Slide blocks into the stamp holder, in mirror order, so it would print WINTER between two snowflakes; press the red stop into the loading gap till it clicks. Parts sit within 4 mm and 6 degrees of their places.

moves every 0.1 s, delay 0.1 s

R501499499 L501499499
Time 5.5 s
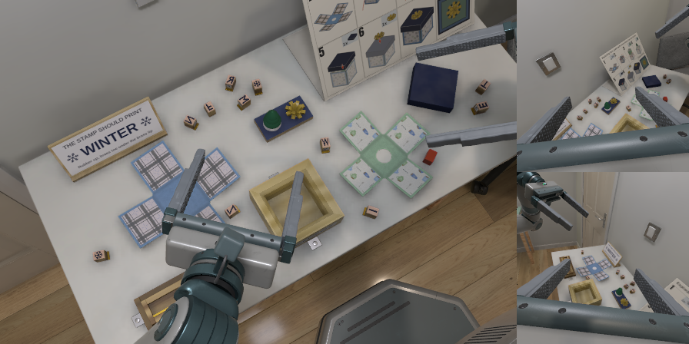C572 R555674335409541500500500600128e651711378 L493676310519547586597504477128e438710220

R501497499 L501497499
R501491499e500493500 L501490499e500493501
R502482499e500485500 L501481499e500484502
R502472499e500476500 L502472500e500475503
R502467499e499471500 L502468499e500470504
R501468499e499471500 L502468499e500470503
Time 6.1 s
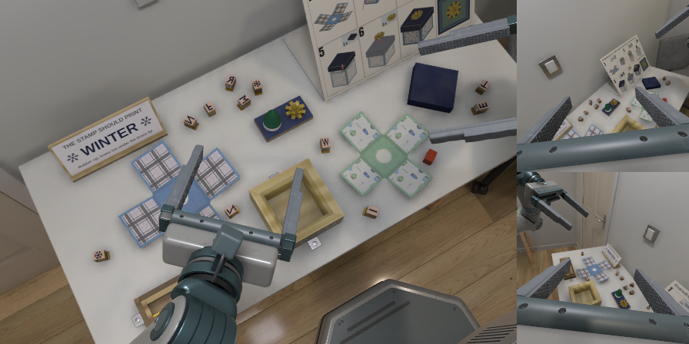C572 R555671335409541500500500600128e651706378 L493673310519547586597504477128e437705221

R501469500e500472500 L501469499e500471502
R501472500e501475500 L501472500e500474501
R502473499e501476499 L501473500e500475501
R502476499e501479499 L502475499e501477500
R502480499e502483498 L502480499e501481498
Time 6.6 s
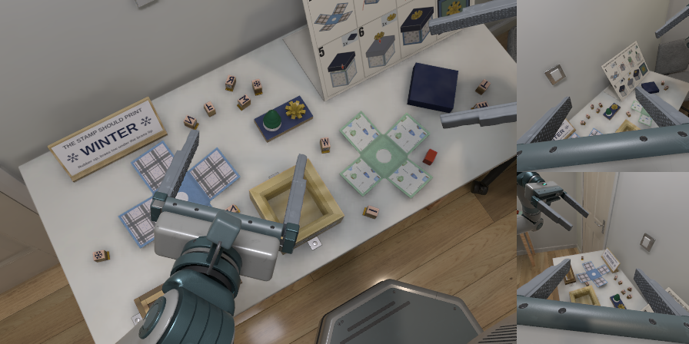C572 R555656335409541500500500600128e650693379 L493659310519547586597504477128e437692221

Re502491498 L502488499
hold
hold
hold
L501498499
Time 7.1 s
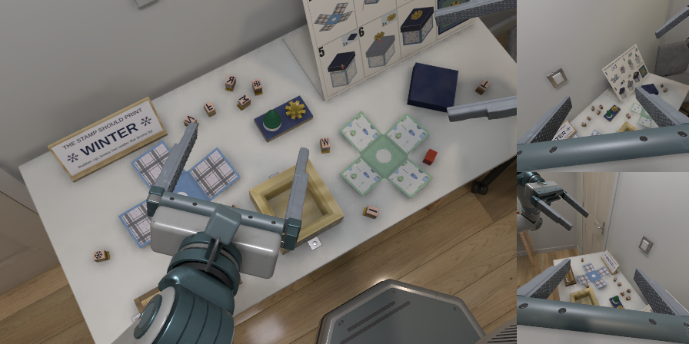C572 R555652335409541500500500600128e651688378 L493654310519547586597504477128e438687220

B499506500
B496517500
B493530500
B490541500
B488550500
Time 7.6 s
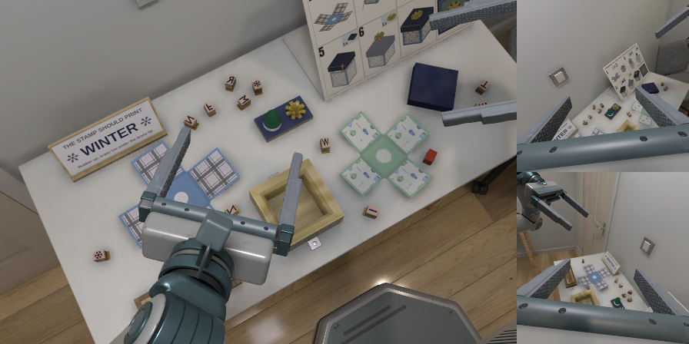C572 R553652334408540500500500600128e646688374 L491654308519547586597504477128e433687216

B486557500
R500499499 B485561500
B485563500
B485562500
B486559500
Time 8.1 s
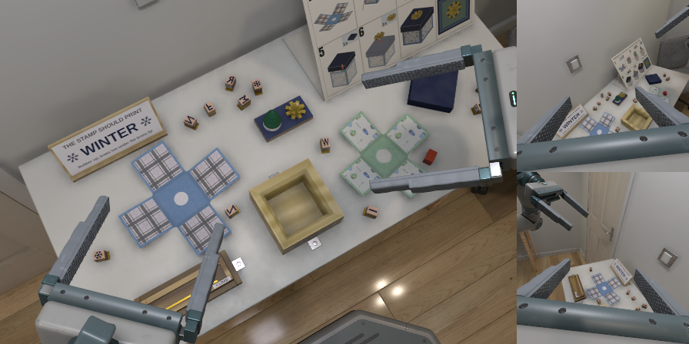C572 R527652310409541500500500600128e623688353 L465654284519547586597504477128e410687194

B487554500
B489546500
B491536500
B494525500
B497513500
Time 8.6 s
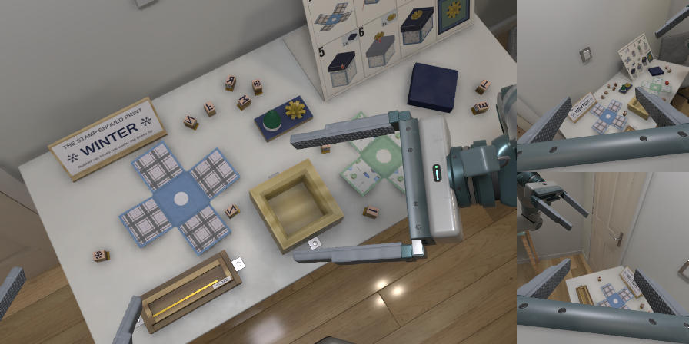C572 R506652290409541501500499600128e603688334 L444654265519547586597503477128e389687176

hold
hold
hold
hold
hold
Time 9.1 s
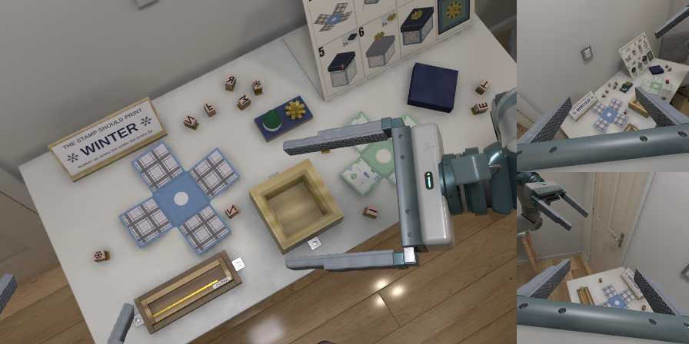C572 R505652290409540500500500600128e601688332 L443654264519547586597504476128e387687174

hold
hold
hold
R502501502500500500460
R499507510500502499460
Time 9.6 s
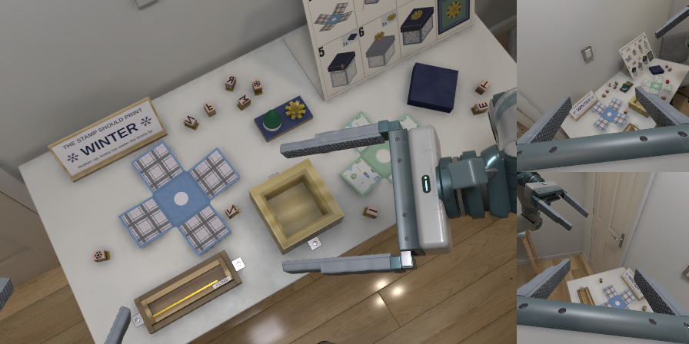C572 R504652289409541500500500600128e600688332 L442654263519547586597504477128e387687173

R496516521500504498460
R493527535500507497460
R492536545500509496460
R493543550500512495480
R495548551499515494500
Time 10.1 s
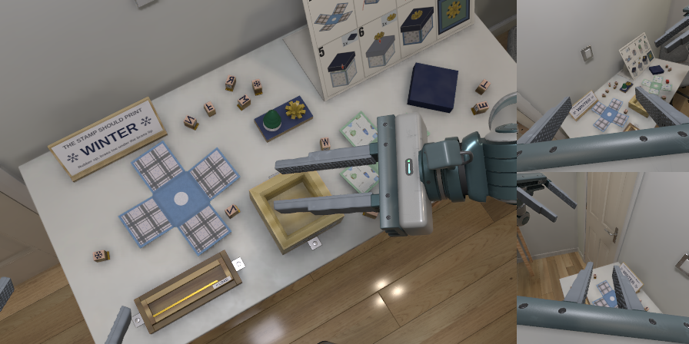C572 R502660299410544506506500600039e604695330 L442654263519547586597504477128e387687174

R497552550499518493500
R499555548498520492500
R499555549498521492500
R499554550498521492500
R498552551497521492500
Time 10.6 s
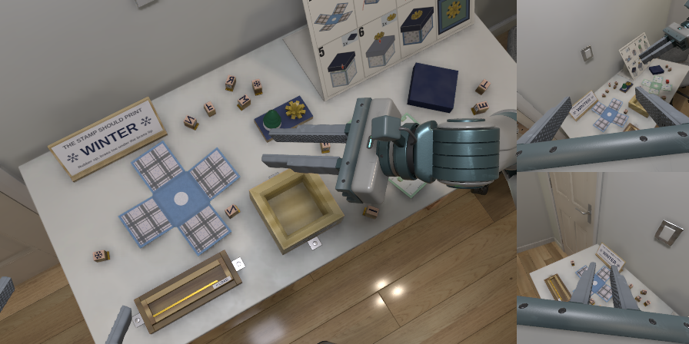C572 R500681320419553526531500595029e609707325 L443654263519547586597504477128e387687174

R497551552496521492500
R497551552496522492500
R497551552496522492500
R497551551495522492500
R497550551494522493500
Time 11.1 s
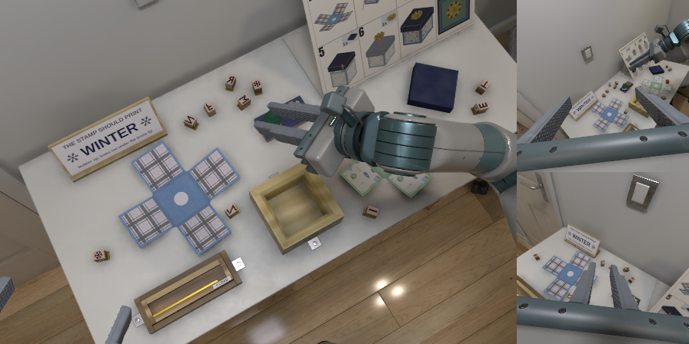C572 R499704343437563545558500582029e606715321 L443654264519547586597504477128e387687174

R497550550494522493500
R497550550494522494500
R497550549494521494500
R497549549494520495500
R496549549494519496500e476496501
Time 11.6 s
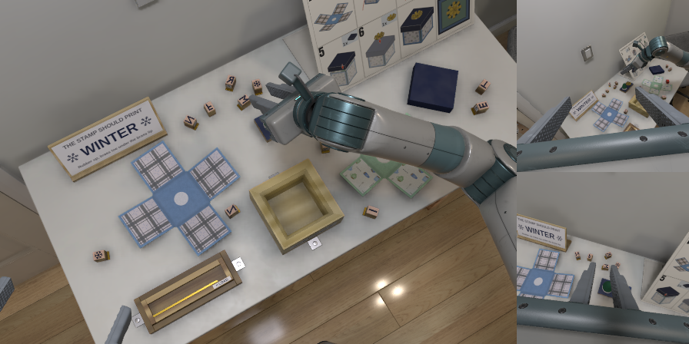C572 R498726364459573554580500560029e597720319 L442654264519547586597504477128e387687174

R496549548494519497500e476491504
R496550548494518497500e477485507
R496551545494517498500e475482508
R496551541494515498500e473483506
R497549536495513499500e474486503
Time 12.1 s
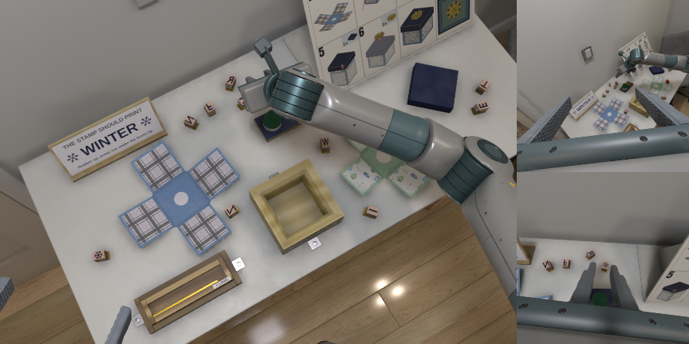C572 R496748385479581555593499537029e587717321 L442654263519547586597504477128e387687173

R498543525497510500500e478490502
R500534515498507500500
R500520506
hold
hold
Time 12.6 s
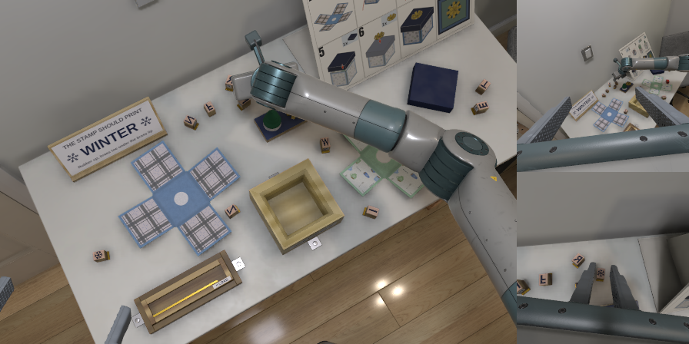C572 R495766395488584553597499523029e580713321 L442654264519547586597504477128e387687174

hold
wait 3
R502498500
hold
hold
R501508500500498501500
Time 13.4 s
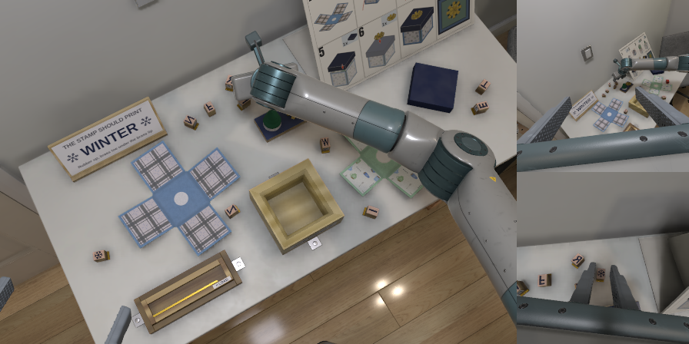C572 R495766395488584553597500523029e580713321 L442654263519547586597504477128e387687173

R501517500500496501500
R501521500
R501517500
R500509499500499500500
hold
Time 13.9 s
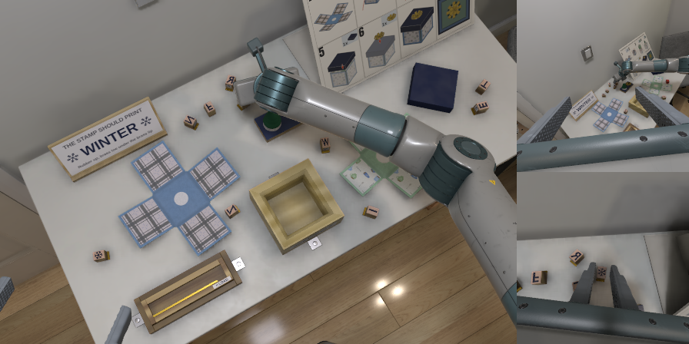C572 R495772395485584553596500527029e580715320 L443654264519547586597504477128e387687173

R501500499
hold
R501499500500500500471
hold
hold
hold
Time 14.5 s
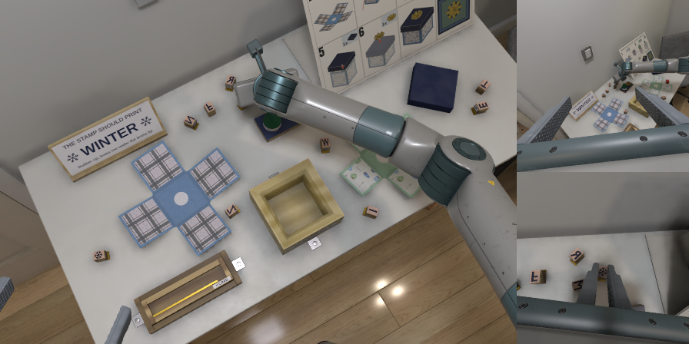C572 R495773395486584552596500527017e580716320 L442654263519547586597504477128e387687174

R501496499
R502491499
R502484500
R502477500
R501478500
R501485499
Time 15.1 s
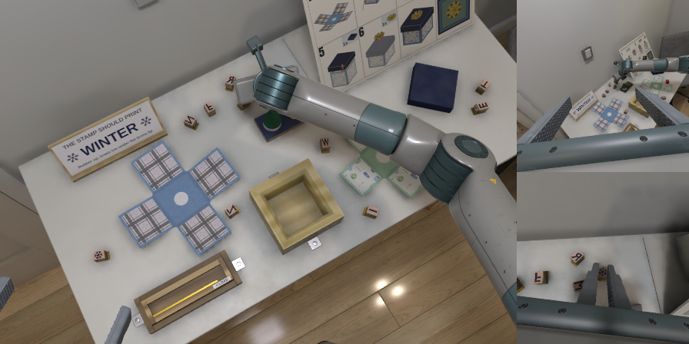C572 R495769395486584553596500527017e581714321 L442654263519547586597504477128e387687173

hold
R501498499
hold
hold
R501486497
R500474493500499501500
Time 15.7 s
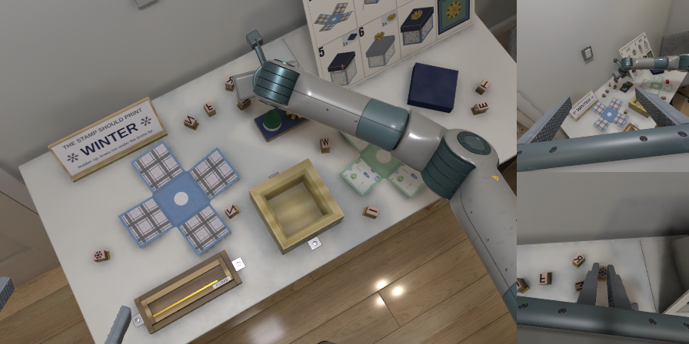C572 R495766395486584552596500527017e581713322 L442654264519547586597504477128e387687173

R498463481500498501500
R495461466500498500500
R493467451500497500500
R491475441500497500500
R490486436499496500500
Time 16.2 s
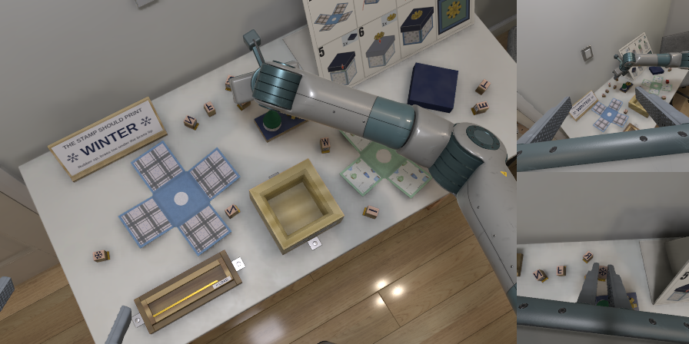C572 R493753386484583553596500529017e584710323 L443654263519547586597504477128e387687173

R489492433499496499500
R489496432499496499500e494501498
R489499431499496500500e493492503
R489499431499496500500e492486505
R489500431499496500500e488481507
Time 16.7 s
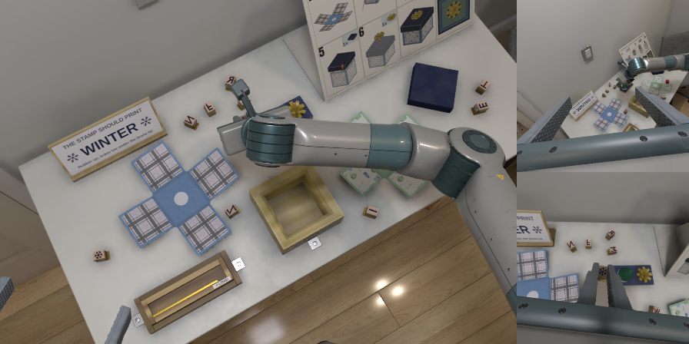C572 R487749359481583552594500535017e583712323 L442654264519547586597504477128e387687173

R489500431499495500500e482477507
R490500432499495499500e477475506
R490501431499495499500e473471506
R489500431499496500500e466472502
R489501431499496500500e461470500
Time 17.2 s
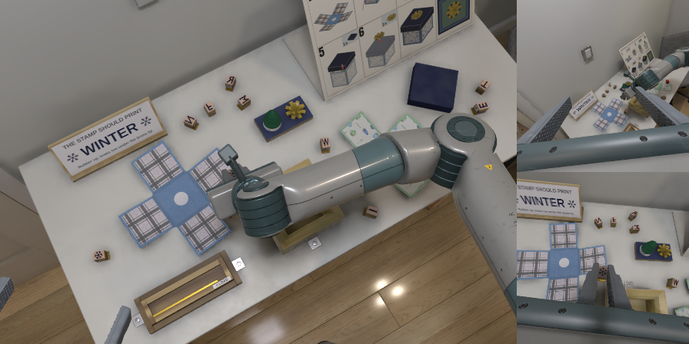C572 R482749330477583550591500541017e576703325 L442654263519547586597504477128e387687174

R490503431499496500500e456470496
R490506432499496499500e452472492
R491511435499497499500e451479487
R492521442499497499500e454485484
R493529452500497500500e463499483
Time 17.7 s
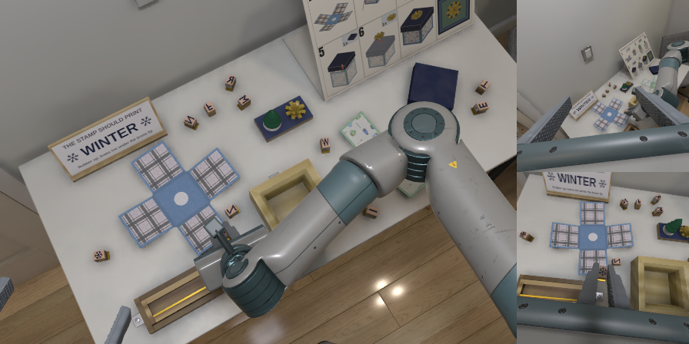C572 R477751302475584549589500546017e558691324 L442654263519547586597504477128e387687174

R496532468e477509486
R499530483e490517490
R501520494e498511496
Re500507498
hold
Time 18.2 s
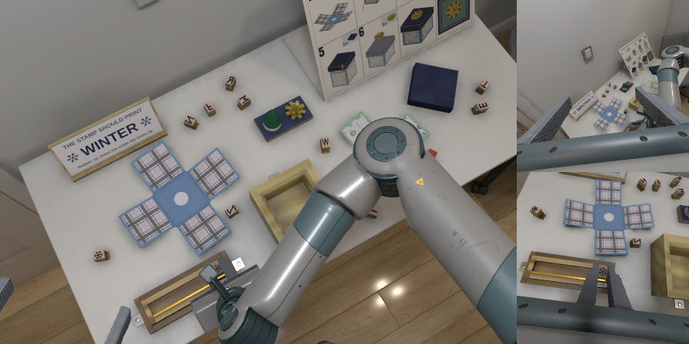C572 R474763289474584548588500548017e548693318 L442654263519547586597504477128e387687174

hold
R501499499
hold
R501501500
R500504500499499500500
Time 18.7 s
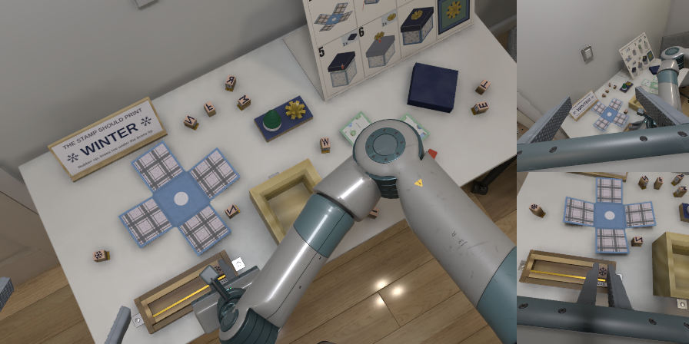C572 R474764288474584548588500548017e548694318 L442654263519547586597504477128e387687174

R500505500
R500504500
R501504500500500500500
R501505500
R501507500
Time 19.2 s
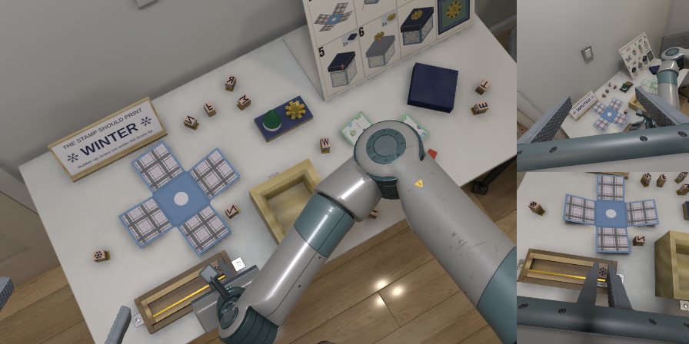C572 R474766289473584547587500549017e548695318 L442654263519547586597504477128e387687174

R501509500
R500508499
R497504497
R492500494
R486500490
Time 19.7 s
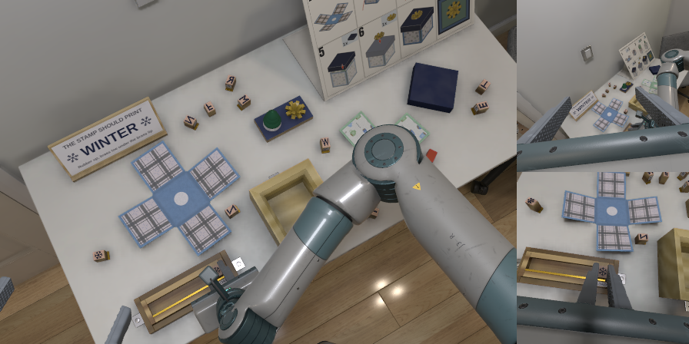C572 R473769288473584547587500549017e548697317 L443654263519547586597504477128e387687174

R478499486
R470499482e471500481
R463499478e465500476
R459499476e462500472
R460499476
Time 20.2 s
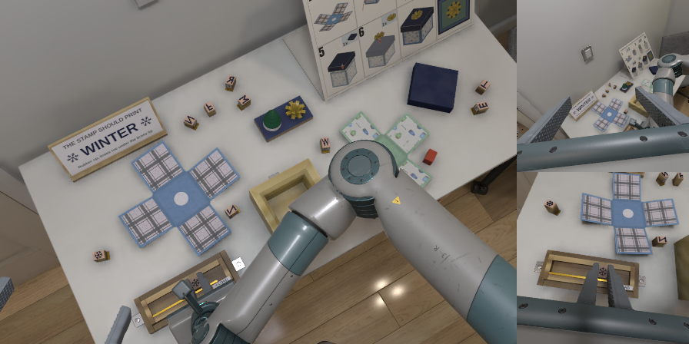C572 R461769282474584547587500549017e539698311 L442654263519547586597504477128e387687174

R463499478
R470499482
R477499486
R486499491
hold
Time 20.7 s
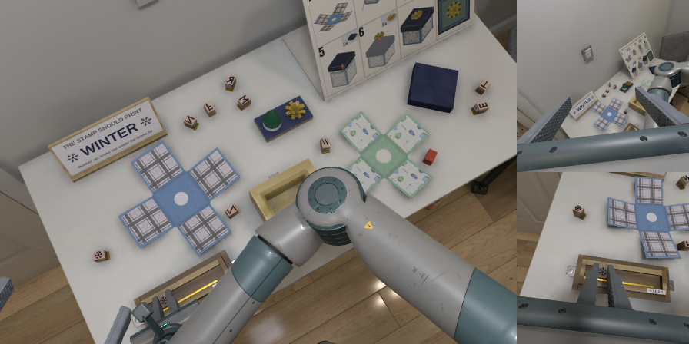C572 R447769274474584547587500549017e526698301 L442654263519547586597504477128e387687174

R499499498
hold
hold
R501499499500500500510
R501499499500500500505
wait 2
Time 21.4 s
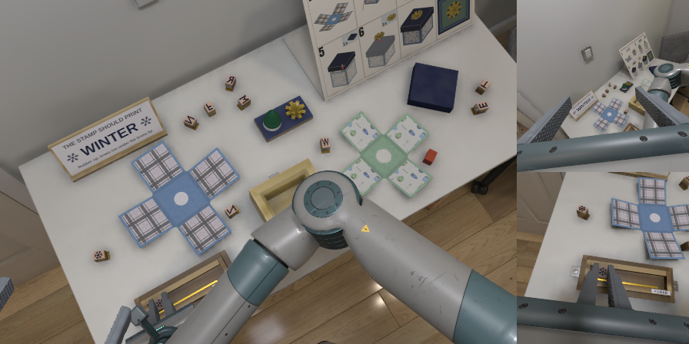C572 R446769273474584547587500549017e525698299 L442654263519547586597504477128e387687174

hold
hold
R502493502
R502482505500499500500
R505475517501497500500
R510476535501495501500
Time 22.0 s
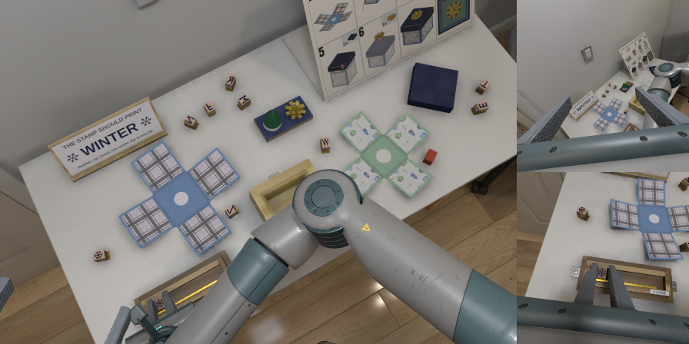C572 R446767274473584547587500549022e525697300 L442654263519547586597504477128e387687174

R515483552501493501518
R518489561501492501500
R518494564501490501500e548481540
R518496565502489501500
R518497565502488501500
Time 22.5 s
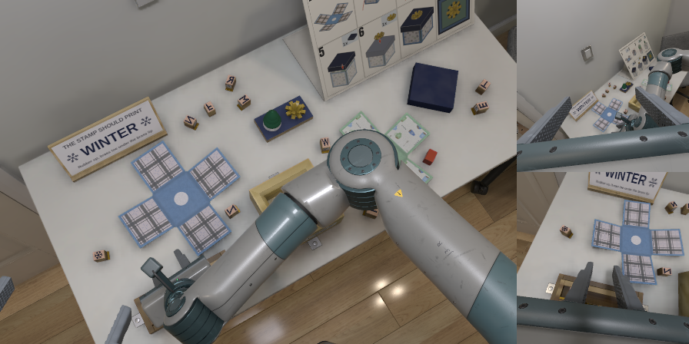C572 R452760294468583545582500557040e539690314 L443654264519547586597504476128e387687174

R518498565502488502500
R518498565501488502500
R518499565501487502500e553488523
R518498565501487502500e549487519
R518498565502486502500e547486516
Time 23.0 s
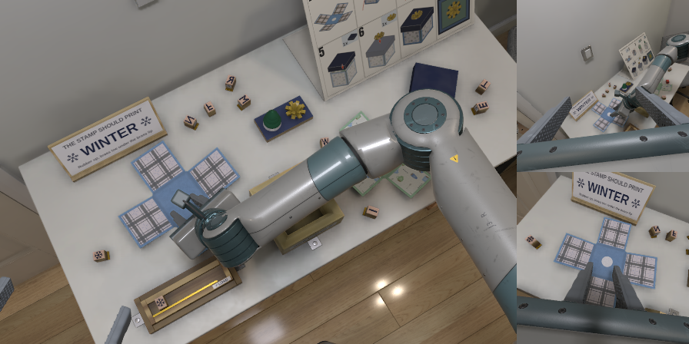C572 R459760321459582541570500571040e562684327 L442654263519547586597504477128e387687174

R518498564502487502500e545487513
R518498564502486502500e539488510
R518498564501487502500e534487508
R518499565501487502500e527487506
R518498565501487503500
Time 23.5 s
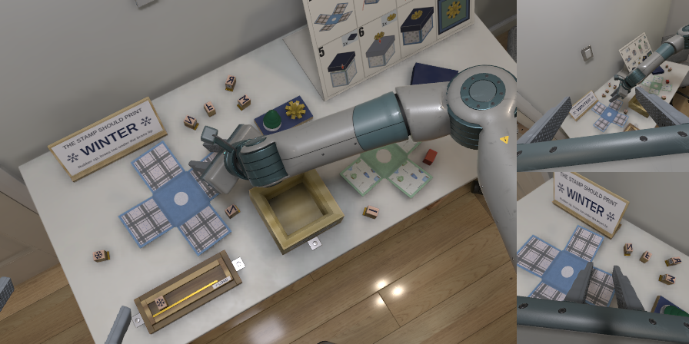C572 R466760349450580533555500584040e580678332 L442654263519547586597504477128e387687173

R518498564501488503500
R518498563501489503500
R517498561501490502500
R517500559501491502500
R516502557501491502500
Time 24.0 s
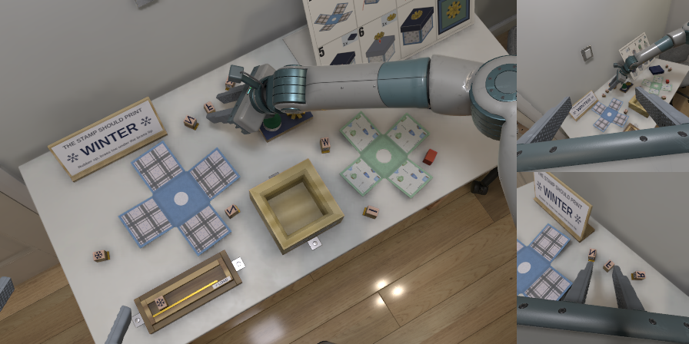C572 R474760376442578524539501592040e587675333 L443654263519547586597504477128e387687174

R515506551501492502500
R513512538501494501500
R509515524501496501500
R504511511
hold
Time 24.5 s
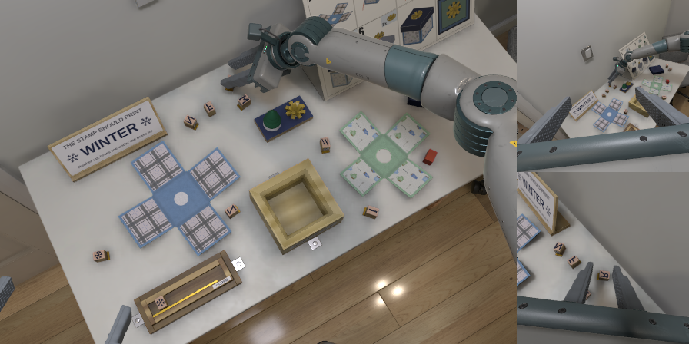C572 R479763396439577518530501595040e584687331 L443654264519547586597504477128e387687174

hold
hold
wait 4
R501498498
hold
hold
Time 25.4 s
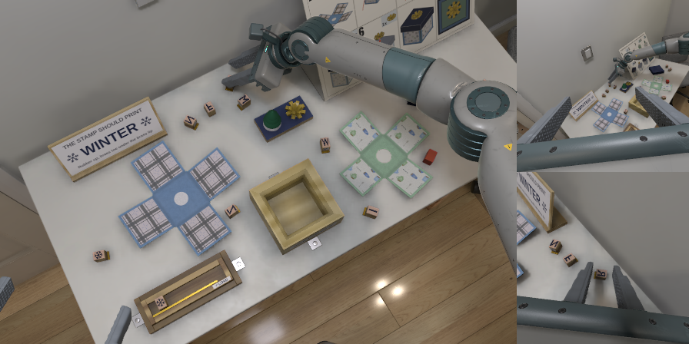C572 R479765397438577518529501596040e583689331 L443654264519547586597504477128e387687174

hold
R501510499501500500500
R501520498
R501524498
R501518498
R502510499
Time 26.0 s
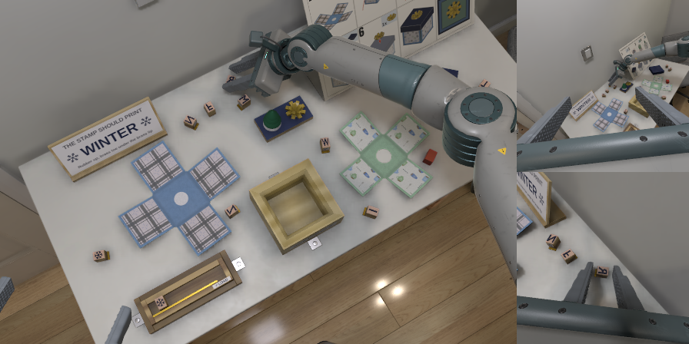C572 R479771396438576519529500596040e582692330 L443654264519547586597504477128e387687174

hold
hold
hold
R501499499500500500461
hold
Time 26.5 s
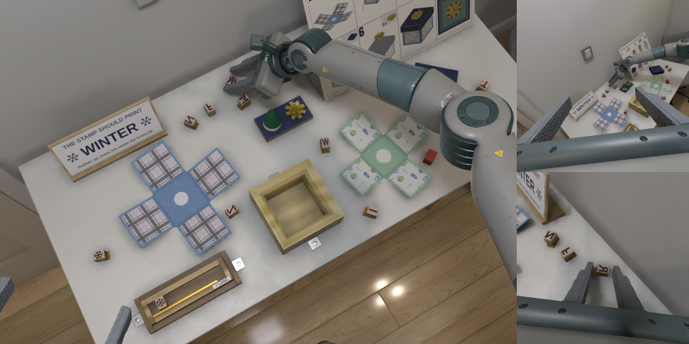C572 R480773396438576519529500596037e582694329 L443654263519547586597504477128e387687174

hold
hold
R501496499
R501491499
R501484499
R502477499
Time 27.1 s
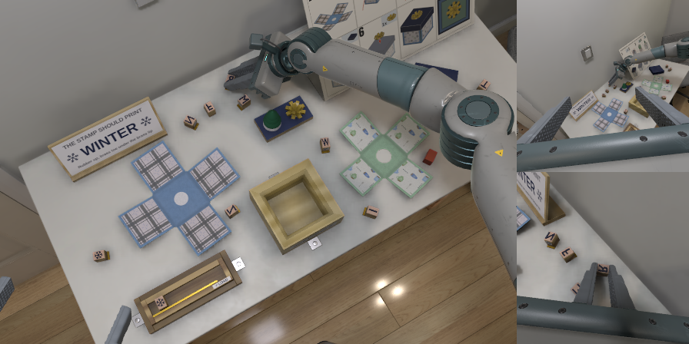C572 R479772397438576519529500596022e582693329 L442654264519547586597504477128e387687174

R501477499
R501484499
hold
hold
hold
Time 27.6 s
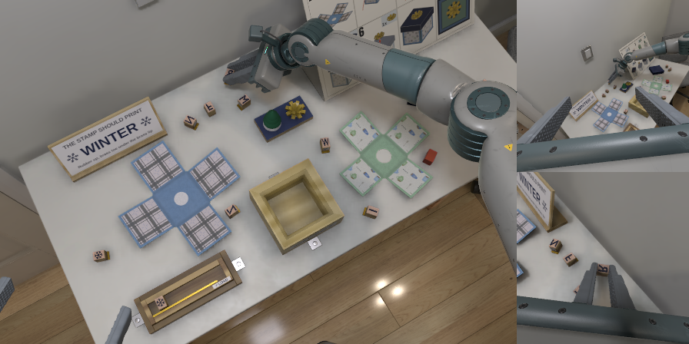C572 R479765396438577519529500596022e584689331 L443654264519547586597504477128e387687174

hold
R502488493500499500500
R501479484500497500500
R500474467500494500500
R499478450500491500500
R499485438500488500500
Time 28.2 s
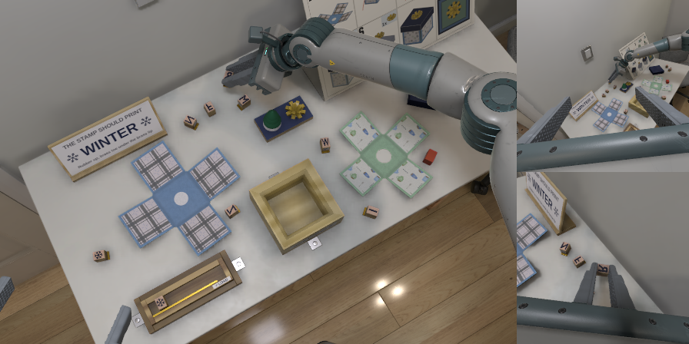C572 R479760390438577517525499597022e588685332 L443654264519547586597504477128e387687174

R498490431500487500500e520485503
R498495428499485500500e517489501
R498497428499484500500
R499499427499483500500
R499499427499483500500
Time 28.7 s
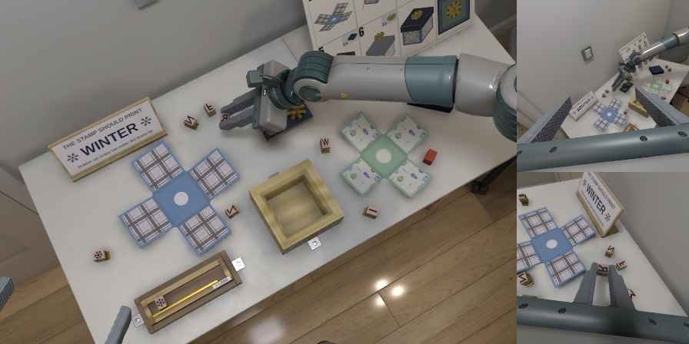C572 R478757362436577505506499600022e597678333 L443654263519547586597504477128e387687173

R499499427499483500500
R498499427499483500500
R499499427500482500500e497501500
R499499427500483500500e493500500
R499499428500483500500e489500500
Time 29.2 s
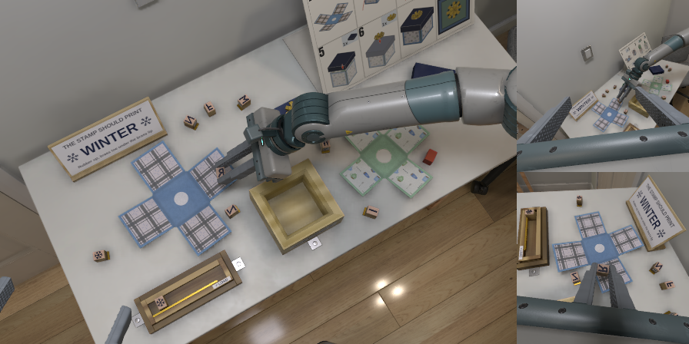C572 R476757332437577489481499598022e599677333 L443654264519547586597504477128e387687173

R499499428499484500500e487501500
R500501428499484500500e485501500
R500503429499486500500e482505499
R500506433500487500500e479508498
R500511438500489500500e478512497
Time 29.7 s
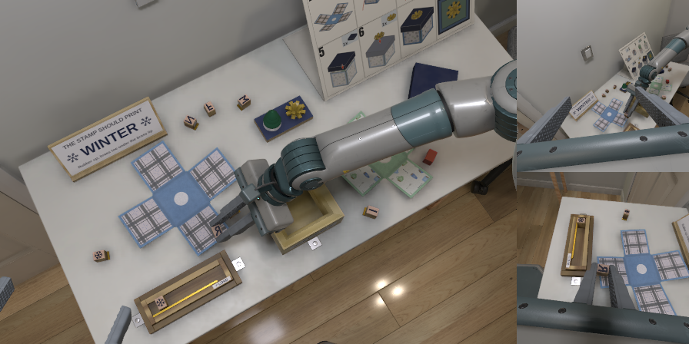C572 R475757302441577475460500592022e595677334 L442654264519547586597504477128e387687174

R501517455500492500500e483514497
R501520473e488515497
R502515488
hold
hold
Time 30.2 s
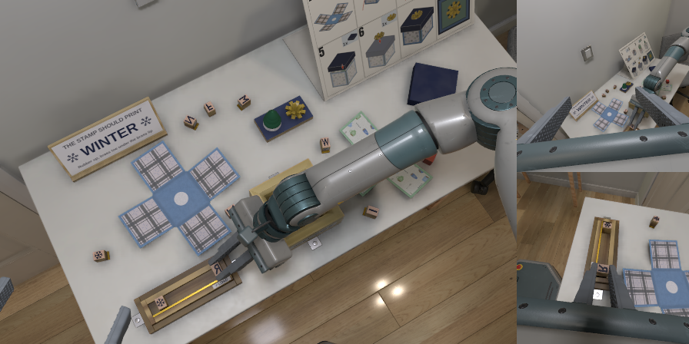C572 R475764287444577470452500588022e588682333 L442654263519547586597504477128e387687173

R501500499
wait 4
R502499500
hold
R502500500
hold
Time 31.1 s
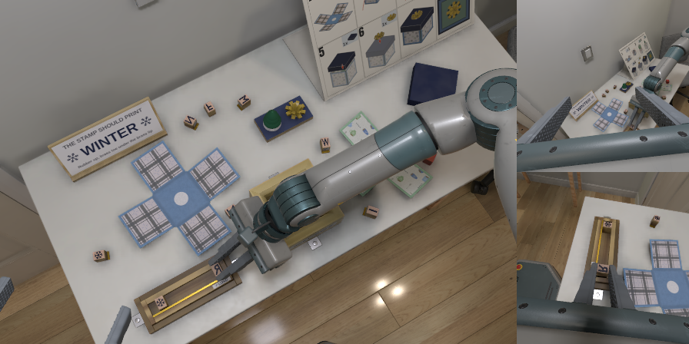C572 R475764287444577470452500588022e588682332 L442654263519547586597504477128e387687173

hold
R501501500
R501503500
R501505500499499500500
R502507499
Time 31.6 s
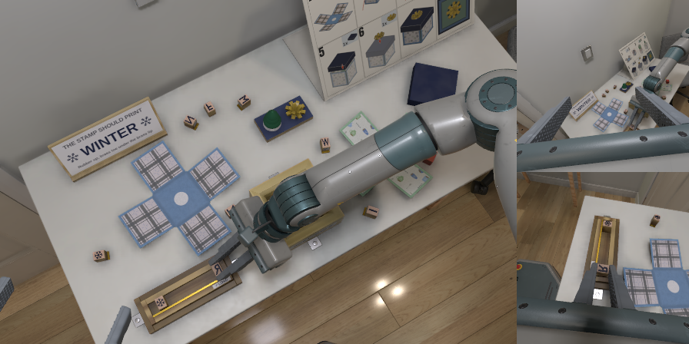C572 R475765288444577469452500588022e588683332 L442654263519547586597504477128e387687173

R502508500
R501508499
R498506498
R495502496
R489500492
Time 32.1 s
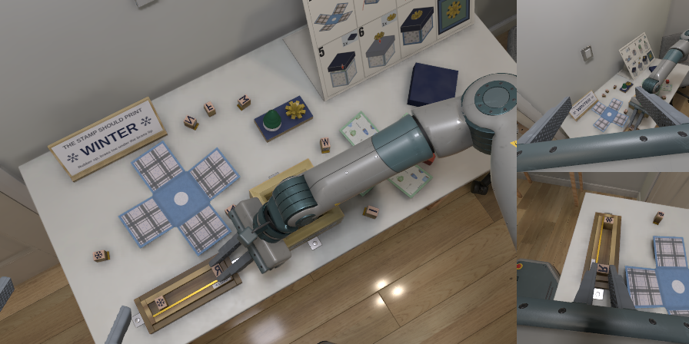C572 R475769287444576468451501587022e588685332 L442654264519547586597504477128e387687173

R482499488
R473499483
R466499480e461505492
R461499476e457506490
R459499475e455505488
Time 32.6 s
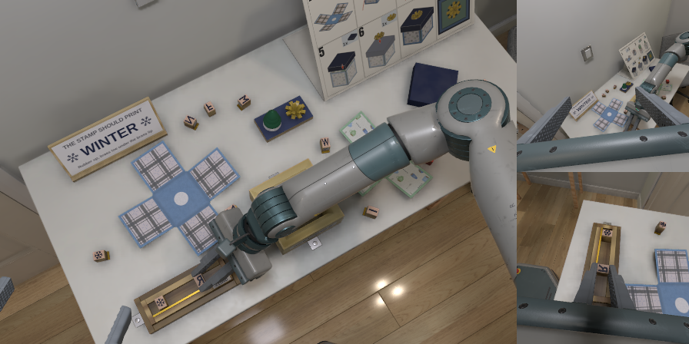C572 R464769282444577468451501587022e578687330 L442654263519547586597504477128e387687173

R461499476
R466499479
R473499484
R481498489
R490498493
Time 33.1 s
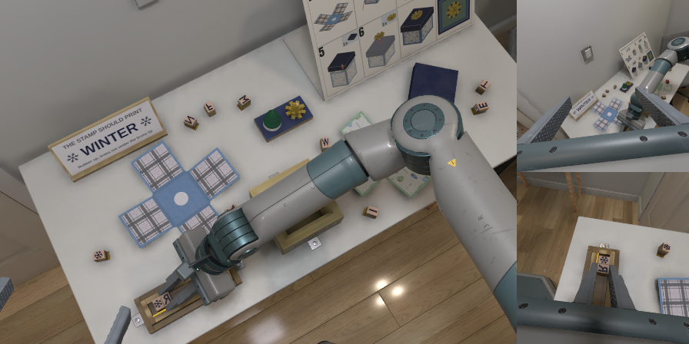C572 R449769273444577468451501587022e562689326 L442654263519547586597504477128e387687174

hold
hold
R501499499
hold
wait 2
R501499499500500501511
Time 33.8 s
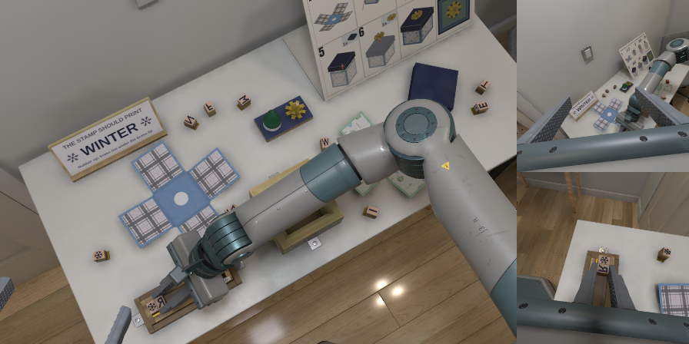C572 R447769272444577468451500587022e559689324 L442654263519547586597504477128e387687174

hold
hold
hold
R502497500
R502486501500501500500
R505473503500503500500
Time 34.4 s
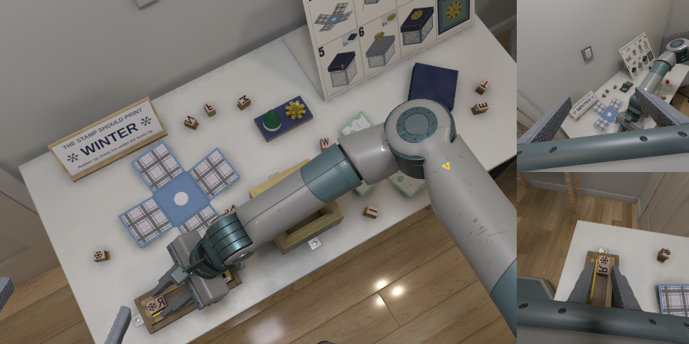C572 R447768272443576468451500587033e559690324 L442654263519547586597504477128e387687174

R516463510500506500500
R531460518500509500506e534476516
R545467528500511500500e550482518
R554476533500513501500e562488517
R559487536500514501500e568498513
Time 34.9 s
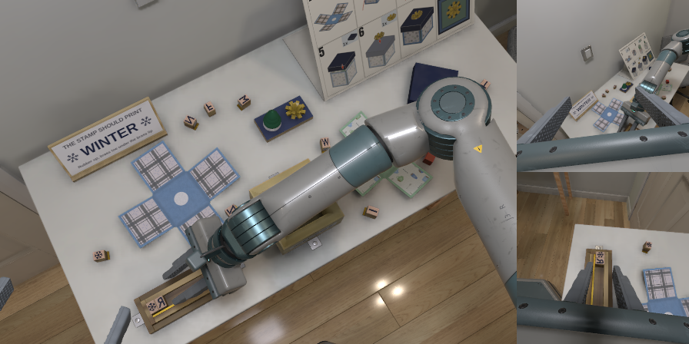C572 R455755278441576474460500592039e570682329 L442654263519547586597504476128e387687174

R560493537500515501500e572503509
R560497538500516501500e573507504
R560499538499517500500e572509499
R561499539500518501500e573507495
R561499539500519501500e573506491
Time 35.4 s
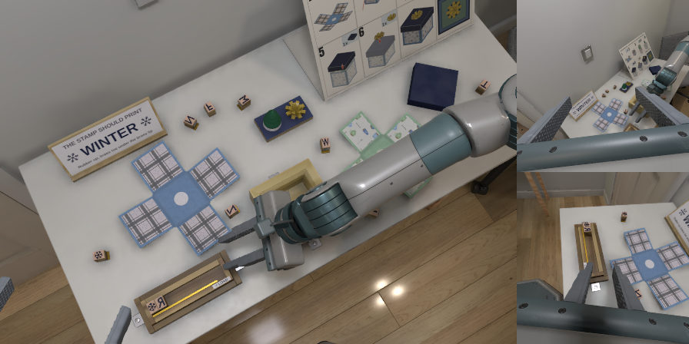C572 R482752295435575489484500599039e600683333 L442654263519547586597504476128e387687173

R562499539500519501500e572504487
R561499539500519501500e569503483
R561500539500520501500e568501480
R562500539500520501500e565497477 L501499499
R562500539500521500500
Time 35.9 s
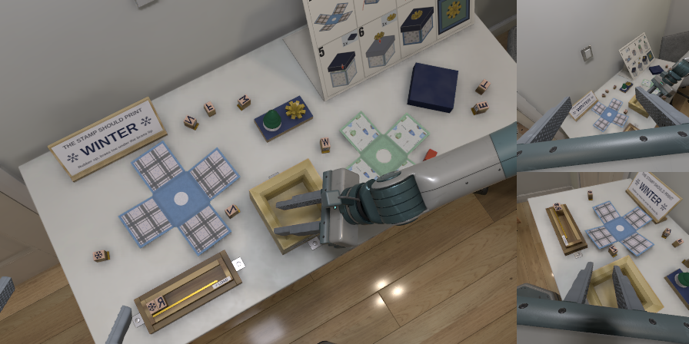C572 R508752311433574508512500599039e631685327 L443654264519547586597504476128e387687173

R562499540500521500500
R562499540500521500500
R563499539501521501500e552490469
R563499539501521501500
R563499539501521501500
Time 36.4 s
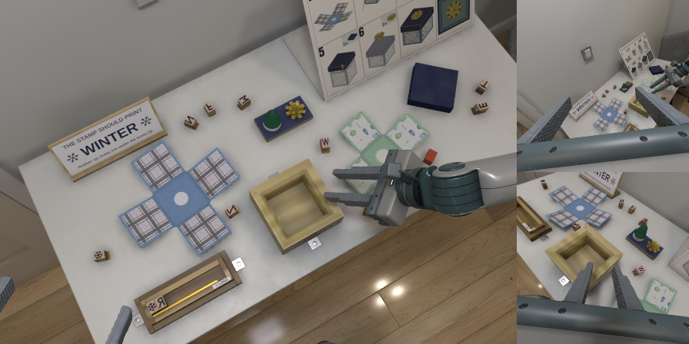C572 R535752328438574528542500591039e656683314 L443654264519547586597504476128e387687173

R563499539501521501500
R563499539501521500500
R564499539501521500500
R564499539501521500500
R564499538501520501500
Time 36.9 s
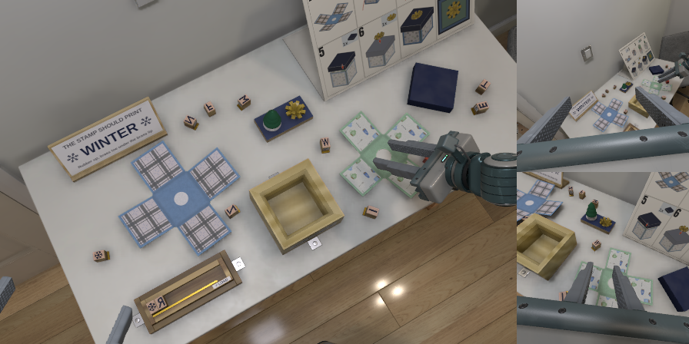C572 R561752345449573546567500574039e674678300 L443654264519547586597504477128e387687173

R564499538501519501500
R564499537501519500500
R564499538501518500500
R564500537501518500500
R564501537501517500500
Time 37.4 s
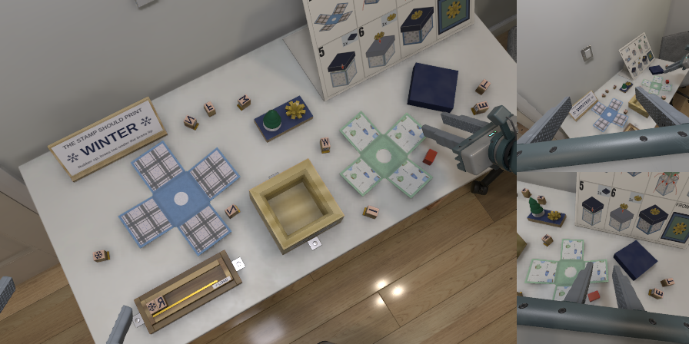C572 R588752361463572559585500553039e684671289 L443654264519547586597504477128e387687173

R563503536501516500500
R562508535501515500500
R557517532501514500500
R550525528501512500500
R535530519501509499500
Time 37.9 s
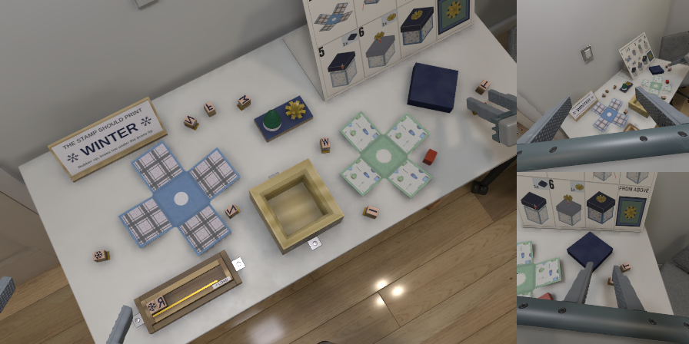C572 R614756375477571566594500533039e688668283 L443654264519547586597504477128e387687173

R520529511501506499500
R508520503
R502510500500502500500
hold
hold
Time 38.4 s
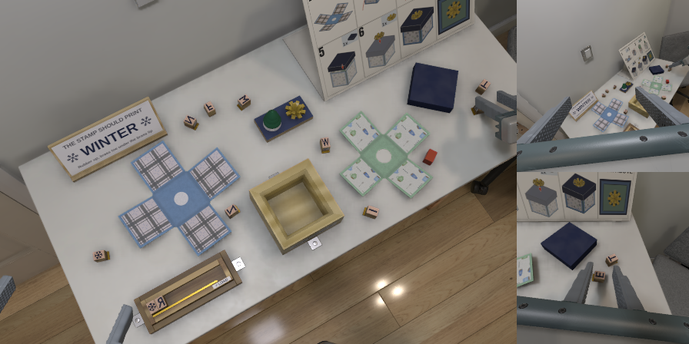C572 R622765380482571568597500526039e686671286 L443654264519547586597504477128e387687174

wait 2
R500498499
R500499499
R500501498
R499505498501501500500
R498507498
R497508499
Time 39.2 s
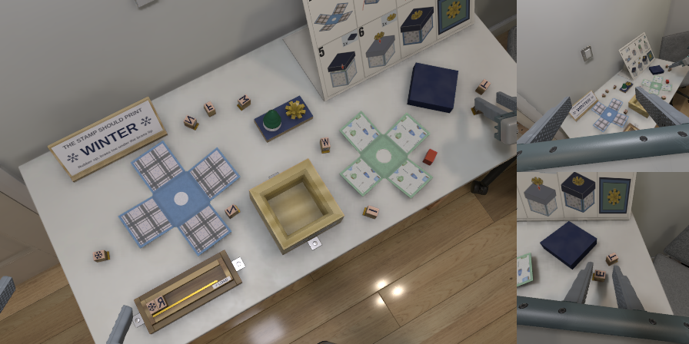C572 R621767379482571569597500525039e686671286 L443654264519547586597504477128e387687173

R498508499500501500500
R498509498e496509503
R499509498500501500500e497510501
R499508498e500515498 Le500501500
R501507499e501517495
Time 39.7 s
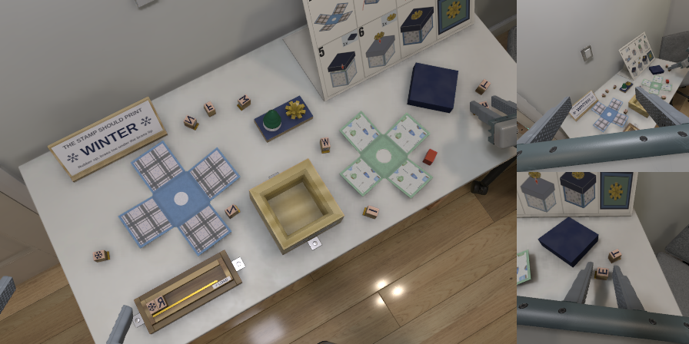C572 R620771379483571569597500524039e685674287 L443654264519547586597504477128e387687174

R502506499
hold
hold
hold
hold
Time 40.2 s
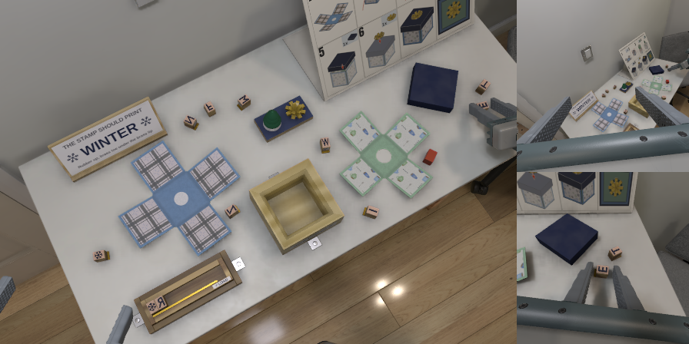C572 R621773379483571569597500524039e685678286 L443654264519547586597504477128e387687173

R500498499500500500461
hold
hold
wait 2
R500495499
R499490499
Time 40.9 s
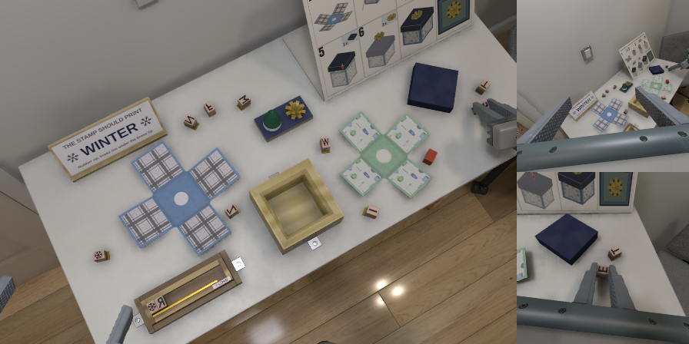C572 R621773379483571569597500524022e685678286 L443654264519547586597504477128e387687173

R499483499
R500477498
R500479498
R500486498
hold
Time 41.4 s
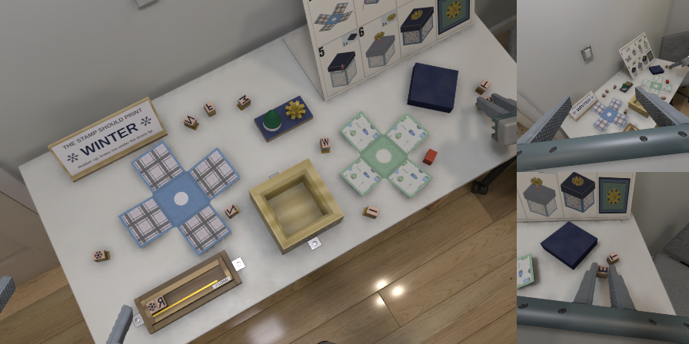C572 R621766379483571569597500524022e686673285 L443654264519547586597504477128e387687173

hold
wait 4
R499499498
hold
hold
hold
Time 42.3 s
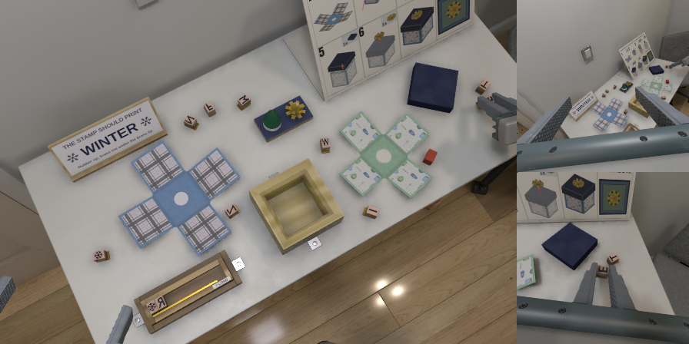C572 R620765379483571569597500524022e686672285 L443654264519547586597504477128e387687173

R498486498500498500500
R495472496500496500500
R485458491500492500500
R473453483500489500500
R459457475500486500500
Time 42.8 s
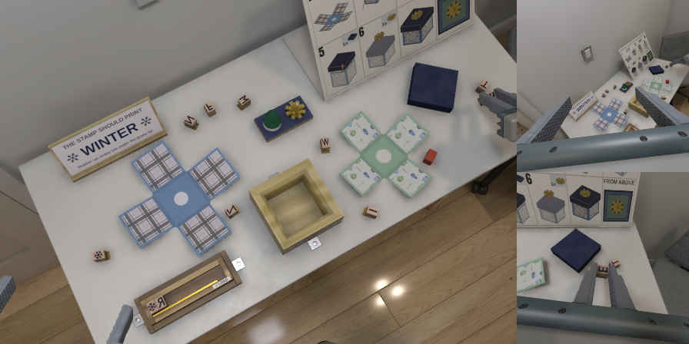C572 R618756378480571568596499529022e687667284 L443654264519547586597504477128e387687173

R449467468500484501500
R442479465500482501500
R439488463500481501500
R437493462500480500500
R437496460500479500500
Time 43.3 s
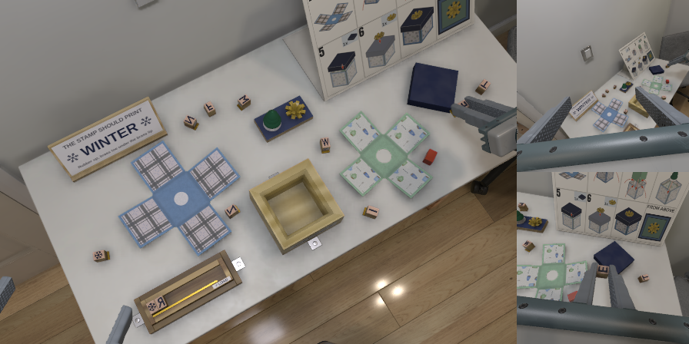C572 R598746366466571562587500549022e687664284 L443654264519547586597504477128e387687173

R436498460500478501500
R436499459500478501500
R437499460500477501500
R437498459500477501500
R438499459500476500500
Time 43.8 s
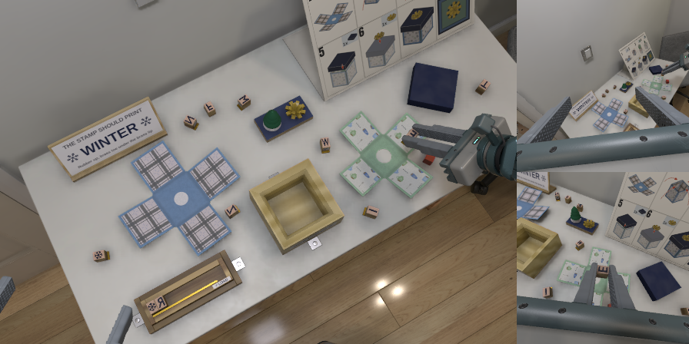C572 R568745349447571546565500576022e683678289 L443654264519547586597504477128e387687173

R437499458500476500500
R438499459500476500500e466540524
R438499458500476501500
R439498458500476501500
R439498458500476501500
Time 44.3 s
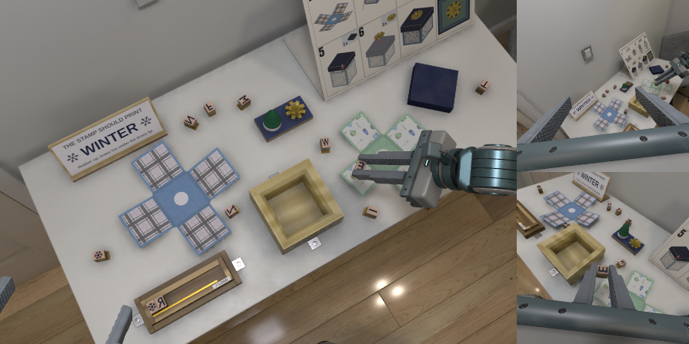C572 R542745332434571526536500593022e671696298 L443654264519547586597504477128e387687173

R439499458500476500500
R440499458500476500500
R440499458500477500500e440525527
R441498458500477500500
R441498458500478500500
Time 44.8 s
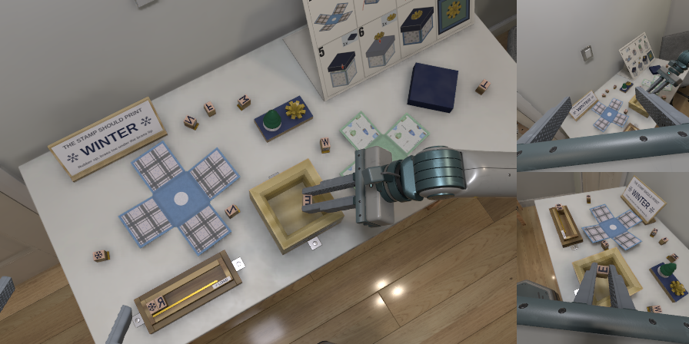C572 R518745317429571504505500600022e650710309 L443654264519547586597504477128e387687173

R442499458500479500500
R442501459500480501500
R442504460500481501500
R444510461500482500500
R447517463500483500500
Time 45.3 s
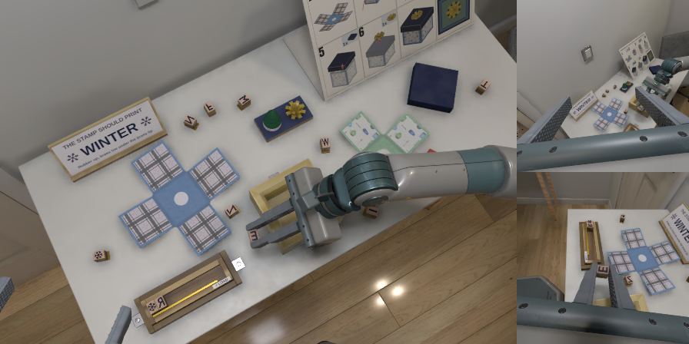C572 R490746298432570480472500596022e621718317 L443654264519547586597504477128e387687173

R456530468500485500500
R466539475500487501500
R480540484500491501500
R491534491500494501500e490512492
R499522497
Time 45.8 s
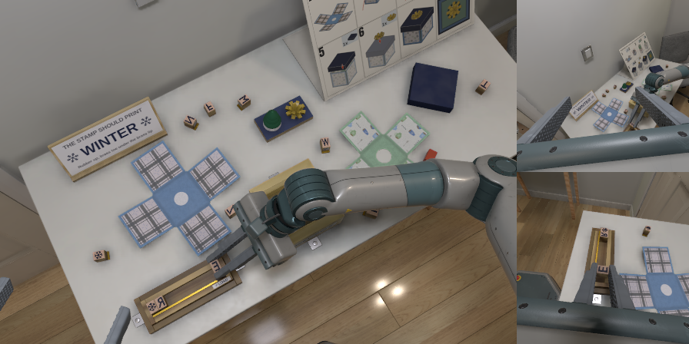C572 R474760287437570467453500588022e600726315 L442654263519547586597504477128e387687173

R501511499501499500500
hold
hold
hold
hold
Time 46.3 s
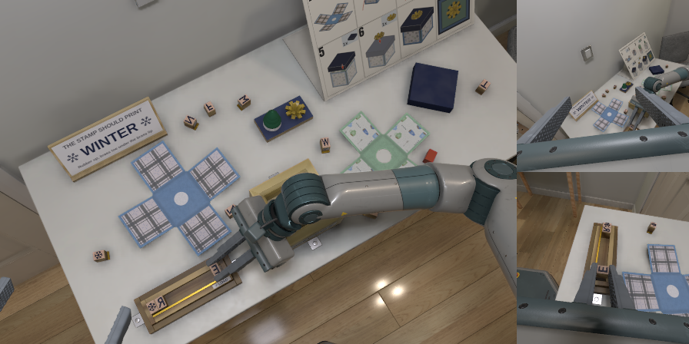C572 R474764287438571466452499588022e600727314 L442654263519547586597504477128e387687173

hold
hold
R502499500
R503499500
hold
R502499500
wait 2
R502500500
R502501500499500500500
R502502500
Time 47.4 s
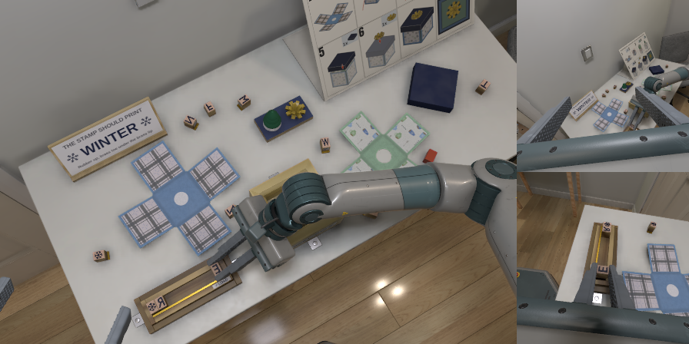C572 R474764287438571466452500588022e600727314 L442654263519547586597504477128e387687173

R502503500
R502504499
R502506499
R501508499
R501509499
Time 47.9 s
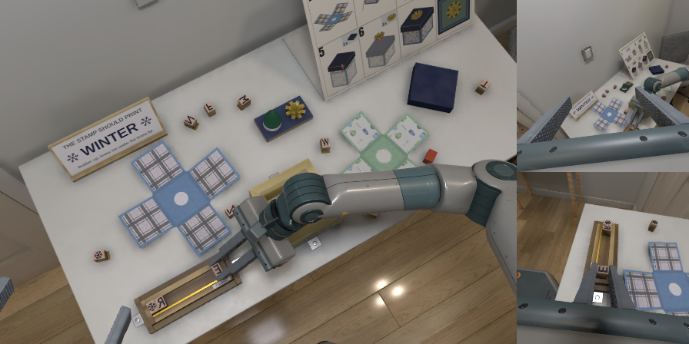C572 R474766287438570466452500588022e601728314 L442654263519547586597504477128e387687173

R498506498
R495503497
R490499493
R484498490
R477498486
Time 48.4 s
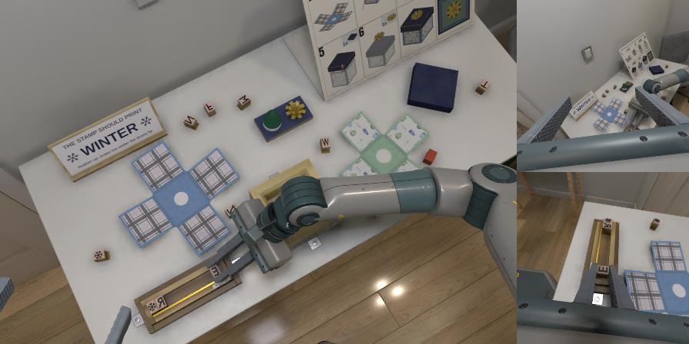C572 R473768286438570466452500588022e599729313 L442654263519547586597504477128e387687173

R471498483
R466498480
R464498478
R467498480
R471498482
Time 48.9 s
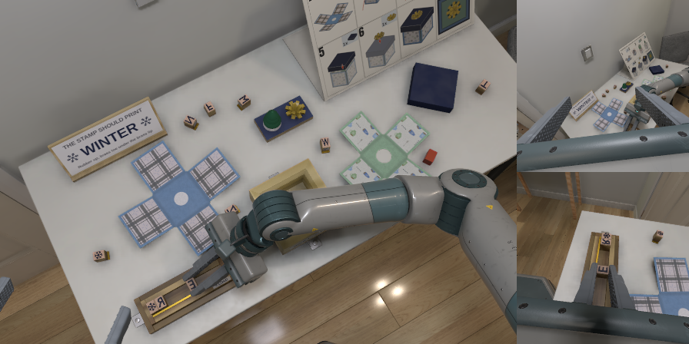C572 R460768279438571465452501588022e586731311 L442654263519547586597504477128e387687173

R478498486
R485499490
R492499494
hold
hold
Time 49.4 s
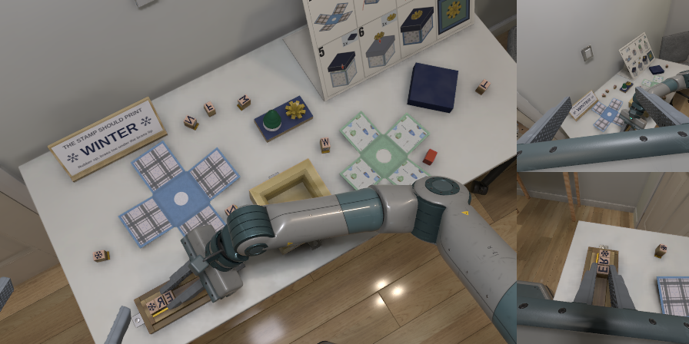C572 R450768274438571466452500588022e576732308 L442654263519547586597504477128e387687173

hold
hold
R501499499500500500511
hold
hold
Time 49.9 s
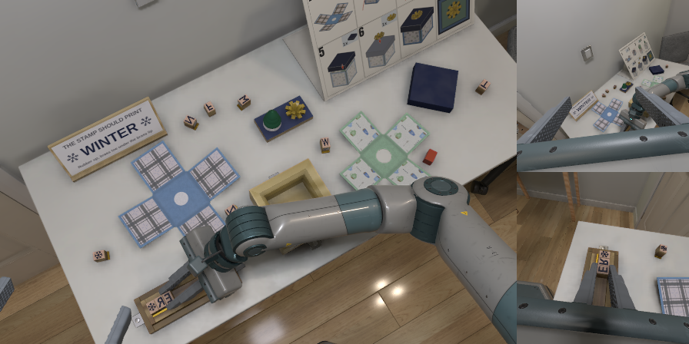C572 R450768274438571466452500588033e575732308 L442654263519547586597504477128e387687173

R501499500
R501497500
R502485501500502500500
R504472503501506500500
R511460510501512498500
R520456517502518497506
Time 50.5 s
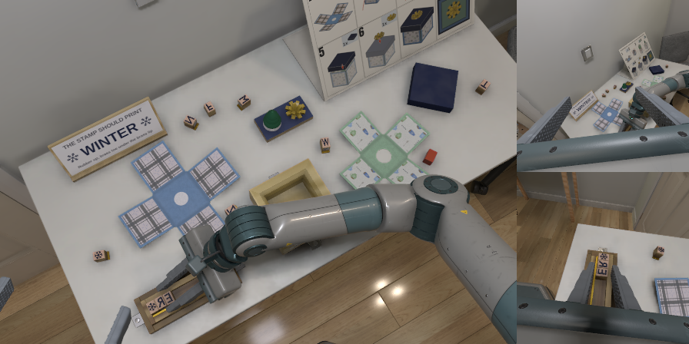C572 R450765274437571467454500589033e575731309 L442654263519547586597504477128e387687173

R530462525501522496500
R536471529501524496500
R540481532501524496500
R541488533501524496500
R541494532500524496500
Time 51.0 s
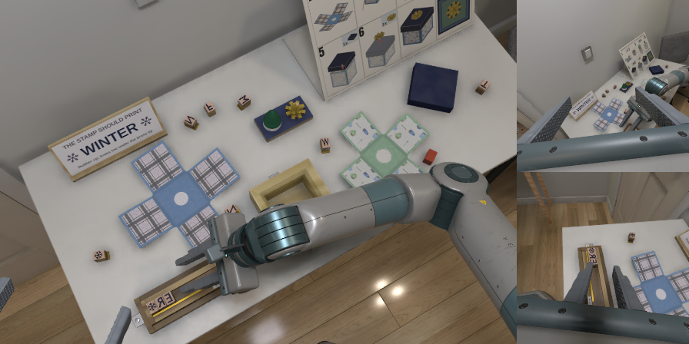C572 R462750284434575488483500598039e583728313 L443654263519547586597504476128e387687173

R540497531500525496500
R539498530500525495500
R538499529500524495500
R538500529499524495500
R538500528499524496500
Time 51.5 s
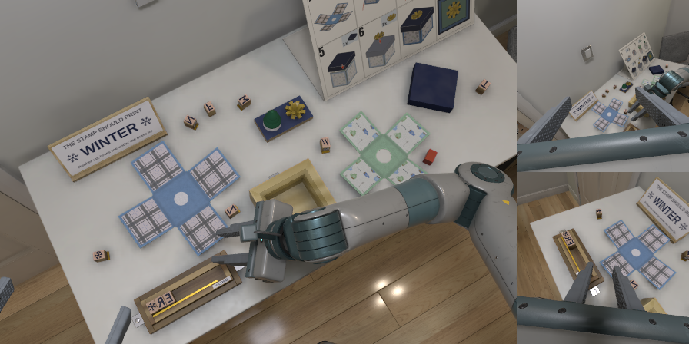C572 R478749297439579511518500598039e594729313 L442654263519547586597504477128e387687173

R537500528499525496500
R537500526499525496500
R536501525498524495500
R536500525498524496500e510491507
R536500525498524496500e512480514
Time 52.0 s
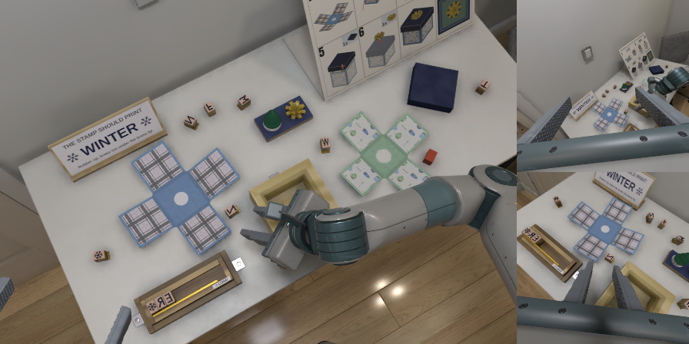C572 R494749308451582529552501586039e599730312 L442654263519547586597504477128e387687173

R536500524498525496500e513471520
R536500523497525496500e512467520
R535500523497525497500e512465520
R535499523496524497500e513465519
R535499522496524497500e513465518
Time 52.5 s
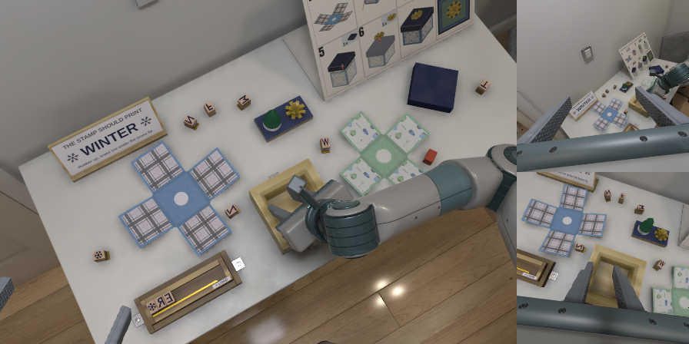C572 R508750319468586540579500562039e605719319 L442654263519547586597504477128e387687173

R534499521496524498500e512465516
R534500521496524498500e513463515
R534500520496524498500e513464513
R534500520496525498500e513464512
R534500519496525499500e513465510
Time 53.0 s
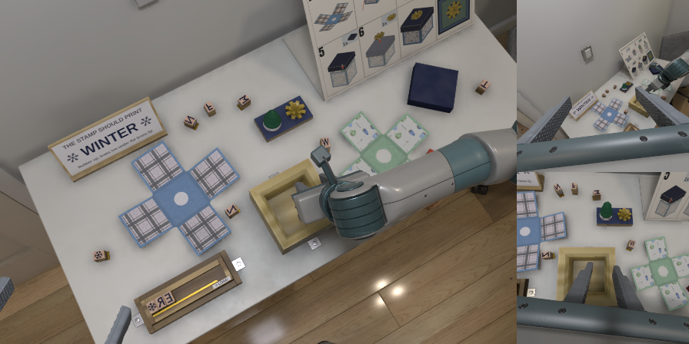C572 R523750328486589544595500531039e611704326 L443654263519547586597504477128e387687173

R533499519495525499500e514472507
R533499519495524500500e515484502
R533499518495524500500e516485501
R533500518496524500500e516484501
R532500518496524500500e516485501
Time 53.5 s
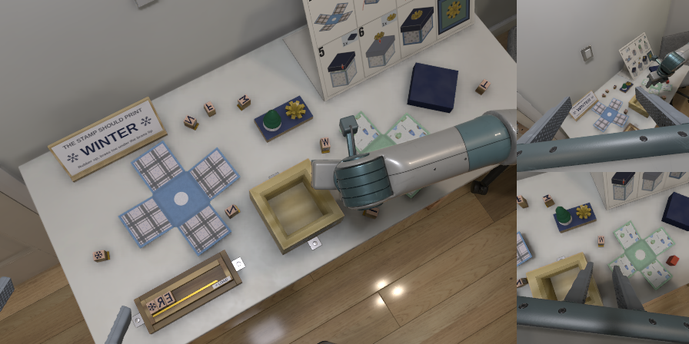C572 R536750336502592540600500495039e618694328 L443654263519547586597504477128e387687173

R532500518496524501500
R532499518496524501500
R532499518496525501500
R532500518496524501500
R532500518496524502500
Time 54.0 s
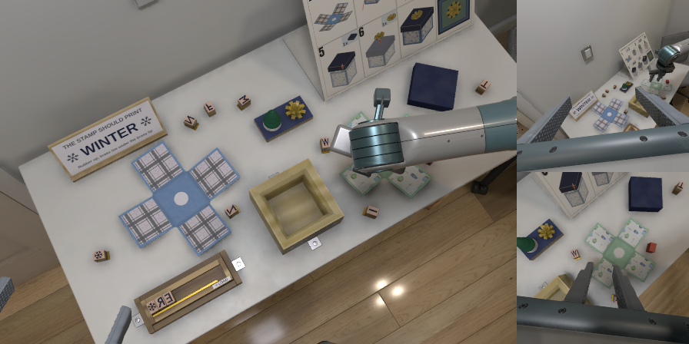C572 R550750344513594531592500461039e625690327 L443654264519547586597504477128e387687173

R531500518496524502500
R531499518497525503500
R531499518497524503500
R531499518498524503500
R531500518497524503500
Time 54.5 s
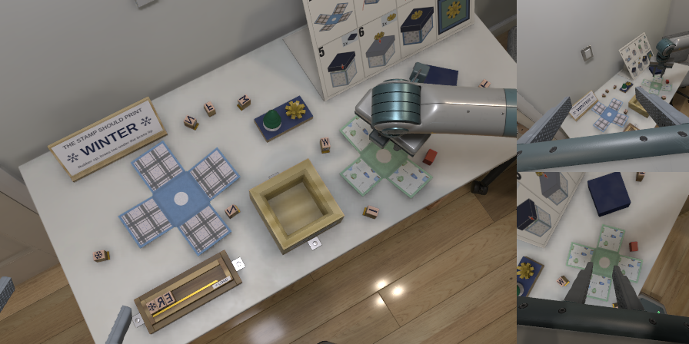C572 R563750352519596520572500431039e634689325 L443654264519547586597504477128e387687173

R531500518498524503500
R531499519498524503500e517494494
R531499519498524504500
R531499519498524504500
R532499520499525504500
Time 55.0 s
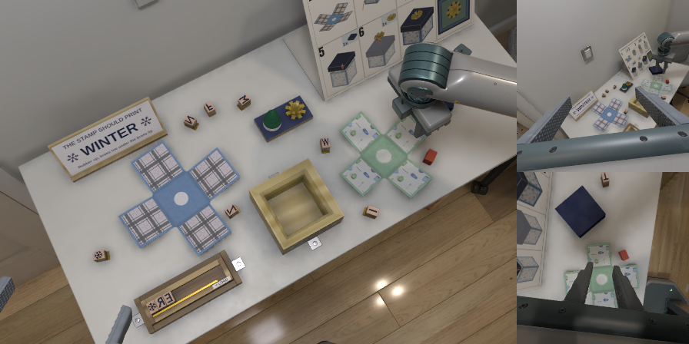C572 R576750360519598509543500410039e642687322 L443654264519547586597504477128e387687173

R532499520499525504500
R533499521500524504500
R533500521500524504500
R533499522500524504500
R534499523500524504500
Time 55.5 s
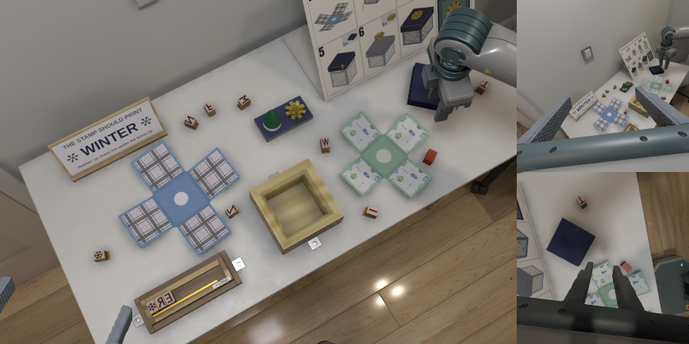C572 R589751368515599501509500400039e649686318 L443654264519547586597504477128e387687173

R534499524501524504500
R536500525501524504500
R537502525502524504500
R538504526502524504500
R540507527502525504500
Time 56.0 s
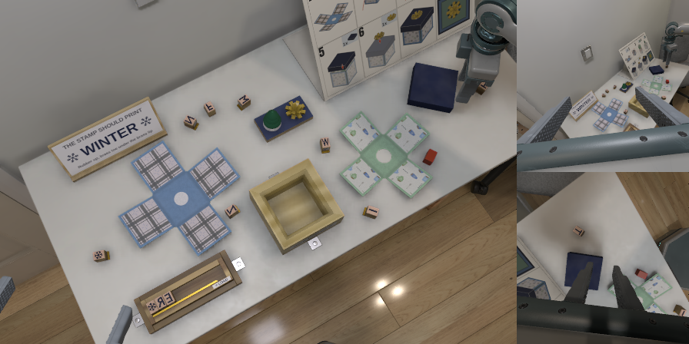C572 R604751379508600497473499404039e653685316 L443654264519547586597504477128e387687173

R539512528502525504500
R537522527503524503500
R532531523503523503500
R523535516503518502500
R513532509502513501500
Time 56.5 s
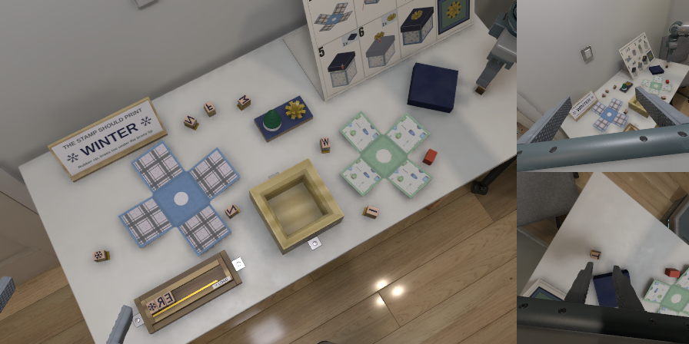C572 R620758390502600497441499419039e655686314 L443654264519547586597504477128e387687173

R505522503502507500500
hold
R500502499501501500500
hold
hold
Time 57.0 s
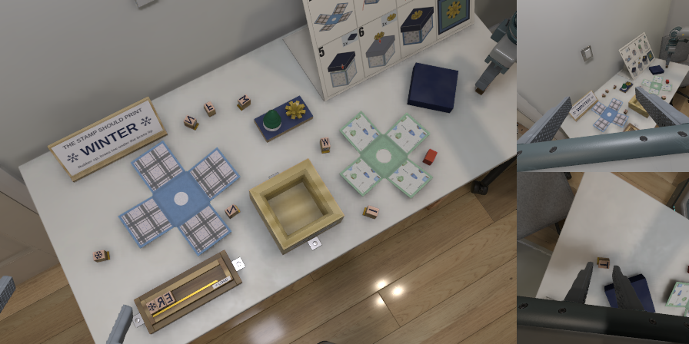C572 R623767393500600499432500427039e654690314 L443654264519547586597504477128e387687173

hold
hold
hold
R499498498
R498498498
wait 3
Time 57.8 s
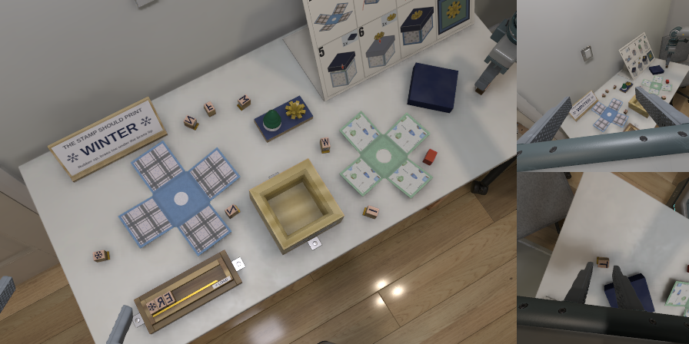C572 R623767392500600499432500427039e654690314 L443654264519547586597504477128e387687173

R500510498500497500500
R500520498501495500500
R500523498501495500500
R500518498
R500510499
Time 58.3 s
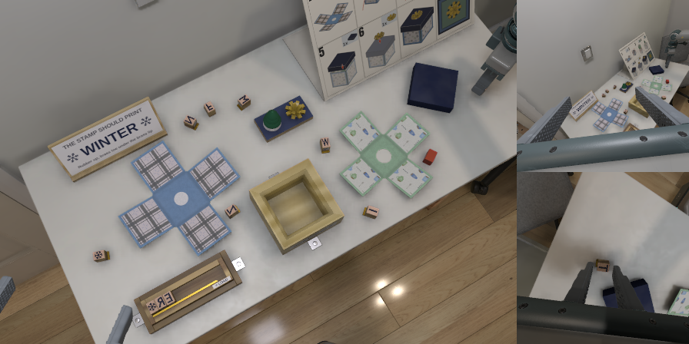C572 R623772392500600500435500424039e654692314 L443654264519547586597504477128e387687173

hold
hold
hold
R500499498500500500461
hold
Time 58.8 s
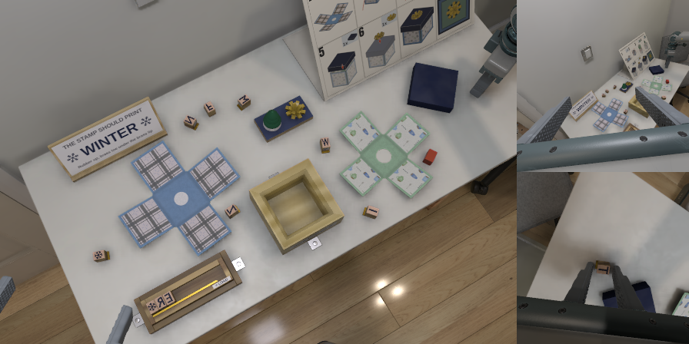C572 R623775392500600500436500423034e653693314 L443654264519547586597504477128e387687173

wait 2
R500498499
R500494499
R500488499
R500480499
R500476499
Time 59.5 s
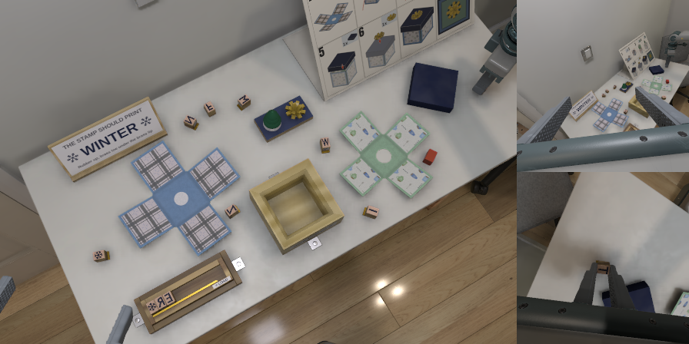C572 R623774392500600500436500423022e654692314 L443654264519547586597504477128e387687173

R500480499
hold
hold
R500498499
hold
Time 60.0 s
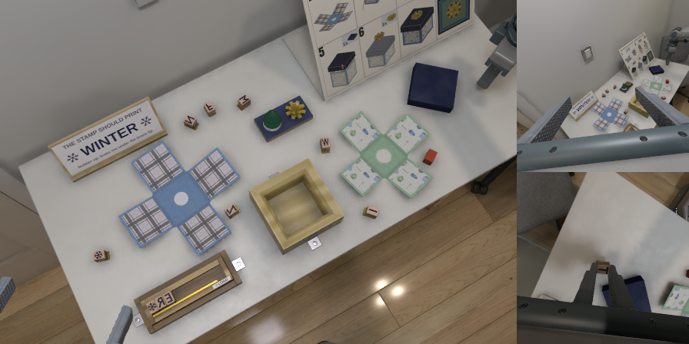C572 R623767392500600500436500423022e655690314 L443654264519547586597504477128e387687173

hold
R498485498500495500500
R496472496500490500500
R489460491500484500500
R482457485500480500500
R474462480500477500500
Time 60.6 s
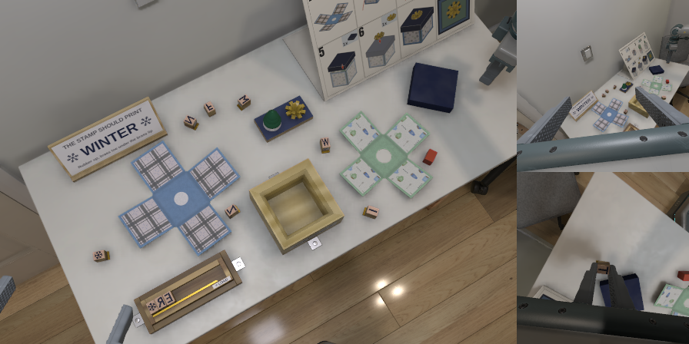C572 R622762392500600500441500419022e656687313 L443654264519547586597504477128e387687173

R469470476499476500500
R466479474499475500500
R465486473499475500500
R465491474500475501500
R466494474500475501500
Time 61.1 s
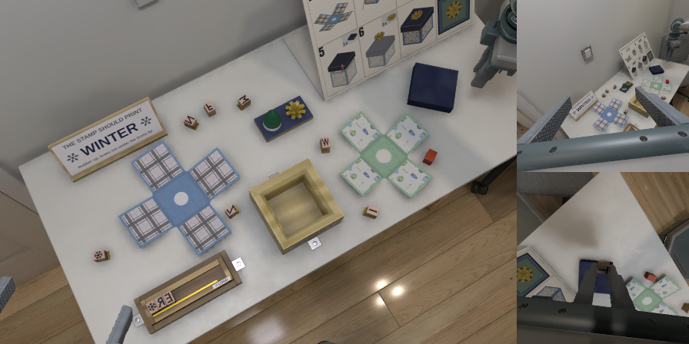C572 R610749383501600500471500404022e658684313 L443654264519547586597504477128e387687173

R467496474499475501500
R467497474499475500500
R468498475499476500500
R469499476500476500500
R470499477500476501500
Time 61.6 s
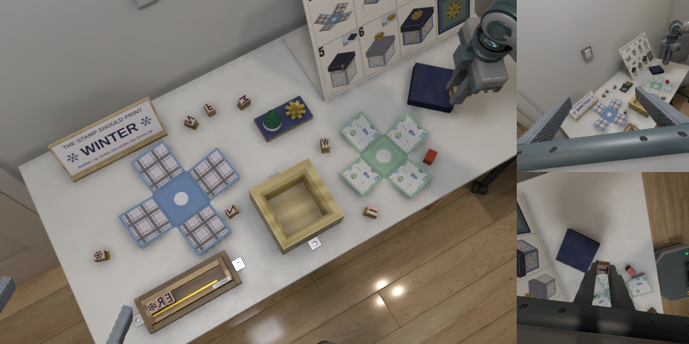C572 R595747372500600500511500401022e656685314 L443654264519547586597504477128e387687173

R470499477500475501500
R471499478500475500500
R471499478500475500500
R472499478500476500500
R472499478499476500500
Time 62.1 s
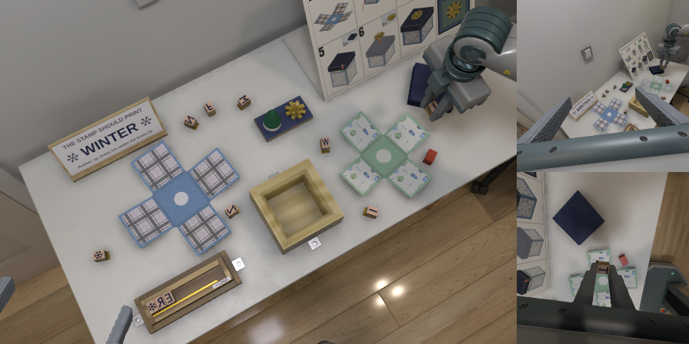C572 R582747363500600500546500411022e652686316 L443654264519547586597504477128e387687173

R472499478499475500500
R473499479500475500500
R473499479500475501500
R473499480500476501500e484501508
R473499479500476501500
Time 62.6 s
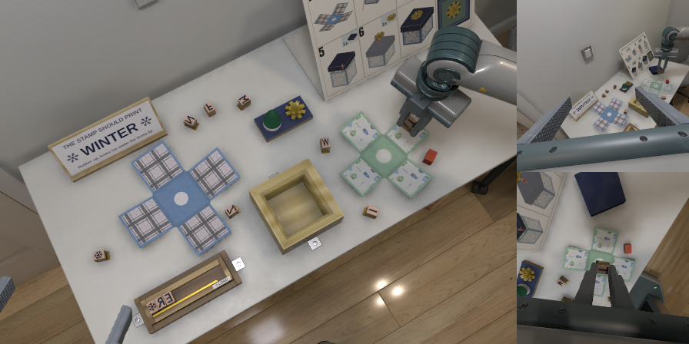C572 R570747355500600500575500433022e646688319 L443654264519547586597504477128e387687173

R473499479500476500500
R474499479500475500500
R474499480500475500500
R474499480500475500500
R474499480500476501500
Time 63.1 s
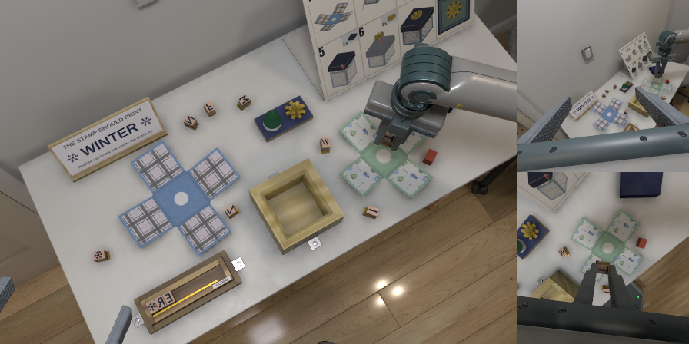C572 R558747346500600500593500464022e639689322 L443654264519547586597504477128e387687173

R474499480500476500500
R474499480500476500500
R474499480500475500500
R474499480500475500500
R474499479499475501500
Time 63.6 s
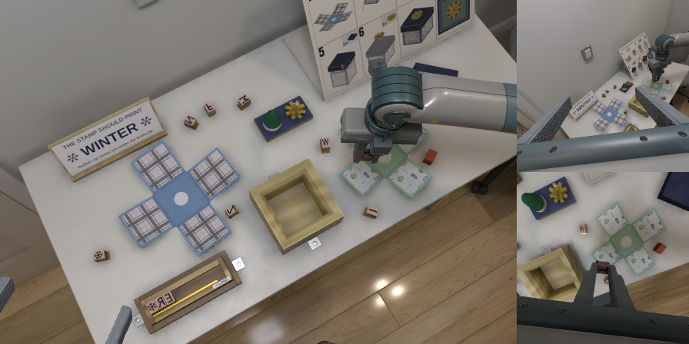C572 R547747339500600500600500499022e630691325 L443654264519547586597504477128e387687173

R474499479499475501500
R474499479500476500500
R474499480500476500500
R474499480500476500500
R474499479500475501500
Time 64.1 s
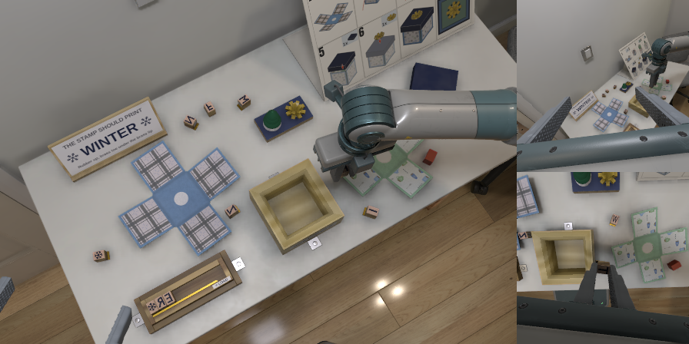C572 R537747331500600500595500532022e619692328 L443654264519547586597504477128e387687173

R473499479500475501500
R473499479500475501500
R473499479500476500500
R473499479500476500500
R473499479500475500500
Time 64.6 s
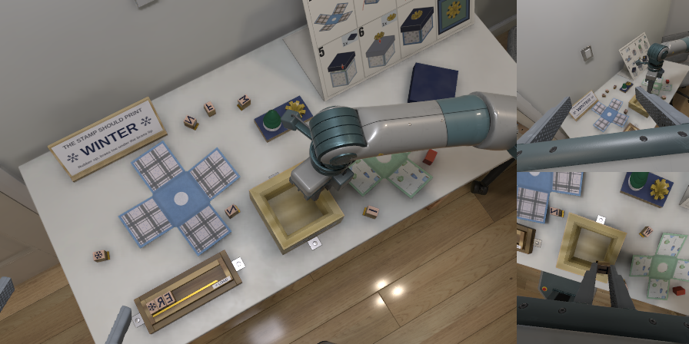C572 R525747323500600500577500564022e607693330 L443654263519547586597504477128e387687173

R472499478500475500500
R472499478500475501500
R472499478500476501500
R471499478500476501500
R470499477500476500500
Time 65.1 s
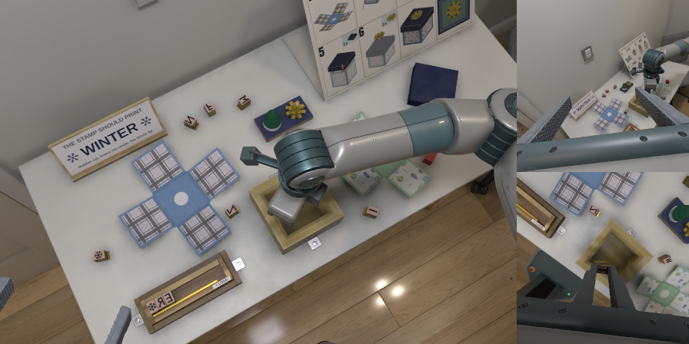C572 R511747313500600500546500589022e593694330 L442654263519547586597504477128e387687173

R470499476500475500500
R469500476500475500500
R469500476500475501500
R468501475500476501500
R467503474500476501500
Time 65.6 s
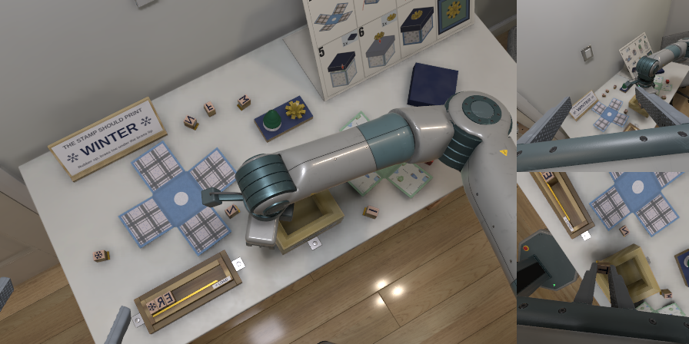C572 R498747304500600500512500599022e577693329 L442654263519547586597504477128e387687173

R466506474500476501500
R465511473500475501500
R466518474500475501500
R470528476500475501500
R475536480500477501500
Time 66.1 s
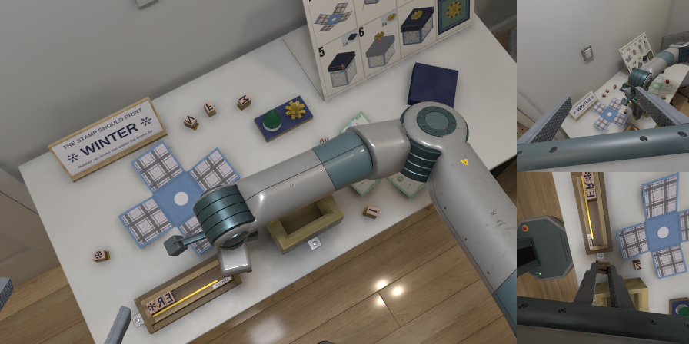C572 R483751293500600500476500597022e561694324 L442654263519547586597504477128e387687173

R484538487500482500500
R492534493500487500500
R498522497
hold
hold
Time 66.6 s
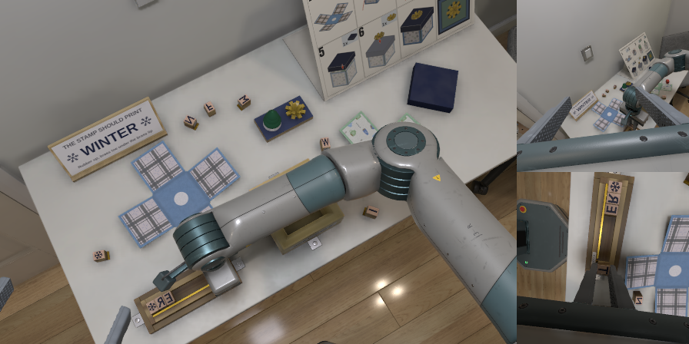C572 R475766288501600500452501588022e554700319 L442654263519547586597504477128e387687173

hold
R501500500
hold
R502500500
R502501501501500501500
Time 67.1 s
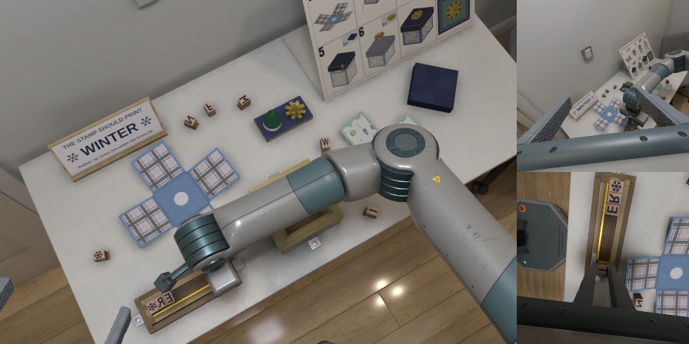C572 R475767288500600500452500588022e554700319 L442654263519547586597504477128e387687173

R503502501
R502502501
R502503500
R501505499
R501507499
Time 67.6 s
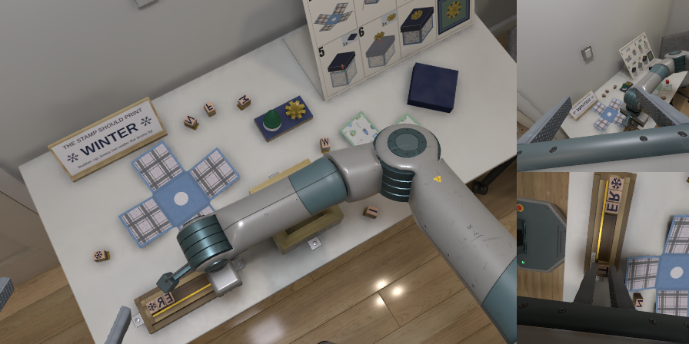C572 R476768288500600501452499588022e555701319 L442654263519547586597504477128e387687173

R501508499
R500507499
R497504498
R492501495
R486499491
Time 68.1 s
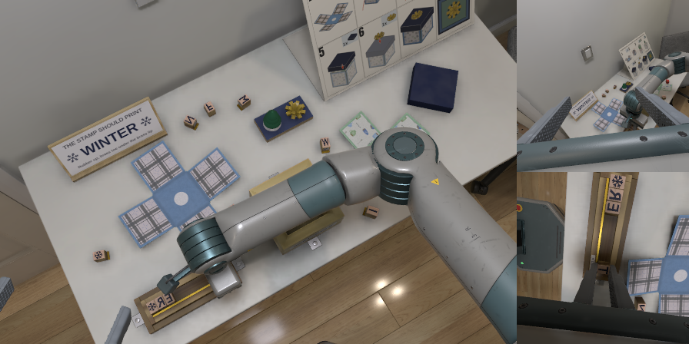C572 R475771288500600500452499588022e555702318 L442654263519547586597504477128e387687173

R478498486
R470498482
R465498480
R465498479
R470498482
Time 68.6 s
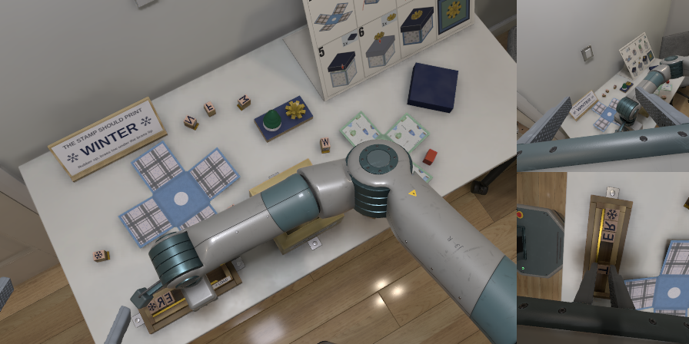C572 R464771281500600500452500588022e544702313 L442654263519547586597504477128e387687173

R478499486
R486499491
hold
hold
hold
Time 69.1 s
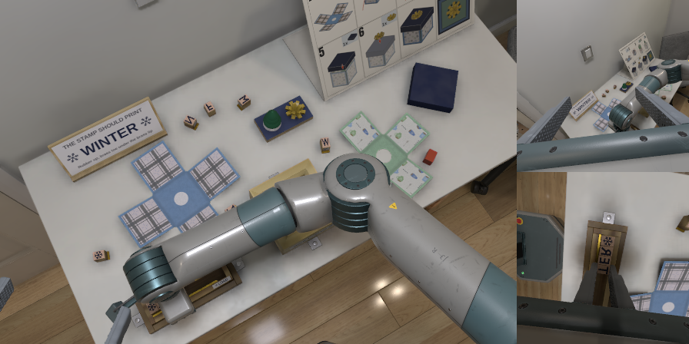C572 R456771277500600501452499588022e535701307 L442654263519547586597504477128e387687174

hold
hold
R500499499500500500511
hold
hold
hold
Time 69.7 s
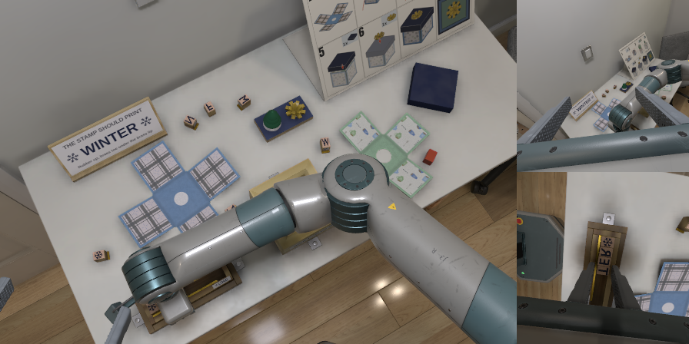C572 R455771277500600501452499588033e535701307 L442654263519547586597504477128e387687173

R502493501499501501500
R502482504499502502500
R501476515498504503500
R501477532497508505500
R501483549496512508500
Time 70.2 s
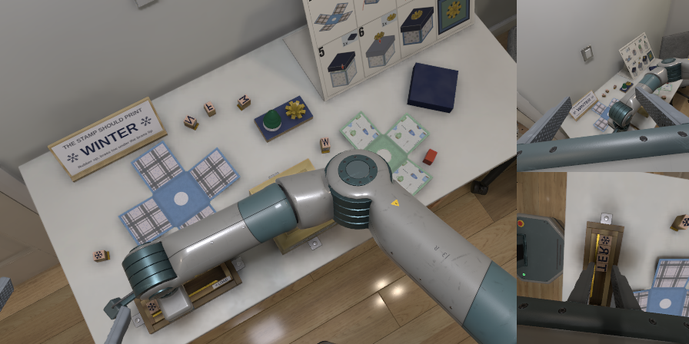C572 R455766278498600500453499589033e536699309 L442654263519547586597504477128e387687174

R501488559496515510500
R500493562496517512500
R500496561496518513500
R499497558497518514500
R500498556498518514500
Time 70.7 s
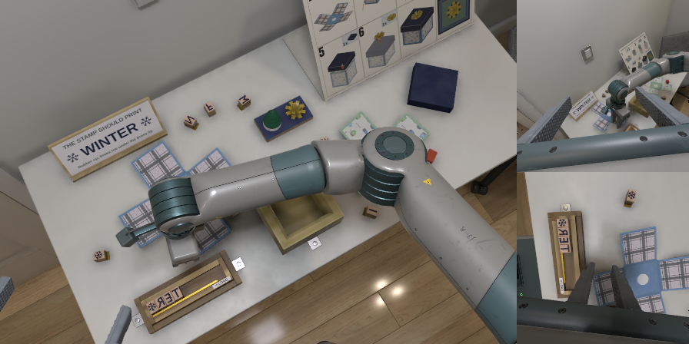C572 R455762299486599496471500596033e550699318 L443654264519547586597504476128e387687174

R500498556498518514500
R500498556499518514500
R500497556500519514500
R500497556501519514500
R500498557501519514500
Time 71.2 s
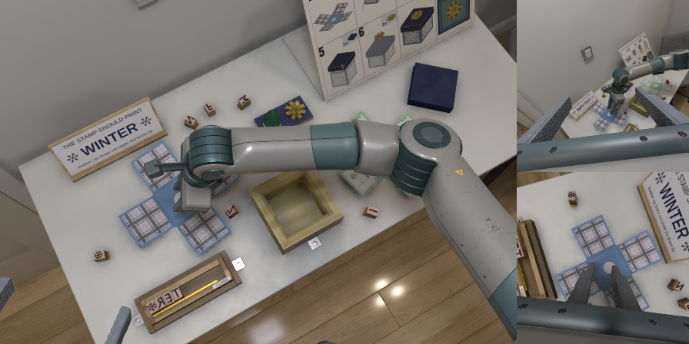C572 R455761323466594499497500600033e564703322 L442654263519547586597504477128e387687173

R500497559502518514500
R501498561502518513500
R501498564503518513500
R501500565504517513500
R502503563504515511500
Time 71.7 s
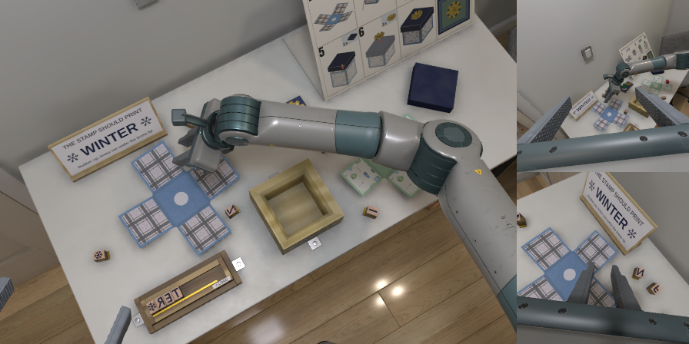C572 R455761351449585514526500596033e573706323 L442654263519547586597504477128e387687173

R502508553504512509500
R502512538503509506500
R502513521503506504500
R501508509
R501503502501501501500
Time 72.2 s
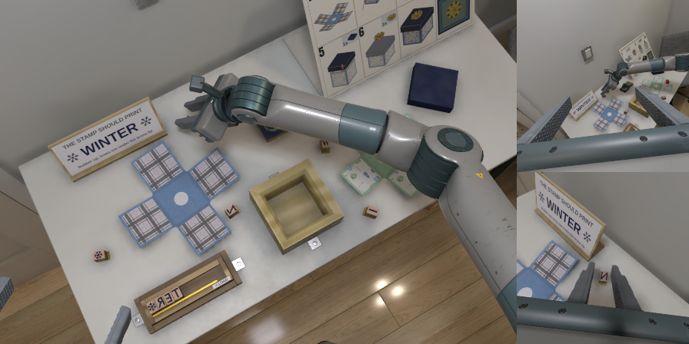C572 R455764371442577526542500591033e573710322 L442654263519547586597504477128e387687173

hold
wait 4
R502498499
hold
hold
R502499500
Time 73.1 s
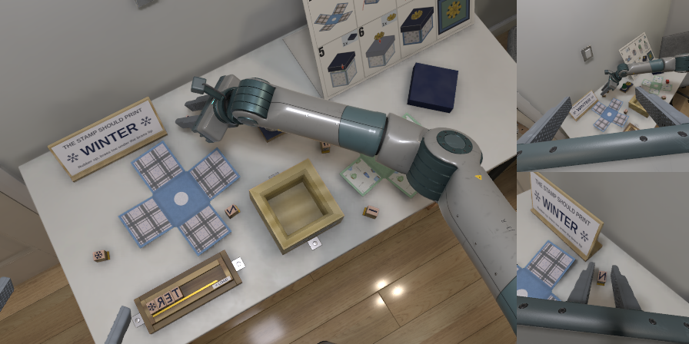C572 R455765372442577528543500590033e574710321 L442654263519547586597504477128e387687173

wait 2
R502509500500501501500
R502518501
R502522501
R501517500
R501510500
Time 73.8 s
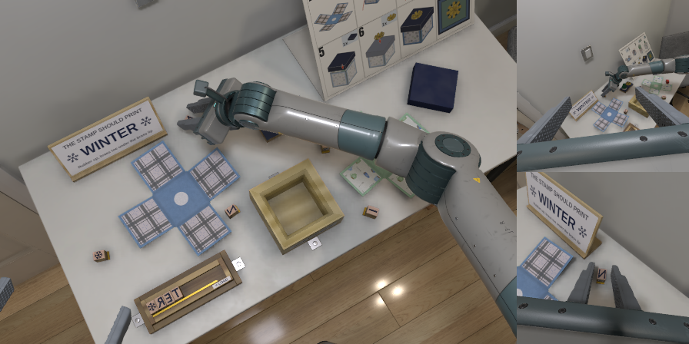C572 R456769373442576528543500590033e573713320 L442654263519547586597504477128e387687173

hold
hold
hold
R502499499500501500467
hold
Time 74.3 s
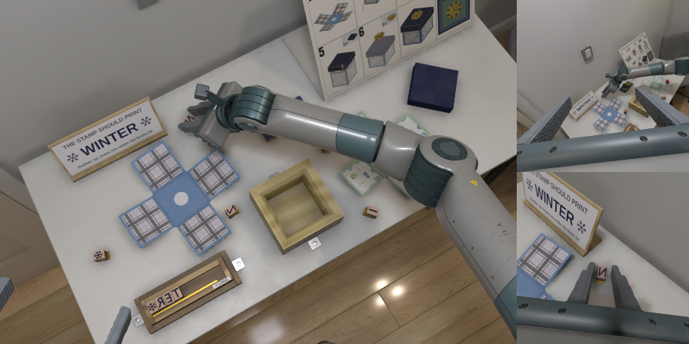C572 R456773373442576528544500590033e573714319 L442654263519547586597504477128e387687173

hold
hold
R501496500
R501492500
R501484500
R501477499
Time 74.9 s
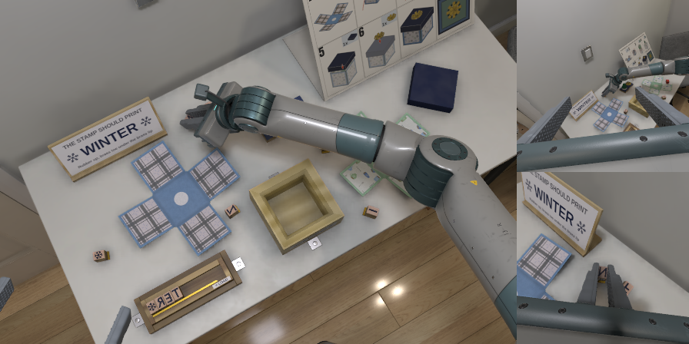C572 R456772373442576528544500590017e573714320 L442654263519547586597504477128e387687173

R501477499
R502485499
R501493499
hold
hold
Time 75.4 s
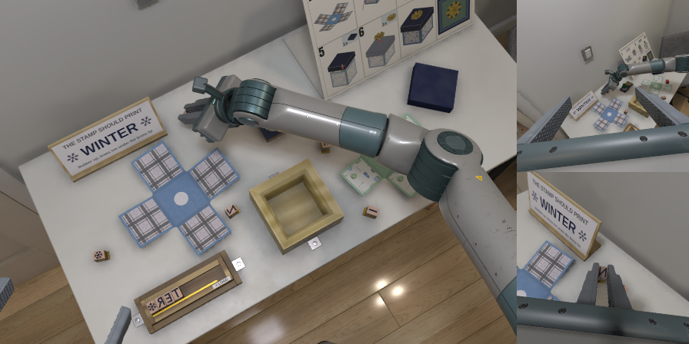C572 R456766373442576528544500590017e574711321 L442654263519547586597504477128e387687173

hold
R503488493500501500500
R505478485500503500500
R509474468500506500500
R512478452500509500500
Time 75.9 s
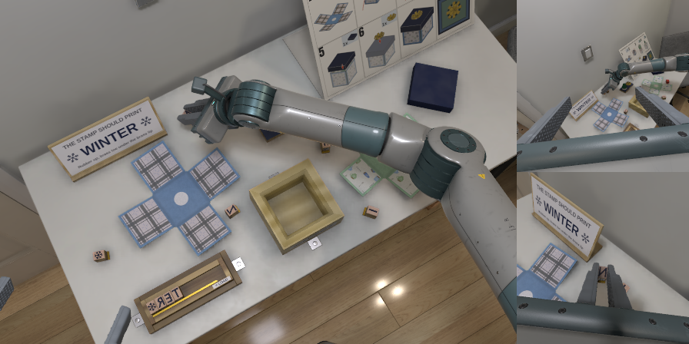C572 R456762370443576530546500589017e575710322 L442654264519547586597504477128e387687173

R515486439500511500500
R516491434500513500500
R517496432500515500500
R517498432500516500500
R517499431500517500500
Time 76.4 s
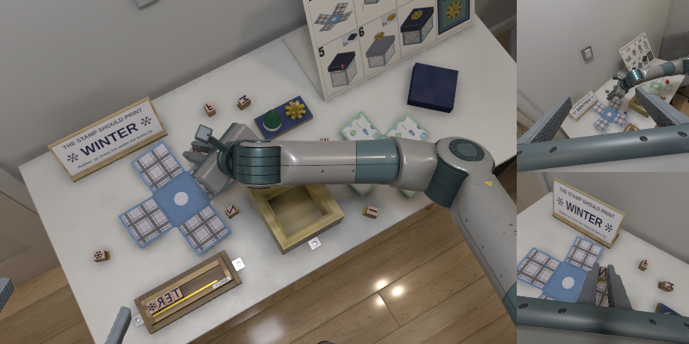C572 R462757344449576540561500579017e581716320 L442654263519547586597504477128e387687173

R517499431499517499500
R517500430499517499500e474517483
R517500430499516499500e470503490
R518501430500515499500e465490496
R517503431500515499500e459482498
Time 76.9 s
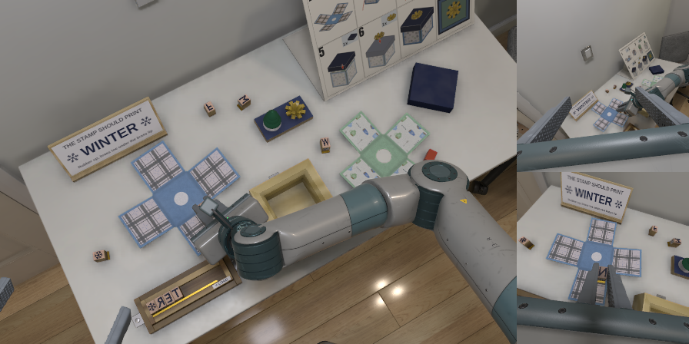C572 R467757318458576549577500564017e573725313 L442654263519547586597504477128e387687173

R517507433500513499500e456480497
R516512439500511499500e456480494
R513518455499508499500e466484495
R509522472499505499500e477487497
R505517487499503499500e488493499
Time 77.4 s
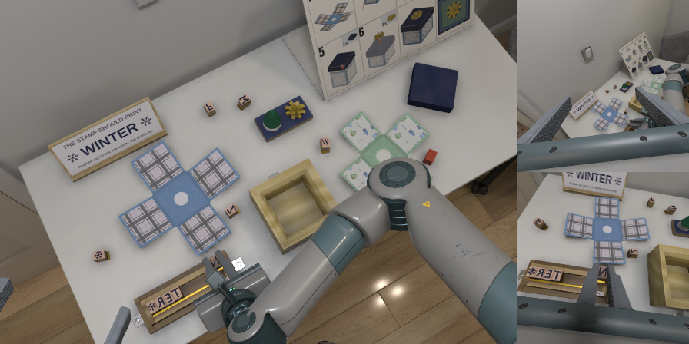C572 R473761291468576556587500549017e557718311 L442654263519547586597504477128e387687173

Re494496499
hold
hold
R501500500
hold
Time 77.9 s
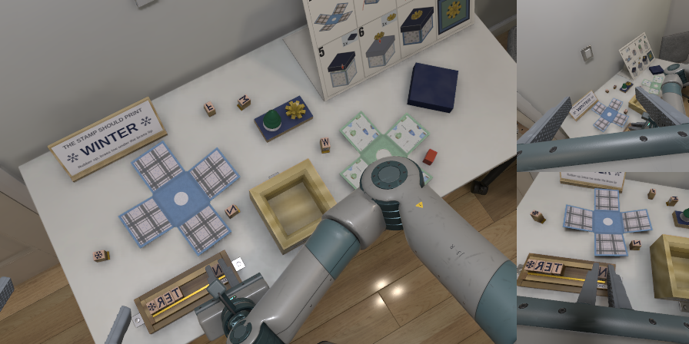C572 R474764289470577556588500547017e554716311 L442654263519547586597504477128e387687174

R501501500
R501502500e498495502
R501505500501500501500e497492503
R501506500e496490504
R501508500e496491503
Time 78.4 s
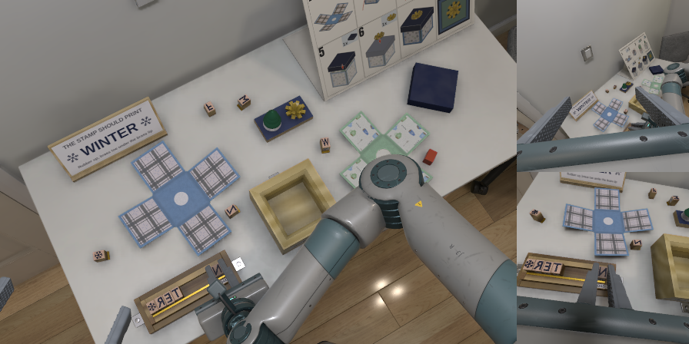C572 R474766289469576557588500547017e553715311 L442654263519547586597504477128e387687173

R501508500e496491503
R500507499e494491502
R498504497e491489501
R493501494e486487499
R486499491e478482496
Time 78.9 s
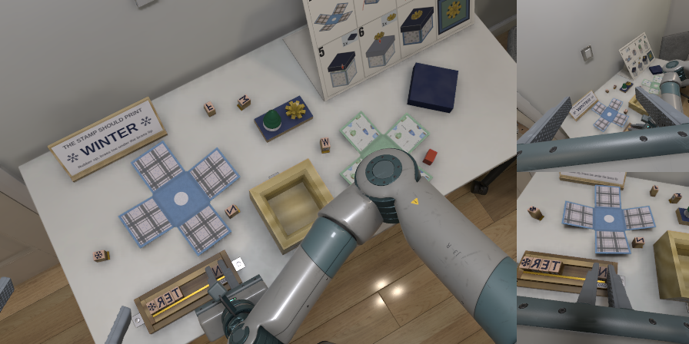C572 R473769289469576557588500547017e551711313 L443654263519547586597504477128e387687174

R480499488e471479493
R476499485e466477489
R477499486e467478488
R481499488e473481490
R488499492e482487493
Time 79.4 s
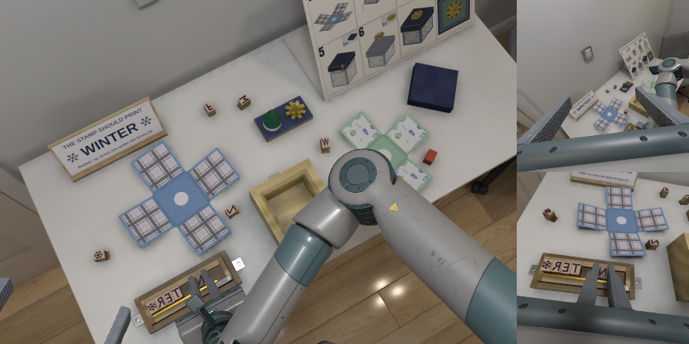C572 R464769284469576557588500547017e539703310 L442654263519547586597504477128e387687173

R494499495
hold
hold
hold
R501499500500500500510
R501499500500500500505
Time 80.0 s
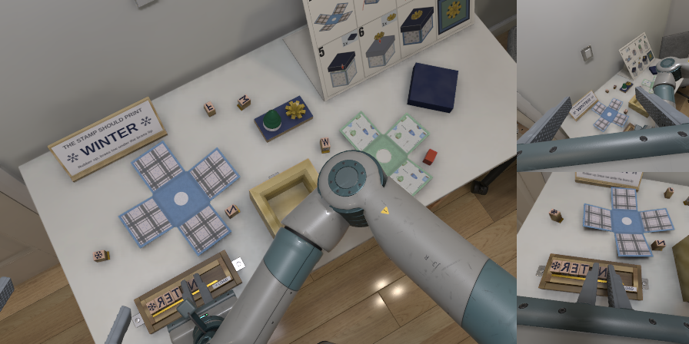C572 R462769282469576557588500547017e535699308 L442654263519547586597504477128e387687174

R501497500
R502486500499501500500e494479503
R505472501498502499500e489457506
R516459505496505498500e493442512
R530455510494509497518e504436519
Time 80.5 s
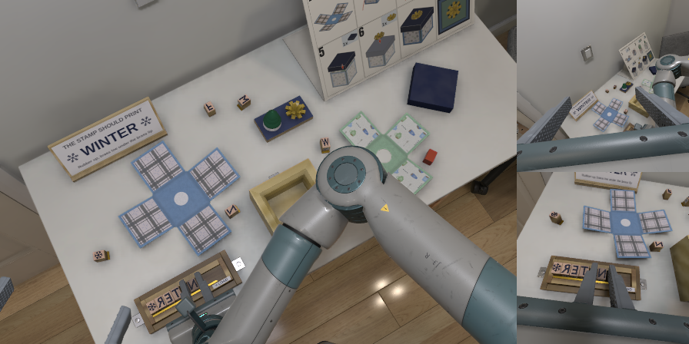C572 R462765283470577557588500547022e533694309 L442654263519547586597504477128e387687174

R546460518491512496500e522448526
R558470523490514495500e537464531
R566482526488515495500
R569490526487516495500
R570496527486518496500
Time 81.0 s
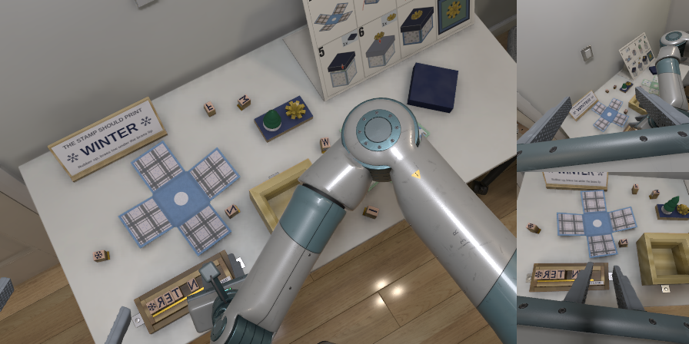C572 R480751289482584551595500532040e543674320 L442654263519547586597504476128e387687174

R571500526486518496500e572501529
R571501526486519497500
R570501525485519498500
R569501525485519499500
R568501525485518499500e591500511
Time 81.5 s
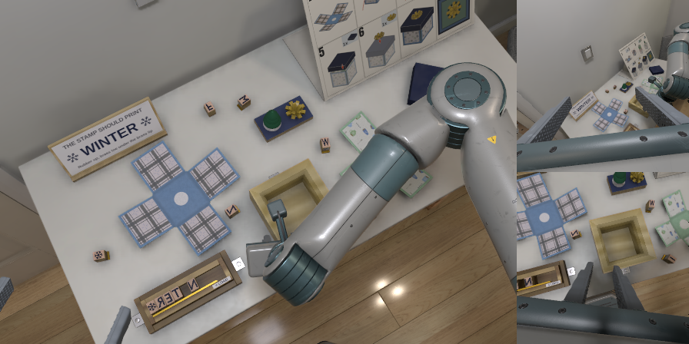C572 R509750300497594534600501507040e574675331 L442654263519547586597504477128e387687173

R568502525486517500500e592498504
R567503524486517501500e593498497
R566507524487516502500e593500490
R563514524488516502500
R556525521489514502500
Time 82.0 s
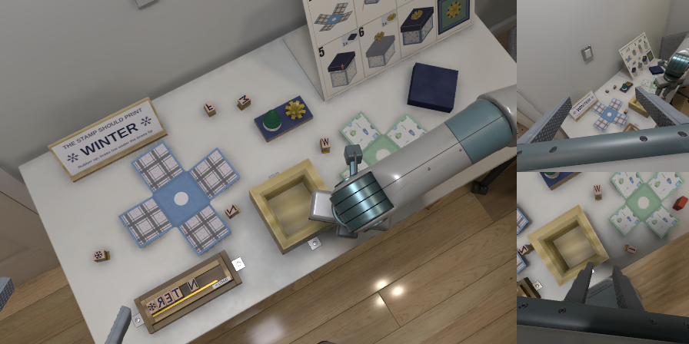C572 R537751310502599514598500481040e614675332 L442654263519547586597504476128e387687173

R546534517491512502500
R531537511493509502500
R516534506496506501500
R506522502
R502511500
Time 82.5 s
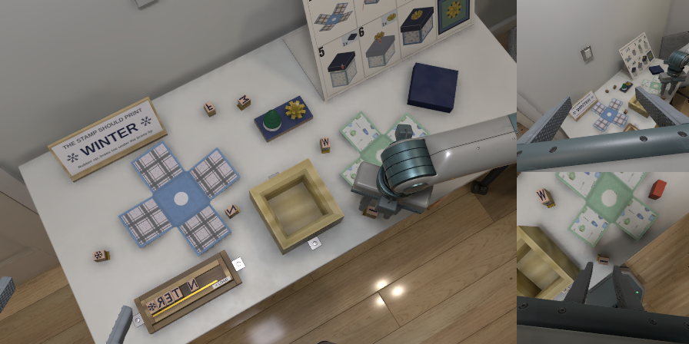C572 R555764317500600500594500465040e637680325 L443654264519547586597504477128e387687173

hold
hold
hold
hold
R500493499
R500489499500499500500
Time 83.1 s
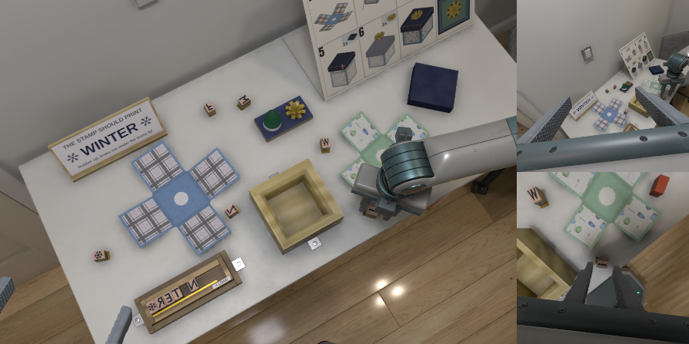C572 R555767317500600500593500464040e637682325 L443654264519547586597504477128e387687173

R500494499
R501504499
R501508499
hold
hold
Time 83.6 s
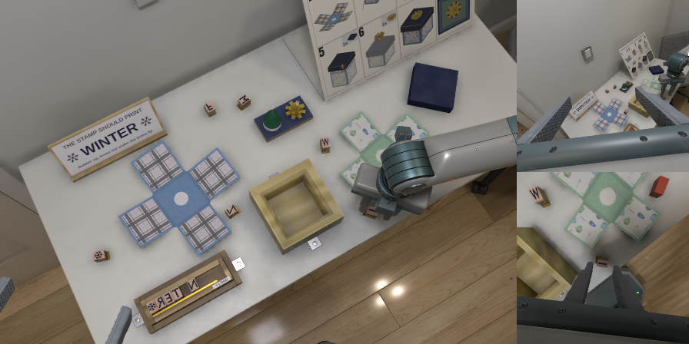C572 R555767317501600500594499465040e637682325 L443654263519547586597504477128e387687173

hold
hold
R500509499e498501501
R500518499501501501500
R500522500
R500518499
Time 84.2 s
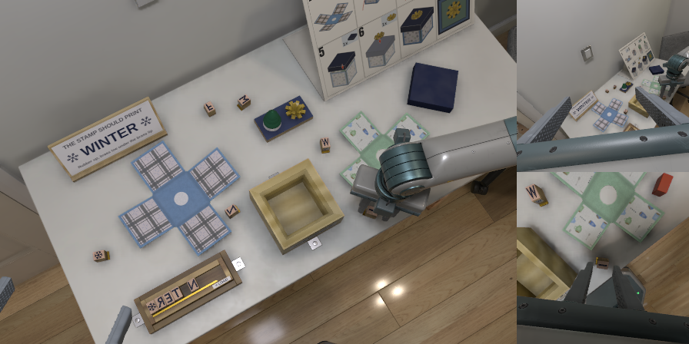C572 R555770317500600500594500465040e637683325 L443654263519547586597504477128e387687173

R500510499
hold
hold
hold
R501500500500500500461
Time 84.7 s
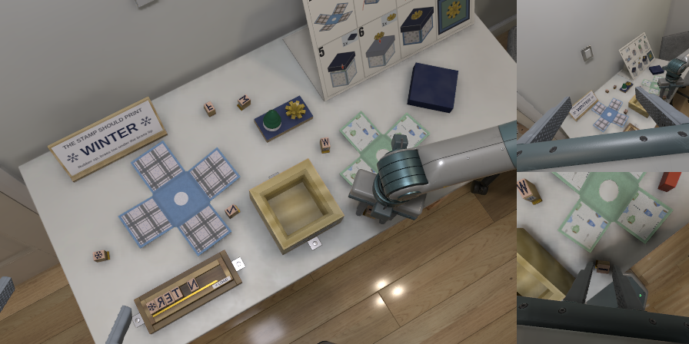C572 R555775317500600501593500464040e636685324 L443654264519547586597504477128e387687173

hold
hold
hold
R501497499
R501492499
R500485499
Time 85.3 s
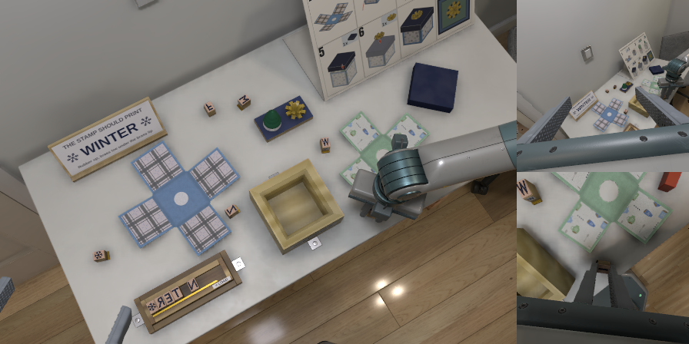C572 R555775317500600501593500464022e637685324 L443654263519547586597504477128e387687173

R500478499
R500478499
R500484499
hold
hold
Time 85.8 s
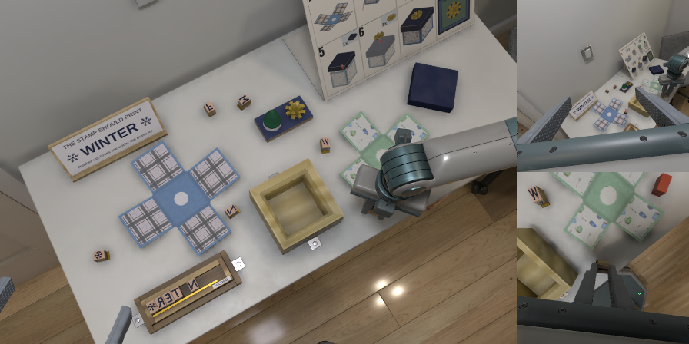C572 R555768317500600501593501464022e637682325 L443654264519547586597504477128e387687173

R501499500
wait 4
R500500500
hold
hold
hold
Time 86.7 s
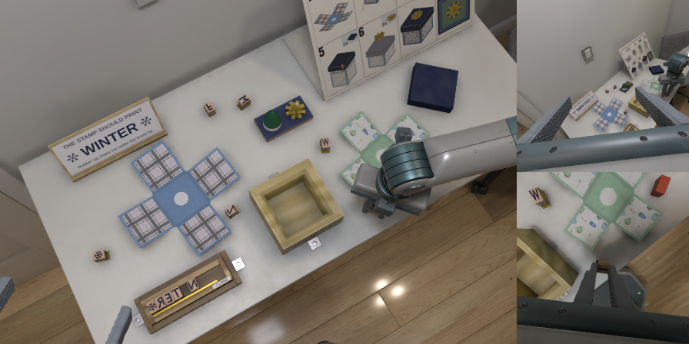C572 R555767318500600500593500464022e637682325 L443654264519547586597504477128e387687173

R499486498500496500500
R497474498500490500500
R491463496500484500500e492481506
R485462493500479500500e484478509
R478466490500477500500
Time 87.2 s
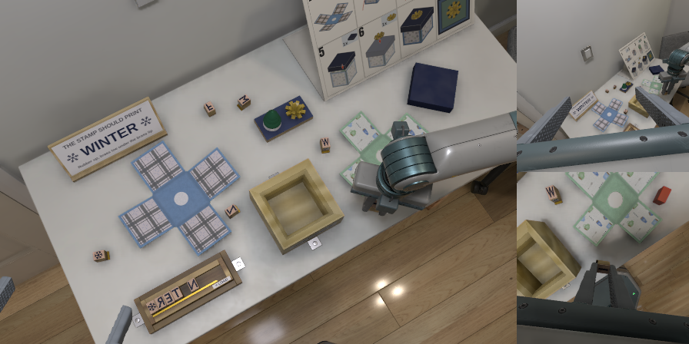C572 R553759317500600501597501476022e637679325 L443654264519547586597504477128e387687173

R474473489500475500500
R471480488500475500500
R470485487499475500500
R470489487499476500500
R471492487500476500500
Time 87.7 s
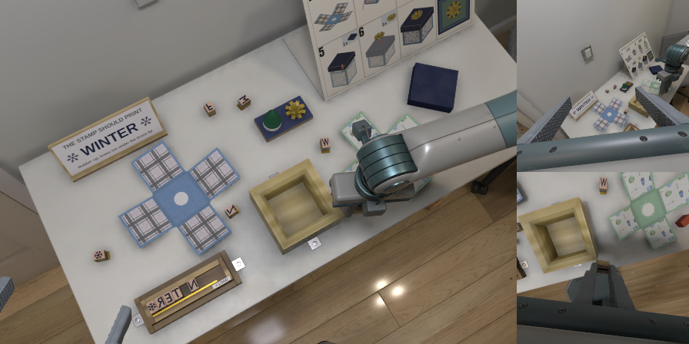C572 R541749312500600500599500512022e625673330 L443654264519547586597504477128e387687173

R471494488500476500500
R471495488500476501500
R471497488500476501500
R472498488500476501500e465497503
R472499488500475500500
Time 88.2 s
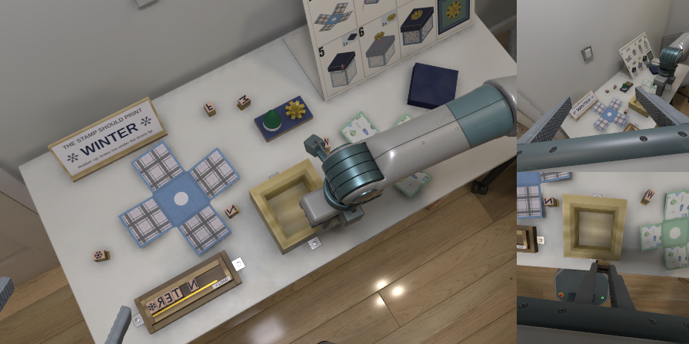C572 R528748308500600500589500546022e611672333 L443654263519547586597504477128e387687173

R473499488500475500500
R473500488500476501500
R474499488500476501500
R474499489500476501500
R474499489500475500500
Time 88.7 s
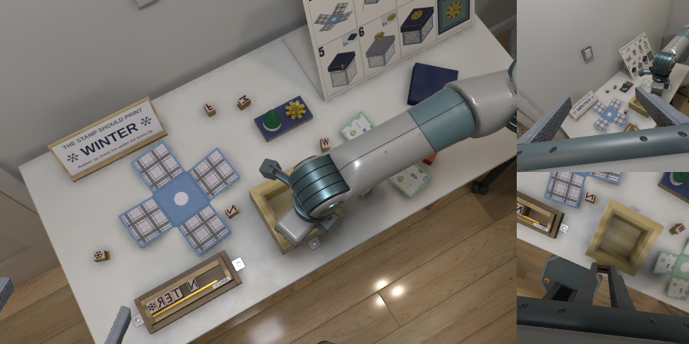C572 R518747304500600500570500572022e597671334 L442654263519547586597504477128e387687173

R473499489501475500500
R473499489501476501500
R473499488500476501500
R473500488500476501500
R472500488500476500500
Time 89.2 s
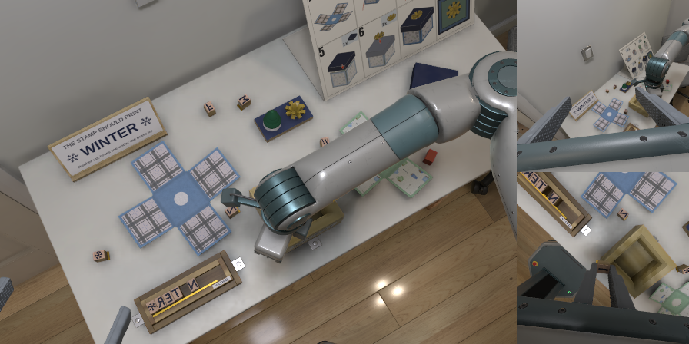C572 R504747299500600500536500593022e583671333 L442654263519547586597504477128e387687173

R472501488500476500500e466499493
R471502488500476500500e465497492
R471504488500475501500e467501491
R470506488500475501500e469503491
R470508488500476501500
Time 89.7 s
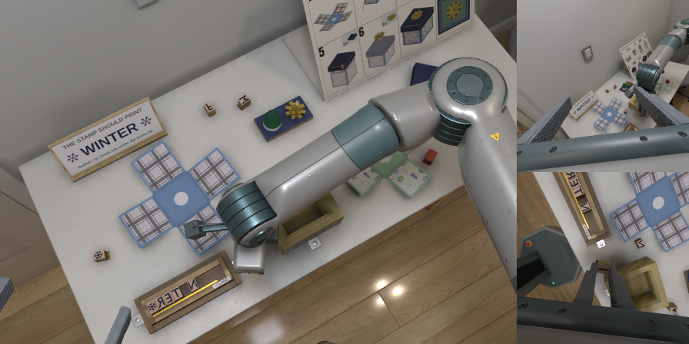C572 R492749294500600500501500600022e569671330 L442654263519547586597504477128e387687173

R470513487500476501500
R470517487500476501500
R474526488500475501500
R478532490501476501500
R486535494501481500500
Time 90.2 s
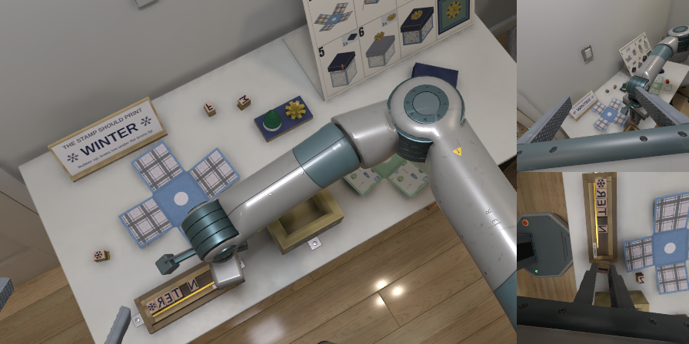C572 R479756289500600500466500594022e556675326 L442654263519547586597504477128e387687173

R493532496500487500500
R499521499
R501510499
hold
hold
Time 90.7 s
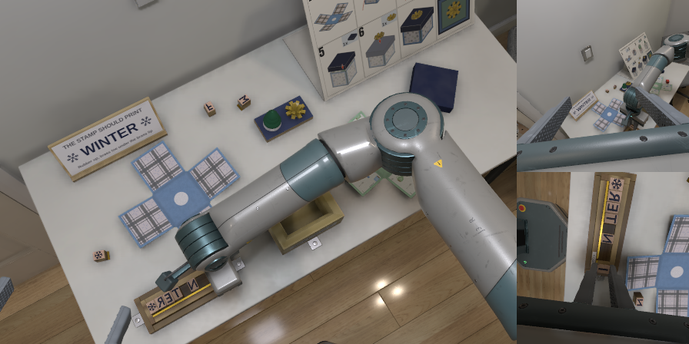C572 R476767288500600500452500588022e551681323 L442654263519547586597504477128e387687173

hold
R501501500
R501503501501500501500
R501505501
R501506500
R502508499
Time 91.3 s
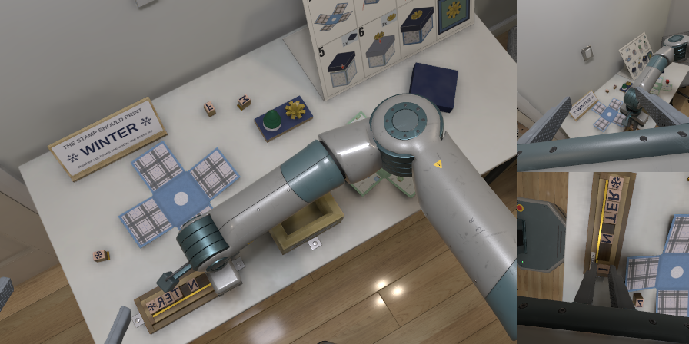C572 R476768288500600500452499588022e551682323 L442654263519547586597504477128e387687173

R501509499
R499509499
R494503497
R489500493
R482500489
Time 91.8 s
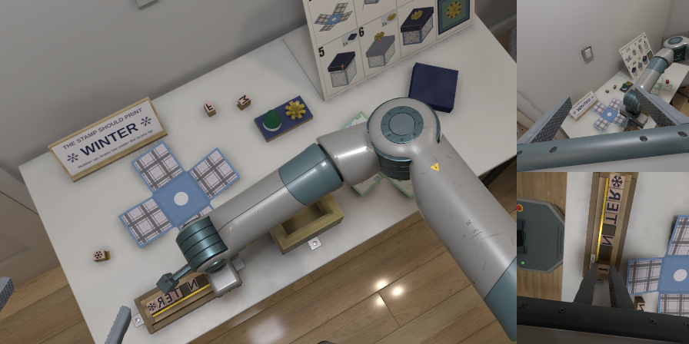C572 R475770288500600500452500588022e551684322 L443654263519547586597504477128e387687173

R477500486
R474500485
R477499486
R482499489
hold
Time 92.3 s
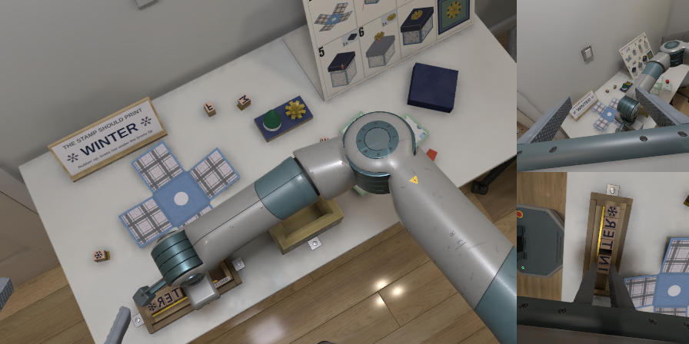C572 R465770283500600500452500588022e542685317 L442654263519547586597504477128e387687173

R496499497
hold
hold
hold
hold
R500499499500500500511
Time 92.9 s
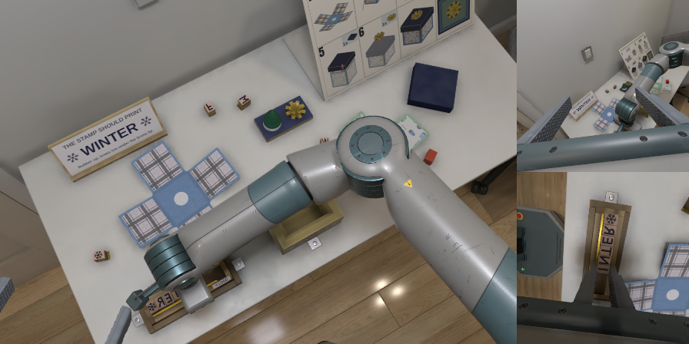C572 R464770282500600500452500588022e539685315 L443654263519547586597504477128e387687173

hold
hold
hold
R502492500500500501500
R502480501
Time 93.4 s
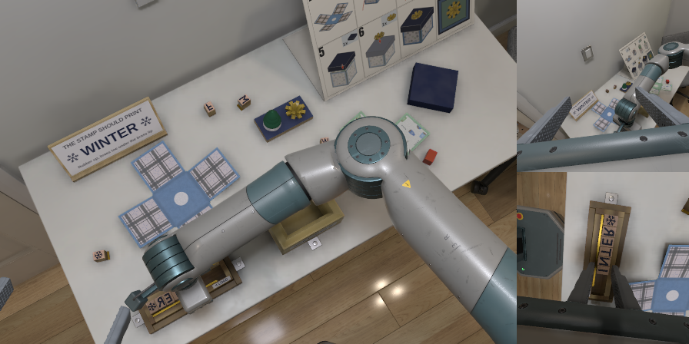C572 R463770281500600500452500588033e539685315 L442654263519547586597504477128e387687173

R506466505499501503500
R513456513497503505500
R524456524496504508506
R533462535495505509500
R540474542494505510500
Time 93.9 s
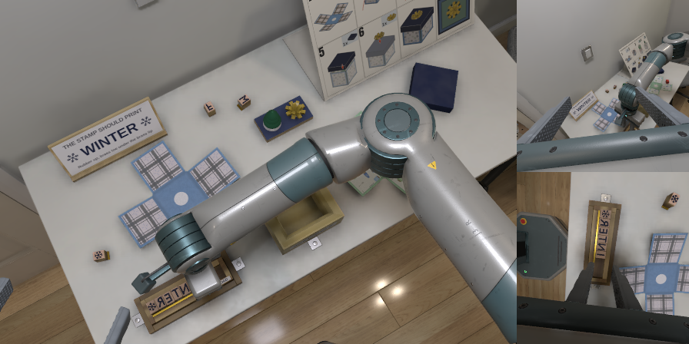C572 R468756286493600498455499589039e547678321 L442654263519547586597504476128e387687173

R543483547494506511500
R545491548494506512500
R545495548494507513500e587506517
R545497548494507513500e585508510
R545497549495507513500
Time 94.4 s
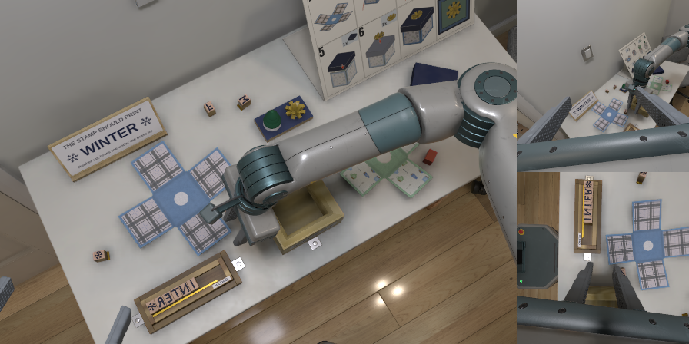C572 R486750306476597491463500593039e581678332 L442654263519547586597504476128e387687173

R545498549495507514500
R546498550495507514500
R546498550495507514500
R545497551496507514500
R545498550496507514500
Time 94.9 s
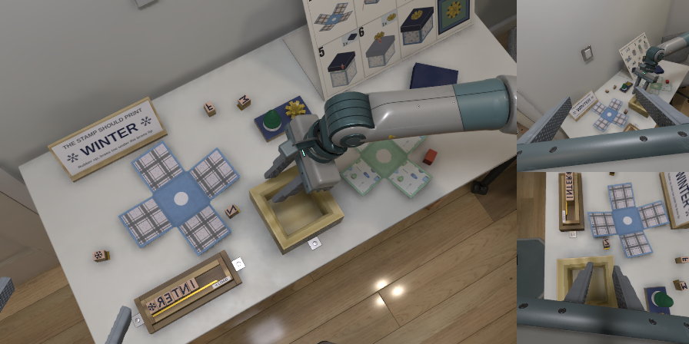C572 R505749327456589487473500596039e616682331 L443654263519547586597504476128e387687173

R545500550497507514500e559507480
R545504550497507514500e551507480
R544510549498506513500
R540518545498506512500
R534530538499505510500
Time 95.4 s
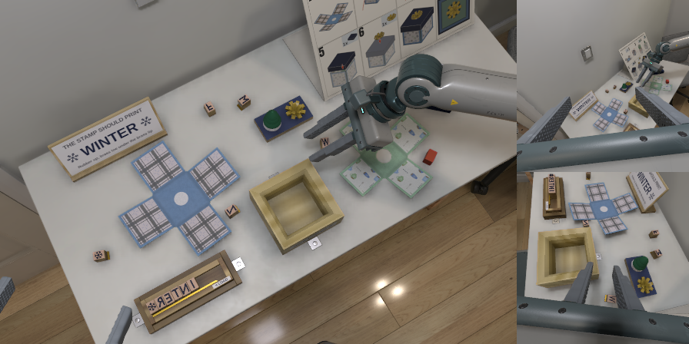C572 R524751348438577488482500598039e641686322 L443654263519547586597504477128e387687173

R524536527499504508500
R514536515500503506500
R506527506
R502515502
hold
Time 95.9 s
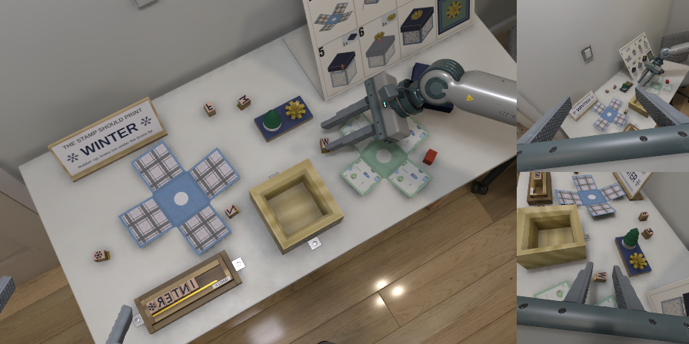C572 R532765357430571490486500599039e647694317 L443654264519547586597504477128e387687173

hold
hold
R500509498499499500500
R500518498
R500522498
R500517499500499500500
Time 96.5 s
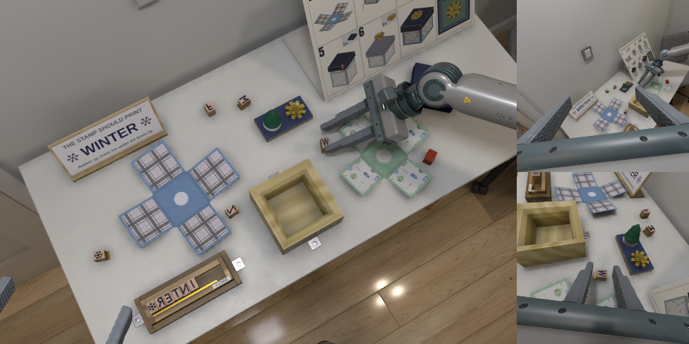C572 R532768357430571490486500599039e646696317 L443654264519547586597504477128e387687173

R500510499
hold
hold
hold
R500499500500500500461
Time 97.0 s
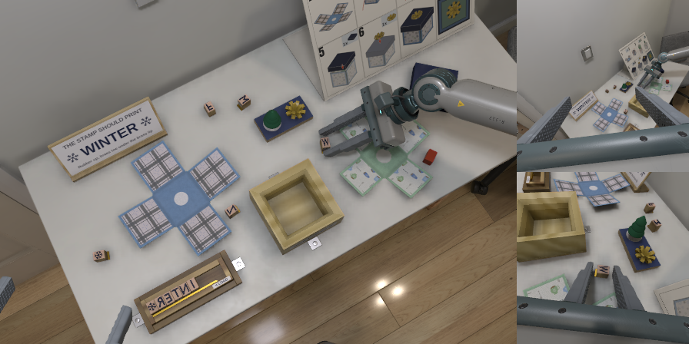C572 R532773357430571489485501599039e644699317 L443654264519547586597504477128e387687173

hold
hold
hold
R501496499
R501491499
R501484499
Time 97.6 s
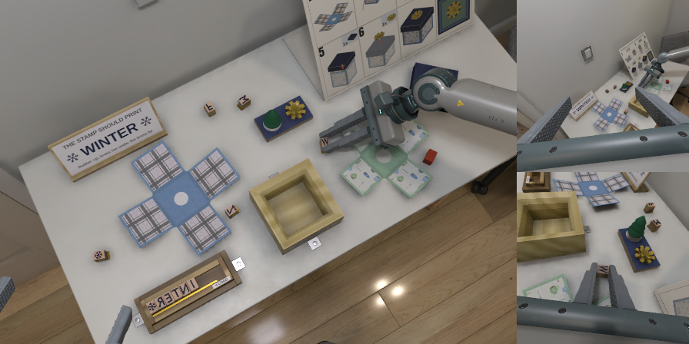C572 R532773357430571489485501599022e644699317 L443654264519547586597504477128e387687173

R500478499
R500478499
hold
R501492499
hold
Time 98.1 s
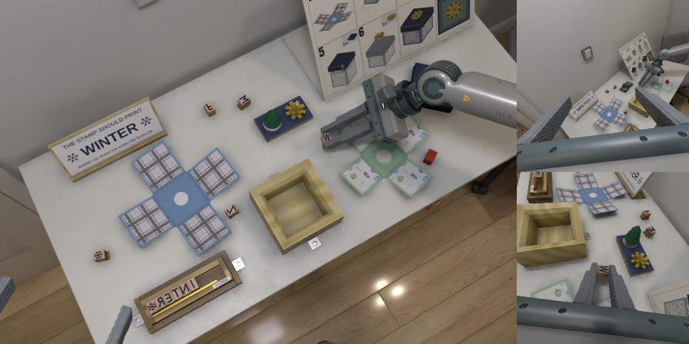C572 R532766357430571489485500599022e646696317 L443654264519547586597504477128e387687173

hold
hold
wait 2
R499488498
R498475496500499500500
R491460488501497500500e501481505
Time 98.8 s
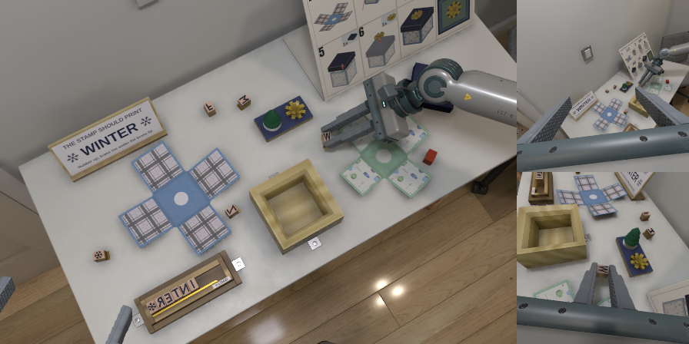C572 R531764357430571489485501599022e646695317 L443654264519547586597504477128e387687173

R484454479500496500500
R474458466500495500500
R467467457500494500500
R462478451500493500500
R459486448500493500500
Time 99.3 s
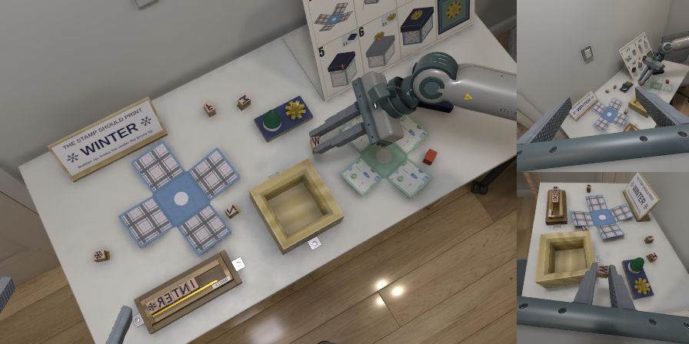C572 R522748346431571485479500598022e646688319 L443654264519547586597504477128e387687173

R459493446499493500500
R458496446500492501500e468502513
R459497446500492501500e464503513
R459498446500492500500
R459498446500492500500
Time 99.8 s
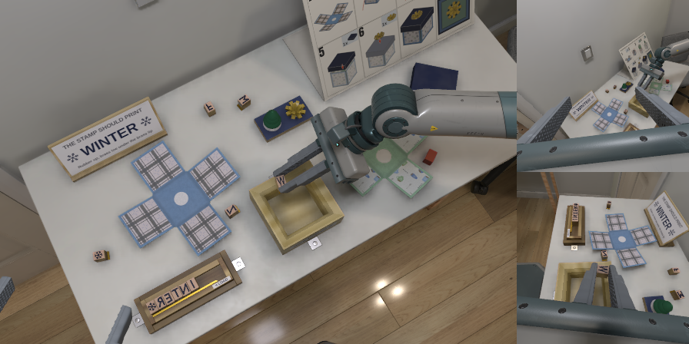C572 R504745324433571478468500595022e634688325 L443654264519547586597504477128e387687173

R459500445500493500500
R459502446500493501500
R459505446500493501500
R460512448500493500500
R463520451500494500500e451517501
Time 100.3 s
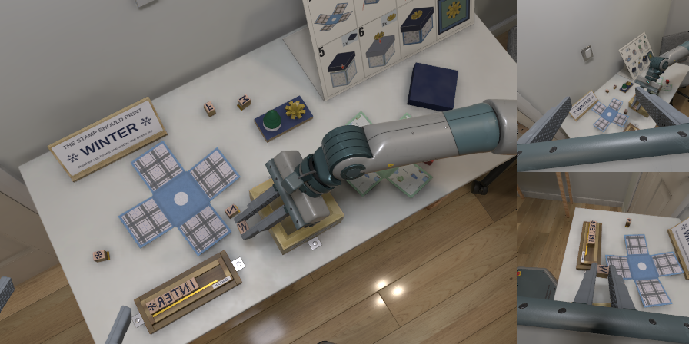C572 R486747302436571471458500591022e616692329 L443654263519547586597504477128e387687173

R469531459500495500500
R478539469500496501500
R487539482500497501500
R495533491
R499520497
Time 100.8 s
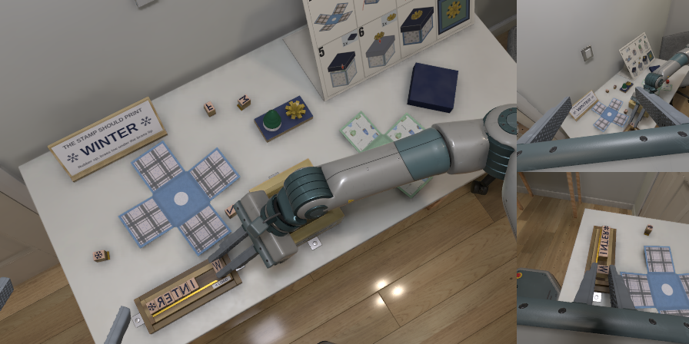C572 R475761288438571466452500588022e600702328 L442654263519547586597504477128e387687173

hold
hold
R501500500
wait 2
R501501499500499500500
R501502499
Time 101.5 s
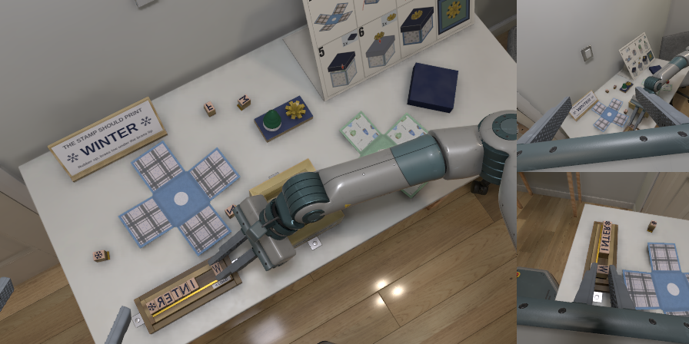C572 R474765287438571466452500588022e599705326 L442654263519547586597504477128e387687173

R501505499
R501506499
R501508499
R501508499
R499506498
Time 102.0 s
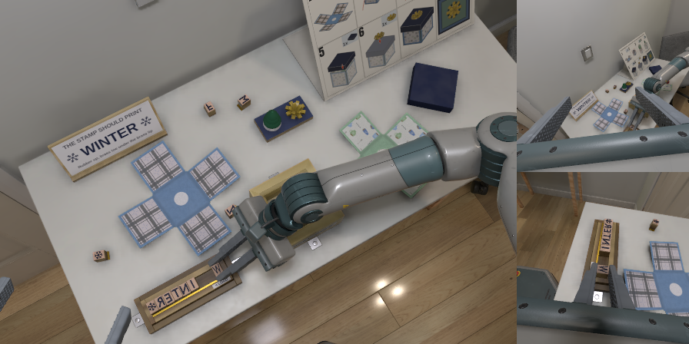C572 R474767287438571465451500587022e598706326 L442654263519547586597504477128e387687173

R496503497
R492500495
R488498493
R485498491
R484498490
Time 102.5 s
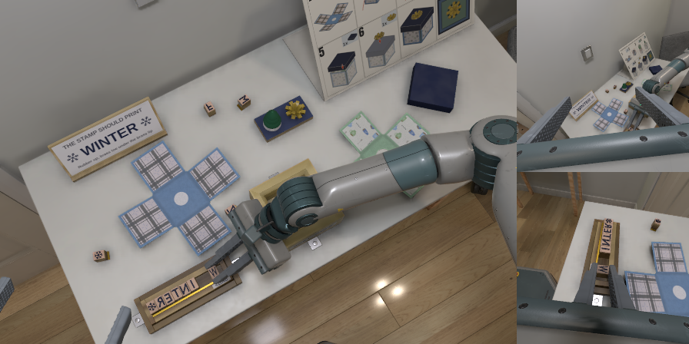C572 R472769286438571465451500587022e596708325 L443654263519547586597504477128e387687173

R486498491
R489499493e486498500
R494499496e490498500
hold
hold
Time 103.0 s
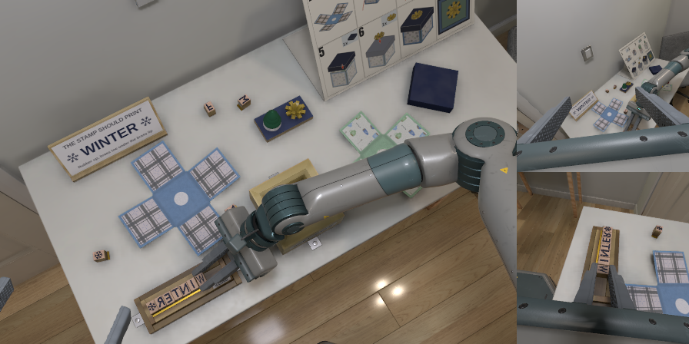C572 R466768283438571465451500587022e589708325 L442654263519547586597504477128e387687173

hold
hold
R501498499500500500511 L494508506500499500460
R501497500 L486519513499498500460
R502488501500501500500 L478535521499497500460
R505477504500503501500 L474546525498496500460
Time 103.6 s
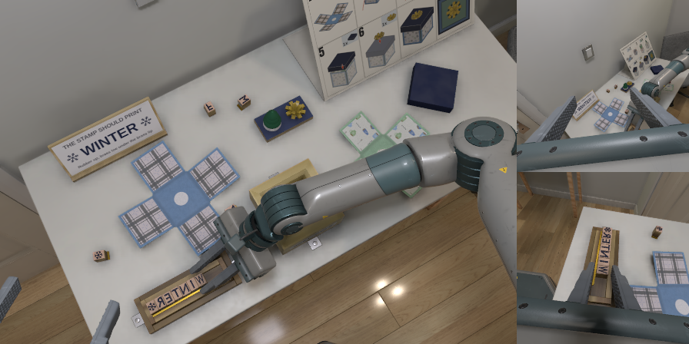C572 R466768283439571465451500587033e589708325 L441656265518547586597504477092e387689172

R514468514500509501500 L476555526498494500460
R523466524500515501500 L479561525497493501487
R530468533499520502500 L484565523497492501500
R531471535499521502500 L488567521496491500500
R531475535499522502500 L490569519496490500500
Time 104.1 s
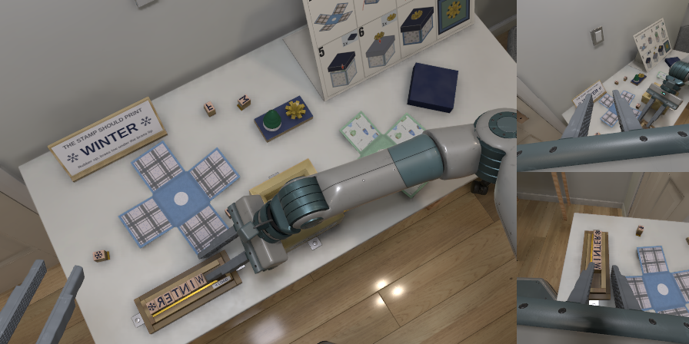C572 R472757290433570475464500593033e599704327 L430679276512550586599503485040e392706167

R529478534500522502500 L492569516496489500500
R529480533500523502500e537503494 L491570516496489500500
R529481533500523503500e535501494 L489568517496490500500
R530481533500523503500e533501493 L486568519496490499500
R530480534500522502500 L484567520496490499500
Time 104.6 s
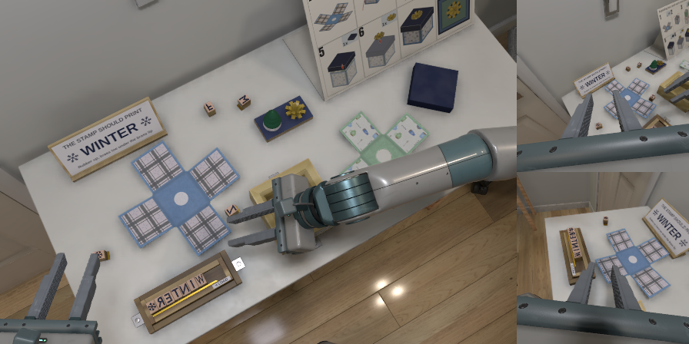C572 R484748304427568498497500600033e616704325 L426709284500555584600502499040e401723165

R532480535500522502500 L482566521496490499500
R533479536501522502500 L481566522496490500500
R534479536501522502500 L482566522496491500500
R534479536501521502500e525493495 L483565521497492500500
R530482532501517501500 L485565518497493499500
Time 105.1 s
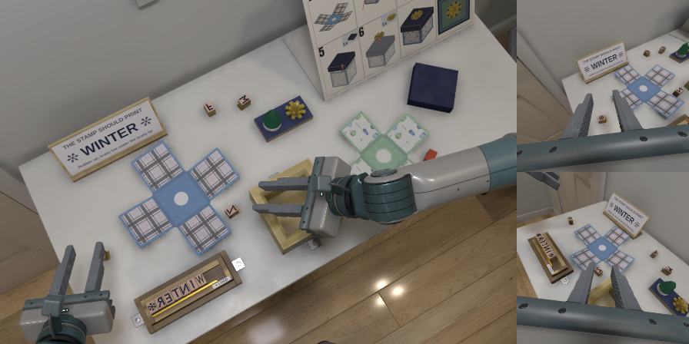C572 R498739319428566522529500596033e629704321 L418737294490560580599501513040e412737166

R524485525501512501500 L486561515498494499500
R515490515500507500500 L490552511498495499500
L494540506499496500500
L498524502
hold
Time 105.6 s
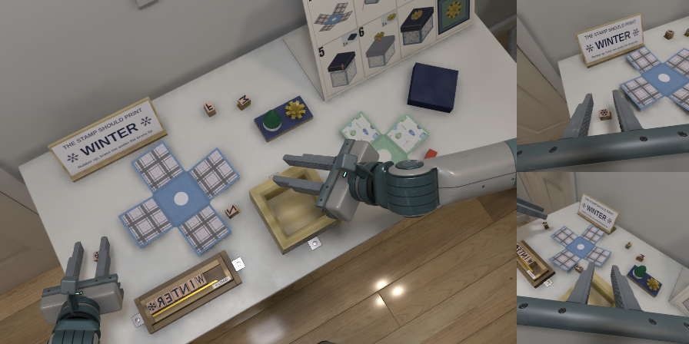C572 R507734329432565534545500590033e636701320 L413762300484563576598500521040e421746168

R501499499
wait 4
L501498499
hold
hold
hold
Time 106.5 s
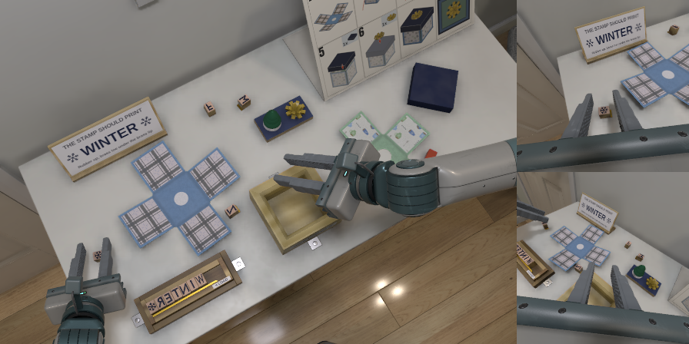C572 R507734329432565534545500589033e636701320 L413765300483563576598500522040e423747168

L499509499
R500499499 L498519499
L498523498500499500500
L499518499
L500510499
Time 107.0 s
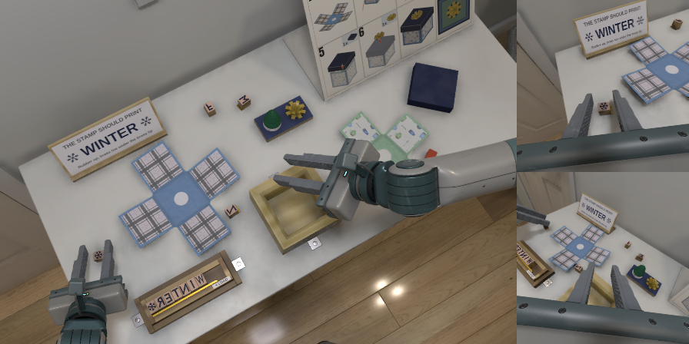C572 R507734329432565534545500589033e636701320 L412770300483563576598500522040e424749167

L500504499500500500500
hold
hold
hold
L500499499500500500460
hold
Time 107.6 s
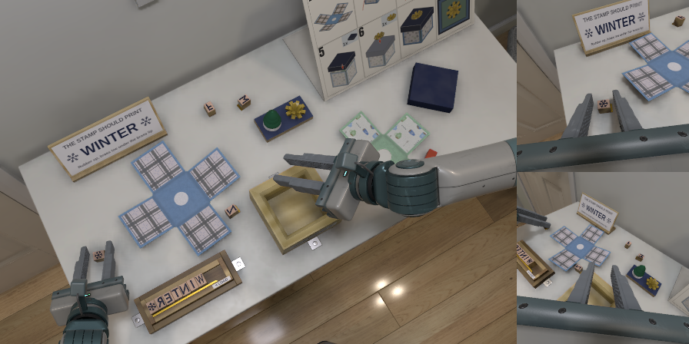C572 R507734329432565534545500589033e636701320 L412772300483563576598500522040e425750166

hold
hold
L501498499
L501494499
L500489499
L500481499
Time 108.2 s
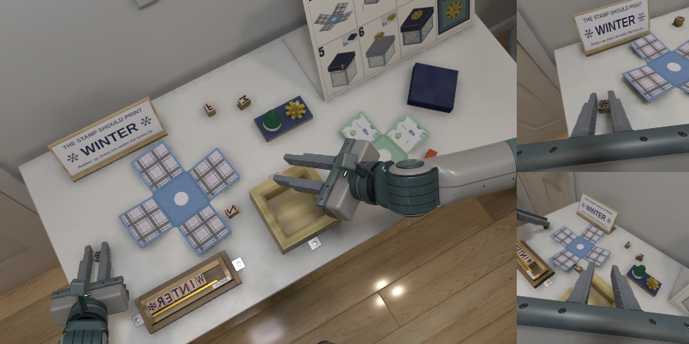C572 R507734329432565534545500589033e636701320 L412771300483563576598500522022e425749166

L500477499
L501480500
hold
hold
hold
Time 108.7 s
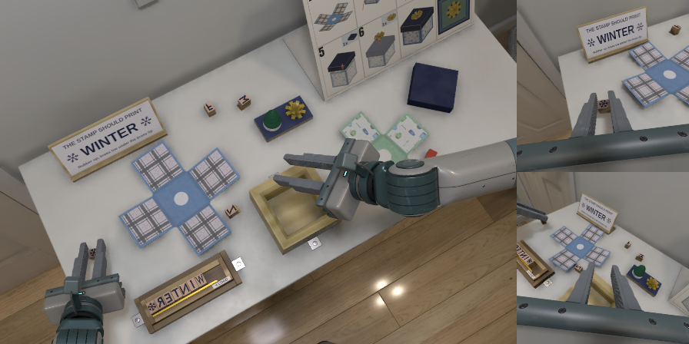C572 R507734329432565534545500589033e636701320 L412765300483563576598500522022e423748168

hold
L507488498500505500500
L516479497500510500500
L527474496500516500500
L537479495500521500500
L542485494500524500500
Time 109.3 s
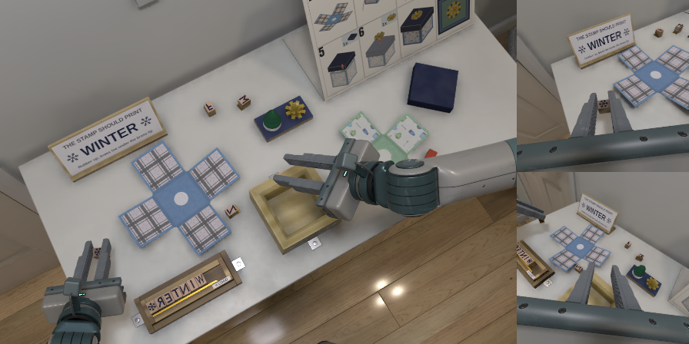C572 R507734329432565534545500589033e636701320 L418759299492563577599500510022e419744167

L544490493500525500500
L543493493500525499500
L541494492500526499500
L540496492500526499500
L539496492500526500500
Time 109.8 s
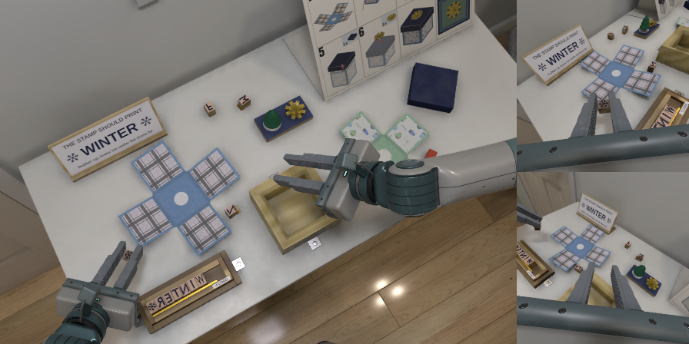C572 R507734329432565534545500589033e636701320 L436755297520563575597500474022e412737165

L539497492500525500500
L539497492500525500500
L540498491500525499500
L539498490500525499500
L541499489500525499500
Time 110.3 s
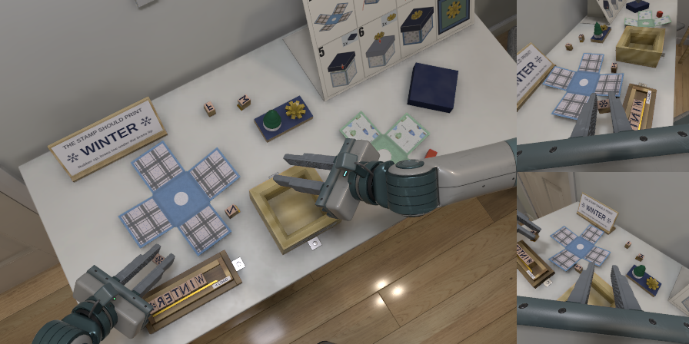C572 R507734329432565534545500589033e636701320 L452755293545563563581500441022e408732169

L542499489500525500500
L545501489500525500500
L546504488500524500500
L538510490500519500500
L526516493500513500500
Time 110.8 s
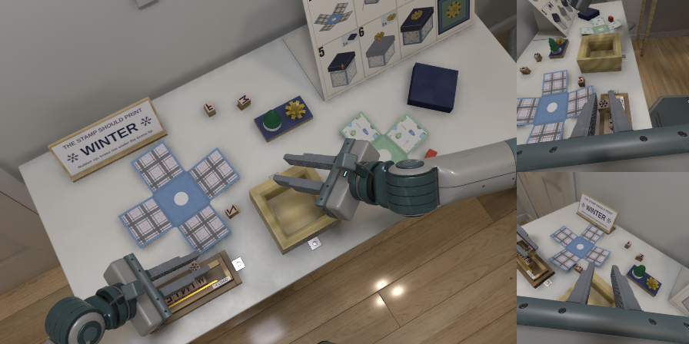C572 R507734329432565534545500589033e636701320 L470756289565563543555500417022e408732178

L513514496500507500500
hold
L501502498
hold
hold
L508499503
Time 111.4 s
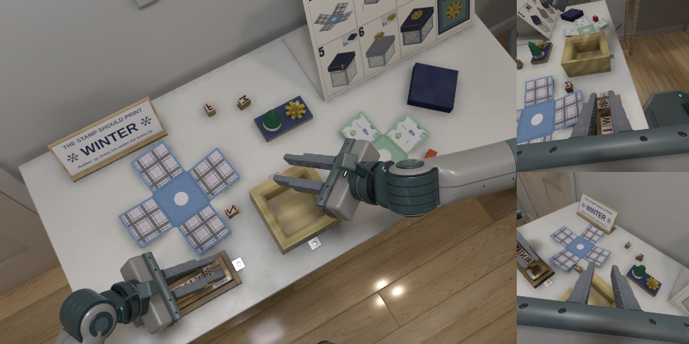C572 R507734329432565534545500589033e636701320 L475760287568563537548500412022e411734181

L514499506
L514499506
L509500503
L503504500
L500509499
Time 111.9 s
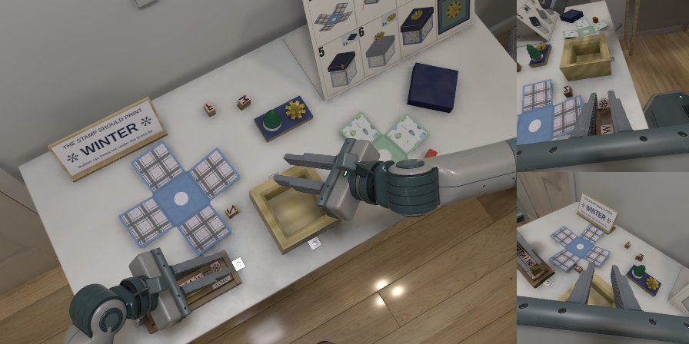C572 R507734329432565534545500589033e636701320 L478760289568563537548500412022e412736184

L499512498
L498511499
L499507499
L500505499
L500505499
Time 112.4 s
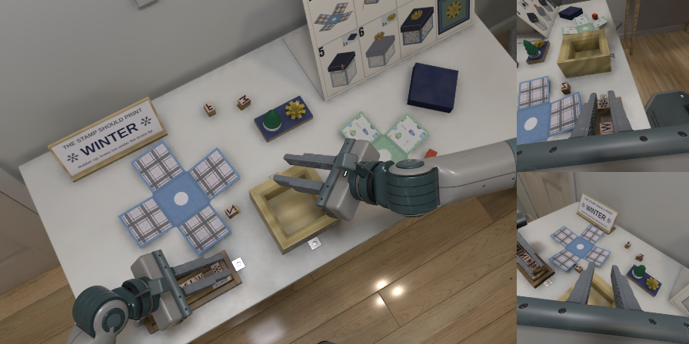C572 R507734329432565534545500589033e636701320 L478764289568563537548500412022e413737183

L500507499
L500508499
L500508499
L498506497
L496502496
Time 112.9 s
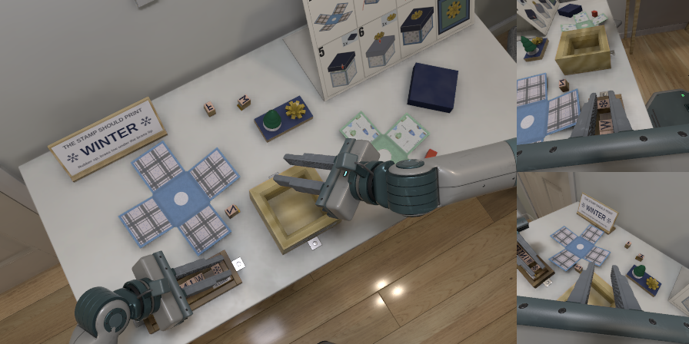C572 R507734329432565534545500589033e636701320 L478767289568563537548500412022e414738182

L492500494
L489499493
L489499493
L490499494
hold
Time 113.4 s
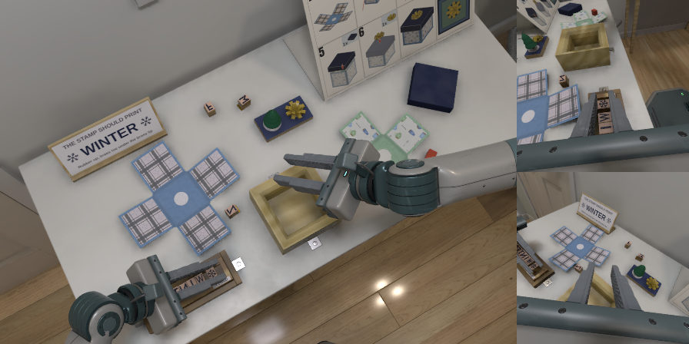C572 R507734329432565534545500589033e636701320 L475768287568563537548500412022e413737179

L498499497
hold
hold
hold
R512502502 L499499499500500500511
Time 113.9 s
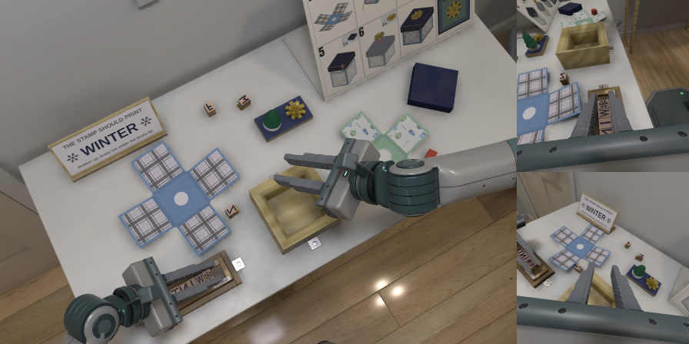C572 R507734329432565534545500589033e636701320 L474768287568563537548500412022e412737178

R526506506500501500500 L499497499
R543511510 L497487499500497500500
R554514513500501499500e555480477 L495475500500494500500
R561516515500501499500 L486468502500487501500
R564517516499502498500 L478468503500481501500
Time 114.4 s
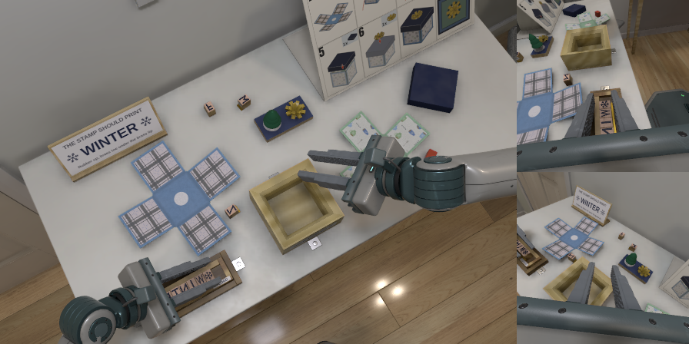C572 R521738332433565535546500589033e648698315 L472763287567563540552500414033e411735178

R565518516499502498500 L472471504500477500500
R565517517499502498500 L470475503500476500500
R566517517499502498500 L470478503500476500500
R566517517499502498500 L471479503500476500500
R566518516499502498500 L472481502500476500500
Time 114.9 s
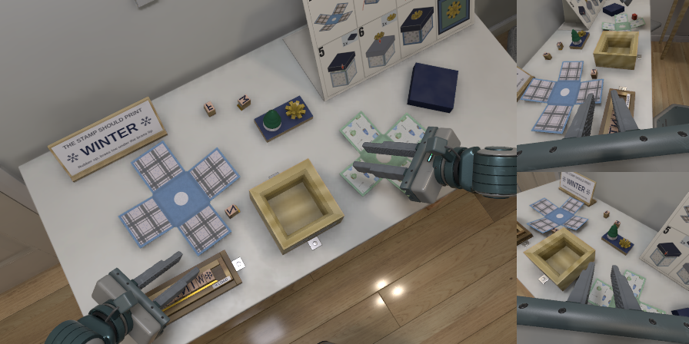C572 R548745339435567535548500588033e672685300 L460752289550564559577500436033e407731170

R565519516499502498500 L472481502500475500500
R565520516499502498500 L472481502500475500500
R564521516499502498500 L470481502500475500500
R560525515499502498500 L470481501500475500500
R553528513499502498500 L469480501500475500500
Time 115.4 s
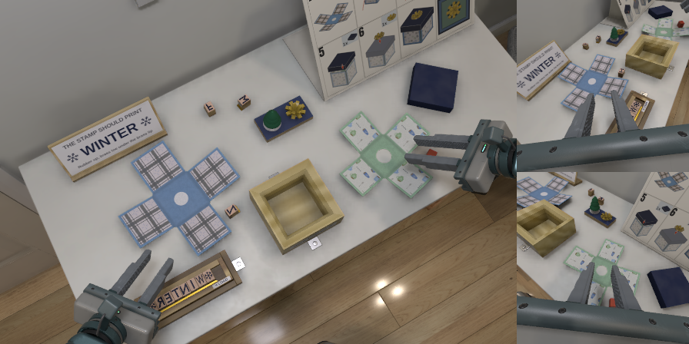C572 R576754346438569536550500586033e685672287 L448744290526564572594500467033e407731165

R538529510 L467478501500476500500
R523528505 L466478500500476500500
R511519502 L466478499500478501500
L471480499500482501500
R501502499 L480486499500488500500
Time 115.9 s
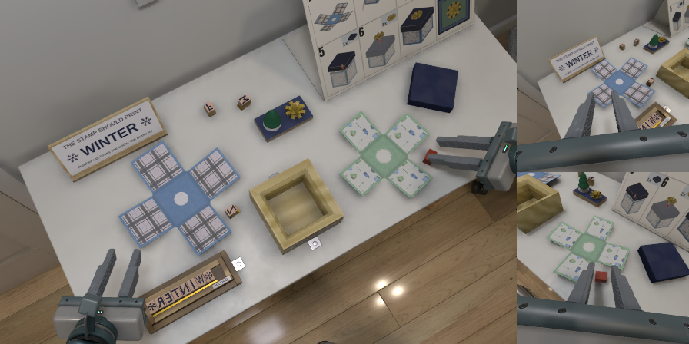C572 R589765350439570536551501586033e687670284 L435736290500564577600500500033e408732168

L490493498500494500500
hold
hold
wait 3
R499498498
R498498498 L499500499
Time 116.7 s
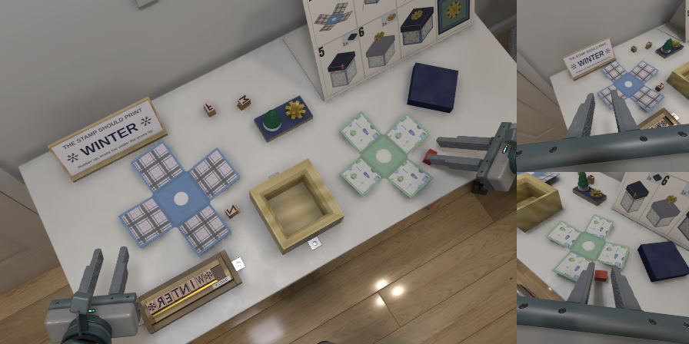C572 R589766350439571536551500586033e687670284 L431733290494564576600500508033e408732170

hold
hold
hold
R499509499501498500500
R499518499501497499500
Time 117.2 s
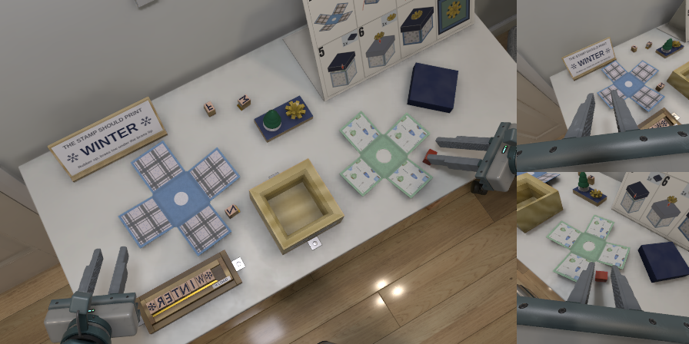C572 R589765350439571536551500586033e687670284 L431733290494564576600500508033e408732170

R499521499501497499500
R499517499
R500510499500499500500
L500499498
hold
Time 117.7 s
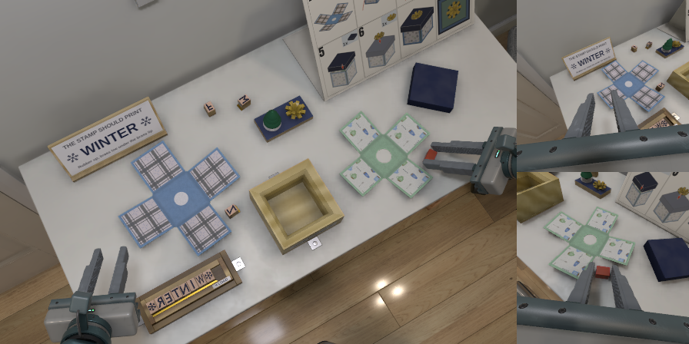C572 R588773350438571535549499587033e685674287 L431733291494564576600500508033e408732170

hold
hold
R499499499500500500467
hold
hold
R500498498
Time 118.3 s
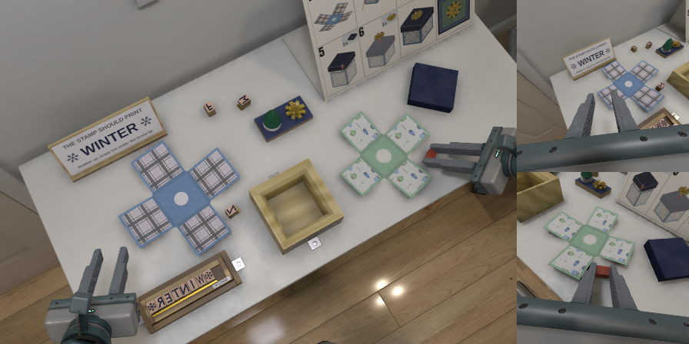C572 R588773350438571534548500588026e685674287 L431733290494564576600500508033e408732170

hold
R500494498
R500488499
R500480499
R499476499
R499481498
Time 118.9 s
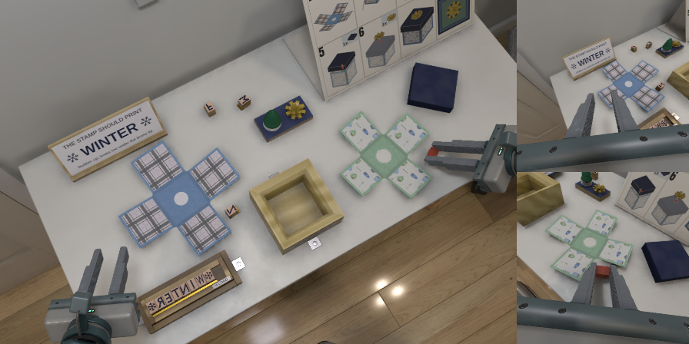C572 R588770350438571534549500587026e686672286 L431733290494564576600500508033e408732170

hold
hold
hold
hold
R498486498500499500500
R496473497500497500500
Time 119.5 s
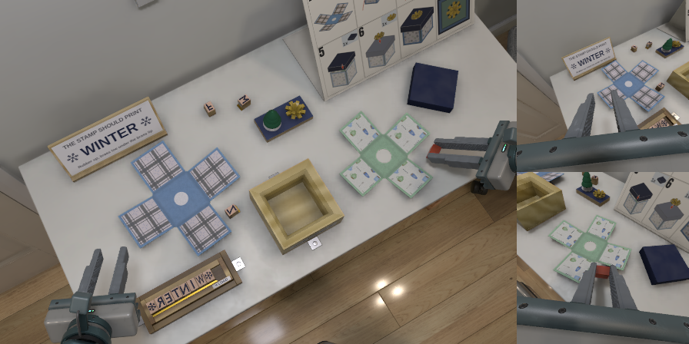C572 R588765350438571534548500588026e687670285 L431733290494564576600500508033e408732170

R487459492500495500500
R475455485500492500500
R461458477500490500500
R451467471500488500500
R444477468500487501500
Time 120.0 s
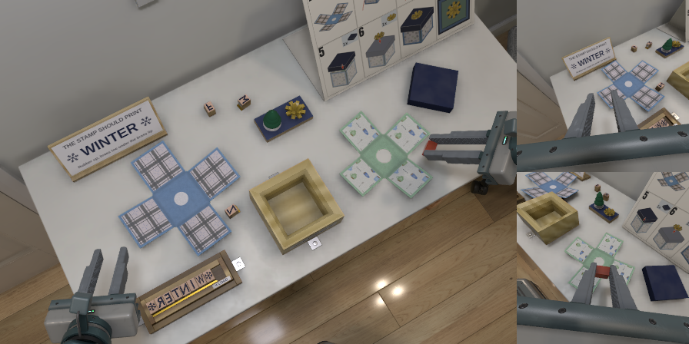C572 R579750345436571528540500592026e688666283 L431733290494564576600500508033e408732170

R441486466500486501500
R439493465500485501500e476528530
R439496464500485500500e470529534
R439498464500484500500
R439498464500484500500
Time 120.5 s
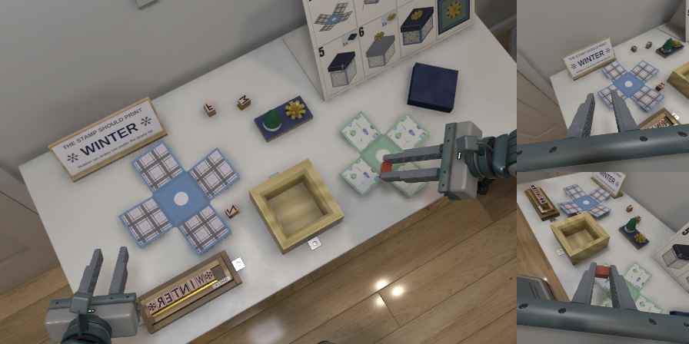C572 R554745331431571514520500598026e680676293 L431733290494564576600500508033e408732170

R439499464500484500500
R440499464500484501500
R440499464500483501500
R441499464500483500500
R440498464500484500500e440523533
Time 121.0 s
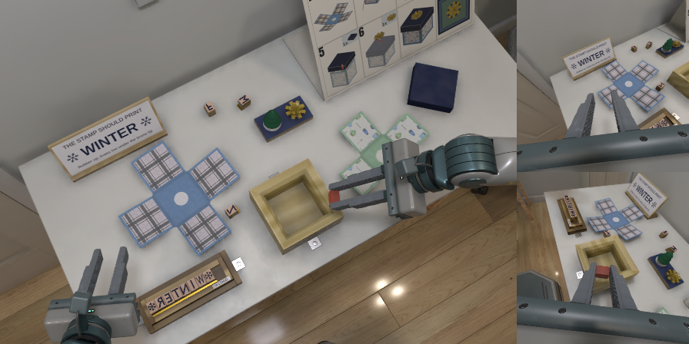C572 R529745317429571497496500600026e663689308 L431733290494564576600500508033e408732170

R441498464500484500500e437521530
R441499465500485500500e434519527
R441499464500485500500e432518524
R441500465500486500500
R442502465500486500500
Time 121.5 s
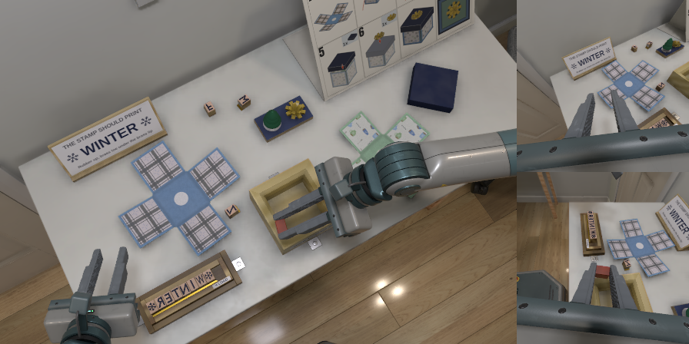C572 R503745303432571481474500596026e636699321 L431734290494564576600500508033e408732170

R442506466500487501500
R445512467501487501500
R451522470501489501500 L501499499
R461530475500491500500
R475533484500494500500
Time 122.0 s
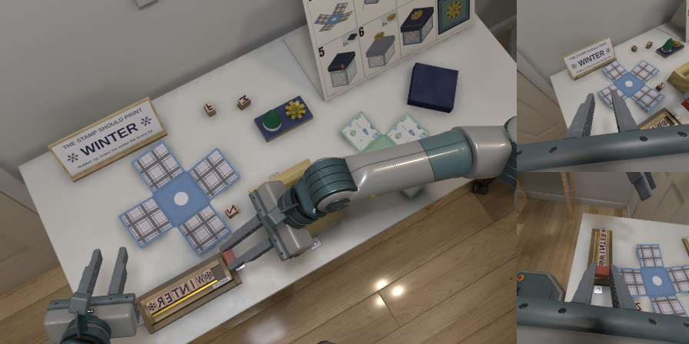C572 R479751290437571469456500590026e608706325 L431734290494564576600500508033e408732170

R488530491500496500500
R497520497
hold
hold
hold
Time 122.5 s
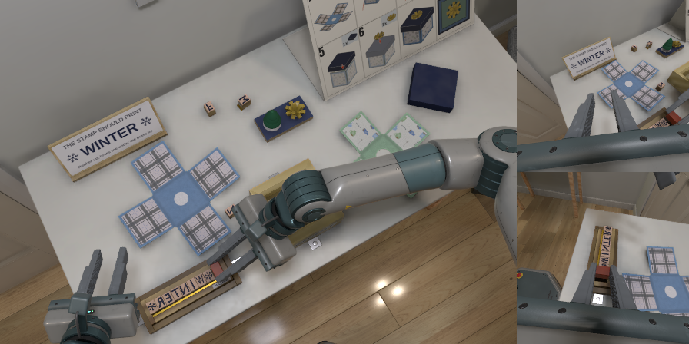C572 R474761286438571466451500587026e600713323 L431734290494564576600500508033e408732170

hold
hold
hold
R502499500e501496502
R503499500
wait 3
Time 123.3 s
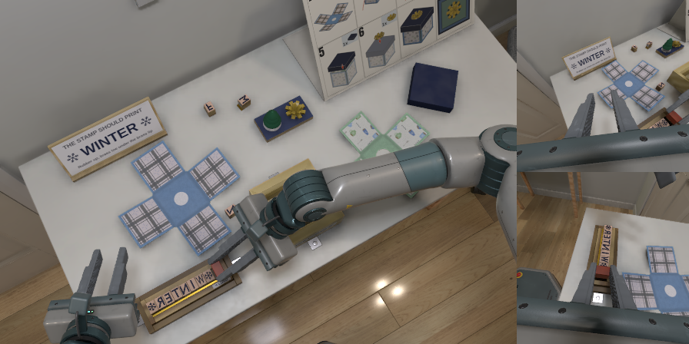C572 R475761287438571466452500587026e600712323 L431734290494564576600500508033e408732170

R500503500
R500508500500500501500
R499511499
R499510499
R500507499
R500505499
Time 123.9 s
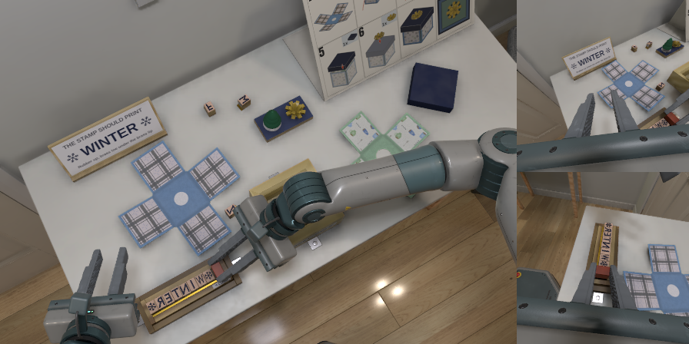C572 R475764287438570465451500587026e600714322 L431734290494564576600500508033e408732170

R501504499
R501505499
R501506500
R501507500
hold
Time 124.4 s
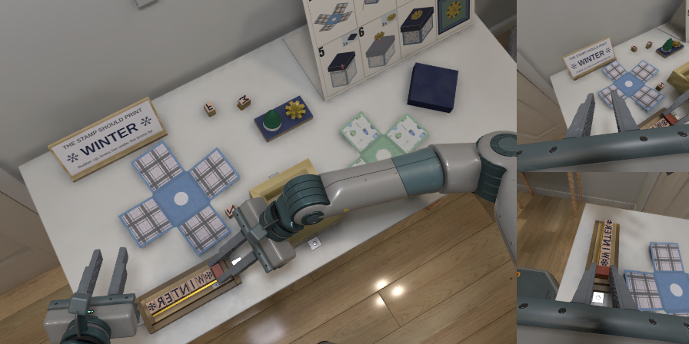C572 R474766287438570466452500587026e600715322 L431734290494564576600500508033e408732170

R501502499
hold
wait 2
R501503499
R501507499
R501512499
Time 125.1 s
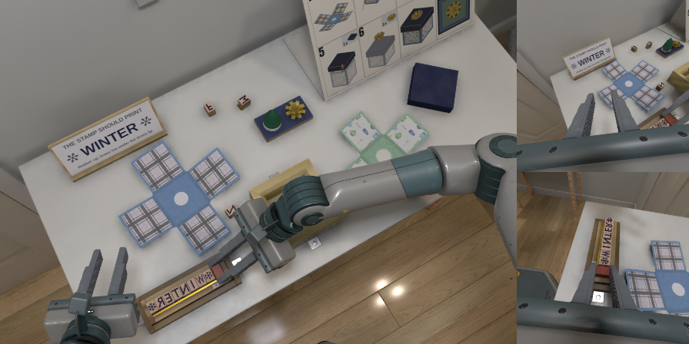C572 R474768287438570466452500587026e600716321 L431734290494564576600500508033e408732170

R502515500
R501518500
R501521500
R501522500
hold
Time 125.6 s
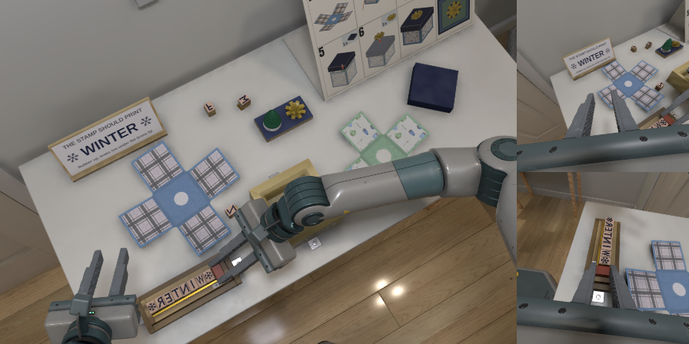C572 R474769287437569465451500587026e600717321 L431733290494564576600500508033e408732170

hold
hold
hold
R501514499
R501507499
R501503499501500499500
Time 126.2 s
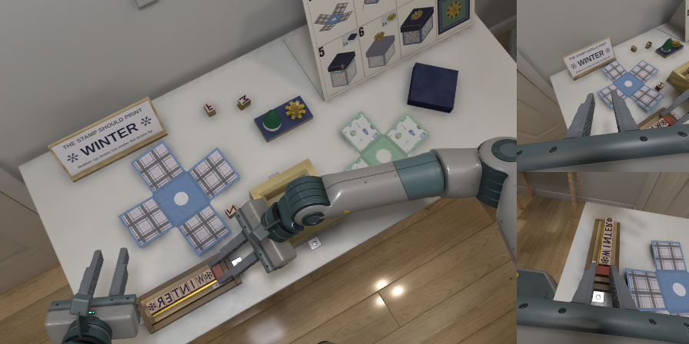C572 R474769287437569465451500587026e601717321 L431734290494564576600500508033e408732170

R501499499500500500500
R501497499
R501495499
R501495500500500501500
hold
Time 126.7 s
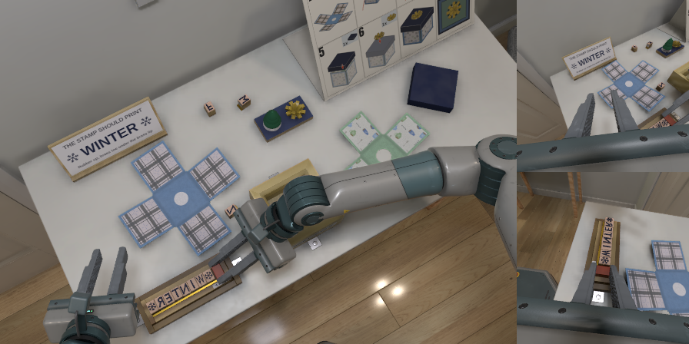C572 R474768287437570465451500587026e601717321 L430734290494564576600500508033e408732170

hold
hold
hold
R501502499
R501504499
hold
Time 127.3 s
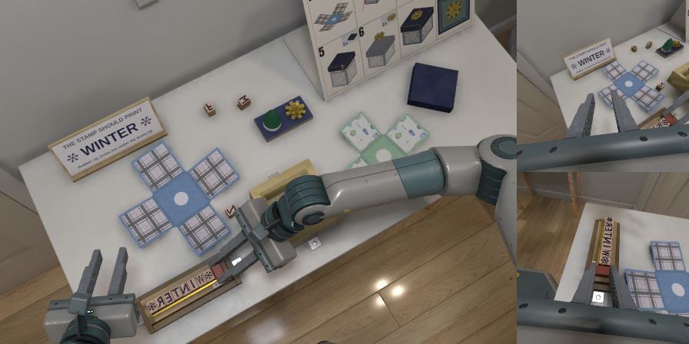C572 R474768287437569465451500587026e601717321 L431733290494564576600500508033e408732170

R500502499500500501512
hold
hold
R501500500500500500500
R501498500
R501489500
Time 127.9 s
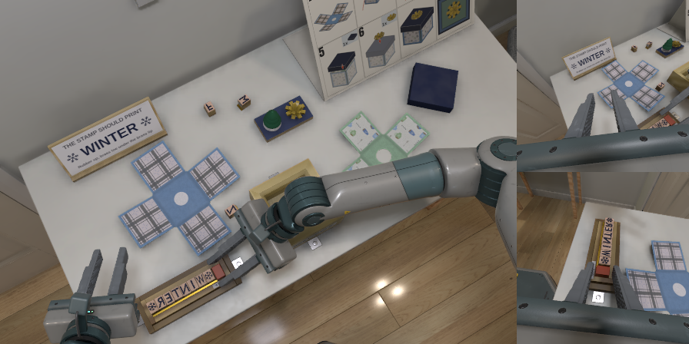C572 R474769287436569465451499587038e601717320 L431734290494564576600500508033e408732170

R501477499500500500540
R503460498500500500540
R506448496500500500521e501473514
R511442494
R516443492
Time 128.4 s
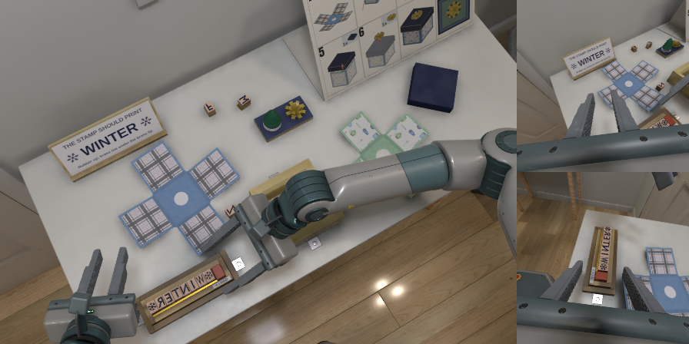C572 R475758287437569465452500588080e602712323 L431734290494564576600500508033e408732170

R517453491
R516464491
R511479494
hold
hold
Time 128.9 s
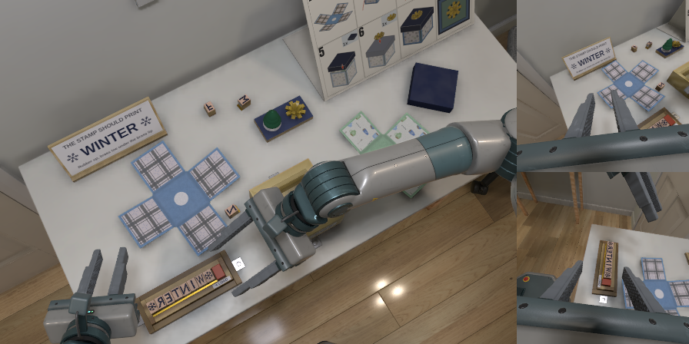C572 R481740284436569466452499588080e605703327 L431733290494564576600500508033e408732170

R501499498
hold
hold
hold
hold
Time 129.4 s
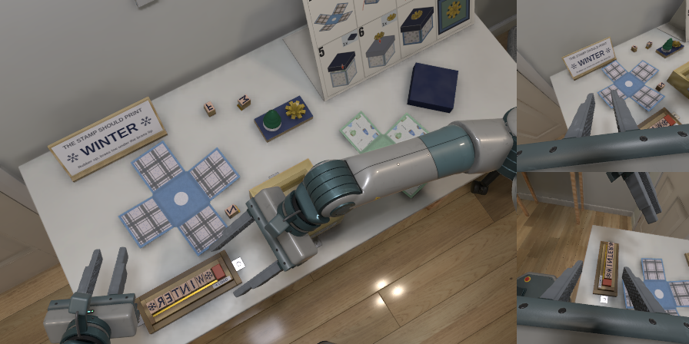C572 R481739283437569465452500588080e605702327 L431734290494564576600500508033e408732170

hold
hold
hold
hold
hold
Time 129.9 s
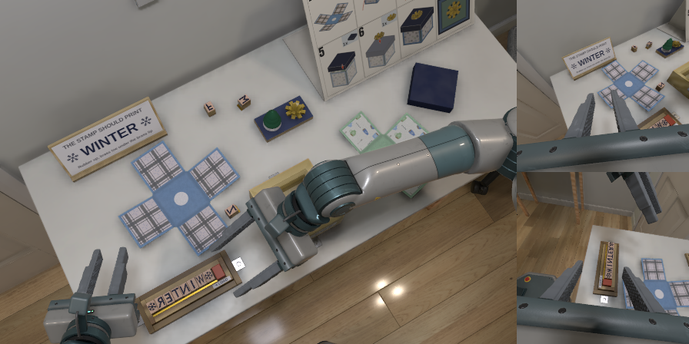C572 R481739283437569465452500587080e605702327 L431734290494564576600500508033e408732170

done
